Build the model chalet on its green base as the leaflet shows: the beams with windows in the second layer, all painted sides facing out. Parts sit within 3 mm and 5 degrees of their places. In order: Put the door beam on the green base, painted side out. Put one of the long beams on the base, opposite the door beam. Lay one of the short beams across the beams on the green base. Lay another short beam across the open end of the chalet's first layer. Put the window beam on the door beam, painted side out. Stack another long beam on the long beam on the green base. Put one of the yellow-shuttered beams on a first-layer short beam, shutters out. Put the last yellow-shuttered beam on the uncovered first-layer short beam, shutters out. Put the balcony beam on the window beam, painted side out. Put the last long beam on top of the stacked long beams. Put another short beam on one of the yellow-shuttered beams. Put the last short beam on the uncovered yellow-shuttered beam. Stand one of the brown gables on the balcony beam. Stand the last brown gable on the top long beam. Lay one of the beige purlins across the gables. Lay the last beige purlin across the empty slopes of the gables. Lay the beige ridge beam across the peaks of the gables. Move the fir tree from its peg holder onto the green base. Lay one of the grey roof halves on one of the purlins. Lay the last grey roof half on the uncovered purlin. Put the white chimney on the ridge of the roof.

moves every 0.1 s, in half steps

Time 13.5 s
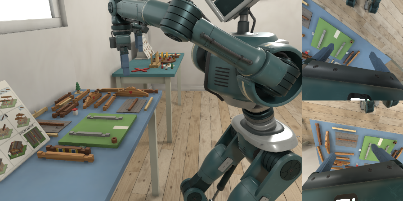C520 R489543555500600500517500402110e551510591 L479550466500600499517499401110e523506406

hold
R500494500 L500494500
R500482500e500482500 L500480500e500482500
R500464500e500464500 L500464500e500464500
R500454500e500454500 L500454500e500456500
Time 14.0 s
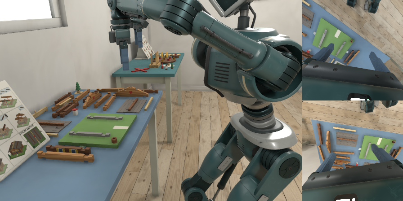C520 R489537555500600500517500402110e551505591 L479544466500600499517499401110e523502406

R500450500e500454497 L500450500e502456501
R500454500e500456497 L500454500e502456501
R500462500e500460500 L500462500e500460500
R500476500e499468504 L500476500e498466496
R500490500
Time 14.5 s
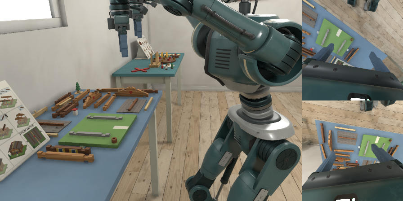C520 R489526555500600500517500402110e551494591 L479534466500600499517499401110e523491406

hold
hold
hold
hold
hold
R500500503500502500500
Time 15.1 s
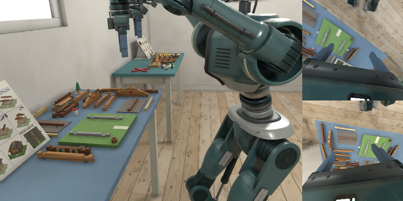C520 R489527555500600500517500402110e551494591 L479534466500600499517499401110e523490406

R504502505500506500500
R506504509500510500500
R508506513500514500500e513506506
R510508517500520500500e517506507
R513510519497524500500e522510511
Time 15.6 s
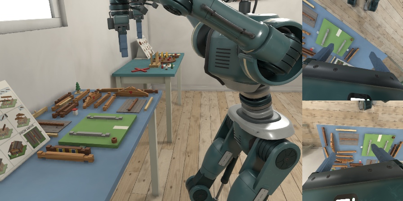C520 R491528558499600500506500400110e554496593 L479534466500600499517499401110e523490406

R516514519497528500500e522516513
R519518521498532499500e522520513
R519520521498534499500e522522513 L500500500
R519524518497534498500e521526515
R520528517495536497500e520530514
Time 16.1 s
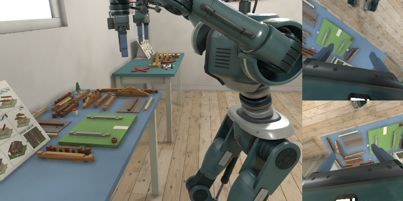C520 R496533564499600497475497403110e560502597 L479534466500600499517499401110e523490406

R521532512495540497500e520534514
R518532506495540497500e515536513
R517534500496538495500e511536513
R515538496496538495500e506540512
R513538489495538494500e500542510
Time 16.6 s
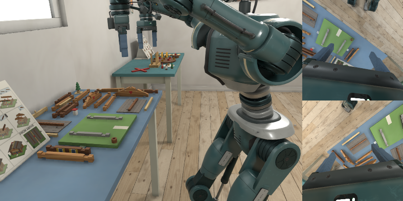C520 R501543565501600492441494420110e564512600 L479534466500600499517499401110e523490406

R510536483495534494500e497538508
R509534477497532493500e493540507
R507532473499532494500e487538505
R505528469499530494500e480536503
R501524467501528496500e479530502
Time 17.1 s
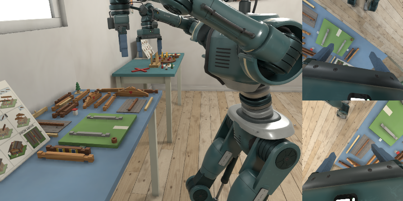C520 R503552558503599488418496442110e561523602 L479534466500600499517499401110e523490406

R501522467502526497500e474526501
R503520465502524497500e474520499
R501516467504522498500e473514496
R500512468504522498500
R502510470506520499500
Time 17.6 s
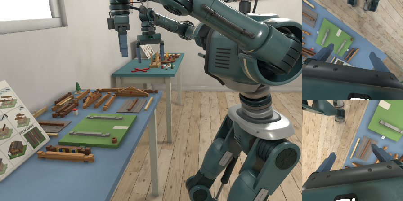C520 R503557549503600491407500463110e554528601 L479534466500600499517499401110e523490406

R502508472507518500500
R502506477507516500500e477504494
R501504481504514501500e480500493
R502502484506512502500e488492496 Le500498500
R502502487506510502500e489492495
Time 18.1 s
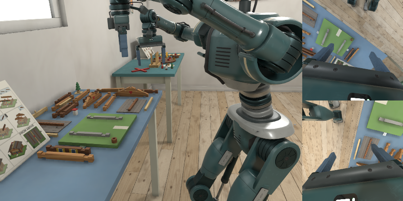C520 R504559543502600497403501477110e548529600 L479534466500600499517499401110e522490406

R502500487505510503500e489494495
R501502491503508502500e493496495
R501502496503506500500e495498497
R500500497e497498498
Re498498499
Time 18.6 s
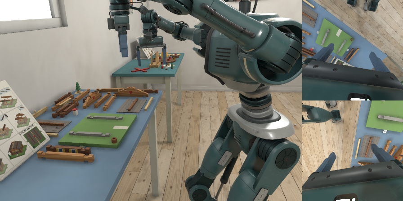C520 R504559541500600500401500484110e546528599 L479534466500600499517499401110e523490406

hold
hold
hold
B502499498
B510497492
B521494483
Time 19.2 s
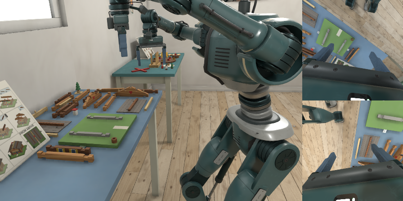C520 R503559542500600500401500485110e545527600 L478534467499600499516499401110e520490407

R497502500500500500500 B533490474
B542487467
B550484461
B556482455
B559481452
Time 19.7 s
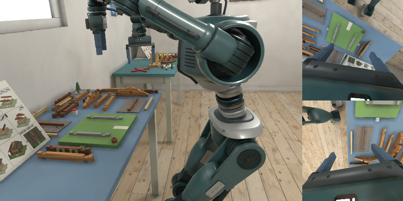C520 R489559557500600500400500498110e538527609 L453534487500600499502499400110e488490422

B560480451
B558481453
B555482456
B549484461
B541487467
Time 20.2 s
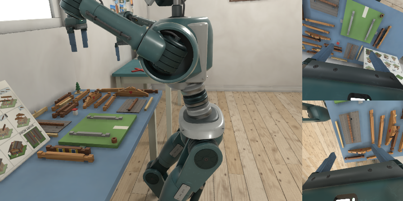C520 R473559581500600500401500515110e531527623 L425534518500600499485499401110e448490447

B531490474
B520494483
B509497493
hold
hold
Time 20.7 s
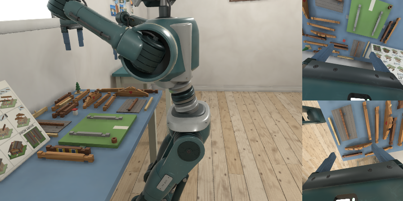C520 R469559589500600500402500521110e529527627 L418534528500600499479499402110e437490457

R500500500
hold
hold
hold
R492504514500506500460 L503504482500498500460
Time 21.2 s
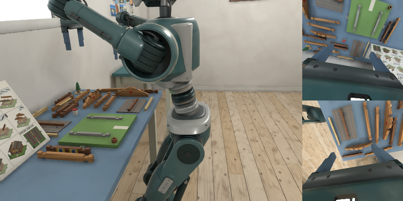C520 R469559589500600500402500521110e529527627 L418534528500600499479499402110e437490456

R482508532500514500460 L505510465500494500460
R469512551500528500460 L508514440500488500460
R457518570500542500460 L512518418500482500460
R451520583502554501460 L513522406500476500460
R450520585502562501460 L513524402498472499465e504498400
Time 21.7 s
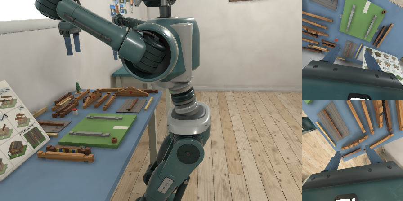C520 R460563604500600499414500550070e528528627 L421538510499600500493500400072e435489437

R450522585502568501460 L514524400500470497500e511500398
R454522582503570500500 L514524400501468498500e517504399
R452518581502570501500 L514524397500466500500
R453518580502570501500 L514524400498466499500
R453520580503570500500 L513524402498466499500
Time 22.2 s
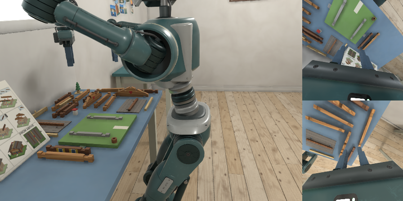C520 R446568627500600499463501593030e520529627 L425545482499600500524500403046e440491408

R449520582502570501500 L514524400498464499500e540522408
R448520583502568501500 L514524400498464499500e546526410
R450520587503564500500 L514524400498464499500e551536414
R453520580502552501500 L514524400498466499500e555544419
R457516568503540502500 L514524400498468499500
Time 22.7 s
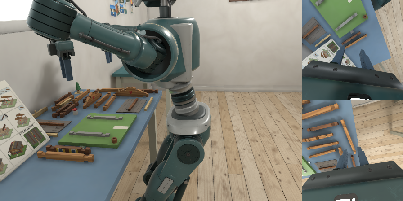C520 R433574649500600499522501597030e503530624 L429552454500600500555500417046e454501383

R471510548504526501500 L514522400500472500500
R481506531502514501500 L513522399499474502500
R490502515502506501500 L512522410497478500500
L510518424498484499500
L508512444498490499500
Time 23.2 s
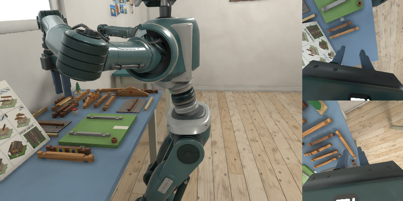C520 R428576657500600500535500594030e494530621 L433558429500600500573500431046e472520367

L505508465498494499500
L502502484
hold
hold
hold
hold
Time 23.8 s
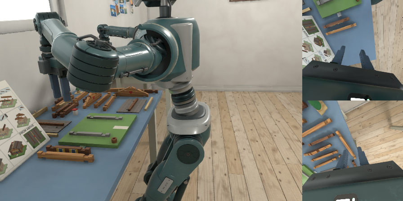C520 R428576657499600500535500594030e494530621 L434559424500600500574500433046e475523365

B498498503
B496493511
B492486522
L502500501 B488479533
R502500501 B485473542
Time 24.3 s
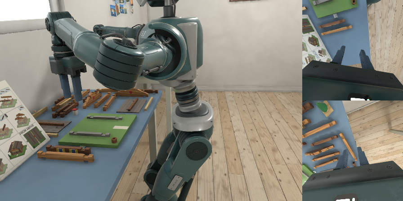C520 R421576655499600500528500596030e490530624 L445559423500600500579499439046e487523367

B483469548
B483468551
B483467551
B483469549
B485472544
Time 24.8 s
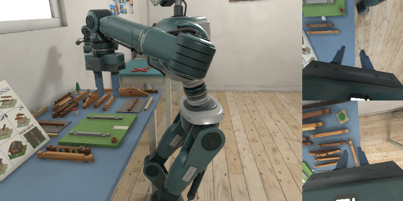C520 R404576648499600500509500600030e478530630 L472559426500600500590500456046e524523378

B488477536
B491483527
B495491515
hold
hold
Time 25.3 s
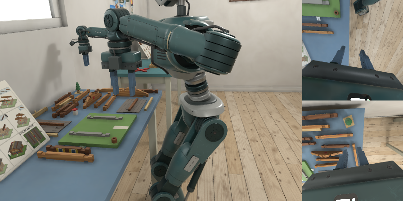C520 R397576644499600500502500600030e471530633 L481559427500600500592500462046e540523385

hold
hold
hold
R497510493500508500500
R494520484500520500500
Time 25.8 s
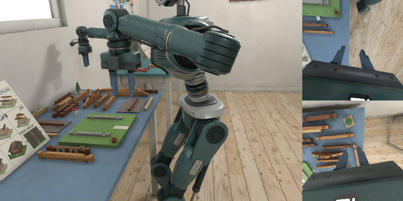C520 R397577643499600500507500600030e471530633 L481559427500600500592500462046e539523385

R490528476500536500500
R488536472500550500500
R488538469500558500500
R488538469500562500500
R490536473500564500500
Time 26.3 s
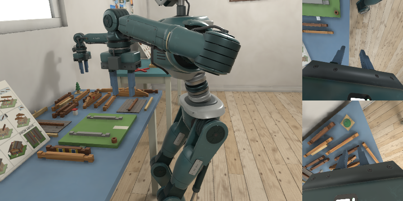C520 R394587636500600500555500584030e469534630 L481559427500600500592500462046e539523385

R489534475500566500500
R490532476500564500500
R490534476499564502500
R490534476499564502500
R490536476500566500500
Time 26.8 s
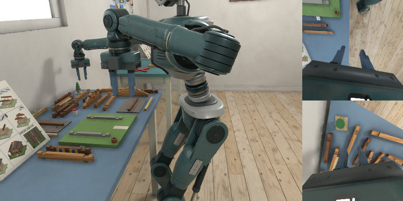C520 R391596629499600499593501536030e467538627 L481559427500600500592500462046e539523385

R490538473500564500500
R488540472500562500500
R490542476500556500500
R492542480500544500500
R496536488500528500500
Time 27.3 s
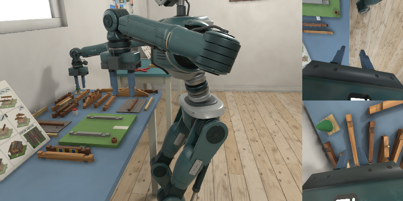C520 R389608622500600499599500486030e464543622 L481559427500600500592500462046e539523385

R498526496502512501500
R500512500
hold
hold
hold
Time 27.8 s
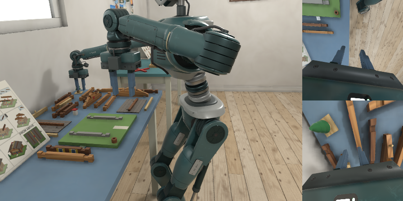C520 R389610622499600500599501483030e463545622 L481559427500600500592500462046e539523385

hold
hold
R507494510
R514490518498500499500
R518490523
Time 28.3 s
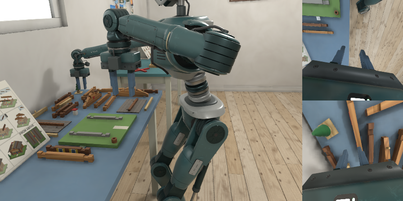C520 R391609625500600499599500483030e465544624 L481559427500600500592500462046e539523385

R516496519
R511506513
R502512504
R500510500
hold
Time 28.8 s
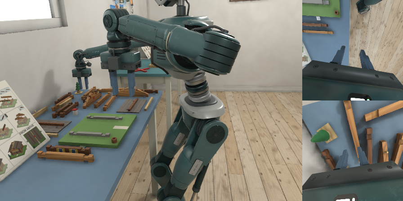C520 R392610627500600499599500483030e467545626 L481559427500600500592499462046e539523385

hold
hold
hold
R507494510500498500500
R518488520500496500500
R524488525
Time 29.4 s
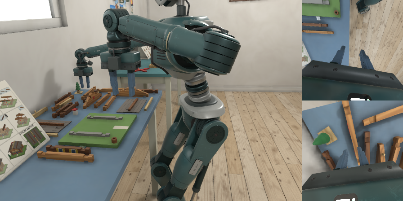C520 R395609630500600499599500485030e469544628 L481559427500600500592500462046e539523385

R523494523500498500500
R514506515
R504514505
R500510500
hold
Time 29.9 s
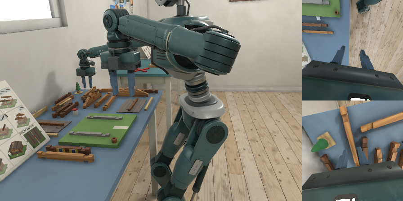C520 R397610632500600499599500486030e472544631 L481559427500600500592499462046e539523385

R500500500
hold
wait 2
R500518500
R500534500500498500500
R500542500
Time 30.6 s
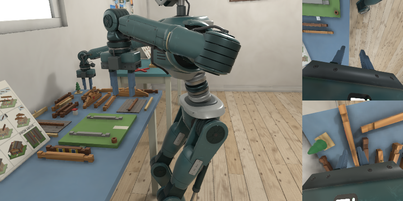C520 R397614632500600499599500486030e471546631 L481559427500600500592500462046e539523385

R500542500
R500530500
R500516500
R500506500
hold
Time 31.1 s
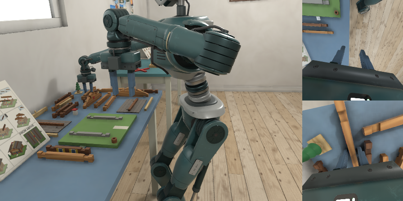C520 R397621632500600499599500486030e471549629 L481559427500600500592500462046e539523385

hold
R500500500500500500470
hold
hold
hold
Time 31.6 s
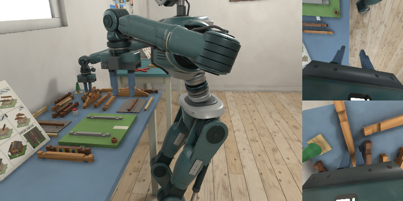C520 R397621632500600499599500486015e471549629 L481559427500600500592500462046e539523385

hold
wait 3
R498482499
R499460494
R497438476
R495426455
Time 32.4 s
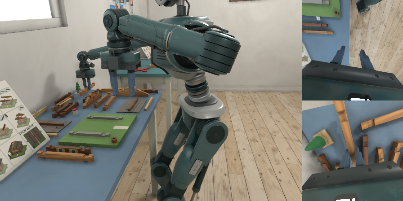C520 R397611629499600500599501486015e471545631 L481559427500600500592499462046e539523385

R494430432500496500500
R497442417500488500500
R502452408500474500500
R507462404500462497500e485486487
R512470400500454497500e482484484
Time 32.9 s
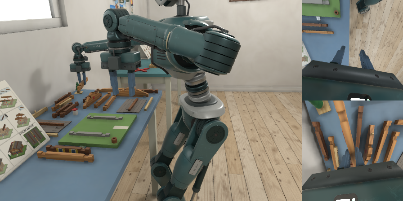C520 R397596605500600500600500510015e469540630 L481559427500600500592499462046e539523385

R517474399500448500500e483490486
R522478400500444500500
R523484401498440499500
R527488399498434499500
R532488400498432499500
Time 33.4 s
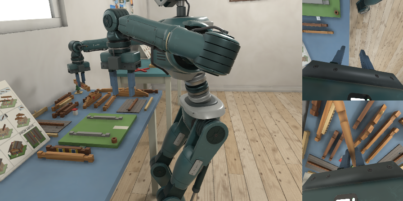C520 R404591577499600500578500563015e464539624 L481559427500600500592500462046e539524385

R534490404500432500500
R534494407500430500500
R536498411498430499500
R539500410498430499500
R541500411500430500500
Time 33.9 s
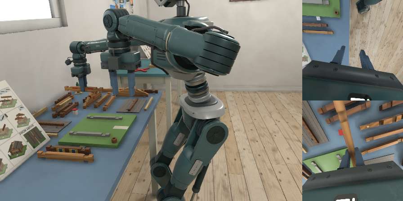C520 R415590551499600500521500598015e458540615 L481559427500600500592499462046e539524385

R541502414500432500500
R546504415501430498500
R547506413500430500500
R548508414498432499500
R551512414498432499500
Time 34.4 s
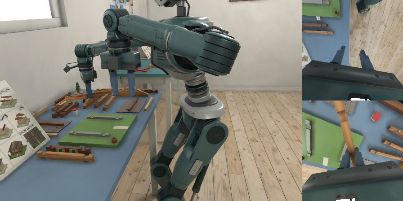C520 R428592527500600500456500590015e451541601 L481559427500600500592499462046e539524385

R554516413500432500500
R556518414500434500500
R557520416500438500500
R558526418498442499500
R558534421498448499500
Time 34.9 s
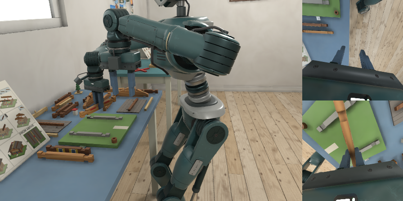C520 R444598504500600500412500548015e448544581 L481559427500600500592499462046e539524385

R556542427500452500500
R546548442500460500500
R533552457498470499500
R519546477498482499500
R507532493499492502500
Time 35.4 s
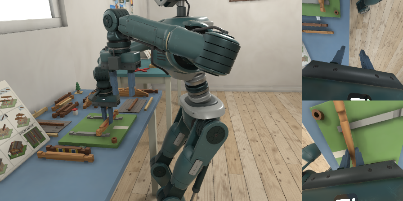C520 R453611492500600500402500521015e450550567 L481559427500600500592499462046e539524385

R500516500
R499504502500500500500
hold
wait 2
R500500503
R503500507498500499500
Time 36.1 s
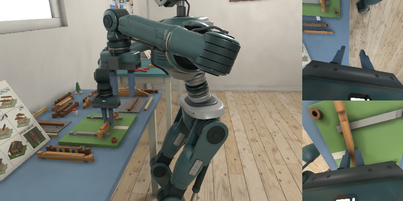C520 R453612492500600500402500520015e450551567 L481559427500600500592500462046e539524385

R503502510
R503502510498500499500
R503502510497500500500
R503502510497500500500
R503502510498500499500
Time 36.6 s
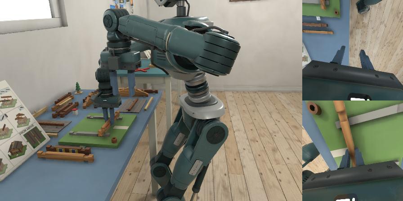C520 R454613495500600498402500520015e450552571 L481559427500600500592500462046e539524385

R503502510498500499500
R503502510498500499500
R501504508498500499500
R502508504
R502512501
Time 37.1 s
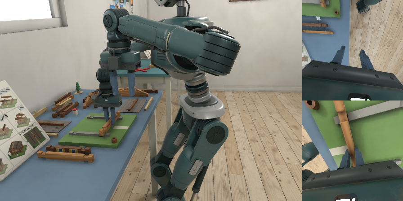C520 R455614497501600496402501520015e450553574 L481559427500600500592500462046e539524385

R500512500
R498510499
R498510499
R500508500
R500506500
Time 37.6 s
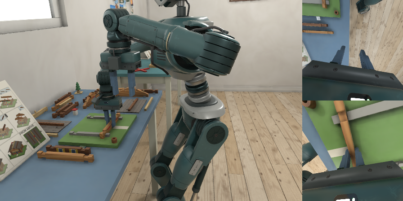C520 R455617497501600497402501520016e450554573 L481559427500600500592500462046e539524385

hold
hold
R500500500500500500500
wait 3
R500500500500500500513
hold
hold
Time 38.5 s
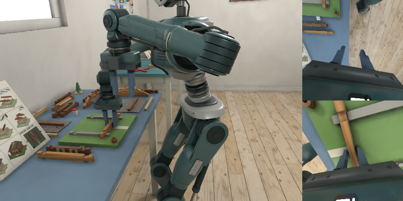C520 R455617497501600497402501520028e450554573 L481559427500600500592500462046e539524385

hold
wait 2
R500484500
R499466504
R494456525
R490456552500498500500
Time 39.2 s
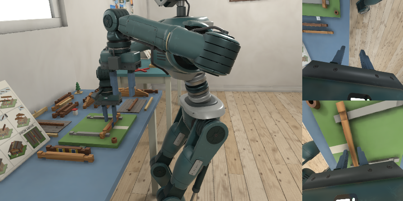C520 R454610499500600497402501520028e449551576 L481559427500600500592500462046e539524385

R486464576
R483474593500498500500
R480484601501496498500
R480490604503496500500
R480496604503496500500
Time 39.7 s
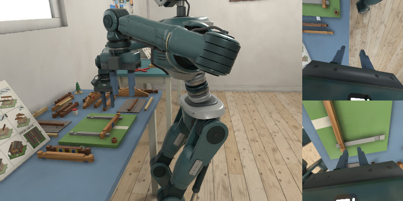C520 R449604525500600497402500517028e453545601 L481559427500600500592500462046e539524385

R480498604
R479502605502496501500
R479504605502496501500
R482508605503496500500
R482510602
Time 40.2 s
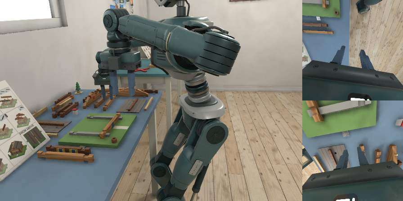C520 R443604554499600498401500514028e466542626 L481559427500600500592500462046e539524385

R481512599502498501500
R481514597502498501500
R484516577
R490518556
R495520531
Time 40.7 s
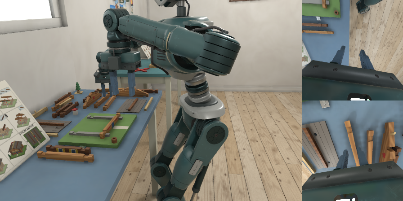C520 R439608577499600499401499512028e480540639 L481559427500600500592500462046e539524385

R497520510
R499514502e495496497
hold
hold
R500498500500498500500
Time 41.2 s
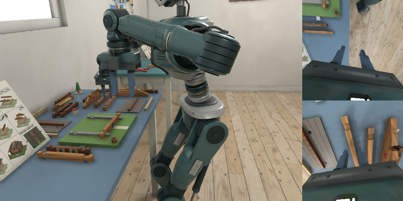C520 R439611578499600499401499512028e481540639 L481559427500600500592500462046e539523385

hold
R500500500
hold
hold
R503516500
R503530500501502498500
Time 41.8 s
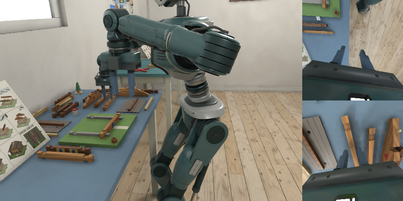C520 R439614578500600499401500512028e480540639 L481559427500600500592500462046e539523385

R502538501
R500536500
R500526500
R500514500
R500506500
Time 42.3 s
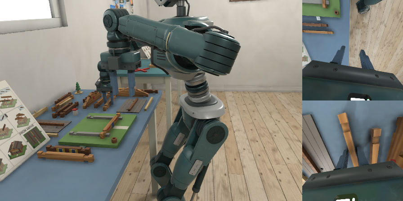C520 R439621578500600500401500512028e479543638 L481559427500600500592500462046e539523385

hold
hold
R500500500502500501472
hold
hold
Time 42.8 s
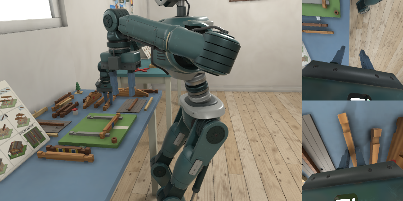C520 R439621578499600500401499512016e479544638 L481559427500600500592500462046e539523385

hold
hold
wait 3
R500480500
R500456497
R495434479
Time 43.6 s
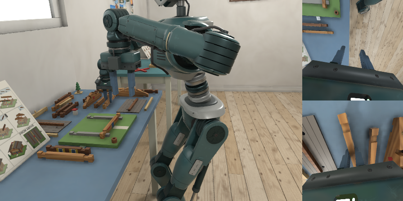C520 R439616578499600500401499512015e480542638 L481559427500600500592499462046e539523385

R492424460498502499500
R486428434
R481442416500502500500
R478458406e431492434
R477470401500504500500e431490424
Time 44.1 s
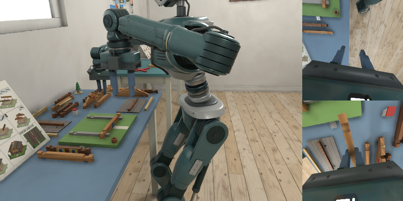C520 R435599559499600500401499514015e467539627 L481559427500600500592499462046e539524385

R478482396
R479490395499502502500
R476498395499502502500
R475504397499504502500
R477510398
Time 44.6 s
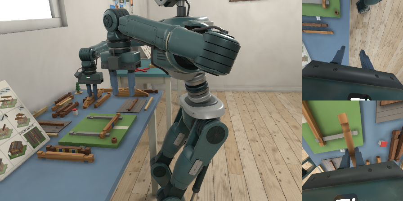C520 R429597530500600500401500517015e452540602 L481559427500600500592499462046e539523385

R477516398499502502500
R477524398500504500500
R478532403
R482542418
R485548438
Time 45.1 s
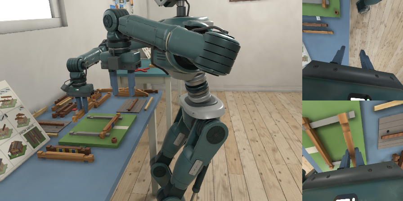C520 R423604503501600500402500519015e448544574 L481559427500600500592499462046e539524385

R490544466
R496534488499502502500
R498518499
hold
hold
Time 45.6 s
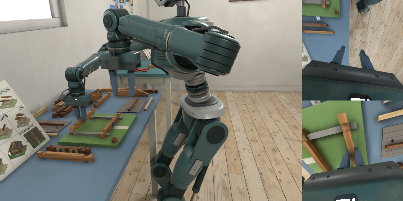C520 R422611499500600500402500520015e449547569 L481559427500600500592500462046e539524385

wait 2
R499502502
R499508502
R499512502
R499510502498498499500
R500510500
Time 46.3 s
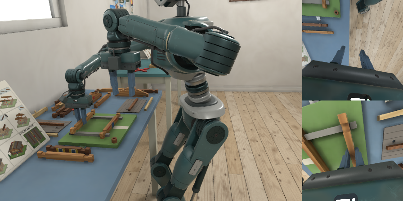C520 R422613499500600499402500520015e449548569 L481559427500600500592500462046e539524385

R500510500
R500512500
R500512500
R500510500
R500510500
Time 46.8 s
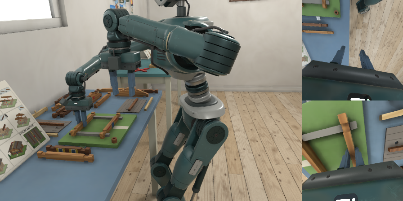C520 R422616499500600499402501520015e449550569 L481559427500600500592500462046e539524385

R500508500
R500504500500500500500
hold
hold
R500500500
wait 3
R500500500500500500513
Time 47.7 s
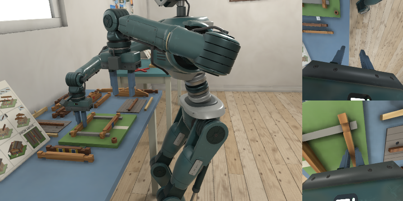C520 R422617499500600499402501520015e449550568 L481559427500600500592500462046e539524385

hold
hold
hold
hold
hold
R500486500
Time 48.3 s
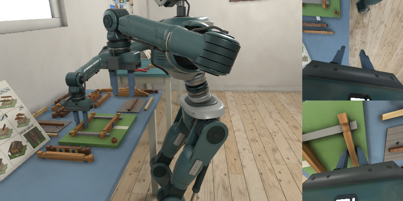C520 R422616499500600499402501520028e449550568 L481559427500600500592500462046e539524385

R502470504500502500500
R508460523503506500500
R518458547504512498500
R529462570504518498500
R536468587507524497500
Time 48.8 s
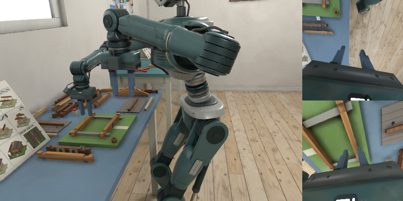C520 R427606511501600502405500530028e448545579 L481559427500600500592500462046e539524385

R539476594510526497500
R541482595511528495500
R541484595509532494500
R541486595509534494500
R542490593510534493500
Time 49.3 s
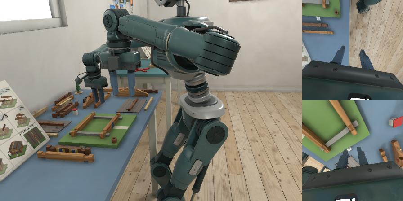C520 R438601537506599509418500557028e452542603 L481559427500600500592500462046e539524385

R541492591510534493500
R540492589509536491500
R539494587509536491500
R539496584509534491500
R537496583507534490500
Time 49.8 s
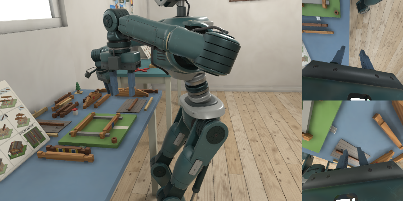C520 R448599561517598513441500580028e463541623 L481559427500600500592500462046e539524385

R537496583505534489500
R540498582505534489500
R538498581505534489500
R537498583505534489500
R540500585505534489500
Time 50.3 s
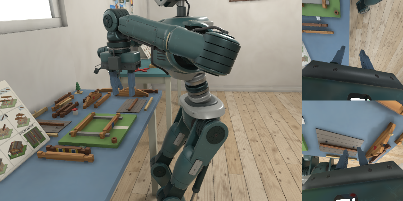C520 R459599584530595509470500595028e482538640 L481559427500600500592500462046e539524385

R542502586504534491500
R541502588503534490500
R541504591501534488500
R541508591501532488500
R541510591501528491500
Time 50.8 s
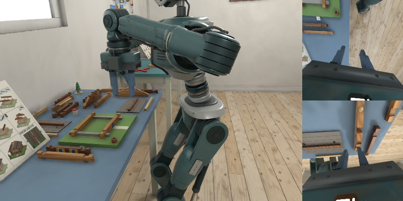C520 R470600609541591499502501600028e506533651 L481559427500600500592500462046e539524385

R541514591501526491500
R539518587500524493500
R532526572499518494500
R523530553501512496500
R512530531502508497500
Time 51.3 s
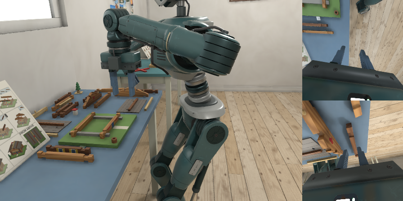C520 R479607629545589491520500598028e520528653 L481559427500600500592500462046e539524385

R503526510
R500516500500500500500
hold
hold
hold
hold
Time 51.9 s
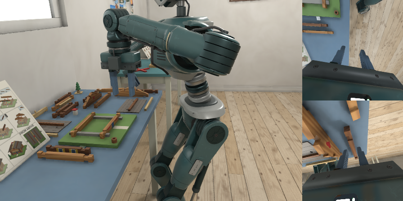C520 R479610629545589490521500598028e520529653 L481559427500600500592500462046e539524385

R498516499
R498532499
R500540500
R500540500
R500528500
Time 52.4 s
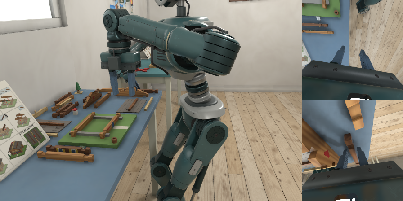C520 R479619629546588490521500598028e516530653 L481559427500600500592500462046e539524385

R501516498
hold
R500502500
R499500502499500502472
hold
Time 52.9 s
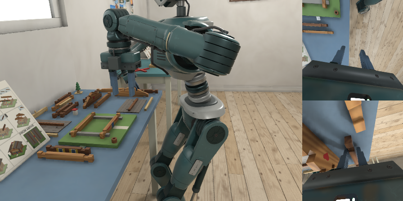C520 R479620629545589490521501598021e515531653 L481559427500600500592500462046e539524385

hold
hold
hold
hold
R500482497
R499460494
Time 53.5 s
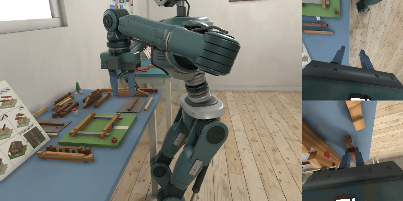C520 R479617629545589490521501598015e516530653 L481559427500600500592499462046e539524385

R492440480
R484428464e506502502
R475430445
R469438429
R466448420500500497500
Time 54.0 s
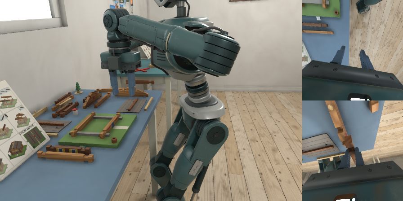C520 R473599615545589490521500598015e515531653 L481559427500600500592500462046e539524385

R464458416
R464466413e427512485
R460470411e421506481
R460474411500500500500
R460478411
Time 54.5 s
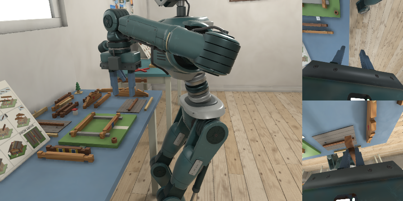C520 R463590590545589491520500598015e495534648 L481559427500600500592499462046e539524385

R462484409
R461488406
R458492407
R458494407
R459498405
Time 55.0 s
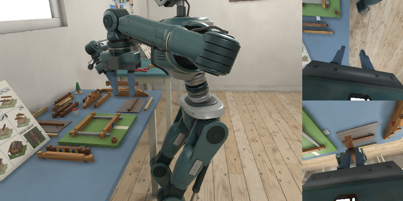C520 R452587565546588491520500598015e472537633 L481559427500600500592499462046e539524385

R460502408
R460508408
R460512408500498500500
R460518408
R460526411e458508414
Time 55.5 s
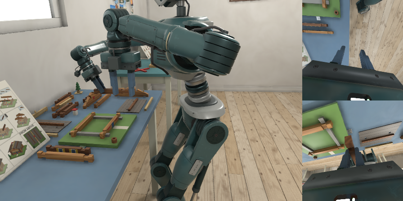C520 R441591539547588491520500598015e455540611 L481559427500600500592499462046e539523385

R464540416e465510414
R466550424e477518422
R474560443e488530438
R484560464
R492550484
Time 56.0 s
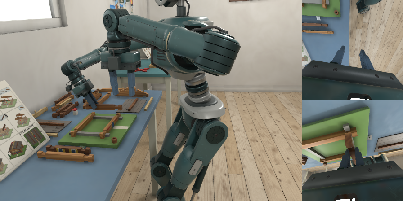C520 R434605522547588491520500598015e450546590 L481559427500600500592500462046e539523385

R496534495
R499518502
hold
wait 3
R500500500
R500504500499502502500
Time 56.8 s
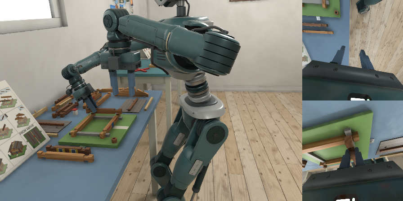C520 R434608522546588491520500598015e450548589 L481559427500600500592500462046e539523385

R500508500
R500510503
R502510501
R500510500
R500512500
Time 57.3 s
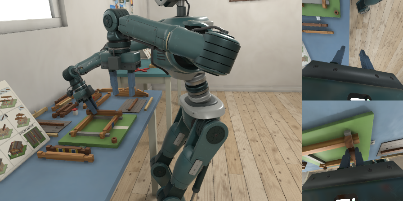C520 R434611523545588490521501598015e450549590 L481559427500600500592500462046e539523385

R500512500
R500510500
hold
hold
R500502500500500500513
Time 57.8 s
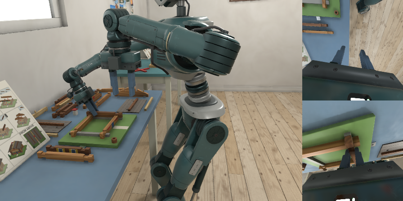C520 R434612523545588490521501598015e450550589 L481559427500600500592500462046e539523385

hold
hold
hold
hold
hold
R500482500
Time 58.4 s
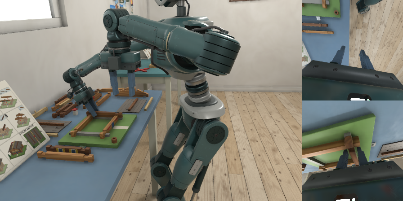C520 R434612523546588490521501598028e450550589 L481559427500600500592500462046e539523385

R496464502499498502500
R484452516501496506500
R471450531501494508500
R451458549502490511500
R435468564504486515500
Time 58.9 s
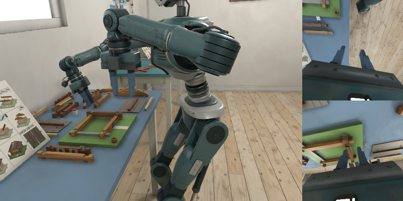C520 R425600531539592493514501599028e450543593 L481559427500600500592500462046e539523385

R428476571503486520500
R428482571502484521500
R426486573501482523500
R425490572501482523500
R425494572501482523500
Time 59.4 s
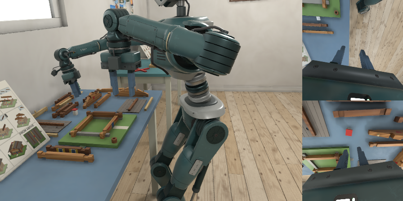C520 R405596551520598499498501600028e451537600 L481559427500600500592500462046e539523385

R425496572501482523500
R425496572499484522500
R427498568499486519500
R434498561498490516500
R446500552498492513500
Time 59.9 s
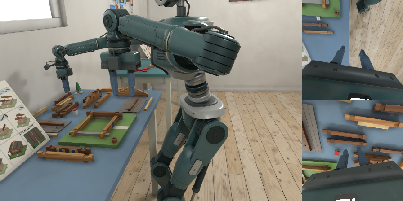C520 R385595569502600500485501599028e451535602 L481559427500600500592500462046e539524385

R462500537499494509500
R477500523
R489500509
hold
hold
hold
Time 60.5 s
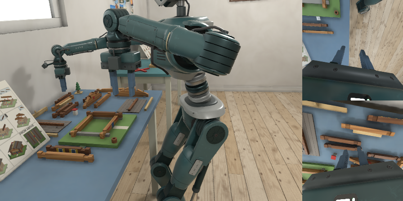C520 R381595573500600499483501599028e451536601 L481559427500600500592500462046e539523385

hold
R508502513500492500500
R516506529500482500500
R529512550500466500500
R538516564500450500500
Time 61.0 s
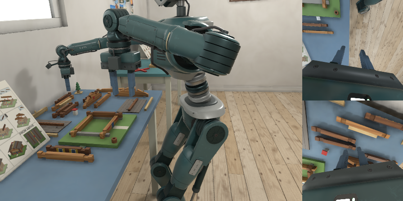C520 R385597582499600499464500593028e454536608 L481559427500600500592500462046e539523385

R544516570500440500500
R543516567500434500500
R540518565500432500500
R540518565501432498500
R541522566501434498500
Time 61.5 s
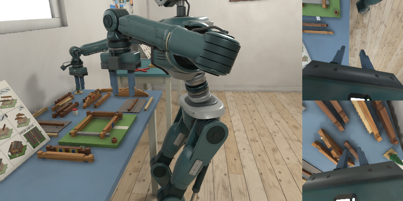C520 R397602601499600500415499553028e466537626 L481559427500600500592500462046e539524385

R541524566500438500500
R536526557500450500500
R526526543500466500500
R513524524500484500500
R504522508501494498500
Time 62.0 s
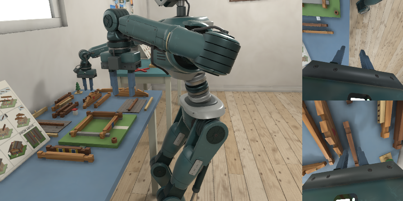C520 R404609612499600500402499522028e475539635 L481559427500600500592500462046e539524385

R502514501
R500504500500500500500
hold
hold
hold
R500516500
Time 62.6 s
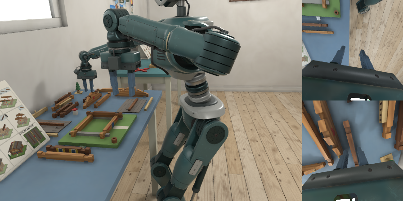C520 R404610612499600500402499521028e474539635 L481559427500600500592500462046e539523385

R503534500498502499500
R503542500
R502540501e495508494
R500530500
R498516499
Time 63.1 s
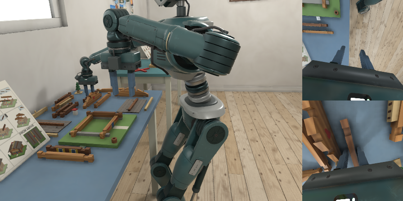C520 R404620612500600499402500522028e473542633 L481559427500600500592500462046e539524385

hold
hold
R500500500500500500472
hold
hold
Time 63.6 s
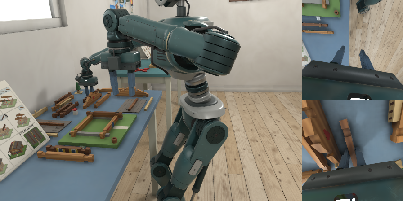C520 R404621612500600499402500522016e473542633 L481559427500600500592500462046e539524385

hold
hold
hold
R500482500500498500500
R498460496500496500500
R492440480500492500500
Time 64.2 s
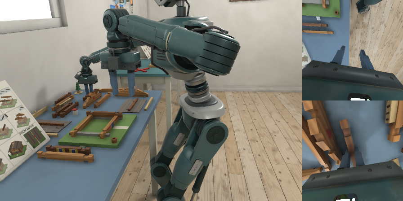C520 R404616612500600499402500521015e473541633 L481559427500600500592499462046e539524385

R487432459500486500500
R483438437500480500500
R481448420500476500500
R486460409501474498500
R489468404500472500500
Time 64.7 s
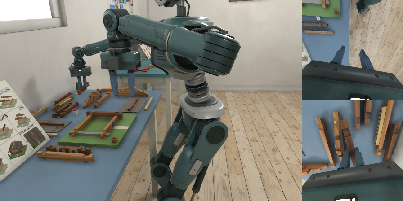C520 R400601594500600500400500501015e467537628 L481559427500600500592499462046e539524385

R495476403500470500500
R500480400500468500500
R503484399500466500500e468488455
R507488400500464500500
R513490402498464499500
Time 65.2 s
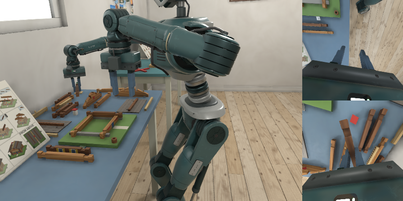C520 R400596566500600500405500470015e457534615 L481559427500600500592499462046e539524385

R515494406498466499500
R517496407499466502500
R521498407499466502500
R524500407500466500500
R528502409500464500500
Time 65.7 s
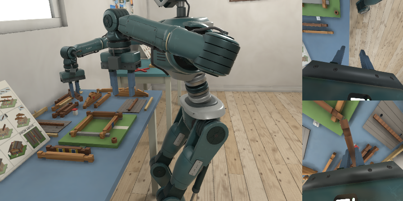C520 R406595540500600500420499440015e451535601 L481559427500600500592500462046e539524385

R530504409500464500500
R533504408500466500500
R536506408500466500500
R539508407500466500500
R542510410500468500500
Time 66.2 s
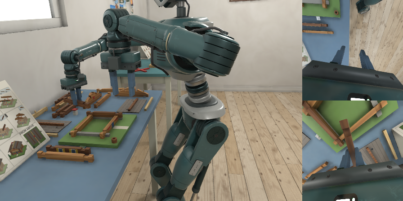C520 R416596515500600500444500417015e447536583 L481559427500600500592499462046e539524385

R544512411500468500500
R545514412499470502500
R548516414497472500500
R550520415498476499500
R549524420500478500500
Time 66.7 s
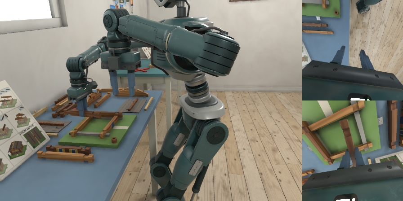C520 R429601490500600500469500405015e448539563 L481559427500600500592499462046e539524385

R545528434500482500500
R536530449499486502500
R521528471499492502500
R508524489
R501514498
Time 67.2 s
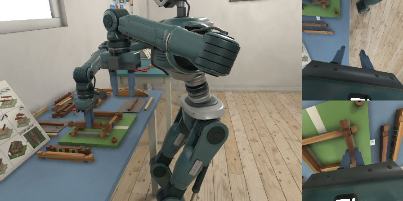C520 R437608479499600500480500402015e451543552 L481559427500600500592499462046e539524385

hold
hold
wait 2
R500502500
R497506500501500498500
R497510500
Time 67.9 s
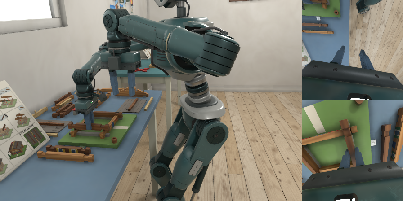C520 R436610479500600500479500402015e451544552 L481559427500600500592500462046e539524385

R498510499
R500510500
R500510500
R500512500
R500512500
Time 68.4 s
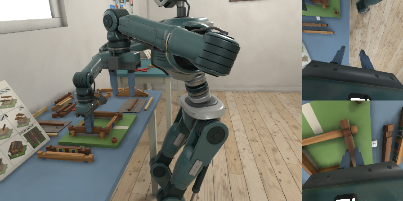C520 R436613479500600500479500402015e452545551 L481559427500600500592500462046e539524385

R500510500
hold
hold
R500502500500500500513
hold
hold
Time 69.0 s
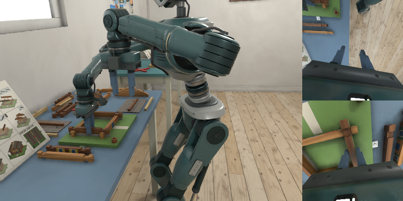C520 R436614479500600500480500402026e452546551 L481559427500600500592500462046e539524385

hold
hold
hold
R502482501 L488508504500496500484
R501460506 L471518506500488500500
R503446527 L453532511500476500500
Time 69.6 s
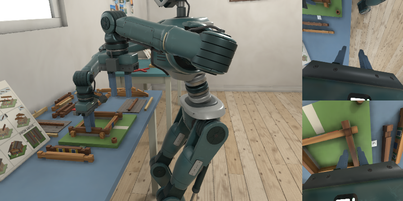C520 R437610479500600500480500402028e451544552 L478561428501600500594499466034e537522385

R509440550 L435544515500462500500
R514442571500504500500 L426552518500450500500e435466513
R517446583500506500500 L423554519500442503500e431468517
R518448592501510498500 L423554519500438503500
R519452594501516498500 L424554517499434502500
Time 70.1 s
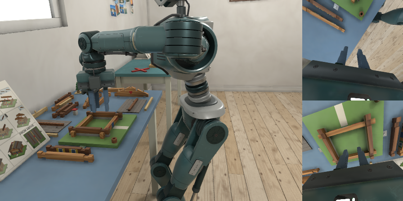C520 R440594499499600500475499403028e447535574 L458575433501600500599499513030e519515389

R518456596501520498500 L426554518499432502500
R518458596501522498500 L427552520500434503500
R521460598501522498500 L427552517500432503500
R521460598501524498500 L427552517502432501500e432504537
R520462600501526498500 L424556517502434501500e430508544
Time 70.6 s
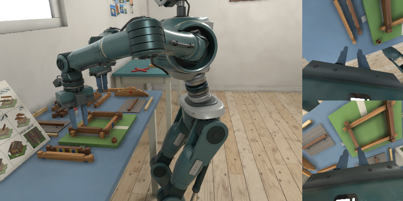C520 R446582525499600500456499410028e451529601 L438590437501600500572500569030e499515398

R518462599500526500500 L423558519499434502500
R519464597501526498500 L426558518499440502500
R520462600501528498500 L427558517500448503500
R520464600501526498500 L438552515500460503500
R520466600501526498500e574490582 L455542512499472502500
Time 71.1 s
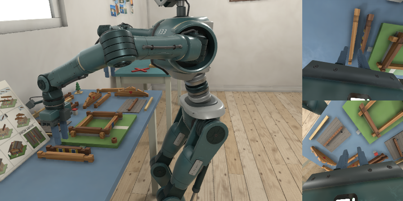C520 R451572553499600500435499424028e466526626 L419606442501600499528500596030e481522411

R520466600501526498500e582490578 L474534506499486502500
R518466599501522498500e587498571 L492524501502494501500
R520466600500520500500e594504564 L498514499502498501500
R520466600500520500500e596508555
R517470590501516498500e583510542
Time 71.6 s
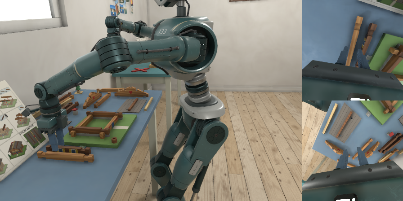C520 R456563580499600499421498439028e491525646 L416611443500600500521500598030e478526415

R514476576501512498500e571506528
R510484556503508500500e549506517
R506488536
R503494517501502498500
hold
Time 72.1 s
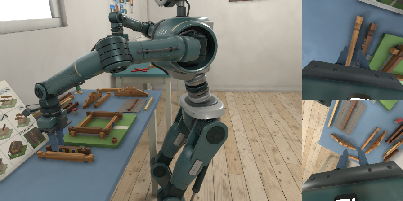C520 R459558594499600500417500445028e503527650 L416611442500600500521500598030e478526415

hold
hold
hold
L503516500
L503534500
L501542498498500499500
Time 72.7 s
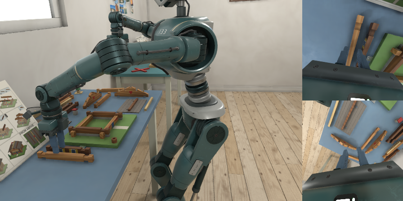C520 R459559594500600501417500445028e503527650 L416615442500600500521500598030e478528415

L501540498
L502530501
L500516500
hold
L500502500
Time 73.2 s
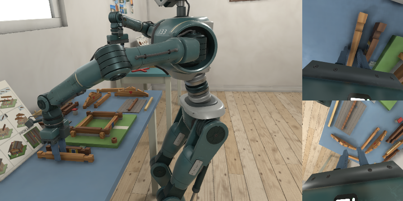C520 R459559594500600501417500445028e503527650 L416622442500600499521501598030e477531416

L500500500500500500470
hold
hold
hold
hold
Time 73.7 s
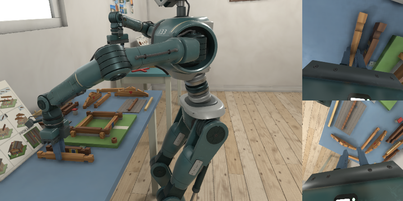C520 R459559594500600501417500445028e503527650 L416622442500600499521501598015e477531416

hold
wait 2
L500482500
L500462503
L508440513500504500500
L519424526500508500500
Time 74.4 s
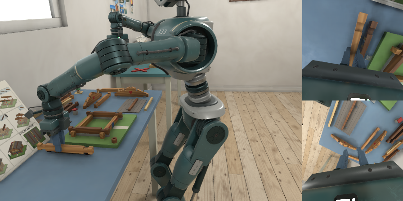C520 R459559594500600501417500445028e503527650 L417612444500600499523501597015e478527415

L530424541500522500500e515448489
L540434558500538500500e510452497
L547448568501552498500
L550460575501560498500
L552474576500564500500
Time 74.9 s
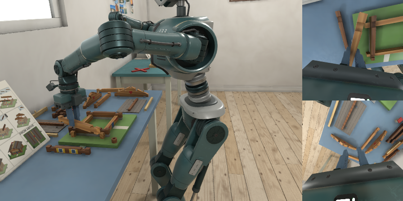C520 R459559594500600501417500445028e503527650 L429596462499600499563501578015e481516413

L553482577500566500500
L553488577501566498500
L552494576501566498500e482488529
L553504577500566500500
L554510580500566500500
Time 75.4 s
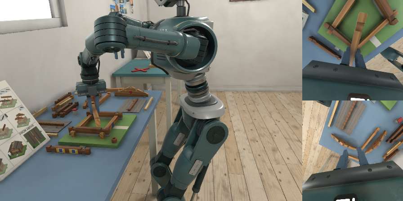C520 R459559594500600501417500445028e503527650 L444595483499600499597501524015e477513420

L554518580500562500500
L552526576500556500500
L544538563501546498500
L531544546501532498500
L517538524500518500500
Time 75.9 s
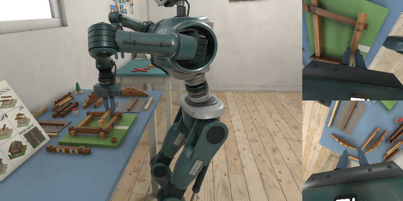C520 R459559594500600501417500445028e503527650 L455604500500600500598500481015e469517433

L506528509500508500500
L502514501
hold
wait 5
L498502499
L497508500500502500500
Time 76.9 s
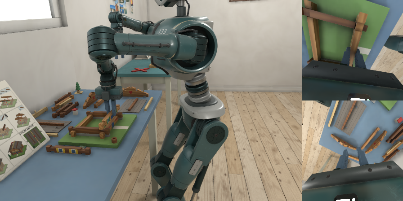C520 R459559594500600501417500445028e503527650 L455607501500600500598500479015e468520434

L497510500
L500510500
L501512498
L500512500
L500512500
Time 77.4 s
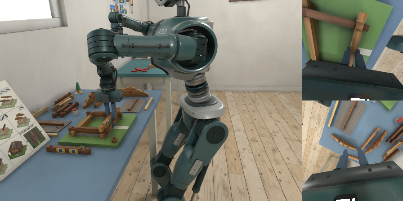C520 R459559594500600501417500445028e503527650 L455610500500600500598500478015e467522434

L500510500
L500510500
hold
hold
L500504500500500500513
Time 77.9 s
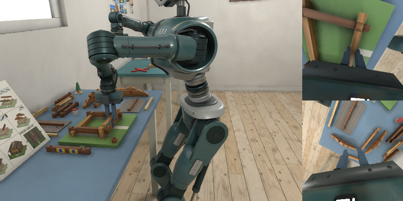C520 R459559594500600501417500445028e503527650 L455612500500600500598500478015e467523435

hold
hold
hold
hold
hold
R495510511500508500500 L500482500e501482506
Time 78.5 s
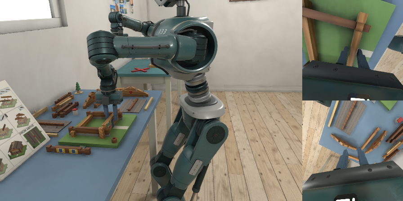C520 R459559594499600501416500445028e503527650 L455612500500600500598500478028e467523435

R487522522500518500500 L502466497e505474496
R479536539499534502500 L508460481500496500500
R473546549499550502500 L514456459500490500500
R472548554500560500500 L520448438500484500500
R472548554500564500500 L526444422498478499500
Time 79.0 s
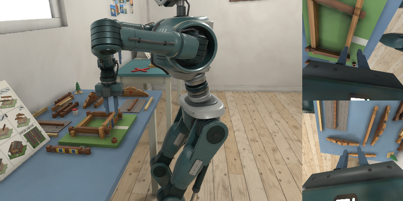C520 R452570606500600500401500486028e509529652 L459599490499600500599501488028e473515425

R473546549500566500500 L530442416498474499500
R475542546502566501500 L530442413500472500500e577466419
R477540543502566501500 L530444413500470500500
R476540541500566500500 L531444412498468499500
R477540540500566500500 L530444413498468499500
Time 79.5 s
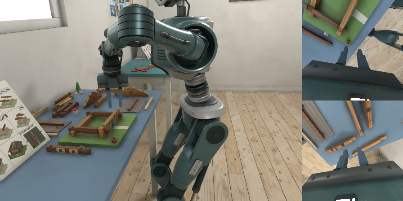C520 R445582618500600499412500548028e512530652 L467583466499600500599501516028e495508403

R478540541502566501500 L530444413498466499500
R477540543502564501500 L531446412498468499500
R477542543500566500500 L531446412498470499500
R474544543500566500500 L531446412500472497500
R473546545500566503500 L529446410500474497500
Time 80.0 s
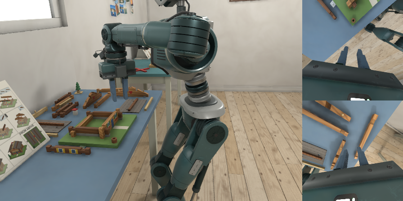C520 R438594630500600499458501591028e510531652 L476568442500600500590500544028e524514388

R473552549500566503500 L526450418498478499500
R474554550502562501500 L524458431498482499500
R475552546500552500500 L517470448498488499500
R479546537500538500500 L509482467498494499500
R489538522502522501500 L504490483
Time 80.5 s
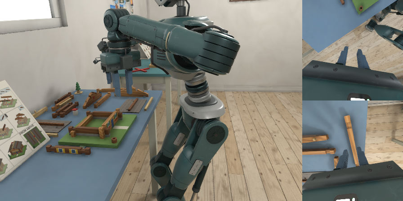C520 R431608642499600499505501600028e504533651 L481559428500600500584500554028e539523385

R497526508
R499512502
R498504499500500500500
hold
hold
hold
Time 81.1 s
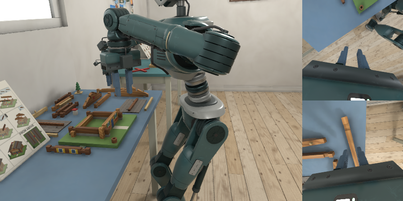C520 R431610642499600500507500600028e503533650 L481559428500600499584500554028e539523385

R501516498
R501534496
R500544497
R500540500
R500530500
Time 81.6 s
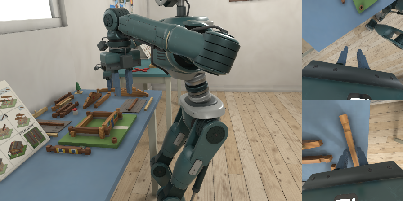C520 R431619641499600500507500600028e501535650 L481559428500600499584500554028e539523385

R500516500
hold
hold
R500500500500500500472
hold
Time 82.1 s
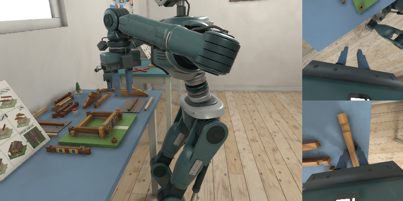C520 R431621642499600500507500600024e500536649 L481559428500600499584500554028e539523385

hold
hold
hold
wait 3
R500482497500498500500
R499460494500496500500
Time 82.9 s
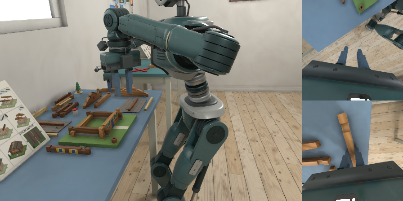C520 R431619641499600500506500600015e501535650 L481559428500600499584500554028e539523385

R499438477500492500500
R498428454501486498500
R495432435501482498500
R493442419498480499500
R493452409498476499500e475492494
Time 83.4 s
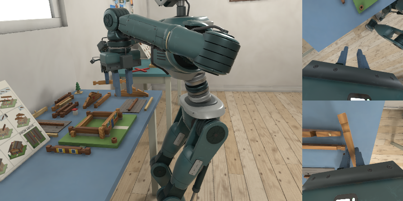C520 R430602628499600500493500600015e501533650 L481559428500600499584500554028e539523385

R494458405500474500500e465490490
R493464402500474500500e458494487
R493470402498472499500e452496481
R493474402498470499500e446494476
R493476399500470500500
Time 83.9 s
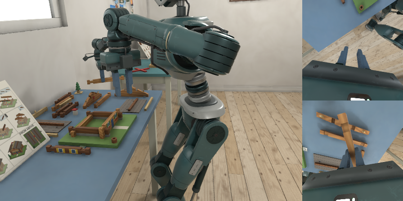C520 R429592601499600500466500594015e490531645 L481559428500600499584500554028e539523385

R494480398500470500500
R492482397498468499500
R492484397498466499500
R492488397500466500500
R494490398500468500500e438492442
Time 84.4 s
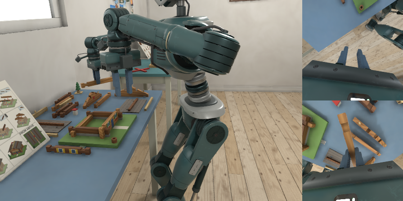C520 R427588572500600500439500579015e472530633 L481559428500600499584500554028e539523385

R493492399500468500500e439490434
R493494399499468502500e442496430
R494498398499468502500e447496426
R492500397498470499500 Le502496501
R492502397498470499500
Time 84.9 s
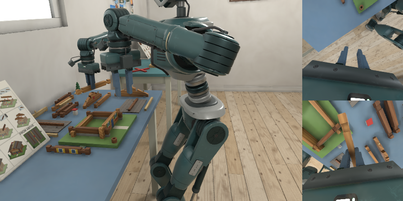C520 R425586544500600500418500557015e456528612 L481559428500600499584500554028e539523385

R494506398499470502500
R494512398499472502500
R491516398500474500500
R492522401500476500500
R493532402499478502500
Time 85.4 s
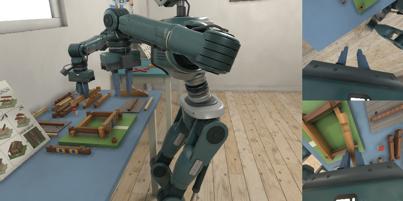C520 R424590515501600500406500534015e447531586 L481559428500600499584500554028e539523385

R495542411499480502500
R494552432499484502500
R496558453499488502500
R496548478499492502500
R497534493 L500500500
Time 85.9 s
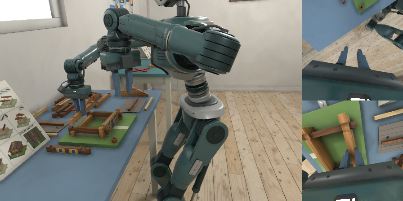C520 R423603499500600500402500520015e447538569 L481559428500600499584500554028e539523385

R500516500
hold
R499500502
R499500502
hold
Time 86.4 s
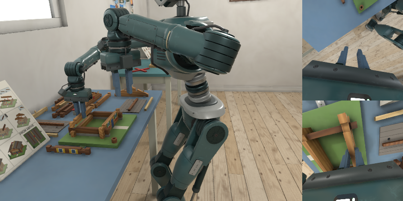C520 R423606499500600500402500520015e447539569 L481559428500600499584500554028e539523385

hold
R499502502
R498506503501500498500
R495508504
R497510500
R500510500
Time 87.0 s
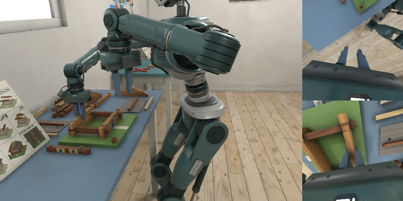C520 R422608499501600500402501520015e448540569 L481559428500600499584500554028e539523385

R500512500
R500512500
R500512500
R500510500
R500508500
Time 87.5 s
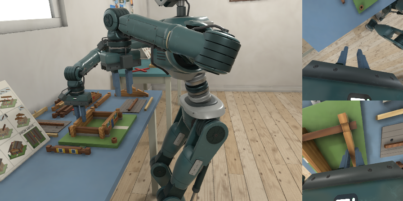C520 R422610499500600500402500520016e448542568 L481559427500600499584500554028e539523385

R500506500500500500500
hold
hold
R499502502501500498513
hold
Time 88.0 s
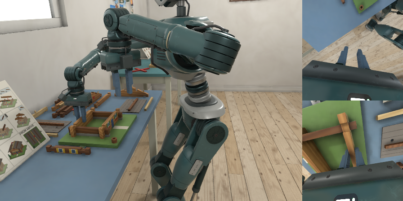C520 R422611499501600500402501520021e448542568 L481559428500600499584500554028e539523385

hold
hold
hold
hold
R500482500 L488508504500498500500
R502462504 L473518510500494500500
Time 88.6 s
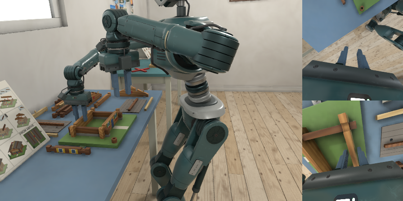C520 R422608499501600500402501520028e448542568 L479560428500600499583500555028e539522385

R509446521500502500500 L457532519500490500500
R518440544500504500500 L441542524500484500500
R524440563500504500500 L430550529500478500500
R530444575500506500500 L425554533499476502500
R534448583500508500500 L424556532499472502500e421470525
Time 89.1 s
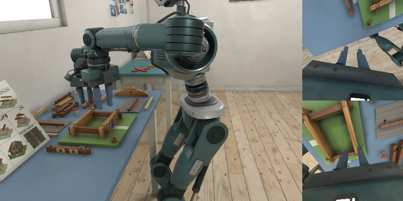C520 R428592515500600500403500524028e447533585 L461573435501600499572500570028e522514388

R535450586501508498500 L424556532502470501500e419476531
R536454587501506498500 L424556532502468501500
R535456589501508498500 L424556532500468503500
R535458589500508500500 L425556530500468503500
R537460590500508500500 L426556531500468503500
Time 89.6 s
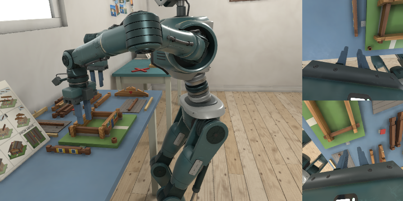C520 R438580539499600500405499531028e455527610 L441589444501600499548500588028e499511399

R537460590501508498500 L426558531499468502500
R537462590501508498500 L426558531500470500500
R536464591501508498500 L428556530502474501500e436524555
R537464590501508498500 L432554527500478503500
R537464590501508498500 L445548522500484503500
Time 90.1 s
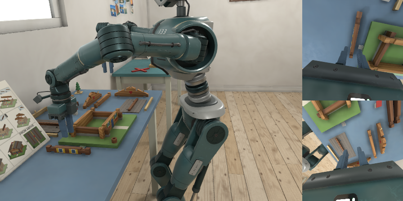C520 R448570564499600500408499538028e471524632 L422604452501600499525501597028e480518413

R534464590500508500500 L460542515499488502500
R536464591500508500500 L477534508
R537466590501506498500 L490524503
R533470582501504498500 L497512500
R529476570501504498500 L500504500
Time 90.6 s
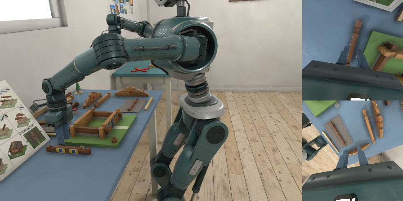C520 R457561588498600500410498544028e495526648 L417611454500600499522501598028e475524419

R520482551
R512490531
R505496513
hold
hold
R500500500
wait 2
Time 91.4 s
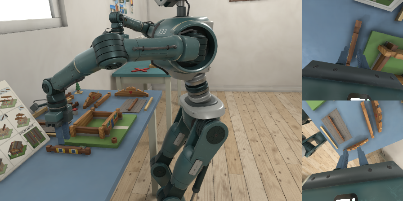C520 R459559593499600501410499544028e503527650 L417611453500600499522501598028e475524419

L500518500503498500500
L498534499
L498542499
L500540500
L502530501
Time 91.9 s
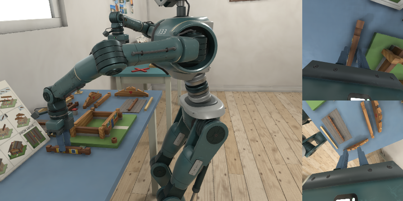C520 R459559593499600501410499544028e503527650 L417620453500600500521500598028e474529420

L500516500
L500506500
L500502500
hold
L500500500500500500472
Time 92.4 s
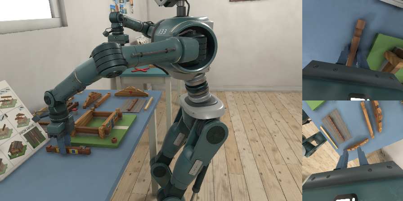C520 R459559593499600501410499544028e503527650 L417622453500600500521500598028e474530420

hold
hold
hold
hold
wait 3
L500480500
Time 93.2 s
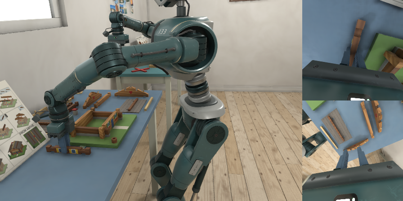C520 R459559593499600501410499544028e503527650 L417622453500600500521500598015e474530420

L502456504
L512434518
L522420535
L531420554
L539432567e502448511
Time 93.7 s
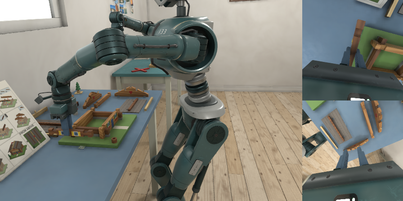C520 R459559593499600501410499544028e503527650 L421604461500600500521500598015e476520418

L544450576
L544472576
L537502563500502500500
L524526542
L514534522500500500500
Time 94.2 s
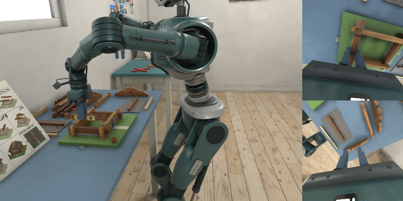C520 R459559594499600501410499544028e503527650 L432600478499600499521501598015e474514424

L504530508
L502518501
hold
hold
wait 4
L498502499
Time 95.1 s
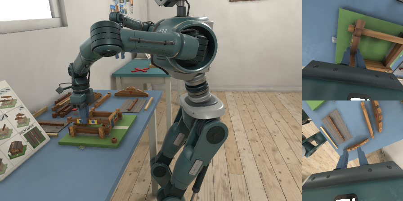C520 R459559593499600501410499544028e503527650 L432604479499600499521501598015e473516425

L498508499501500498500
L498512499
L500512500
L500510500
L500510500
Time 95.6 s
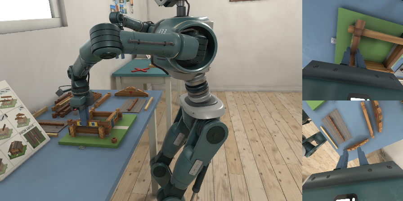C520 R459559593499600501410499544028e503527650 L432606479500600500521500598015e472518425

L500512500498500499500
L500512500
L500510500
hold
hold
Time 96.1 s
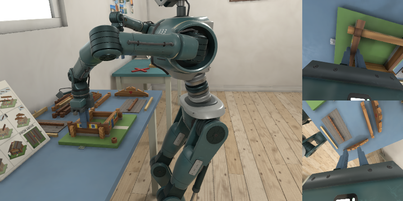C520 R459559593499600501410499544028e503527650 L432609479500600499521501598015e471519426

L502502501500500500513
hold
L500502500
hold
L500500500
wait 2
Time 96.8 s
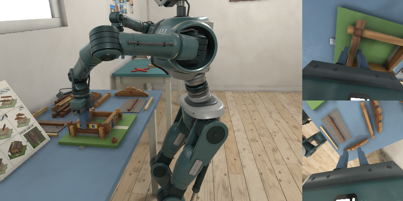C520 R459559593499600501410499544028e503527650 L432609479500600499521501598028e471519426

R485508507500504500500 L500484500
R466518513500508500500 L502464497
R445530520500516500500 L512444486500498500500
R427538527500524500500 L525434471500496500500
R418544530500530500500 L538432456500494500500
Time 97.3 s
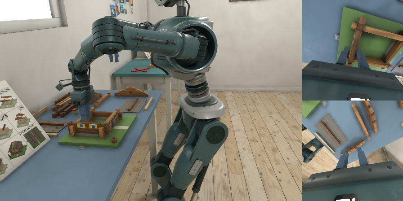C520 R448565598500600500416500555028e500528649 L435598476500600499520501598028e476513421

R414546532499536502500e469498488 L547436448501492498500e557456444
R416546531500538503500 L553442442500490497500e563464442
R419542531500538503500 L557446440498490499500e569476441
R420542529500538500500 L558448438500490500500e576482441
R420540529502538501500 L558450436501490498500
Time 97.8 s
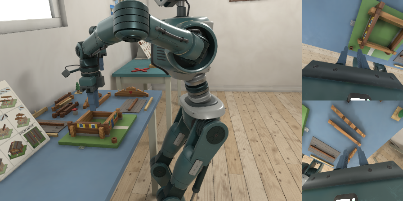C520 R425577606500600499440501580028e489528645 L449582461499600500511500599028e494504405

R420542529500538503500 L558452436500488497500
R420544529500536503500 L561456435498488499500
R415546530502536501500 L562456434498490499500
R414544532502536501500 L559456434498490499500
R418542530499530502500 L560456432500490497500
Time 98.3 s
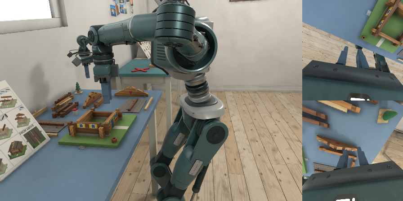C520 R402589614500600500471500596028e474531635 L466569443499600500501500600028e520509390

R430536526500522503500 L561460435500492497500
R447526519500516503500 L554466441498494499500
R466516510 L546472449498496499500
R482508504 L533478464
R494502501502502501500 L521488478500498497500
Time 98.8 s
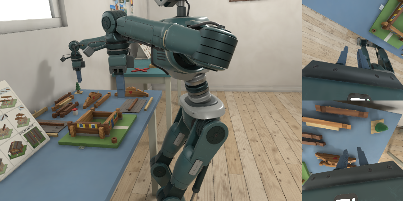C520 R390596618500600499483501598028e465534626 L479560429500600500496500600028e539521385

L511494488
hold
hold
hold
hold
R501500498
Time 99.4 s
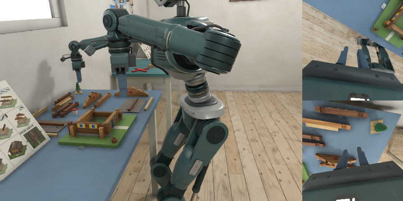C520 R390596618499600500484500599028e465534626 L481559427501600500495500600028e540523385

R501500496498498499500
hold
hold
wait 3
R500500500502500501500
R500502500
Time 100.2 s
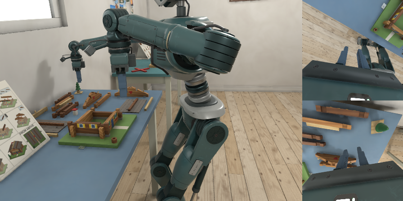C520 R390596618499600500483500598028e465534625 L481559427501600500495500600028e540523385

hold
hold
hold
hold
hold
R500498500
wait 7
R500500500500500497500
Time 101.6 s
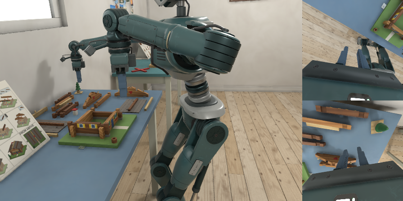C520 R390596618500600500483500599028e465534626 L481559427501600500495500600028e540523385

hold
hold
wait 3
R498502499500500503500
hold
hold
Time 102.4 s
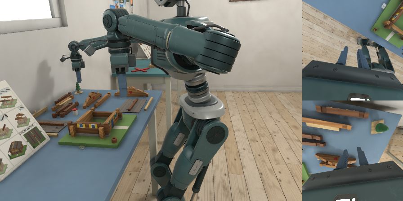C520 R390596618499600500483500599028e465534625 L481559427501600500495500600028e540523385

hold
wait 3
B499499503
B496497510
B492494521
B488490533
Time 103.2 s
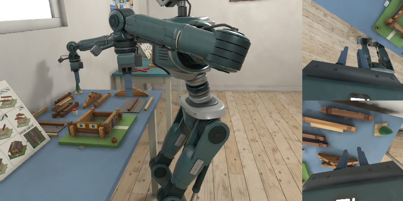C520 R387596613499600500478500598028e463534624 L487559426501600500490500600028e546523386

B484487543
B481484552
B478481559
B476479566
B474478572
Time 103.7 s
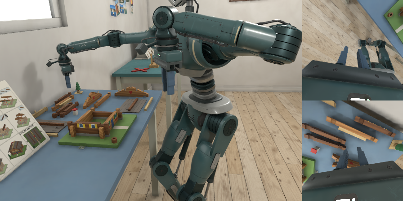C520 R381596587500600499457500590028e452534616 L519559428501600500468500595028e583523401

B474477574
B473476576
B473475577
B474476574
B475478571
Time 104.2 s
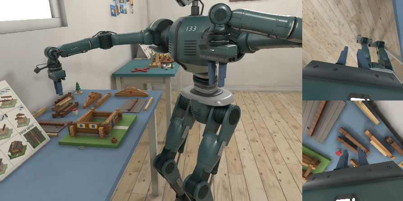C520 R380596554500600499433500574028e440534601 L559559441500600500442500582028e627523433

B477480565
B478482559
B481484551
B485487542
B489490532
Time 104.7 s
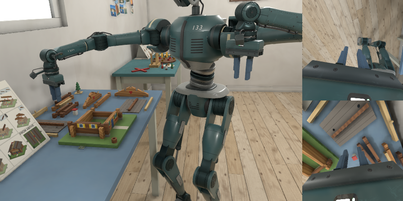C520 R385596531500600499419500559028e434534589 L583559456500600500427500569028e653523465

B492494521
B496498510
hold
R498500499
hold
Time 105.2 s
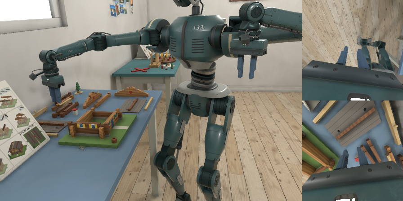C520 R387596527500600499418500557028e434534586 L586559458501600500425500567028e658523471

hold
hold
hold
R496502517500498500507
R491504537502496501500
R484506564502492504500
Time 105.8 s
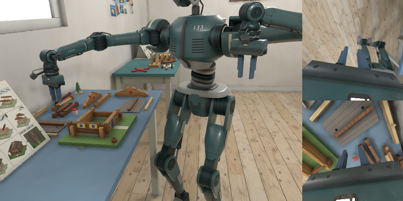C520 R386596531499600500417500556036e434534589 L586559459501600500425500567028e658523471

R479510585503488507500
R475510598504486508500
R474510602506482509500
R473512604507480510500
R472512602506480512500
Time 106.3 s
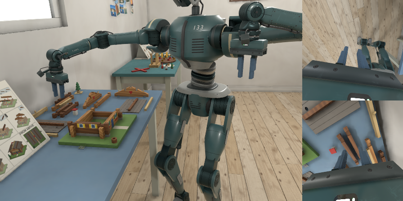C520 R379599557491600503410490542035e435534610 L586559459501600500425500567028e658523471

R472514602505478511500
R472514602505478511500
R473514601504480512500
R473514601504480512500
R472516598503482510500
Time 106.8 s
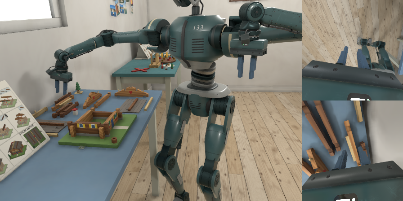C520 R371603586478598504405478523035e441534628 L586559459501600500425500567028e658523471

R473518594503486510500
R478518575503490507500
R482518556502494504500
R486520530500496503500
R492520511
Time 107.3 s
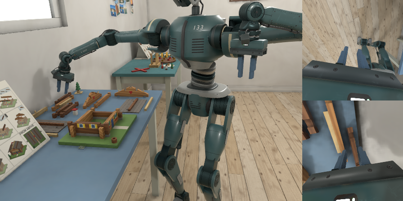C520 R365608604473596504405472514035e444533634 L586559459501600500425500567028e658523471

R496512502
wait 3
R500500500
hold
hold
R501494508500502500500
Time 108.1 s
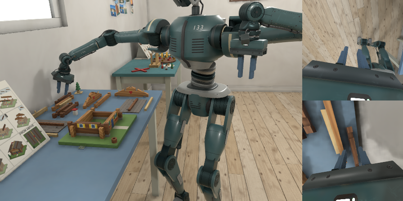C520 R364610604473596504405472514035e444534633 L586559459501600500425500567028e658523471

R506490516498504499500
R506492519498504499500
R503496517500504500500
R500506507
R498512503
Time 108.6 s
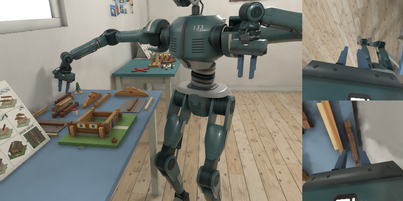C520 R365609608473596504405473517035e445533635 L586559459501600500425500567028e658523471

R497510500
hold
R500500500
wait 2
R496516502
R490532503
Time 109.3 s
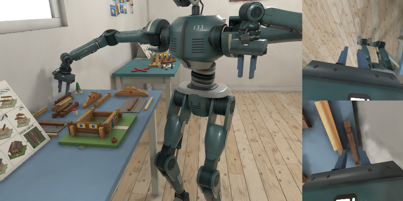C520 R364611608473596504405473517035e445534634 L586559459501600500425500567028e658523471

R489540502
R489538502
R493528503
R497516500
R497506500
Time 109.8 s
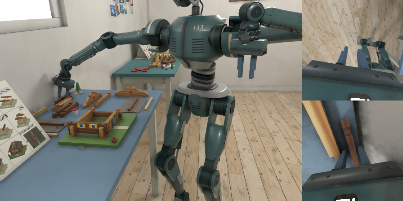C520 R362620609473596504405473517035e442537629 L586559459501600500425500567028e658523471

hold
hold
R500500500500498500465
hold
hold
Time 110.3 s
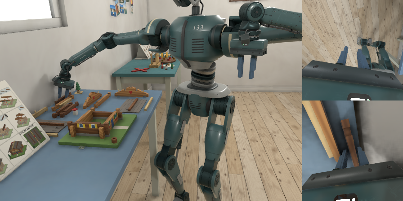C520 R362620609473596504405473516027e442537629 L586559459501600500425500567028e658523471

hold
hold
hold
hold
hold
R503482495500502500500
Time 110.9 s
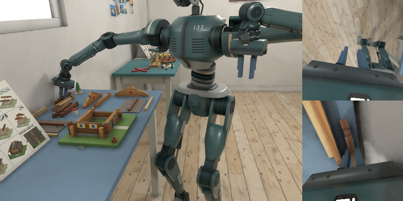C520 R362620609473596504405473516015e442537629 L586559459501600500425500567028e658523471

R507464490500504500500
R509444474498508499500
R510430458500514497500
R515422444501520496500
R523422440499524494500
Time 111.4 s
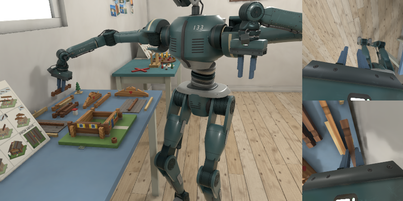C520 R365602599476597507408475528015e443533631 L586559459501600500425500567028e658523471

R529424435498526496500
R535426434498528496500
R540432433499530494500e488486479 Le499500502
R544436431497532493500
R550438430496532495500
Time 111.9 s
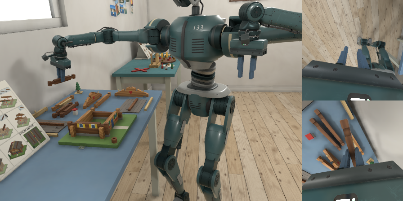C520 R377582580482598510419480554015e441530627 L586559459501600500425500567028e658523471

R554444431496534495500
R557448430496536495500
R561454428497536493500
R564458430496536495500
R567464430495536497500
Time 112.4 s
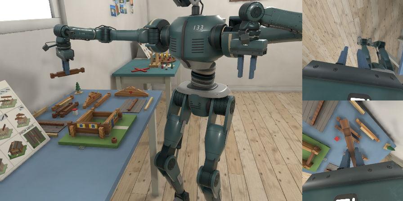C520 R394568561490599512441485579015e438528619 L586559459501600500425500567028e658523471

R569470431493536495500
R571476430493536495500e492486467
R577484429495536497500
R579492431495536497500
R579504431492536497500
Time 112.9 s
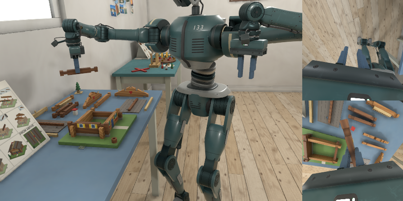C520 R414564542496600508470491595015e435526609 L586559459501600500425500567028e658522471

R577514432492534497500
R580528436494534498500
R573542442494532498500
R566560449494530498500
R558574456496530499500e498516469
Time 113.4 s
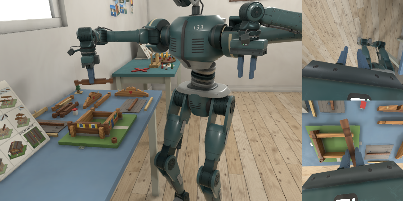C520 R435576526499600503501497600015e434529600 L586559459501600500425500567028e658523471

R546586466496528499500
R533590477494524501500
R520586485494518501500
R509574491497514500500
R502556497497508500500
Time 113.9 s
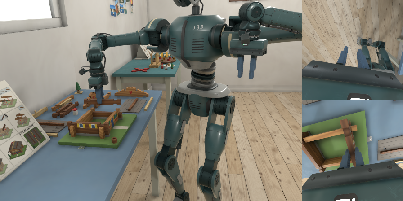C520 R441598521500600500519500598015e434536595 L586559459501600500425500567028e658522471

R500538500497504500500
R502520501500502500500
R500506500
hold
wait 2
R500500500498500499500
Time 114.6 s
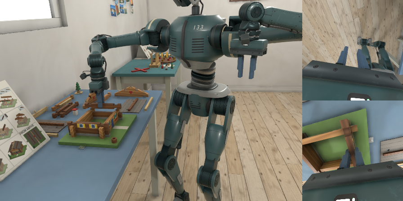C520 R441602521500600500520500598015e434538595 L586559459501600500425500567028e658522471

R500506503498500496500
R502510504
R500510500498500499500
R500510500
R500512500
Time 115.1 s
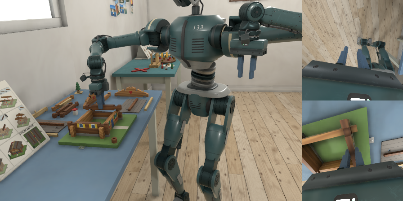C520 R441604521501600498520502598015e434539596 L586559459501600500425500567028e658522471

R500512500
R500512500
R500510500
hold
hold
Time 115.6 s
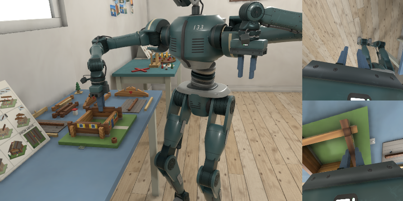C520 R441607521501600498521501598015e434540596 L586559459501600500425500567028e658522471

R500502500501500498513
hold
hold
hold
hold
hold
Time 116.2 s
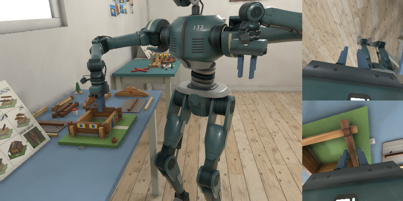C520 R441607521502600499520501598028e434540596 L586559459501600500425500567028e658522471

R500482500
R498466503500498500500
R486460512500492500500
R472462526500484500500
R452472547500474500500
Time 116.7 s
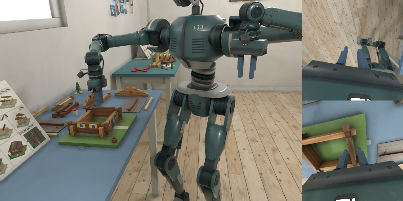C520 R438599524502600499514501599028e434537599 L586559459501600500425500567028e658522471

R436482560499466502514
R427490566499460502500
R427496566500456500500
R428502567502452501500
R427504568502448501500
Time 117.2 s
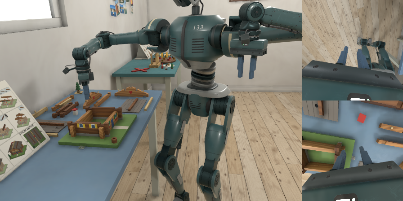C520 R419596541501600499476501597042e436535615 L586559459501600500425500567028e658522471

R425506567502444501500
R427510566499444502500
R428512567499444502500
R428512567499446502500
R428514567499446502500
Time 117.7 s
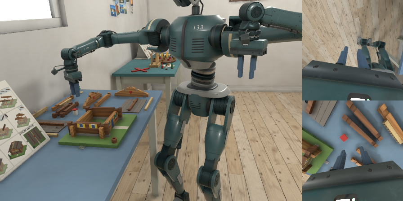C520 R398599560501600499430501572042e439534623 L586559459501600500425500567028e658522471

R428516564500448503500e499494504
R427518566500450503500
R429516562499454502500
R432520565500460500500
R437522558502466501500
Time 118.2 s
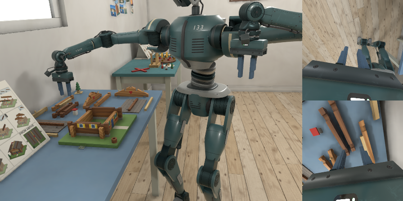C520 R379604578501600499406501535042e438535621 L586559459501600500425500567028e658523471

R448522546500474503500
R462520532499484502500
R481520516500492500500
R494520505
R499512502
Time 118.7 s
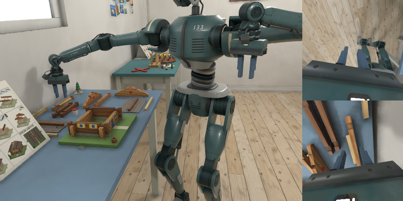C520 R370610585501600499402501521042e437538616 L586559459501600500425500567028e658523471

R500504500
hold
hold
hold
R500516500
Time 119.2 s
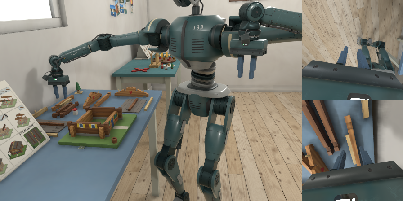C520 R370611585500600499402501521042e437538616 L586559459501600500425500567028e658523471

R500534500
R498542499502500501500
R498540499
R500530500
R500516500
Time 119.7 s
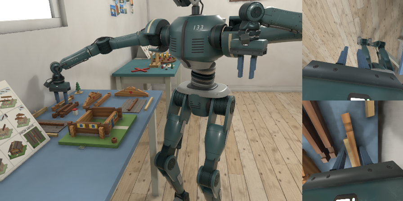C520 R370621585500600499402500521042e436542612 L586559459501600500425500567028e658523471

R500506500
hold
hold
R500498500500500500460
R500500500500500500460
R500500500500500500460
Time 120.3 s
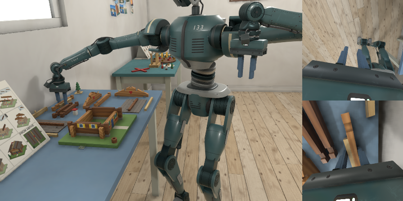C520 R370621585500600499402500521028e436542612 L586559459501600500425500567028e658523471

hold
hold
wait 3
R500480500
R504458498
R517438483
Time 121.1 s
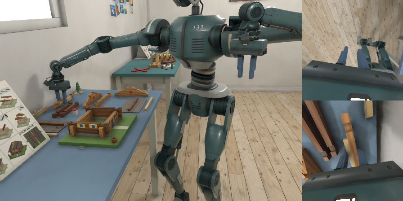C520 R370617585500600499402500521027e437540614 L586559459501600500425500567028e658523471

R531428466
R546430449
R556444439
R563454429
R565462429
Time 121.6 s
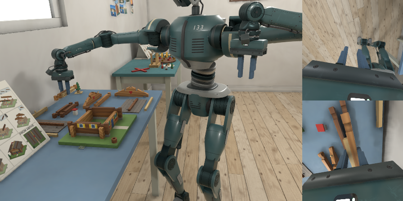C520 R383599571499600500402499521027e439534622 L586559459501600500425500567028e658522471

R568468425
R569472424498498499500e494490488
R569478424
R569482424
R569486424
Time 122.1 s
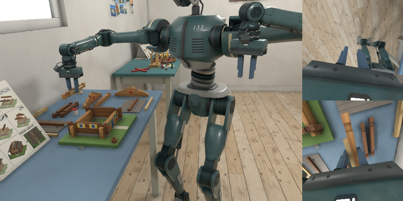C520 R402592550499600499402499521027e437533618 L586559459501600500425500567028e658522471

R570486422
R569490424
R570492422
R570494422e490496439
R570496422e491494433
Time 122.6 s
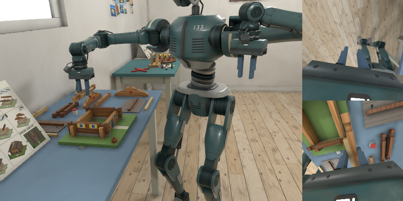C520 R422590529499600499402499521027e434533604 L586559459501600500425500567028e658522471

R570498422
R569502424
R569504424
R570508422
R570512422500498500500
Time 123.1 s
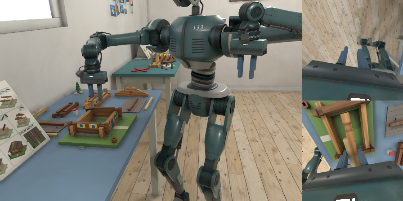C520 R442590507500600499402500520027e434534583 L586559459501600500425500567028e658523471

R566518427
R558526436
R545532451
R527532472e512510469
R510526490e504502491
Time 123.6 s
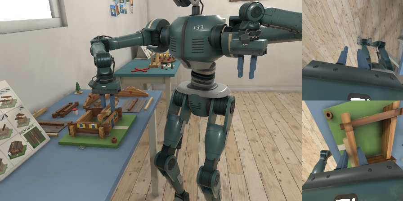C520 R456598492500600500402500520027e439537566 L586559458501600500425500567028e658522471

R501514498e501504498
Re500504500
hold
hold
hold
R498502499
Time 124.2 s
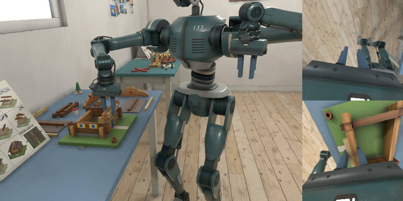C520 R456599492500600499402500520027e439538565 L586559459501600500425500567028e658523471

R497506498
R497510498500500497500
R498512499
R498510499
R500510500
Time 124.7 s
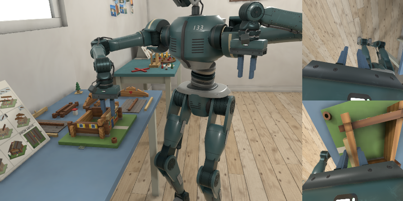C520 R455602491501600499402501520027e439539565 L586559459501600500425500567028e658523471

R500512500
R500512500
R502510501
R500510503
hold
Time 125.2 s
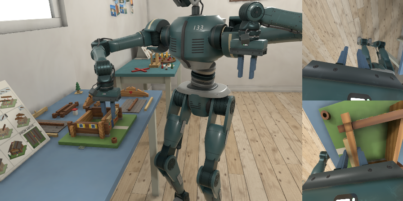C520 R455605492501600499402501520027e439540565 L586559459501600500425500567028e658523471

hold
R500502500500500500513
hold
hold
R500500500
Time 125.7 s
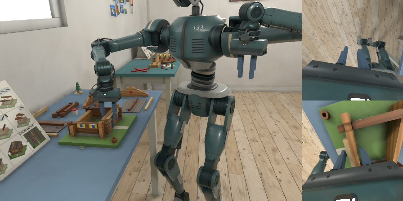C520 R455605492501600499402501520040e440541565 L586559459501600500425500567028e658523471

hold
hold
R500482500
R498464506
R491458526
R484462547
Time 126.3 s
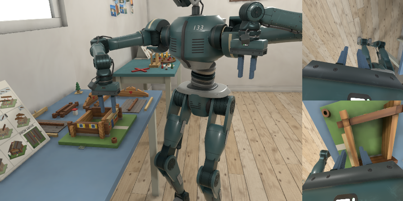C520 R454598496501600499402501520040e438538568 L586559458501600500425500567028e658523471

R475472573500502500500
R470484594502502501490
R467494602
R467502602
R467508602
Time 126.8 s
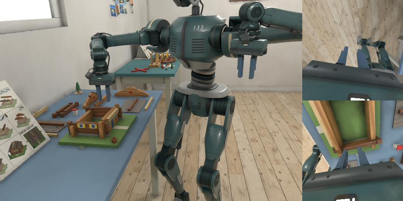C520 R445595522500600499402500521030e433535594 L586559459501600501425500567028e658523471

R467510602
R467512602
R467512602500502500500
R467516602
R467518602
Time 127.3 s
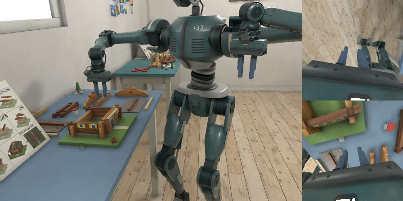C520 R436599550499600499402500521030e439534623 L586559459501600501425500567028e658523471

R467518602503502500500
R467520602
R467524599
R469524593
R474524578
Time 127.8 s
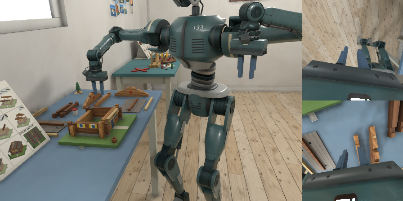C520 R427605577500600500403500522030e451530643 L586559459501600500425500567028e658523471

R481524558
R490522532
R496520512
R499514504
hold
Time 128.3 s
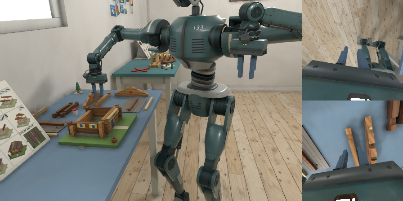C520 R425610583500600500402500522030e454529647 L586559459501600500425500567028e658523471

hold
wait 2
R500518497
R498536496499500502500
R497542498
R500540500
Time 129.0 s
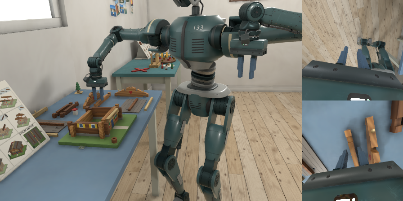C520 R424616582499600500403499522030e453530645 L586559459501600500425500567028e658523471

R500530500
R500518500
hold
hold
R500500500500500500470
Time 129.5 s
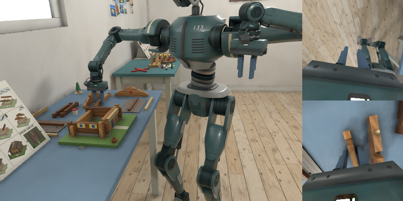C520 R425621582499600500403499522030e451530644 L586559459501600500425500567028e658523471

hold
hold
hold
hold
hold
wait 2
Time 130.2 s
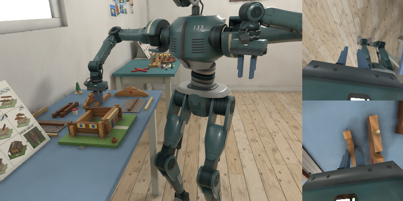C520 R425621582499600500403499522015e451530644 L586559459501600500425500567028e658523471

R500480500
R501458496
R500438483e507502510
R498422464
R495420448
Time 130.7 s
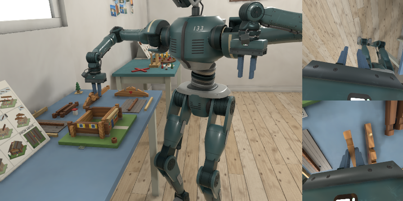C520 R424605577499600499403499522015e453530645 L586559459501600500425500567028e658523471

R497426432
R496438419
R495446413501498498500e455504436
R494452408e453498425
R494460405e457496418 Le500496503
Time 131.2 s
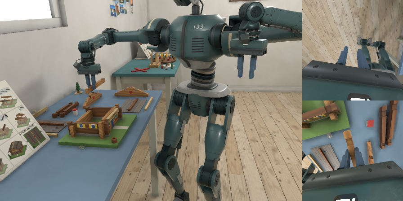C520 R423589554500600500402500521015e442532629 L586559459501600500425500567028e658522471

R495468403
R495470403
R496476399
R496480399497498500500
R496488399
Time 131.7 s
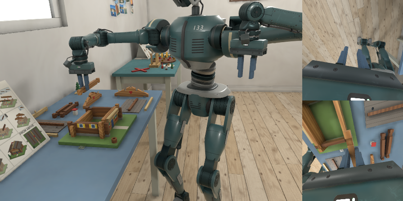C520 R422582526500600500402500521015e434531603 L586559459501600500425500567028e658522471

R494494398
R495504396
R495514401
R494528405
R494544412
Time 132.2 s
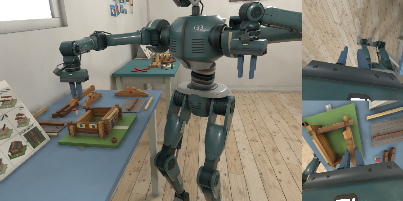C520 R421586499501600499402501521015e436532575 L586559459501600500425500567028e658522471

R495558435
R496564460499498502500
R498552482
R499536494
R497518500500500500500
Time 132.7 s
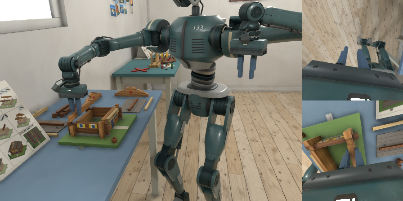C520 R421599491500600499402500520015e440538564 L586559459501600500425500567028e658522471

hold
hold
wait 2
R502502501
R500506503
R499510502
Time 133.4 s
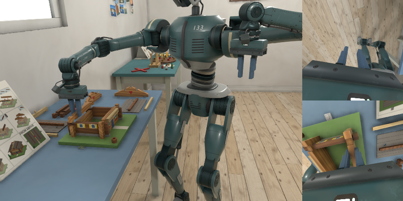C520 R421600491500600499402501520015e440539564 L586559459501600500425500567028e658522471

R499512502
R502512501
R500510500
R500510500
R500510500
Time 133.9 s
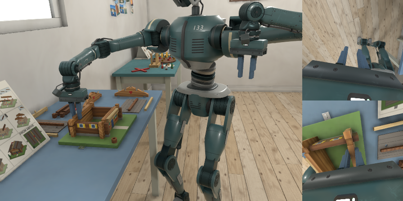C520 R421604491501600499402501520015e440540564 L586559459501600500425500567028e658522471

R500510500
R500508500
hold
hold
R500502500500500500513
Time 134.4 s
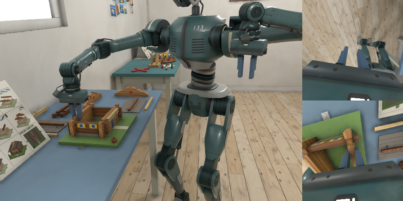C520 R421605491500600499402500520015e440541563 L586559459501600500425500567028e658522471

hold
hold
hold
hold
hold
R500482500
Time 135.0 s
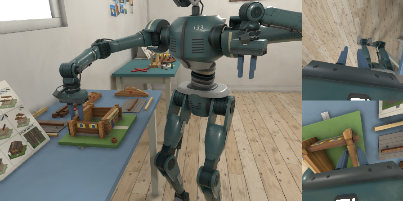C520 R421605491500600499402501520028e440541563 L586559459501600500425500567028e658522471

R498466503
R492458519
R482460539
R470472562
R459484582500500500496
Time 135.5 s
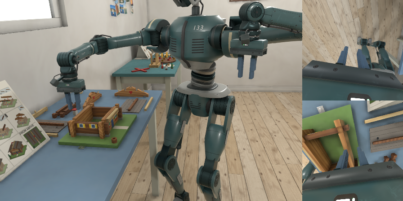C520 R415595502500600499402500520028e437537572 L586559459501600500425500567028e658522471

R458496590
R457504592
R458510590501498498500
R457514592e496494568
R455518591
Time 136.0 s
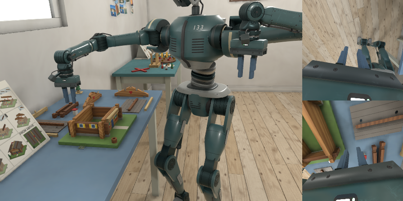C520 R403597527500600499402500519024e434536594 L586559459501600500425500567028e658522471

R456520589
R459522589
R460522587
R460526584
R461528580
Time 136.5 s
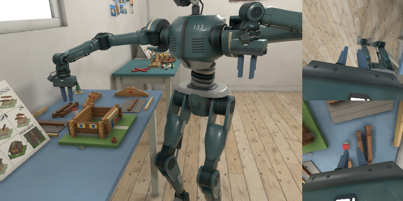C520 R392604551500600499402501519024e435537610 L586559459501600500425500567028e658522471

R470528567
R478526548
R487524525
R494520508
R500514500
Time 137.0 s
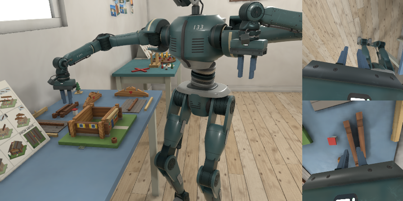C520 R387610560501600499402501519024e436538614 L586559459501600500425500567028e658522471

hold
hold
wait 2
R500516500499498502500
R500532500
R502540501
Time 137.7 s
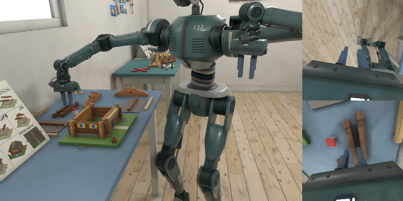C520 R387614560500600499402500518024e436539614 L586559459501600500425500567028e658522471

R500540500
R500528500
R500514500
R500506500
hold
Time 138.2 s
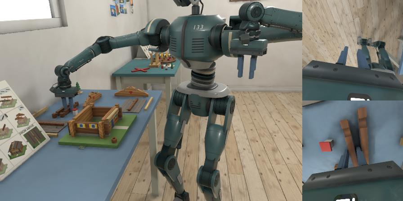C520 R387621560500600499402500518024e436541612 L586559459501600500425500567028e658522471

hold
R500500500500500500476
hold
hold
hold
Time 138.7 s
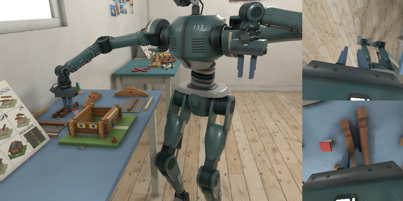C520 R387621560500600499402500518015e436541612 L586559459501600500425500567028e658522471

hold
hold
R500482500
R502462497
R509440484500504500500
R516426470500512500500
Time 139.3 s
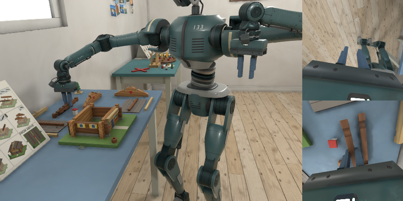C520 R389611557500600499402500521015e436539614 L586559459501600500425500567028e658522471

R526426452502526501500
R533434440501542498500
R540446430501552498500e492486467
R543456422500560500500e490484459
R544464421500564500500
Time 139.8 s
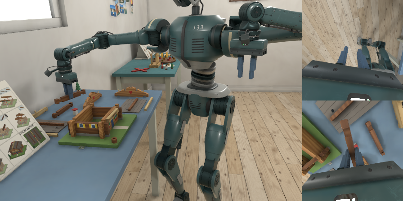C520 R399595539499600500422500562015e435535607 L586559459501600500425500567028e658522471

R544468421500566500500
R543474422500568500500
R543480422500568500500
R545484419500566500500
R547486416498566499500
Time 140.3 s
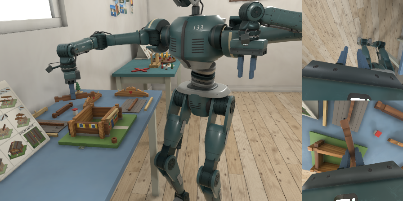C520 R412589517500600500474500597015e433534591 L586559459501600500425500567028e658522471

R548490414498564499500
R546494415500558500500
R548498411500548500500
R550502413499536502500
R547510416499520502500
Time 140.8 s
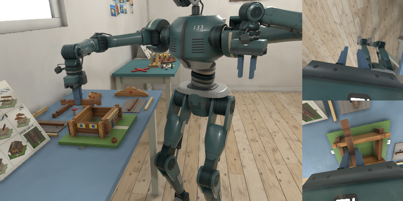C520 R425588493500600500519500598015e437534570 L586559459501600500425500567028e658522471

R545518419
R537528431
R529534449
R515532472
R504526491
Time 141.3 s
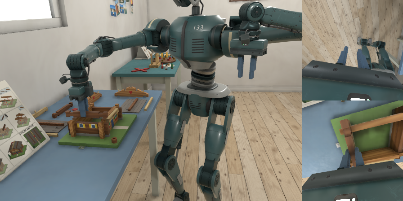C520 R433596479500600500520500598015e445538554 L586559459501600500425500567028e658522471

R500514500
R500504500
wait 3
R500500500
R500504500500502500500
R500506500
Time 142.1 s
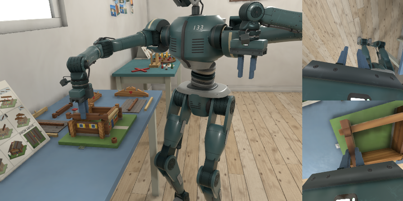C520 R433598479500600500521500598015e445539554 L586559459501600500425500567028e658522471

R500510500
R500512500
R500512500
R500510500
R500510500
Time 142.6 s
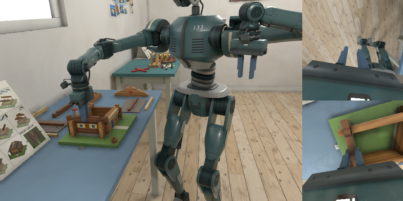C520 R433600479500600500521500598015e445540553 L586559459501600500425500567028e658522471

R500510500
hold
R500504500
hold
hold
R500502500500500500513
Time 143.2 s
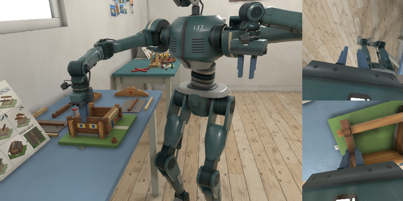C520 R433601479500600500521500598015e445541554 L586559459501600500425500567028e658522471

hold
hold
hold
hold
hold
R500482500
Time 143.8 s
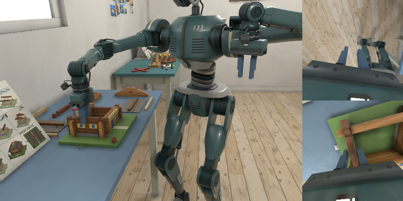C520 R433601479500600500521500598028e445541554 L586559459501600500425500567028e658522471

R498466503
R487458518
R475460536500496500500
R460466557500482500500
R451478573501466498500e469482571
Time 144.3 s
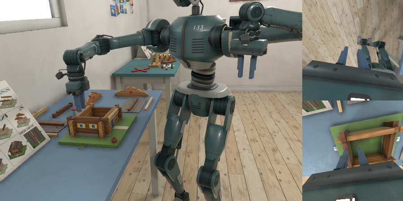C520 R426591489500600499511501599028e441536561 L586559459501600501425500567028e658522471

R445488581501454498500
R445494581500444500500
R446500579500438500500
R446504579500434500500
R447506578501432498500
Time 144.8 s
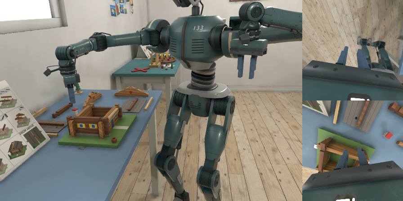C520 R411590511500600499456501590028e434534582 L586559459501600500425500567028e658522471

R450508577501432498500
R448510576500432500500
R447512578500432500500
R445514581502434501500
R445518581500440500500
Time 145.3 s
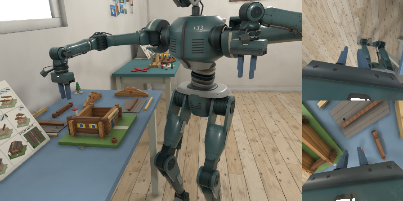C520 R396594533500600499411500546028e434535597 L586559459501600500425500567028e658522471

R445522581500448500500
R445526581500458500500
R447530578500478500500
R450536575
R459542562500498503500
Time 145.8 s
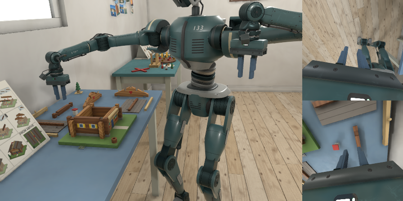C520 R381603554501600499403501523028e435537606 L586559459501600500425500567028e658522471

R469544544
R483538524500500500500
R494528508
R500514500
hold
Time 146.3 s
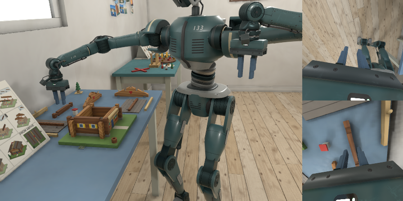C520 R378610559500600499403501523028e435540606 L586559459501600500425500567028e658522471

R500500500
hold
hold
R500518500e499498494
R500534500
R500542500
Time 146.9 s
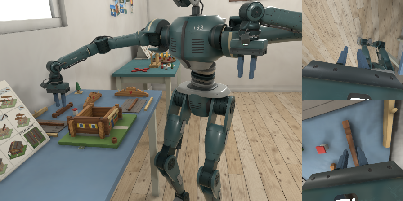C520 R378615559500600499403501523028e435541605 L586559459501600500425500567028e658522471

R500542500
R500530500
R501516498
R500506500
hold
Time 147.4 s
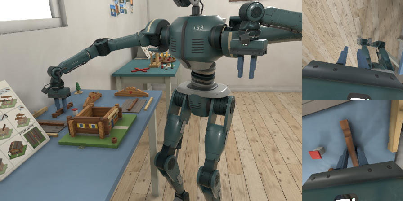C520 R378621559500600499403501523028e435544603 L586559459501600500425500567028e658522471

hold
R500500500502500501472
hold
hold
hold
hold
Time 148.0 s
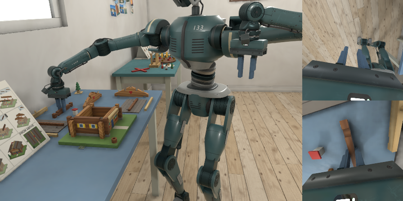C520 R378621559500600500403500523015e435544603 L586559459501600500425500567028e658522471

hold
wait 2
R500486500
R500472500
R499458502
R500454500
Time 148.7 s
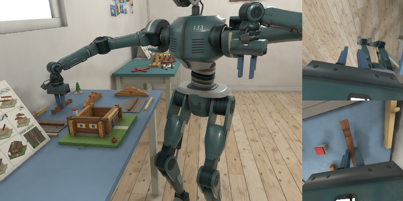C520 R378614559500600500403500523015e435541605 L586559459501600500425500567028e658522471

R500462500
R500478500
R500490500
hold
hold
hold
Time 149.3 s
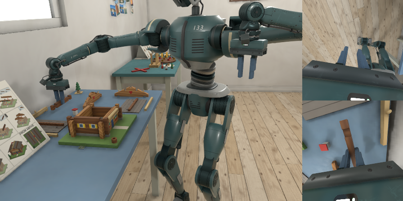C520 R378610559500600500403500523015e435539606 L586559459501600500425500567028e658522471

B500500496
B500500485
B500500470
B500500455
B500500443
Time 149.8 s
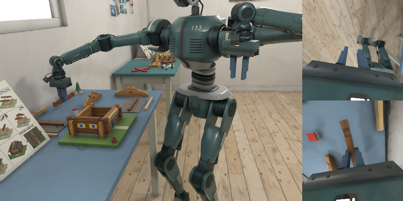C520 R378610575500600500405500531015e438539617 L577559457501600500431500573028e649522464

B500500435
B500500432
B500500433
B500500438
B500500446
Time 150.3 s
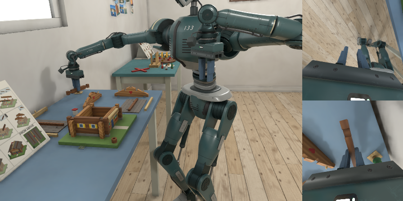C520 R385610621500600500416500554015e454539647 L548559458501600500452500588028e620522446

B500500456
B500500471
B500500487
hold
hold
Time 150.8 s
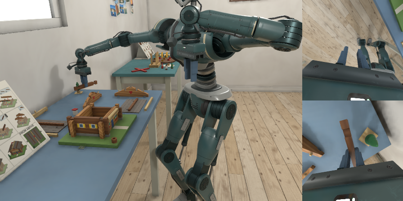C520 R391610638500600500421500561015e462539657 L538559460501600500460500592028e608522441

hold
hold
R508494486500496500500
R515488469500492500500
R523480447500484500500
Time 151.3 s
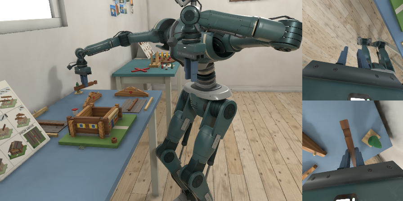C520 R393608634500600500419500559015e463539658 L538559460501600500460500592028e608522441

R532474427500476500500
R537470416500468500500
R538470415498464499500
R541470411500460497500
R541470411501456498500
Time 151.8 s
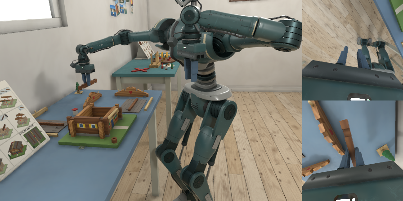C520 R403600612499600500405499531015e462537658 L538559460501600500460500592028e608522441

R541472411500454500500
R542472410498452499500
R541474411498450499500e478492465
R539474410498448499500e476488458
R541476411500448500500
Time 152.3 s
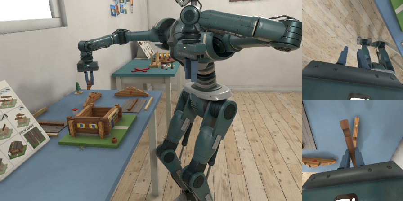C520 R414593587499600500401499484015e457535650 L538559460501600500460500592028e608522441

R542478410500446500500
R540478408500446500500
R540478408501448498500
R541482411500450500500
R541484411498450499500
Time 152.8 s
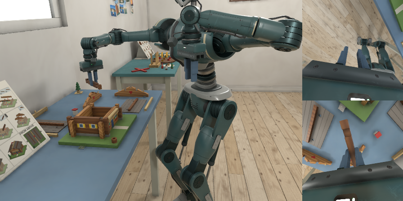C520 R426587562499600500422499438015e451533634 L538559459501600500460500592028e608522441

R541486407498450499500
R540488408500454500500
R542494410500456500500e492488421
R542500410498458499500e498492420
R539512410500462500500
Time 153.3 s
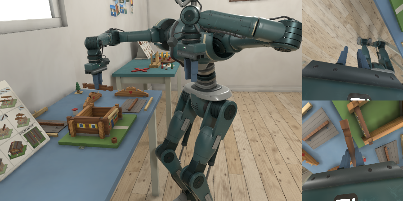C520 R438585537500600500457500410015e449532612 L538559460501600500460500592028e608522441

R538524415500468500500
R529540435499474502500
R519548459497480500500
R509544480498488499500
R502530494
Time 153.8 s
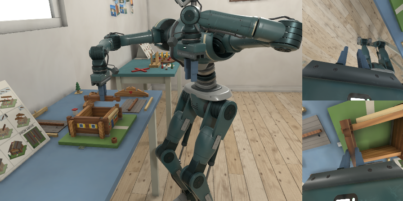C520 R445595522500600500478500402015e451537597 L538559460501600500460500592028e608522441

R500516500
hold
hold
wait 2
R501502498500498500500
R502504494
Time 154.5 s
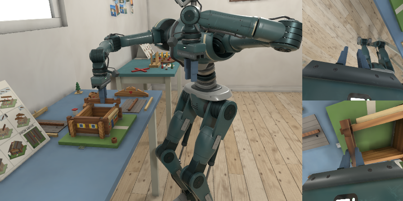C520 R445597521500600499479500402015e451538597 L538559460501600500460500592028e608522441

R503506492502498501500
R502508494
R502510497
R500512500
R500512500
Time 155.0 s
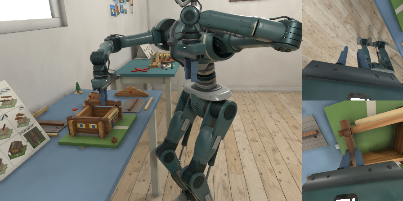C520 R445599520500600500480500402015e451539595 L538559460501600500460500592028e608522441

R500510500
R500510500
R500510500
hold
hold
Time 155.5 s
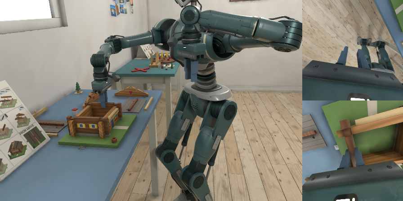C520 R445602520500600500479500402015e451540595 L538559460501600500460500592028e608522441

hold
hold
R500502500500500500513
hold
hold
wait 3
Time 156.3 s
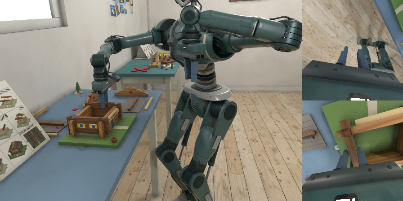C520 R445602520500600500479500402028e451540595 L538559460501600500460500592028e608522441

R500482500
R498464503500502500500
R491456520500512500500
R481458541500524500500
R469468564498538499500
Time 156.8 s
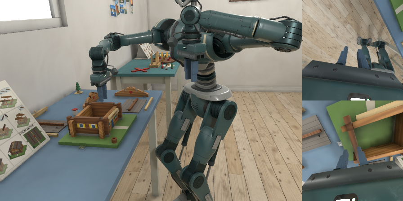C520 R443593525499600500470500404028e450536600 L538559459501600500460500592028e608522441

R460480584500548500500
R456492594500558500500
R455498591500564500500
R455504591501566498500
R458508590501568498500
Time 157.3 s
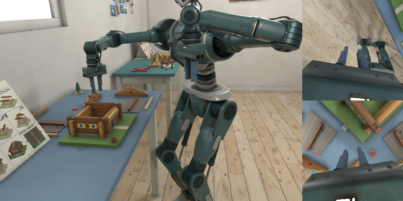C520 R431591549500600500424500435028e449535622 L538559460501600500460500592028e608522441

R458512590500570500500
R456514589500568500500
R456516589500566500500
R456518589500564500500
R459522586500554500500
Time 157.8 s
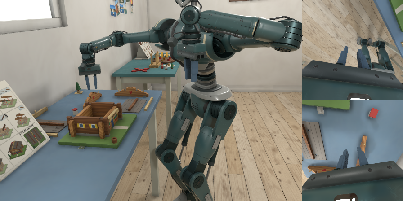C520 R419595574500600499400500494028e454537641 L538559460501600500460500592028e608522441

R462524581500546500500
R470524567502534501500e516500533
R476522547502522501500e509496519
R487522525500512500500e504502508
R496520509
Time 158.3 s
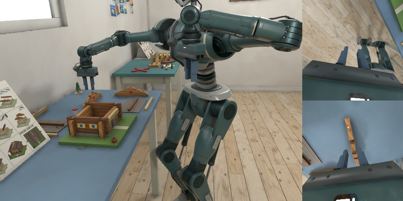C520 R411602590500600499403500523028e457538649 L538559460501600500460500592028e608522441

R499512502
hold
hold
R500500500
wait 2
R500518500
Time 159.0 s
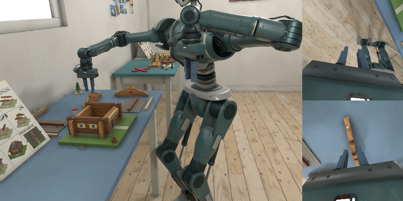C520 R411603590500600499403500523028e457538649 L538559460501600500460500592028e608522441

R502538501
R502548501
R500546500
R500532500
R500520500502500501500
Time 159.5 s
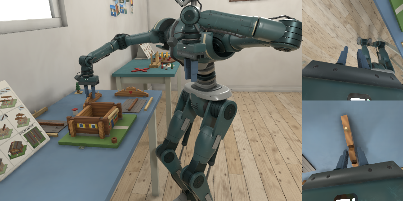C520 R411614590500600499403500523028e457542648 L538559460501600500460500592028e608522441

hold
hold
hold
R500500500500500500472
hold
hold
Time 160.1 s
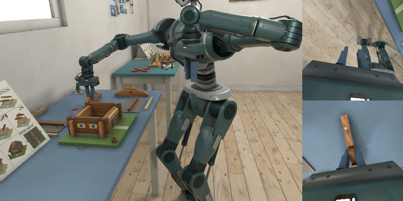C520 R411615590499600500403499523016e457542647 L538559460501600500460500592028e608522441

hold
hold
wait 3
R501480498
R502458497
R507434483
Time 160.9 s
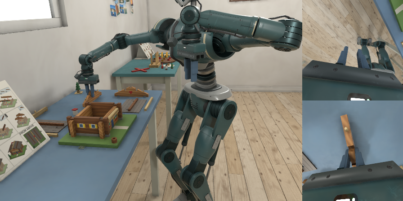C520 R412611590499600500403499523016e457541648 L538559460501600500460500592028e608522441

R515420464
R521420446
R527426434
R533436423
R535444419
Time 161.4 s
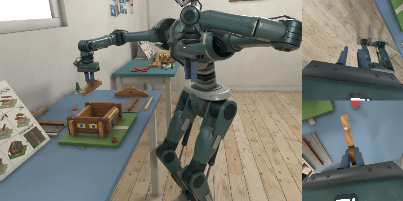C520 R418590575499600500403499523016e454535641 L538559460501600500460500592028e608522441

R537450413498498499500e480478442
R537456413e480476435
R538460412
R539464407
R539470407500498500500
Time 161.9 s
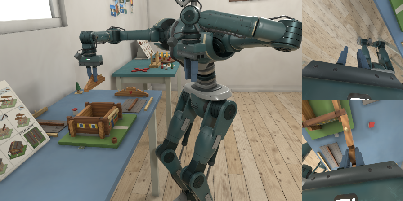C520 R429578550500600500403500522016e449530623 L538559460501600500460500592028e608522441

R539474407
R540476406
R541480404
R540486406
R541492404498498499500
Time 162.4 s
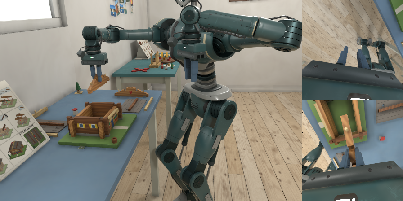C520 R440572524500600500402500521016e450527598 L538559460501600500460500592028e608522441

R541500404
R541508404
R539520407
R537534413
R527550434
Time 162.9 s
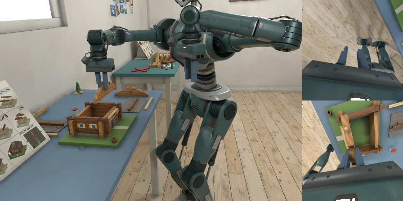C520 R452576498501600500402501521016e460528573 L538559460501600500460500592028e608522441

R517560458
R508552481
R502534494
R500516500
R500506500
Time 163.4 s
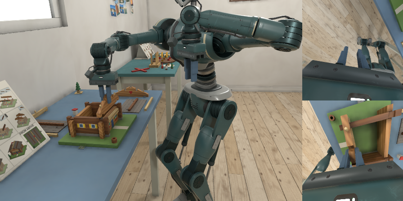C520 R454588492501600499402501521016e464533567 L538559460501600500460500592028e608522441

hold
hold
hold
R500502500502498501500
R502506501
R502510501
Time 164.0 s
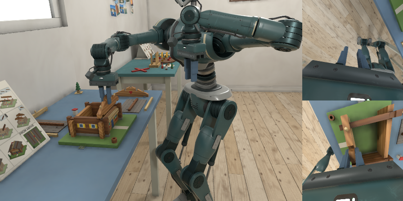C520 R454588492500600500402500520016e464534567 L538559460501600500460500592028e608522441

R499510502500498500500
R499510502
R500510500
R500510500
R500510500
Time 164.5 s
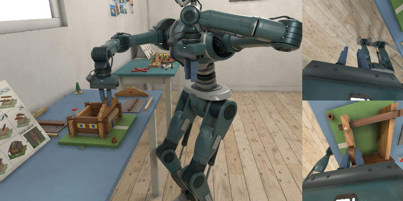C520 R454591492500600500402500519016e464535567 L538559460501600500460500592028e608522441

R500512500
R500510500
R500504500
hold
hold
R500502500500500500512
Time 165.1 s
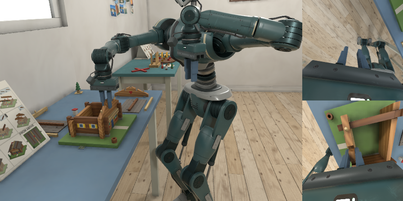C520 R454593492500600500402500519016e465536567 L538559460501600500460500592028e608522441

hold
hold
hold
hold
hold
R500482500
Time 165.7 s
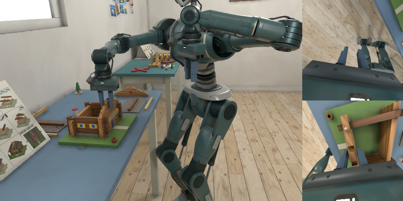C520 R454593493500600500402500519028e465536567 L538559460501600500460500592028e608522441

R500462500
R501450506500498500500
R501450516500494500500
R502458546497488500500
R506468575497480500503
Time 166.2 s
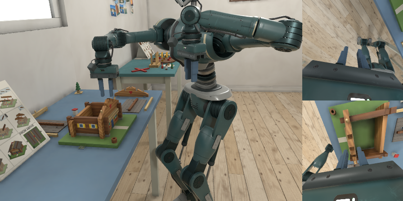C520 R455581500499600499401500512028e460530573 L538559459501600500460500592028e608522441

R508480596497474500500
R509490602496470499500
R510498603495466497500
R510502600497462498500
R508506596497462498500
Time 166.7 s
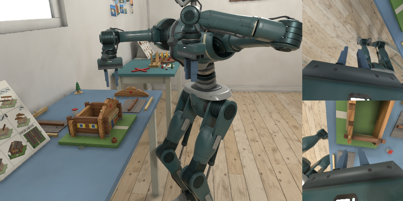C520 R457579527500600494402499481031e449530602 L538559460501600500460500592028e608522441

R510508593495464497500
R511508589495464497500
R509508587495462497500
R508510586495462497500
R509512585497462498500
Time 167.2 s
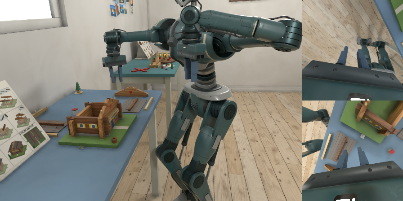C520 R459581552505599489415498448031e450534630 L538559460501600500460500592028e608522441

R510514583498464496500
R510514583496464495500
R509514585496464495500
R509514587496464495500
R508516589498462496500
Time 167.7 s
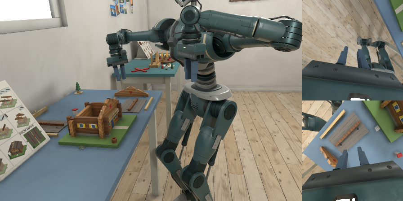C520 R461585575512599489438499422031e460536654 L538559460501600500460500592028e608522441

R510520590499462494500
R512522594497464493500
R510526600497464493500
R510530600499466494500
R509536597501470496500
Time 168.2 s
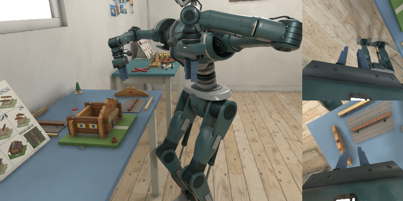C520 R464592602521598492467500406031e478534675 L538559460501600500460500592028e608522441

R507542583500476497500
R505544565500482497500
R503538537501488498500
R501530513
R499516502
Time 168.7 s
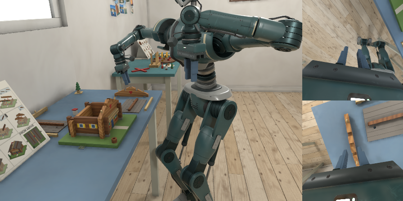C520 R465602614523597495479500402031e487532681 L538559460501600500460500592028e608522441

hold
R500500500
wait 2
R500520500
R498540499
R498548499498500499500
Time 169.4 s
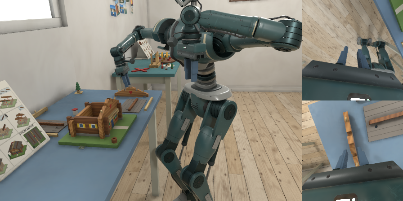C520 R465607614523597495479500402031e486533680 L538559460501600500460500592028e608522441

R500546500
R500534500
R500518500
R500508500
hold
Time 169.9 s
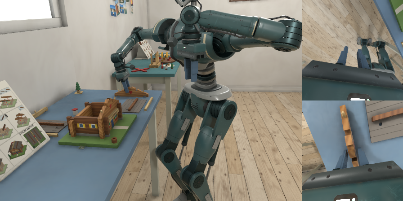C520 R465615614524597494479499402031e484534679 L538559460501600500460500592028e608522441

hold
R500498500499500502469
hold
hold
hold
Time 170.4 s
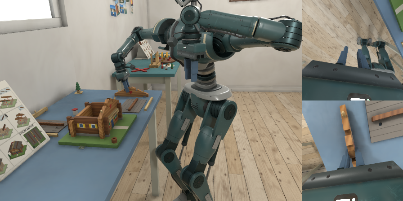C520 R465615614523597494479499402016e485534679 L538559460501600500460500592028e608522441

hold
hold
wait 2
R498482499
R496462492
R488446469501502498500
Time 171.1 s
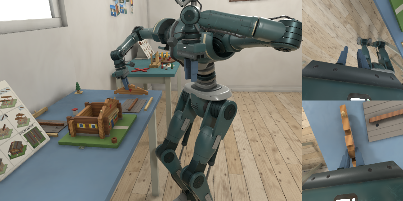C520 R464609612523597494479499402016e485533680 L538559460501600500460500592028e608522441

R480438445501508498500
R472440426500520500500e448508463
R469444416500532500500
R468450411500542500500
R466456410500550500500
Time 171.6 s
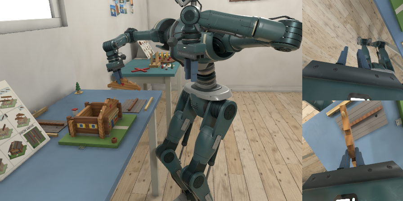C520 R456593590521597488452500412016e472535669 L538559460501600500460500592028e608522441

R464458406500556500500
R464460406500558500500
R464462406499562502500
R462464405499564502500e456488430
R462468405500562500500
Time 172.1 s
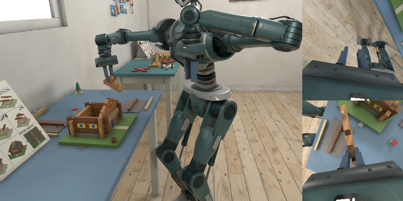C520 R446583564511597479412500453016e458535651 L538559460501600500460500592028e608522441

R461470403500562500500
R459474405499560502500
R461476406499556502500
R461480403499552502500
R460484401500546500500
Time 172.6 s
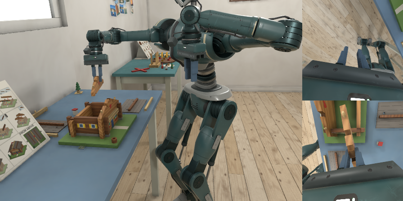C520 R435576537499597476400500504016e450532627 L538559460501600500460500592028e608522441

R461490403500536500500
R461496403499526502500
R464510406
R465526411
R471544433
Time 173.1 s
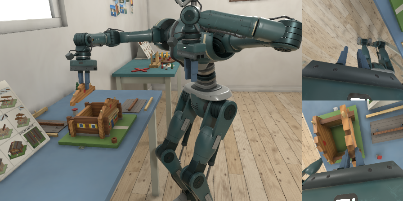C520 R426579511496597477402501520016e450531598 L538559459501600500460500592028e608522441

R481554455499500502500
R491548479
R496536495
R499520502
hold
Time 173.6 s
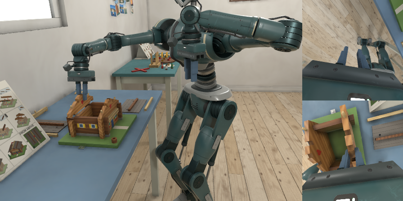C520 R424588507495597476402500520016e452536591 L538559460501600500460500592028e608522441

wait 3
R499500502
R499502502500500503500
R499506502
R499508502
R499510502
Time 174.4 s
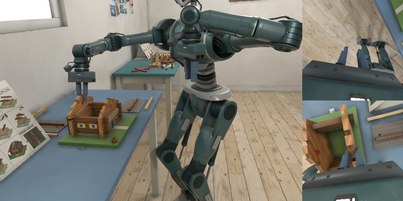C520 R424589507494597476402499520016e452537591 L538559460501600500460500592028e608522441

R500512500
R500512500
R500510500
R500510500
hold
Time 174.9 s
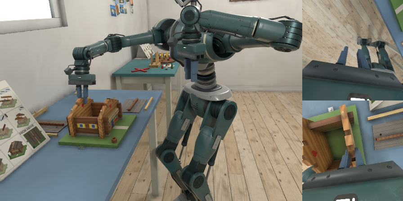C520 R424592507494597476402499520016e452538591 L538559460501600500460500592028e608522441

hold
hold
hold
R500502500500500500512
hold
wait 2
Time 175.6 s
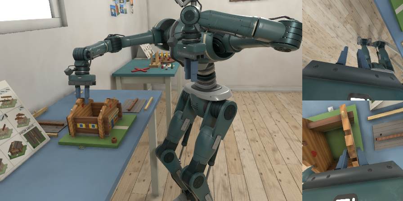C520 R424593507494597476402499520028e452538591 L538559460501600500460500592028e608522441

hold
hold
R500480500 L493504517500500500497
R500462503 L486508537
R501458506 L478510563
R504460515 L469516581500504500500
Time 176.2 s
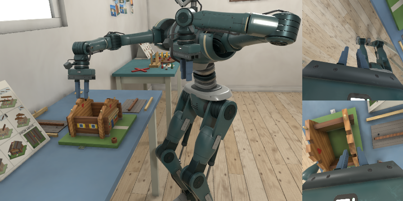C520 R424585508494597476402499520028e452535592 L534561470501600500461501592025e603517440

R514464539503500500500 L464520592500516503500e431430500
R523468565504500498500 L462520598500528503500e418424505
R530470585504500498500 L463522601499540504500e403430512
R532474596507500497500 L461524600500548507500e396442519
R534474600507500497500 L461524600501556508500e391452526
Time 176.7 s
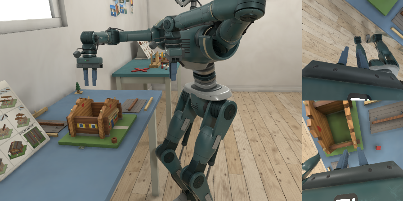C520 R431576529495598480402499520028e449531611 L523567497497600499494501600025e578498443

R536474601508500496500 L461526600503560507500e385464534
R538474603510500497500 L461528600503564507500e383478540
R536474601510498497500 L462528598503568510500e387490545
R534476600510498497500 L462530598506570509500e392500549
R536476601510500497500 L462530598507572507500e399512553
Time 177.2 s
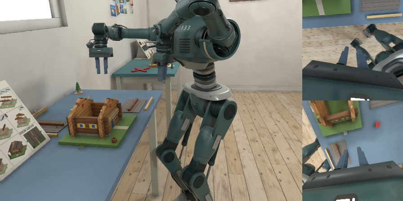C520 R441569557496599488402498519028e452527636 L513576524492600505555500584025e546492455

R536476601510500497500 L463534601507574507500
R536478601508500496500 L462536598507572507500
R536478601508500496500 L463538597508570506500
R536476601510500497500 L465542595508568506500
R536476601510500497500 L466546593509566504500e432550565
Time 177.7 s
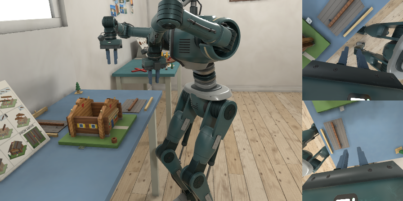C520 R451563586498600495402499520028e463526658 L504587551495599516595500532025e521502471

R536478601508500496500 L468552590509562504500
R532480594507500497500 L470560584508556503500
R528482578 L471566575506550502500
R520488555504500498500 L478570555506542502500
R512492535 L486570537504532501500
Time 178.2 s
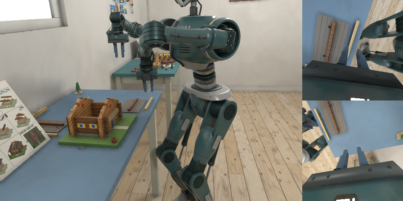C520 R458559607499600500402499520028e478528675 L497604570504597523599499485025e507520489

R506496516 L490556517503518502500
L495538504502508501500
L498518499
hold
hold
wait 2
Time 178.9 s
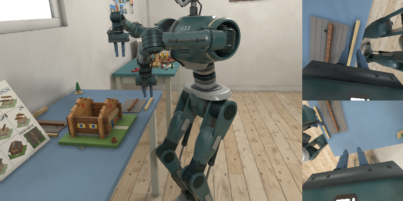C520 R458558608499600500402499520028e480528676 L496611572505597523598500479025e506527492

L500518500
L498534499500500503500
L500542500
L500540500
L501530498
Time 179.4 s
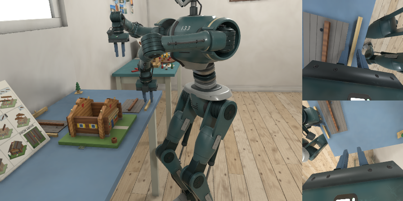C520 R458558608499600500402499520028e480528676 L496620572504597523598501479025e505532493

L500516500
hold
L500502500
L500500500500500500475
hold
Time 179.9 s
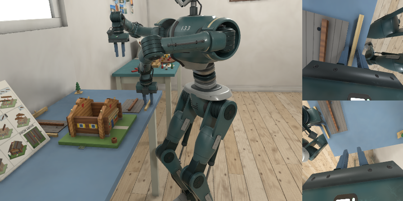C520 R458558608499600500402499520028e480528676 L496622572504597523598501479022e505533493

hold
hold
hold
hold
L500480497
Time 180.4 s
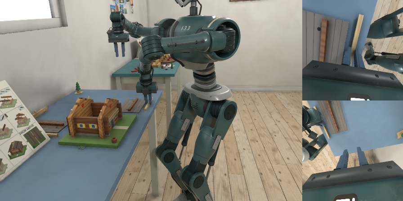C520 R458558608499600500402499520028e480528676 L496621572504597523598501479011e505533493

L496460492
L481442474500496500500e509458474
L465430456500488500500
L454430443500474500500
L449436434500460497500
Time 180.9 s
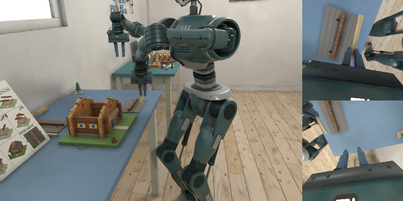C520 R458558608499600500402499520028e480527676 L488604561500597524600501494011e509522484

L445438429500448497500
L443444428500442500500
L442446427499436502500
L441450424500434500500
L439452423500432500500e530460475
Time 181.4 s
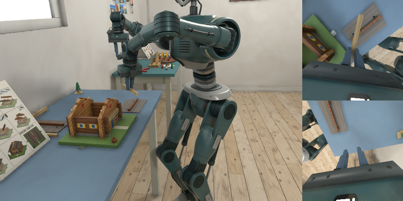C520 R458558608499600500402499520028e480527676 L472589540487597521586500551011e518512471

L439454420500430500500
L439456420498432499500
L439460417498436499500
L439464417500440500500
L437468416499446502500
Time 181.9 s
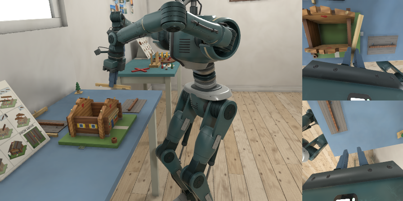C520 R458558608499600500402499520028e480528676 L455577517478597509540500592011e524505467

L438474414499458502500
L438482414500468500500
L439498417500482500500
L443512425
L457534443
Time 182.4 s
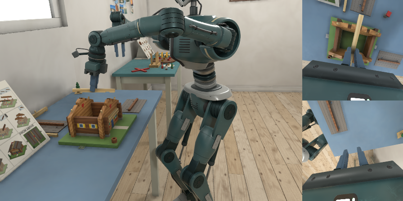C520 R458558608499600500402499520028e480528676 L439576495477597505520500598011e522509467

L471548462
L486546482
L496534495
L500518500
hold
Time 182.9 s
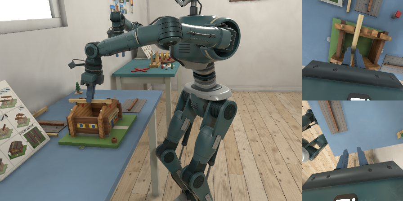C520 R458558608499600500402499520028e480528676 L436585491477597504521501598011e519516467

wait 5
L501502498
L502506497
L502510497
L501510498501500498500
L500510500e497500505
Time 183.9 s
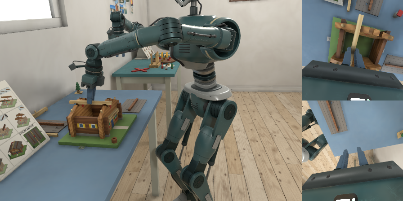C520 R458558608499600500402499520028e480528676 L437587490477597505521500598011e519517466

L500506503500500500500
hold
hold
L500502500
L500506500
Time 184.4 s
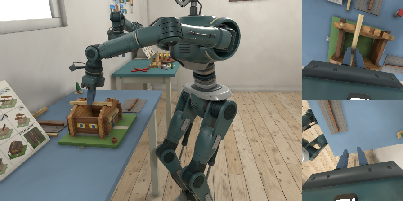C520 R458558608499600500402499520028e480528676 L437588491477597505521500598011e519517467

L500510500
L500512500
L500512500
L500510500
L500510500
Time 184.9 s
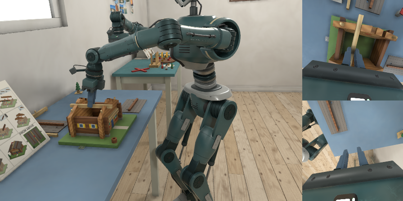C520 R458558608499600500402499520028e480528676 L437591491477597505521500598011e519518467

hold
hold
hold
L500502500500500500513
hold
hold
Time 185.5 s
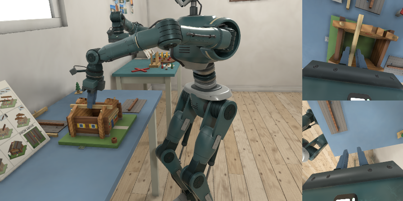C520 R458558608499600500402499520028e480528676 L437592491477597505521500598024e519519467

hold
hold
hold
L504482498
L513464492
L537452482500500497500
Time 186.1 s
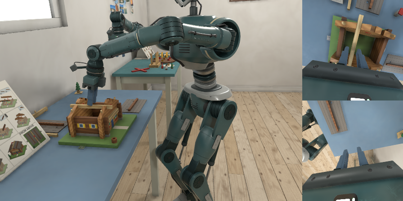C520 R458558608499600500402499520028e480528676 L439587490477597505521500598024e520516466

L566448473499500494500
L584452469499500494500
L593458465497500493500
L598464466499500492500
L599468467499500492500
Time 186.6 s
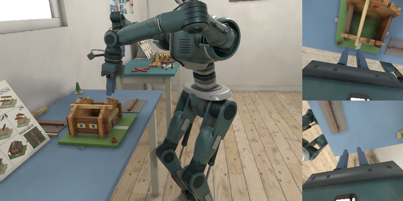C520 R458558608499600500402499520028e480528676 L463575481482598503521501598024e539506452

L602470467499500492500e583474463
L604474468500500490500e584478469
L604476468498500489500
L604476468497500490500
L605478469497500490500
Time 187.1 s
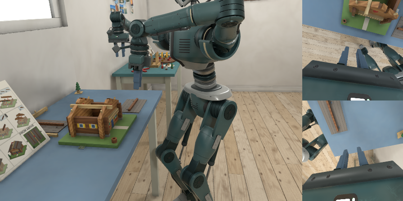C520 R458558608499600500402499520028e480528676 L492567472489599501521501598024e563501443

L605478469498500489500
L605480469500500490500
L605482469499500492500
L606482468499500492500
L604482471499500492500
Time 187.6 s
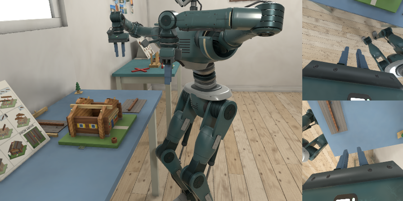C520 R458558608499600500402499520028e480528676 L521562464496600500520500598024e591510439

L595484474499500492500
L582488477
L562492482499500494500
L540494489
L518496496
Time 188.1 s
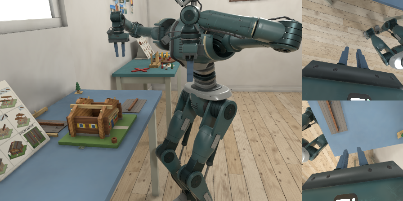C520 R458558608499600500402499520028e480528676 L538559460500600500520500598024e607523441

L504500498
hold
hold
B500500501
B504503509
B510508522
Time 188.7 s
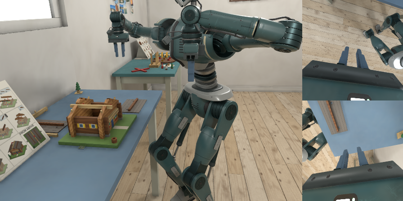C520 R458558607499600500402499519028e478528674 L539559459500600499519501598024e609523441

B516513538
B521517551
L501500498 B526521560
B528523566
B529524568
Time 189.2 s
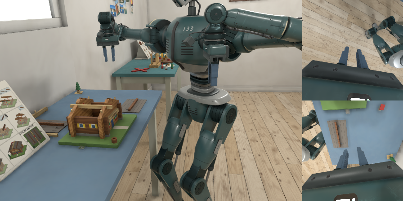C520 R447558569499600500400499499028e454528640 L556559441500600500499500600024e628523437

B527523566
B525521560
B521518550
B516513537
B509508523
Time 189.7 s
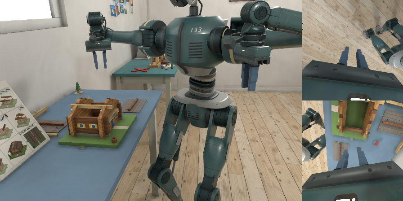C520 R444558529499600500402499478028e436528600 L578559426500600500479500598024e649523438

hold
hold
hold
hold
hold
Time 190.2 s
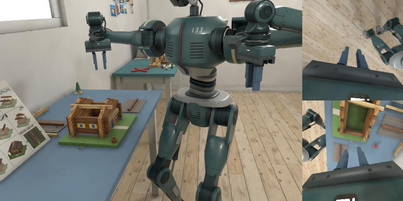C520 R445558527499600500403499477028e435528598 L579559426501600500477500597024e650523438

hold
hold
R489508495500496500497
R476518485502492501500
R459532476503486502500
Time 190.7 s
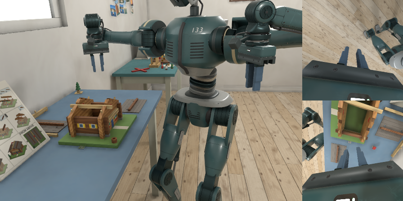C520 R441561524499600501404499472025e435528596 L579559426501600500477500597024e651523438

R444542468504478505500
R433550463504470508500
R428552459504466508500
R427554458503460510500
R427554458504456512500
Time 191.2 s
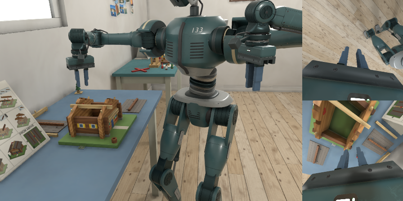C520 R422575514492600503418495444025e431530587 L579559426501600500477500597024e651523438

R427554458504456512500
R426554455502454514500
R426554455501454513500
R428554456499454512500e492506467
R428556456498456513500
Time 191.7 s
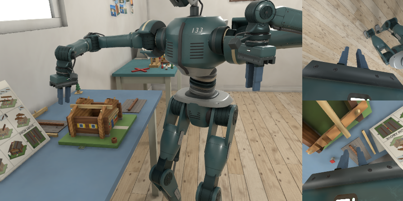C520 R402590501480598499450489414025e428534577 L579559426500600500477500597024e651523438

R429554455498458513500
R431556456497462510500
R434554458496468509500
R447550465497476508500
R461542472498484506500
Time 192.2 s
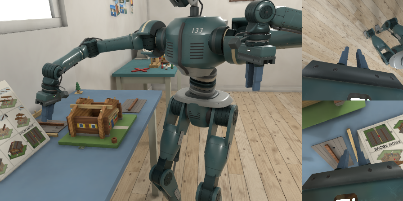C520 R386605490474596491478485404025e426539566 L579559426501600500477500597024e650523438

R477532481498490503500
R490524490
R497512498
R500504500
hold
hold
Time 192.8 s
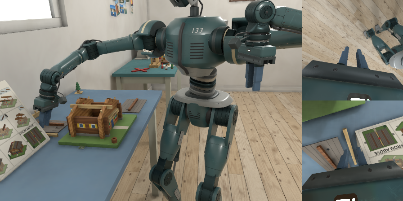C520 R384609488473596489481484403025e427541562 L579559426501600500477500597024e650523438

hold
R499504509
R497510515500502500500
R496520509
R497528500
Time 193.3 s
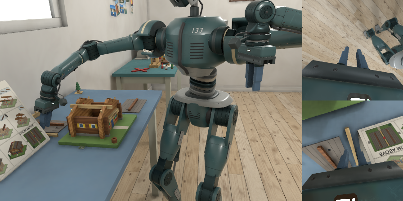C520 R383613490473596489480484403025e427542564 L579559426501600500477500597024e650523438

R500534497
R501536496
R500528497
R500516497
hold
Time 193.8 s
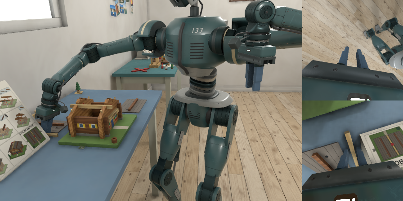C520 R383620489473596489480484403025e427545561 L579559426501600500477500597024e650523438

hold
R500500500500500500475
hold
hold
hold
hold
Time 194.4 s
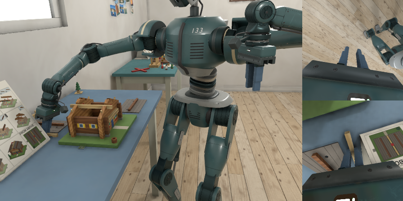C520 R383620489473596489480484403011e427545561 L579559426501600500477500597024e650523438

hold
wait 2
R500480503
R500458507
R500432514503500500500
R501412523
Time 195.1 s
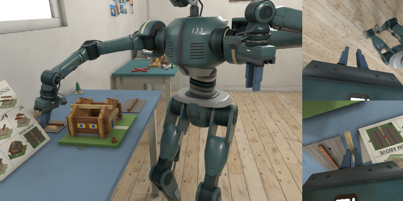C520 R383608492473596490480485403011e427542564 L579559426501600500477500597024e650523438

R506402529503500500500
R514404532506500499500
R528408532
R543414533506500499500
R562424530507500497500
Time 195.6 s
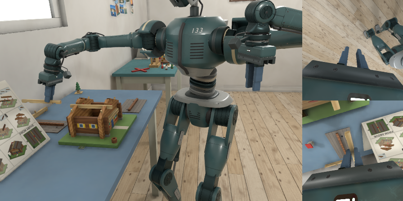C520 R391583501473596494480488403011e427533575 L579559426501600500477500597024e650523438

R578434526507500497500
R587448520507502497500e507482525
R596458517507502497500e504482515
R601470513507500497500
R606480509507500497500
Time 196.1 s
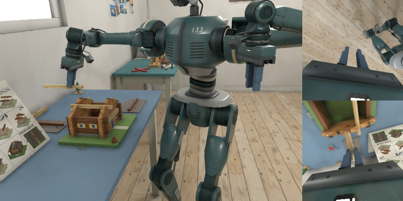C520 R416571506474597499480494402011e429529581 L579559426501600500477500597024e651523438

R604492505507500497500
R606502502507500497500
R605516501
R600530500504500498500
R582546499
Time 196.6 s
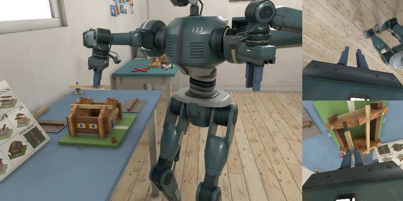C520 R444574507474597503480498402011e427529574 L579559426501600500477500597024e651523438

R558554497504500498500e496512470
R531548498e498508482
R511534498
R503516500
R500506500
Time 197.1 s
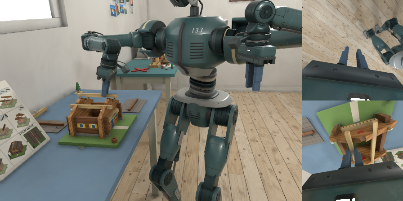C520 R449584507475597505480500402011e426532570 L579559426501600500477500597024e650523438

hold
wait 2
R499502502
R500506503498500499500
R499510504
R499510502
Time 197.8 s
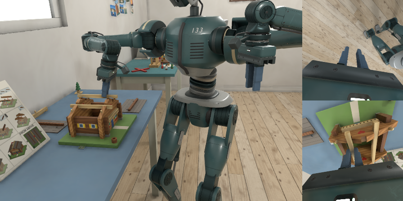C520 R449585507476597504480499402011e427532571 L579559426501600500477500597024e650523438

R500510500
R500506497
R500502497
hold
R500502500
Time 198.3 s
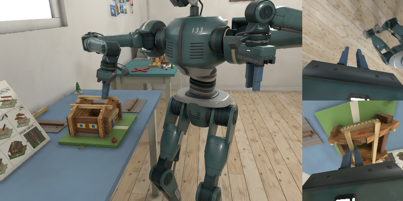C520 R449586507476597504480499402011e427533571 L579559426501600500477500597024e650523438

R500506500
R500510500501500498500
R500510500
R500510500
R502510501
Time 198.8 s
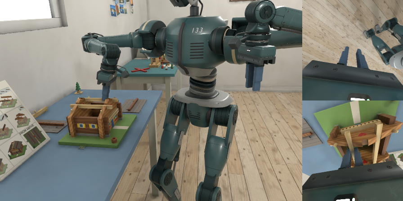C520 R449589507477597505480500402011e427534571 L579559426501600500477500597024e650523438

R502510501
R500506500
R500504500
hold
hold
R500500500
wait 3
R500500500500500500513
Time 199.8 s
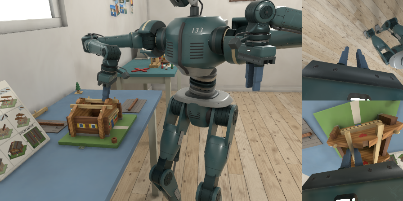C520 R449590507476597505480500402011e427534571 L579559426501600500477500597024e651523438

hold
hold
hold
hold
hold
R498486503500502500500
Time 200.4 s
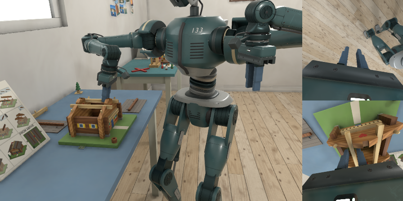C520 R449590507476597505480500402024e427534571 L579559426501600500477500597024e650523438

R491472509498504499500
R469468520496512499500
R444472531494520498515
R422478538491528499500
R411486540491532499500
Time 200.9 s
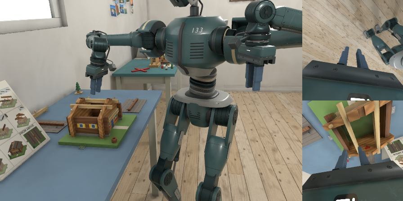C520 R435582514478598503462494408037e429532584 L579559426501600500477500597024e651523438

R405494538488538499500
R404498535487542501500
R401502535486544502500
R402506534486546502500
R404510532487548505500
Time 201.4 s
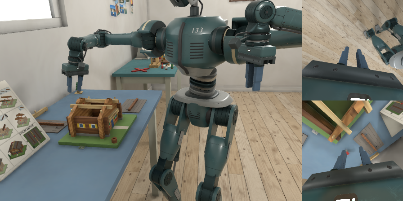C520 R408582524479598499428484432039e435532597 L579559426500600500477500597024e651523438

R401512533485548507500
R402514531487548508500
R402518528489550509500
R402524528487548511500
R403528529489546512500
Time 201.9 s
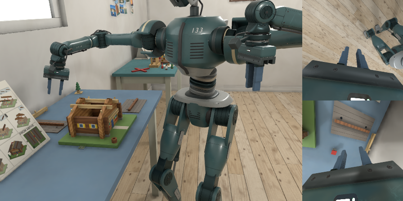C520 R381588533471596499407472475039e436532598 L579559426500600500477500597024e651523438

R403532529492544511500
R407538525492542511500e483506468
R409548524492538511500e482506463
R416554521495534511500
R432556516499526509500
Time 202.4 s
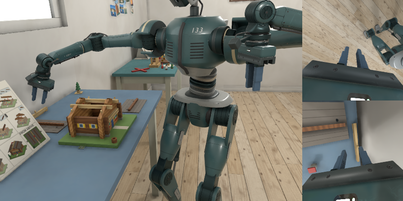C520 R356600540464593505408464511039e431535588 L579559426501600500477500597024e651523438

R450556511500520507500
R469546505498512506500
R483532500
R494516498
R500506497500500500500
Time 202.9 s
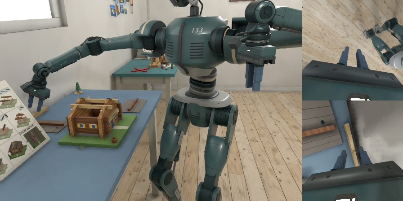C520 R350609541462592507410461519039e429539581 L579559426501600500477500597024e651523438

hold
hold
hold
R495516504
R488532506
R485540504
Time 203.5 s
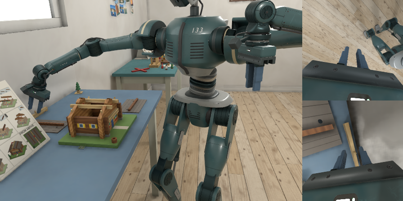C520 R348613542462592507410461519039e429540579 L579559426501600500477500597024e651523438

R485536504
R489526502
R494514501
R497506500
R499502502
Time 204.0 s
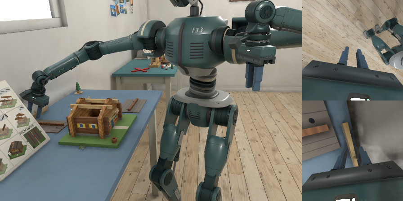C520 R346619542462592507410461519039e428544575 L579559426501600500477500597024e651523438

hold
R500500500500500500461
hold
hold
hold
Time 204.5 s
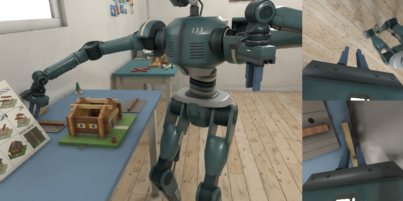C520 R346619542462592507410461519017e428544575 L579559426501600500477500597024e651523438

hold
hold
hold
hold
R508484499
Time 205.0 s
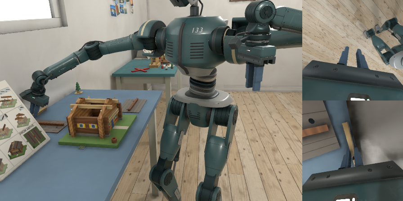C520 R346618542462592507410461519011e428544575 L579559426501600500477500597024e651523438

R518462496501502498500
R530438492501506498500
R543422488500512497500
R553416484497526493500
R561418480497540490500
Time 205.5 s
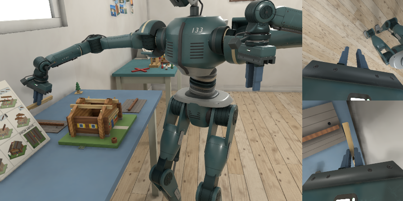C520 R357599539466593511412464532011e430536584 L579559426501600500477500597024e650523438

R569424475496552488500
R575428470493560485500
R580434466490564486500
R583442463488566486500
R586448458486568488500e496484495
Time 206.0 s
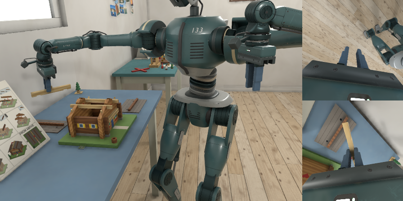C520 R379581531486598516442479579011e429532584 L579559426501600500477500597024e650523438

R587454456485568490500
R590460453484568491500
R592466450483568493500
R591472447485562494500
R593478445485556497500
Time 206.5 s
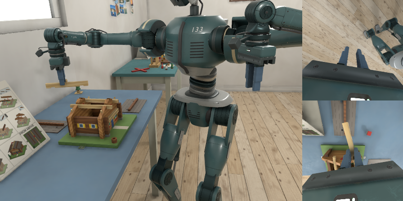C520 R403571518499600506498494600011e430530584 L579559426501600500477500597024e651523438

R594486444488546499500
R595492445491536499500
R593502445494520498500e492494473 Le499500502
R589512448
R577526454
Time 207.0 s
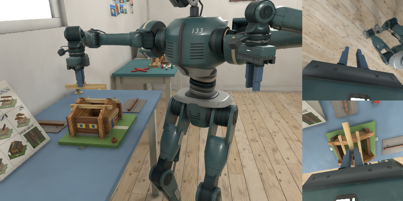C520 R428572504499600500520500598011e428530579 L579559426500600500477500597024e651523438

R559538466
R533540482
R512530494
R503516500
R500504500500502500500
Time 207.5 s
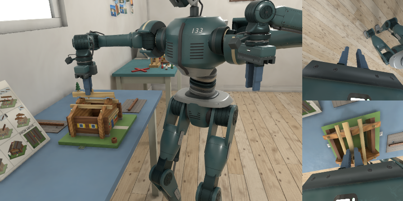C520 R434579500499600500520500598011e427532575 L579559426501600500477500597024e651523438

hold
R500500500
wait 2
R500502500
R500506503496500499500
R499510504494500501500
R499510502
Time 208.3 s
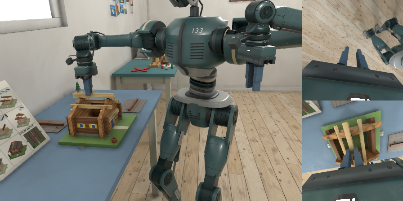C520 R434580501499600498521502598011e428532577 L579559426501600500477500597024e651523438

R500510500
R500510500
R500512500
R500512500
R500508500
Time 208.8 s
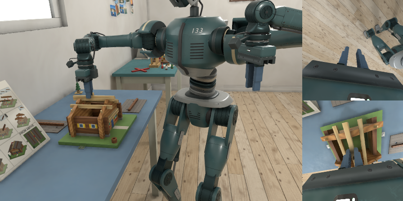C520 R434584501499600498521502598011e428533577 L579559426501600500477500597024e651523438

hold
hold
R500502500500500500513
hold
R500502500
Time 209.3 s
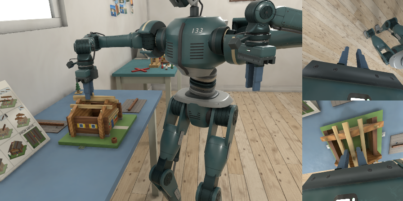C520 R434584501499600498521502598024e428533577 L579559426501600500477500597024e651523438

hold
hold
hold
R500482500
R499466502
R498462506
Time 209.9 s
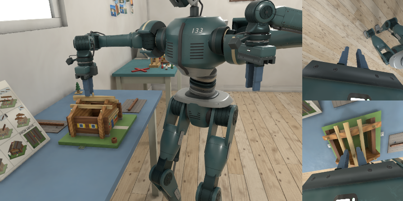C520 R434579501499600498521503598024e428532577 L579559426501600500477500597024e651523438

R494470515500502500500
R483484537500506500500
R475496563502510501500
R465504583500512503500
R461508593500516503524
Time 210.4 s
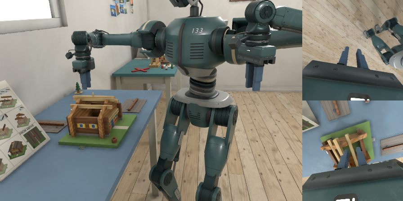C520 R428577517497600498529503596024e432531590 L579559426501600500477500597024e651523438

R462508595502520504500
R462510595502520504500
R461512597502522504500
R459512599504524505500
R461512597505524503500
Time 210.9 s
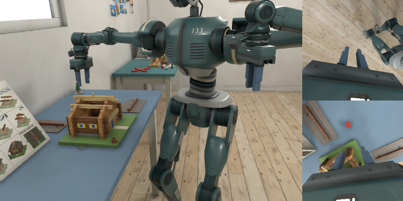C520 R417580544493600501548503588048e445530612 L579559426500600500477500597024e651523438

R461512597505526503500e549496552
R461512597504526505500e548500544
R461514597504528505500e547500541
R461514597505528503500
R461514597505528503500
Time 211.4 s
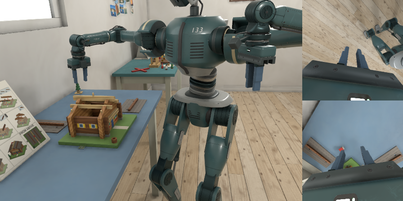C520 R405583571491599506569502572048e458529624 L579559426500600500477500597024e651522438

R461514597507528505500
R463514597507528505500
R463514597505528503500e521500512
R462514598505526503500e513506509
R461516597505526503500e507504505 Le501504498
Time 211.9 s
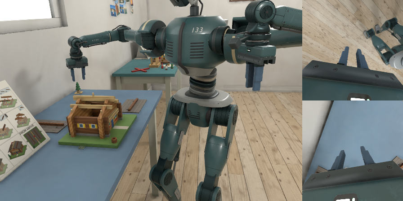C520 R395587598491599513586501552048e465529628 L579559426500600500477500597024e651522438

R462518595505526503500e500498500
R465516595506524502500e497502498
R462514595506522502500e486502492
R462518595506520502500
R462520595506520502500
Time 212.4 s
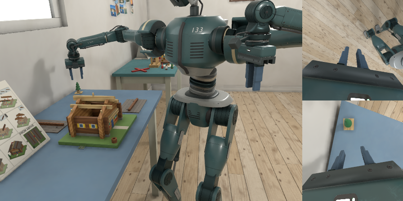C520 R384593625493598519595500531048e462529626 L579559426501600500477500597024e651523438

R462520591506518502500
R464518585503516502500
R471518572503512502500
R479520551502506501500
R486520527502504501500
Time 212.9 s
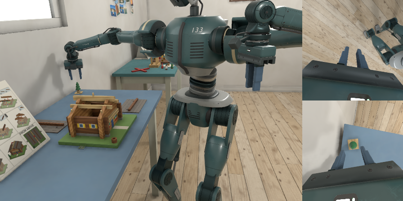C520 R377598644495597522598500520048e453531619 L579559426500600500477500597024e651523438

R493518510
R499510502
hold
R498500499
hold
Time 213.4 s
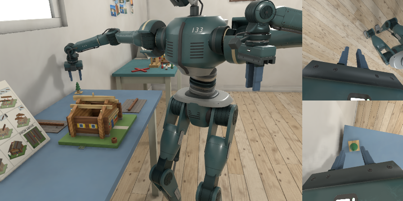C520 R376600644495597523598501519048e451531618 L579559426501600500477500597024e651523438

hold
hold
R501518498
R501538498
R500552500e488516486
R502560501
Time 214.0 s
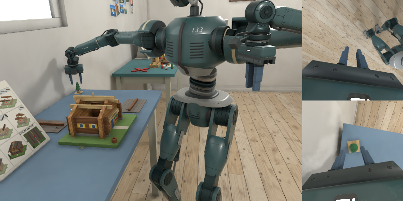C520 R376608644495597523598500519048e449533616 L579559426501600500477500597024e651523438

R500556500
R499546502
R500530500
R500514500
hold
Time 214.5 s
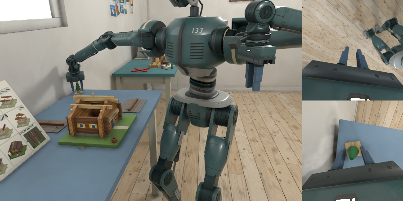C520 R376618644495597523598500519048e445535612 L579559426500600500477500597024e650523438

R500500500
hold
R502500501500500500460
R502500501500500500460
R500500500500500500460
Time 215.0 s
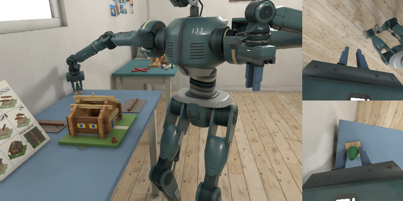C520 R376618644495597522598501519034e445535612 L579559426501600500477500597024e650523438

R500500500500500500463
hold
hold
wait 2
R500486500
R503470495501498498500
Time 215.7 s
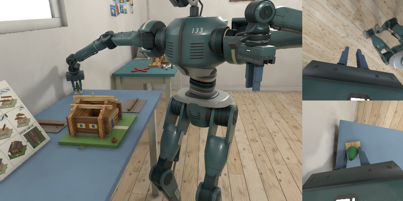C520 R376616644495597523598500520032e446535612 L579559426501600500477500597024e650523438

R513464478501496498500
R520464458500494500500
R528458436500490500500
R535454419498486499500
R540454413498484499500
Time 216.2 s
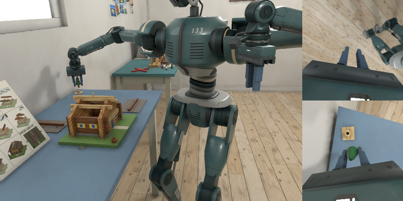C520 R384604628493597523596500529032e458529623 L579559426501600500477500597024e650523438

R542458412498482499500
R544462411498482499500e531490519
R543464408498480499500e522496513
R543464408498478499500e516496509
R543464408500478497500
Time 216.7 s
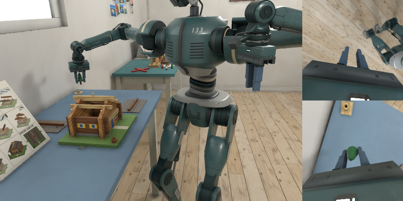C520 R396592604488597522588501547032e466526629 L579559426501600500477500597024e650523438

R543466408500478497500
R544468406498476496500
R545470405498474496500
R545470405500474497500e483508493
R545470405498474499500e476514488
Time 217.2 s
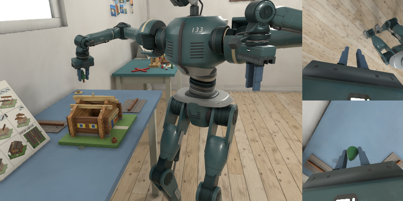C520 R408583579483597518575500566032e465525628 L579559426501600500477500597024e651523438

R543470405498474499500
R544474406500472497500
R544474406500472497500
R544474406498472499500
R544476406498472499500
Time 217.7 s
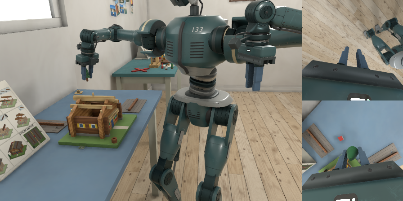C520 R420575553479597513555500584032e453527619 L579559426501600500477500597024e651523438

R544478404501472498500
R544480404501472498500
R544482406500472500500
R544484406500474500500
R545486405500474500500
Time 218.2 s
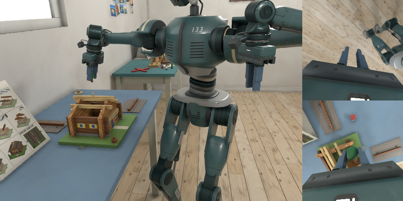C520 R433570526477597508531499595032e435530598 L579559426501600500477500597024e651523438

R545490402498472499500
R545494402498472499500
R548498401500474500500e473494390 Le500502500
R548504401500476500500e482474394 Le500504500
R545508405497476500500e494476398
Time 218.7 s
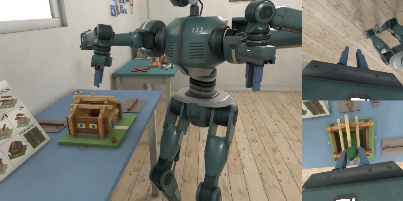C520 R446569499476597502506499600032e426530567 L579559426501600500477500597024e651523438

R545516405498476499500e501476402
R544524406498476499500e508482403
R542536410498476499500e513498409
R541550414498478499500
R537562423497480500500
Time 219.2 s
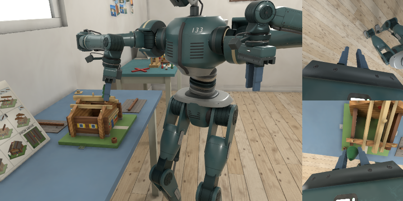C520 R458579474476597497485499599032e429528541 L579559426501600500477500597024e651523438

R533572433497482500500
R525588447498482499500
R518594461498484499500
R512592476498486499500
R506580487500490500500
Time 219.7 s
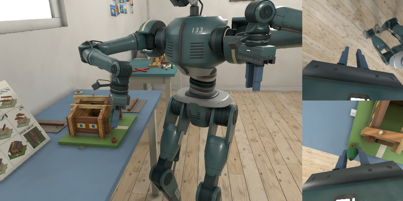C520 R464602463477597493470500595032e434539528 L579559426501600500477500597024e650523438

R502562497500494500500
R500540500
R500520500
R500506500
hold
hold
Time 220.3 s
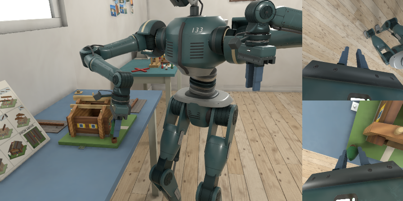C520 R464610462477597493469500595032e435544528 L579559426501600500477500597024e651523438

hold
R496502499498498499500
R492502497497498500500
R494502498497500500500
hold
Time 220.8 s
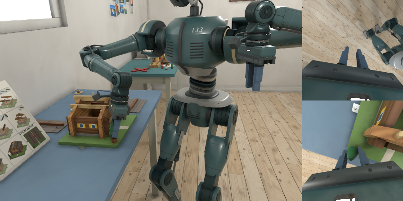C520 R463610462477597491468501595032e434544529 L579559426501600500477500597024e651523438

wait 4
R498502499
hold
R500502500
R500502500
R500504500
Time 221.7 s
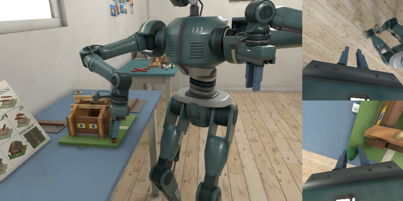C520 R463610462477597491468501595032e434545529 L579559426501600500477500597024e651523438

hold
R500502500
R500502500
hold
R500502500
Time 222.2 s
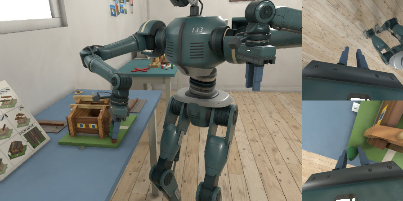C520 R463611462477597491468501595032e434545529 L579559426501600500477500597024e651523438

R500504500
R500506500
R498508499
R500510500
R500510500
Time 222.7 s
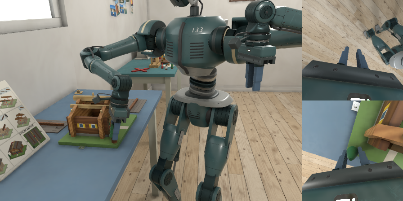C520 R463613462477597491468501595032e435546529 L579559426501600500477500597024e651523438

R500512500
R500510500
hold
R500500500
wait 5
R500500500500500500514
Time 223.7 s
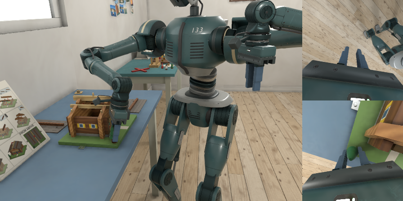C520 R463614462477597491468501595032e435547529 L579559426501600500477500597024e651523438

hold
hold
hold
hold
hold
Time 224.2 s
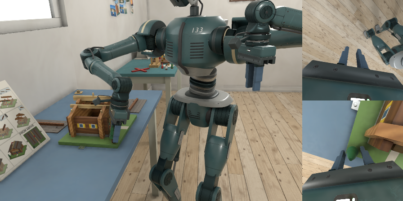C520 R463615462477597491468501595046e435547529 L579559426501600500477500597024e651523438

R500482500
R500460500
R498436503501502498500
R492416504501506498500
R482408512501506498500
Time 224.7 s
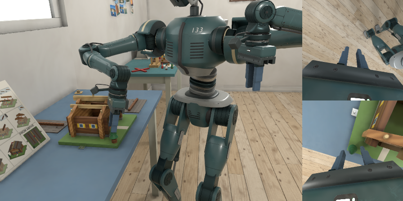C520 R462601462478597492470501595046e433541530 L579559426501600500477500597024e651523438

R469410520501508496480
R455420529501510496500
R441430534502510497500
R432444540503510495500
R426454546502512494500
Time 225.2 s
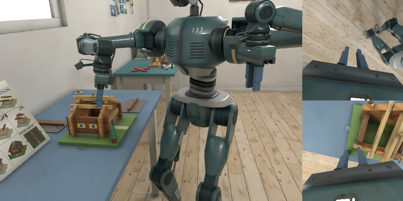C520 R448580471481598494478501598026e428532543 L579559426500600500477500597024e651523438

R421468549502514494500
R417478551502514494500e491488567
R414486552502514494500e495492563
R415494550501514496500e498496558
R414502552501514496500
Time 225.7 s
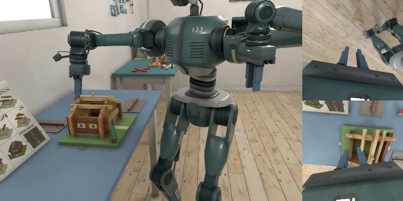C520 R426574485486599498491501600026e426529561 L579559426501600500477500597024e651523438

R414508552502514494500
R415514550502514494500
R415518550501514496500
R417524551499514494500
R420528551499512494500
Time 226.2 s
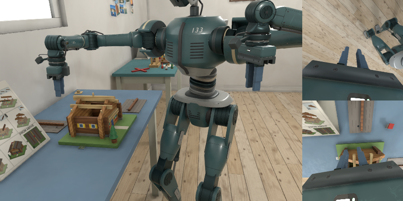C520 R402579499493600500505501600026e427531571 L579559426500600500477500597024e651523438

R420534547501512496500
R422540545501512496500
R423546546500512497500
R429552545500512497500
R435562540500510497500
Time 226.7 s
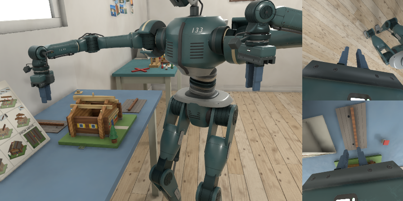C520 R380590512498600500516501599026e427535572 L579559426500600500477500597024e651523438

R442570533500508497500
R457572523500506497500
R472566515498506499500
R489550505
R497534500
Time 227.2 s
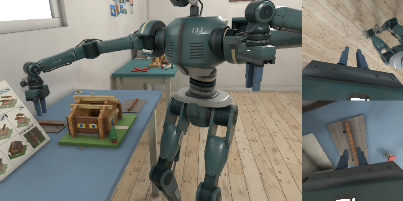C520 R370608518501600499522501598026e427541566 L579559426501600500477500597024e651523438

R500516500
hold
hold
hold
hold
R498518499
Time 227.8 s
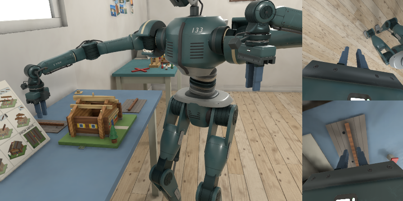C520 R370610518500600499522501598026e427542566 L579559426501600500477500597024e651523438

R498534499
R501542498503500500500
R500538500
R500528500
R500516500
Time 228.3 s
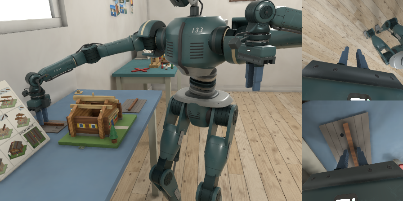C520 R370619517500600500522500598026e427546562 L579559426501600500477500597024e651523438

R500506500
hold
hold
R500500500500500500474
hold
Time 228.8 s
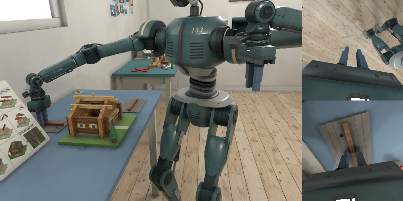C520 R370620517500600500522500598017e427546562 L579559426501600500477500597024e651523438

hold
hold
hold
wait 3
R503482500e499484509
R504458501
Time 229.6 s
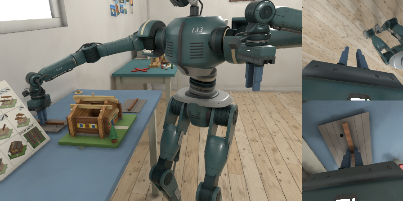C520 R370618517500600500522500598011e427545563 L579559426501600500477500597024e651523438

R513432502
R525412503
R531402505
R532402503
R534400504
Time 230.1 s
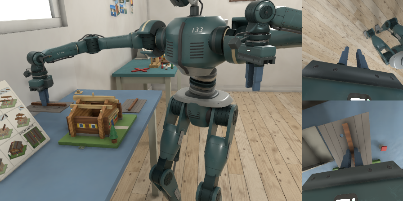C520 R378593519500600500522500598011e427536574 L579559426501600500477500597024e651523438

R534400504
R534400504
R535400503
R532410503
R528424502
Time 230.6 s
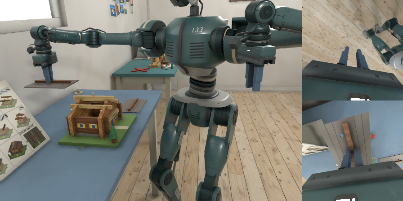C520 R387567520499600500522500598011e428529580 L579559426501600500477500597024e651523438

R519446501
R512466501
R506484499
R503494500
hold
hold
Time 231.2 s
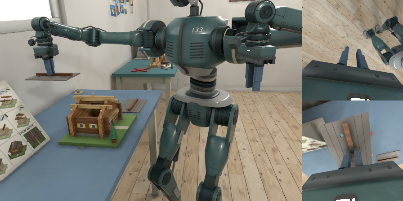C520 R389560520500600500522500598011e429527581 L579559426501600500477500597024e651523438

B500500499
B498498492
B495496478
B492493462
B490491448
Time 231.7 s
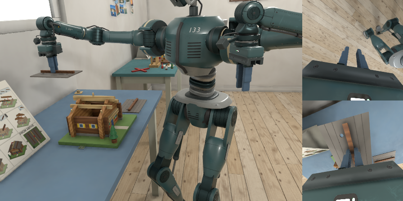C520 R388560538500600500530500595011e431527591 L570559427500600500485500599024e644523435

R499500502 B487490439
B486489433
B486488432
B486488434
B487490440
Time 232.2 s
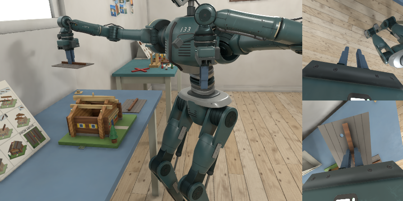C520 R394560590500600500553500585011e449527630 L542559438501600500511500599024e616523426

B489492449
B492494462
B495496476
hold
hold
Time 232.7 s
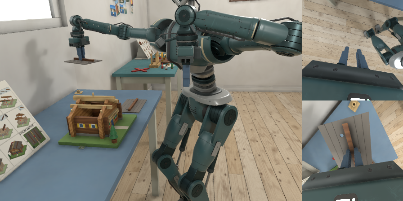C520 R401560611500600500562500579011e462527648 L532559444501600499521500598024e602523424

hold
hold
hold
R508502486501490498500
R519506467501476498500
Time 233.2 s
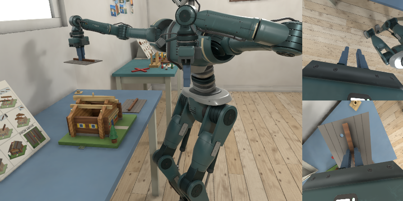C520 R402561608501600501557499582011e462527647 L532559444500600500521500598024e602523424

R530512448504458498500
R536514435507442497500
R537514431507434497500
R535514434507430497500
R533512440508428499500
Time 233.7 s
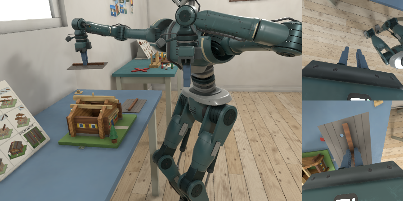C520 R411565591499600508502492600011e458528643 L532559443500600500521500598024e602523424

R529512445507428500500
R527512448507430500500
R526512450508430503500
R524510449507430505500e490494483
R524510449505430503500
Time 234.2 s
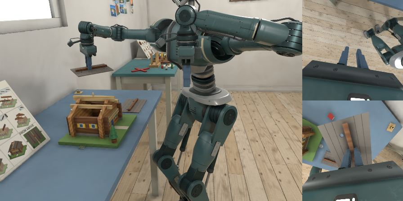C520 R419568576489599512439484577011e455529638 L532559443500600500521500598024e602523424

R523510450507430505500
R520512451505430506500
R521510449503428507500
R523510447503430507500
R523510447501430508500
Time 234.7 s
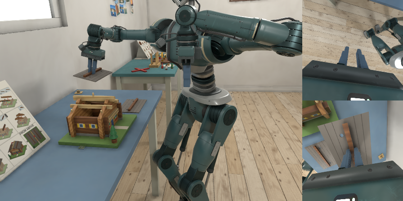C520 R425571562476597505405476521011e452529633 L532559444500600500521500598024e602523424

R523512447501430508500
R524512446500428507500
R526512442500428507500e495502489
R528510444497430508500e495500489
R530510440495430507500e495504489
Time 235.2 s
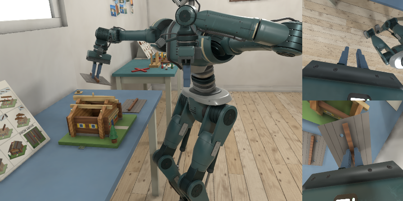C520 R432574546472595485416468457011e450531630 L532559443500600500521500598024e602523424

R531514439495430507500
R533516433493428507500
R535516429494428505500
R538518429494430505500
R538520429493440503500
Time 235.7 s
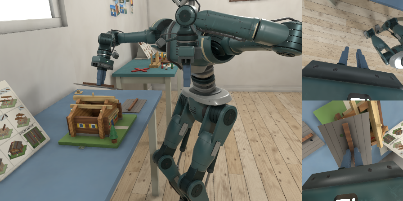C520 R442579527484592464463461416011e448534623 L532559443500600500521500598024e602523424

R532522437494452501500
R520520458496470502500
R508518479497486500500
R501510491
R500504497500498500500
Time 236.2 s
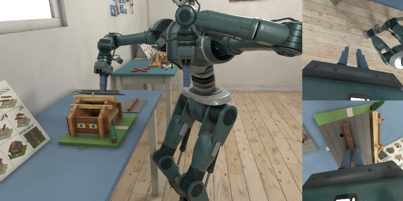C520 R445583519491591460480459411011e446538616 L532559444500600500521500598024e602523424

R500500500
hold
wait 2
R500500497
R502502494
R501504491
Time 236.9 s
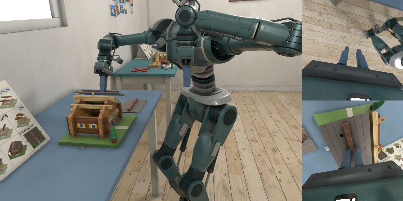C520 R446584518491591460480459411011e446538616 L532559443500600500521500598024e602523424

R501506491
R501506491500498500500
R500506493
R499508494
R498510496
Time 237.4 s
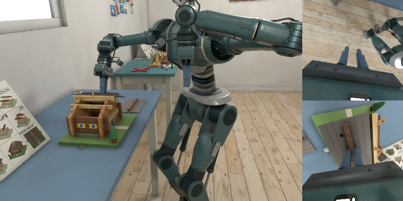C520 R446586516491591460481459411011e446539613 L532559443500600500521500598024e602523424

R498510496
R499510494
R501510496
R501508498
R501504498
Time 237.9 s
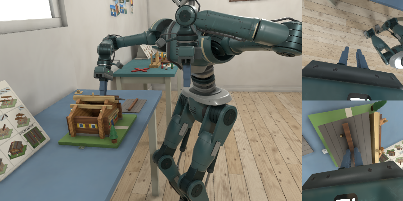C520 R446588515491591460481459411011e446540612 L532559443500600500521500598024e602523424

hold
hold
R500502500500500500513
hold
hold
hold
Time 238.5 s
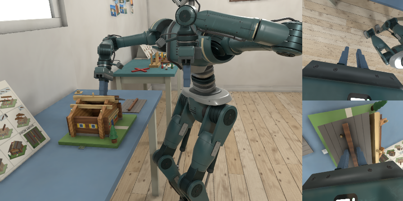C520 R446589515491591460481459411024e446540612 L532559443500600500521500598024e602523424

hold
hold
R501484508502502501500e499486504 L492506514500504500503
R504468522503504500500e501476513 L483512534500508503500
R506456546506508499500e505474531 L472520556502512504500
R509450567510512497500e510472549 L463528577501518506500
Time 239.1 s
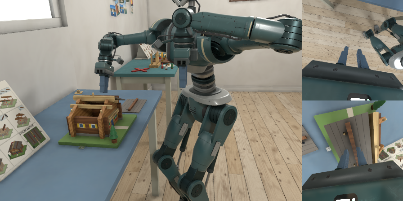C520 R446583520490592462478461411024e446536616 L528562450499600500526500596027e598519424

R509452585512516496500e515466555 L456532586503524507500
R508458592515518496500 L454534590504528508500
R509460597517520493500 L454534592505532511500
R511464599519522491500 L454534592506534512500
R511468599517524493500 L456532589507534510500e407468510
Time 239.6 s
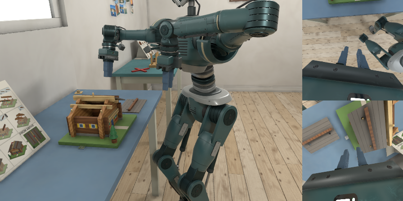C520 R449571546489597477461474412024e452529632 L516571475492600504551501586027e576507423

R510468600519524491500 L458532588507536510500e405472516
R510470603517522490500 L459530586509536511500e407484520
R512472601515522489500 L458528583510536510500
R512474601515522489500 L461528580509536509500
R511474599514518490500 L461528580510536507500
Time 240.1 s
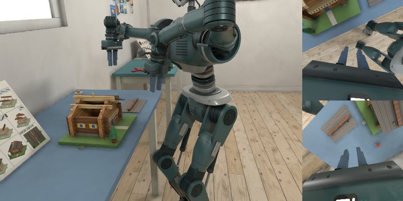C520 R452563571493599492442490419024e463527650 L506579496488598514575500566027e549503429

R511478589510514493500 L462528578510534507500
R510482576507512493500 L462530578511534508500e422516538
R506488553506508495500 L463530579513536506500e426524538
R503492534504504498500 L462530581511536505500e426532543
R501496516 L462530581511534505500
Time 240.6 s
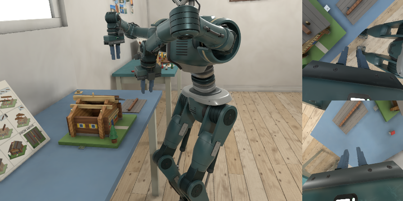C520 R454559591498600500433499426024e474528660 L495588520490595528594500534027e527509439

L461530583511536505500
L459532586512536504500
L460534587510534503500
L460534592510532503500
L460536592512532501500
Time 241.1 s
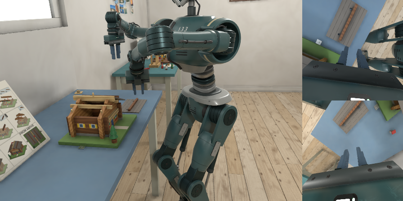C520 R454558592498600500433499426024e475528660 L484597544500592540600500502027e509524456

L459538589510528500500e457556575
L461538583509524501500
L466534569506520502500
L473530552504514501500
L485526528
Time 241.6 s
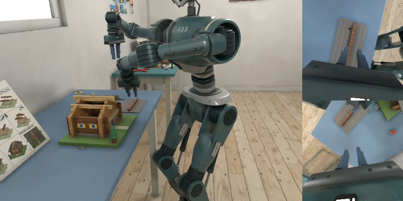C520 R454558592498600500433499426024e475528660 L475607565509589545598500480027e501538475

L495522511502502501500
R500500500 L499514502
hold
hold
hold
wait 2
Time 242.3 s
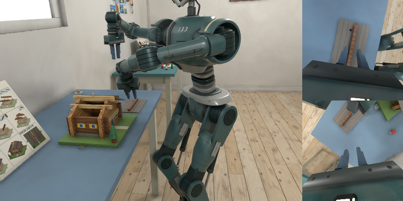C520 R454558592498600500433499426024e475528660 L474610566509589545598500479027e500540476

L498518499
L497534498
L497542498
L498540499
L501528498
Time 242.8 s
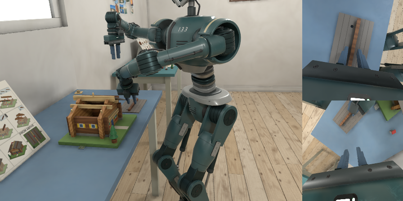C520 R454558592498600500433499426024e475528660 L474618566510589545598500479027e501546478

L500516500
hold
L500502500
L500500500500500500473
hold
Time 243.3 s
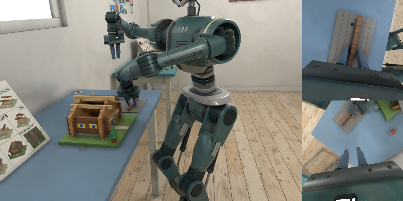C520 R454558592498600500433499426024e475528660 L474620566510589545598500479024e501547478

hold
hold
hold
hold
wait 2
L501480498
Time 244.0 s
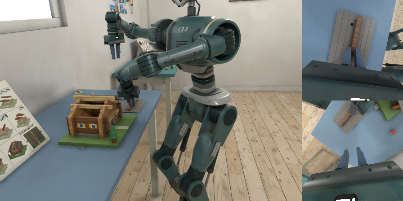C520 R454558592498600500433499426024e475528660 L474620566510589545598500479011e501547478

L502456497
L507432490
L517416480
L525408469
L533412457
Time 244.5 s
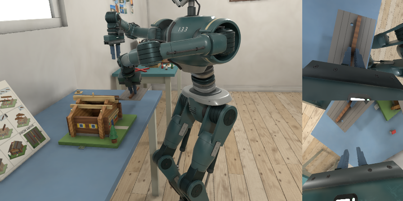C520 R454558592498600500433499426024e475528660 L478599560509589545598501480011e502535470

L537418445e527440438
L537424438
L537430431500496497500
L534434424498490496500
L526440418499474492500
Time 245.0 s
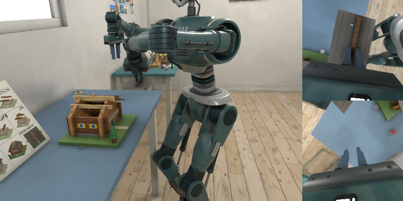C520 R454558592499600500433499426024e475528660 L488579542507589545599499486011e513521451

L519446415499456487500
L511452415502442484500
L505458417503436482500
L495464421504436481500e579476448
L486468424506436482500e573478459
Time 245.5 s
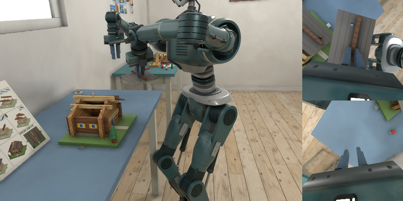C520 R454558592498600500433499426024e475528660 L489567519494587548590483541011e534513433

L477474425509434484500e571486465
L472478426509436487500
L462482426511436488500
L452486426513436489500
L438492424514438490500
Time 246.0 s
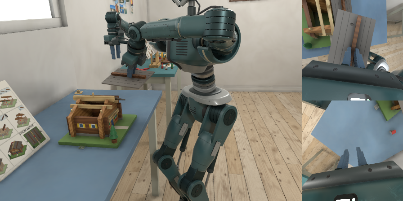C520 R454558592498600500433499426024e475528660 L479562498474584548547468582011e551511425

L428496425515442493500
L419504431512454496500e497502500
L414512439506468499500
L409520448502484501500
L408530460
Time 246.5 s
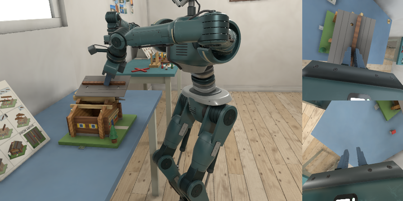C520 R454558592498600500433499426024e475528660 L456565481462581544518460590011e547514426

L411544474
L417554485
L437562502
L461564514
L481552516
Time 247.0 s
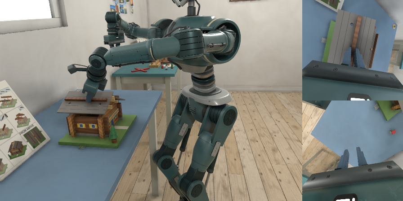C520 R454558592498600500433499426024e475528660 L439581479462581544518460590011e531524433

L495532514500500500500
L501514508
L502506504
hold
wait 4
L500500503
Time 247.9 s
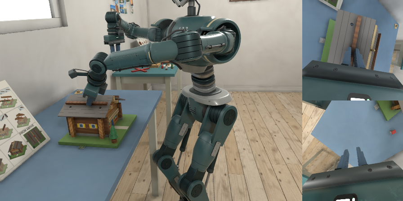C520 R454558592498600500433499426024e475528660 L439584481462581544518460590011e530526433

L499506504499502502500
L499510504
L499510504
L501508506
L502510504
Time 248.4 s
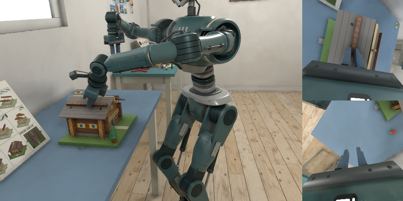C520 R454558592498600500433499426024e475528660 L439586482462581544519461590011e529527434

L500510503
L502510504
L502510504
L502508504
L500504503
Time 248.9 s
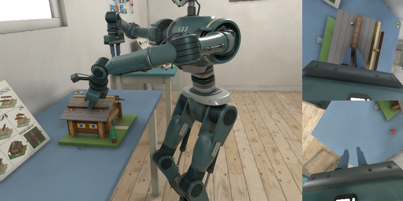C520 R454558592498600500433499426024e475528660 L439589483462581544519461590011e529528434

L499502502500502500500
hold
hold
L502502501500500500513
hold
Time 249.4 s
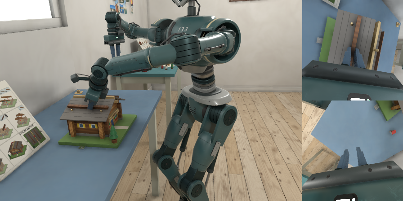C520 R454558592498600500433499426024e475528660 L439589483462581544520460590015e529528434

hold
hold
hold
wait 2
R498502499500502500514 L498498499
R490508493500504500500 L502486494
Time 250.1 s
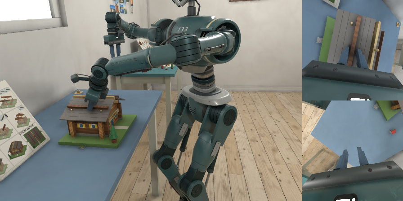C520 R454559592498600500432499426034e475528660 L439589483462581544520460590024e529528434

R479516485500508500500 L510472485
R462528471500516500500 L536464474e539474476
R448540459500524500500 L562464468498500499500e558468467
R441548451500532500500 L579466465495500497500
R437552450500538500500 L587470464491500491500
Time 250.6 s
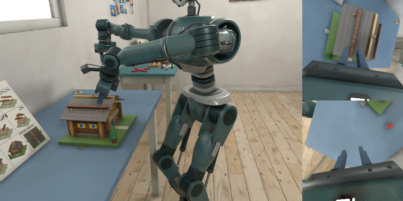C520 R441569581500600501418500443038e466529652 L454579475463583542519463591024e542521427

R435552449500544500500e457504450 L593474463488500489500
R434552448499548502500 L594476464485502487500
R434552448499550502500 L597480463484502484500
R435554449499550502500 L597480463483500483500
R435554449499550502500 L598480462481500482500
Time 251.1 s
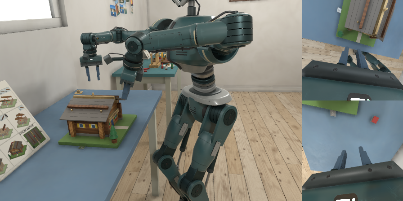C520 R425582569500600500402500480038e454532637 L477573466472591531515473595024e562515422

R435554449499550502500 L598480462481500482500
R434556448500548503500 L599480460481500482500e567490499
R435556449500546503500 L598480462481502482500e566494500
R439554452499540502500 L598480462481502482500e565504502
R442554454499534502500 L598478462480500483500
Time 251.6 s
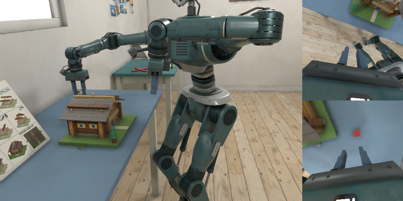C520 R406599553501600500404501527038e447538618 L507567454488599512512489599024e582514421

R452548461499526502500 L597478461482500484500
R464540472499518502500 L595476459484500484500
R480532486499510502500 L584476464488500486500
R492524494 L571478469490500490500
R497512498 L549484479495500494500
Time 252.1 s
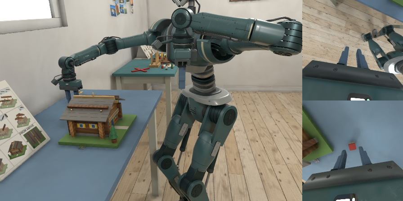C520 R399608548501600499408501538038e445543607 L529560445498600500511500599024e599522423

R500504500 L530488485498500496500
L513494492
L504498498
hold
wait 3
R501516498
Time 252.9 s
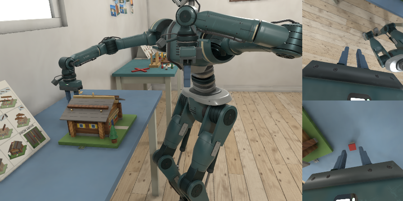C520 R399608548500600499407501538038e445543607 L532559444500600500511500599024e602524424

R500534497
R500542497502500501500
R500540500
R502530501
R500516500
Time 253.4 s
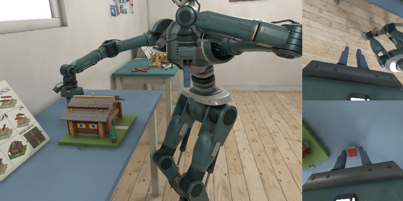C520 R399618548500600500408500538038e446547605 L532559444500600500511500599024e602524424

hold
hold
R500500500500500500462
hold
hold
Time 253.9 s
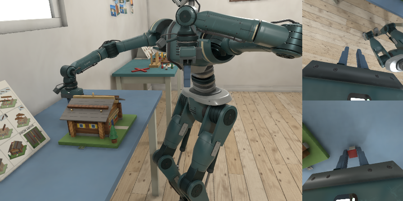C520 R399618548500600500408500538024e446547605 L532559444500600500511500599024e602524424

hold
hold
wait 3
R500482500
R501460498
R507434490500498500500
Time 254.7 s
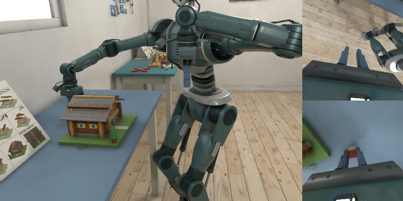C520 R399614547500600500408500538023e445546606 L532559444500600500511500599024e602524424

R514418483500496500500
R524412473500494500500
R532414462498494499500e494460491
R539420452498494499500e494458481
R543426447501494498500e497468473
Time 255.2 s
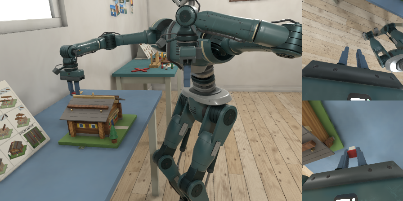C520 R407591539499600499406500533023e444535605 L532559444500600500511500599024e602524424

R548432443501492498500e495470465
R551436438500492500500e497470459
R552442437500492500500
R556446432500492500500
R557454430500494500500
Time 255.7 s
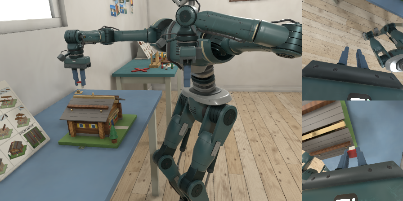C520 R421574522499600500403500526023e444527594 L532559444500600500511500599024e602524424

R559458427500494500500
R559468427498494499500
R557480430498494499500
R546498442
R534516455500498500500
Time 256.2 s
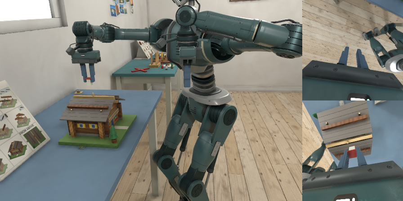C520 R437567503500600499402500521023e447524577 L532559444500600500511500599024e602524424

R519526477500498500500
R506526492
R500516500
hold
R500500500
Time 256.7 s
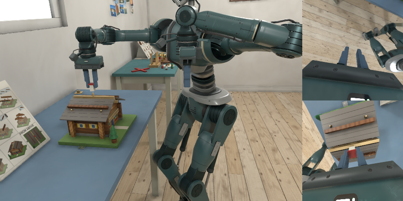C520 R439572500500600499402500520023e447526575 L532559444500600500511500599024e602524424

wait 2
R500502500
R499508502502500501500
R497510500504500501500
R498510499
R500510500
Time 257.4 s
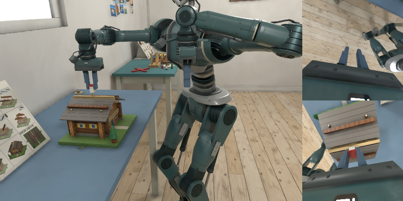C520 R439574500500600501402499520023e448527574 L532559444500600500511500599024e602524424

R500512500
R500512500
R500512500
R500512500
R499512502
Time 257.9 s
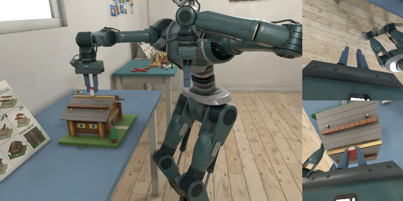C520 R439577500499600501402499520023e448528574 L532559444500600500511500599024e602524424

R499510502
R500504500
hold
hold
R500502500500500500513
hold
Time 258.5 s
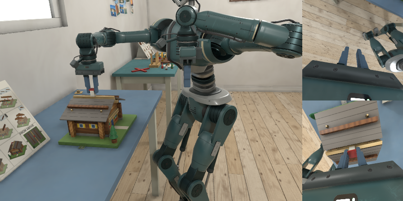C520 R439578500499600501402499520028e447529574 L532559444500600500511500599024e602524424

R500502500
hold
hold
hold
R500482500
R500464503
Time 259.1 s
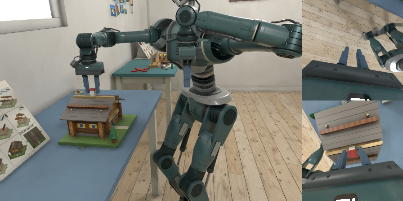C520 R439577500499600501402499520036e447528574 L532559444500600500511500599024e602524424

R505454521500502500500
R507454542500504500500
R510458569500506500500
R515466586500506500500
R516472595500506500500
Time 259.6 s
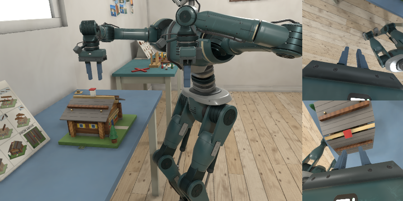C520 R441565514499600501403498524036e445523588 L532559444500600500511500599024e602524424

R516478595501508498500
R517484598501510498500
R518486599501510498500
R517488598501508498500
R515490599501508498500
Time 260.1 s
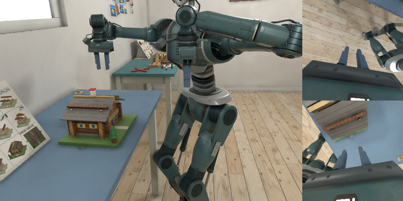C520 R446560541499600500405499532036e446523614 L532559444500600500511500599024e602524424

R515492599501510498500
R517494600500510500500
R518494599500510500500
R517494598501508498500
R515496599501508498500
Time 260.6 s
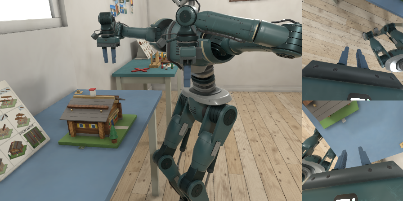C520 R450559569498600500408498540036e457525640 L532559444500600500511500599024e602524424

R515498596501508498500
R515498586
R514498574501504498500
R509498553
R504500532500502500500
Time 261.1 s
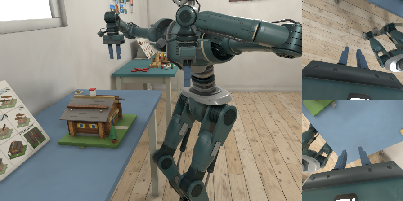C520 R454558590499600500411499545036e473528659 L532559444500600500511500599024e602524424

R502500514
hold
R500500500
hold
hold
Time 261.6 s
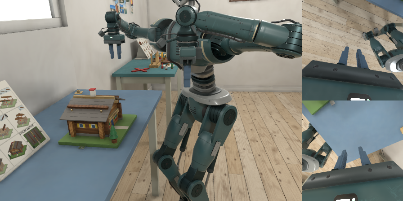C520 R454558592499600500411499545036e475528660 L532559444500600500511500599024e602524424

hold
hold
hold
hold
hold
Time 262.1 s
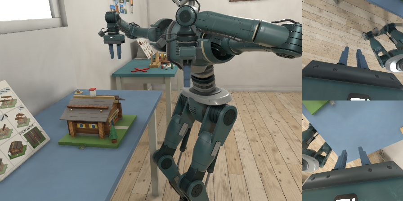C520 R454558592499600500411499545036e475528660 L532559444500600500511500599024e602524424

done
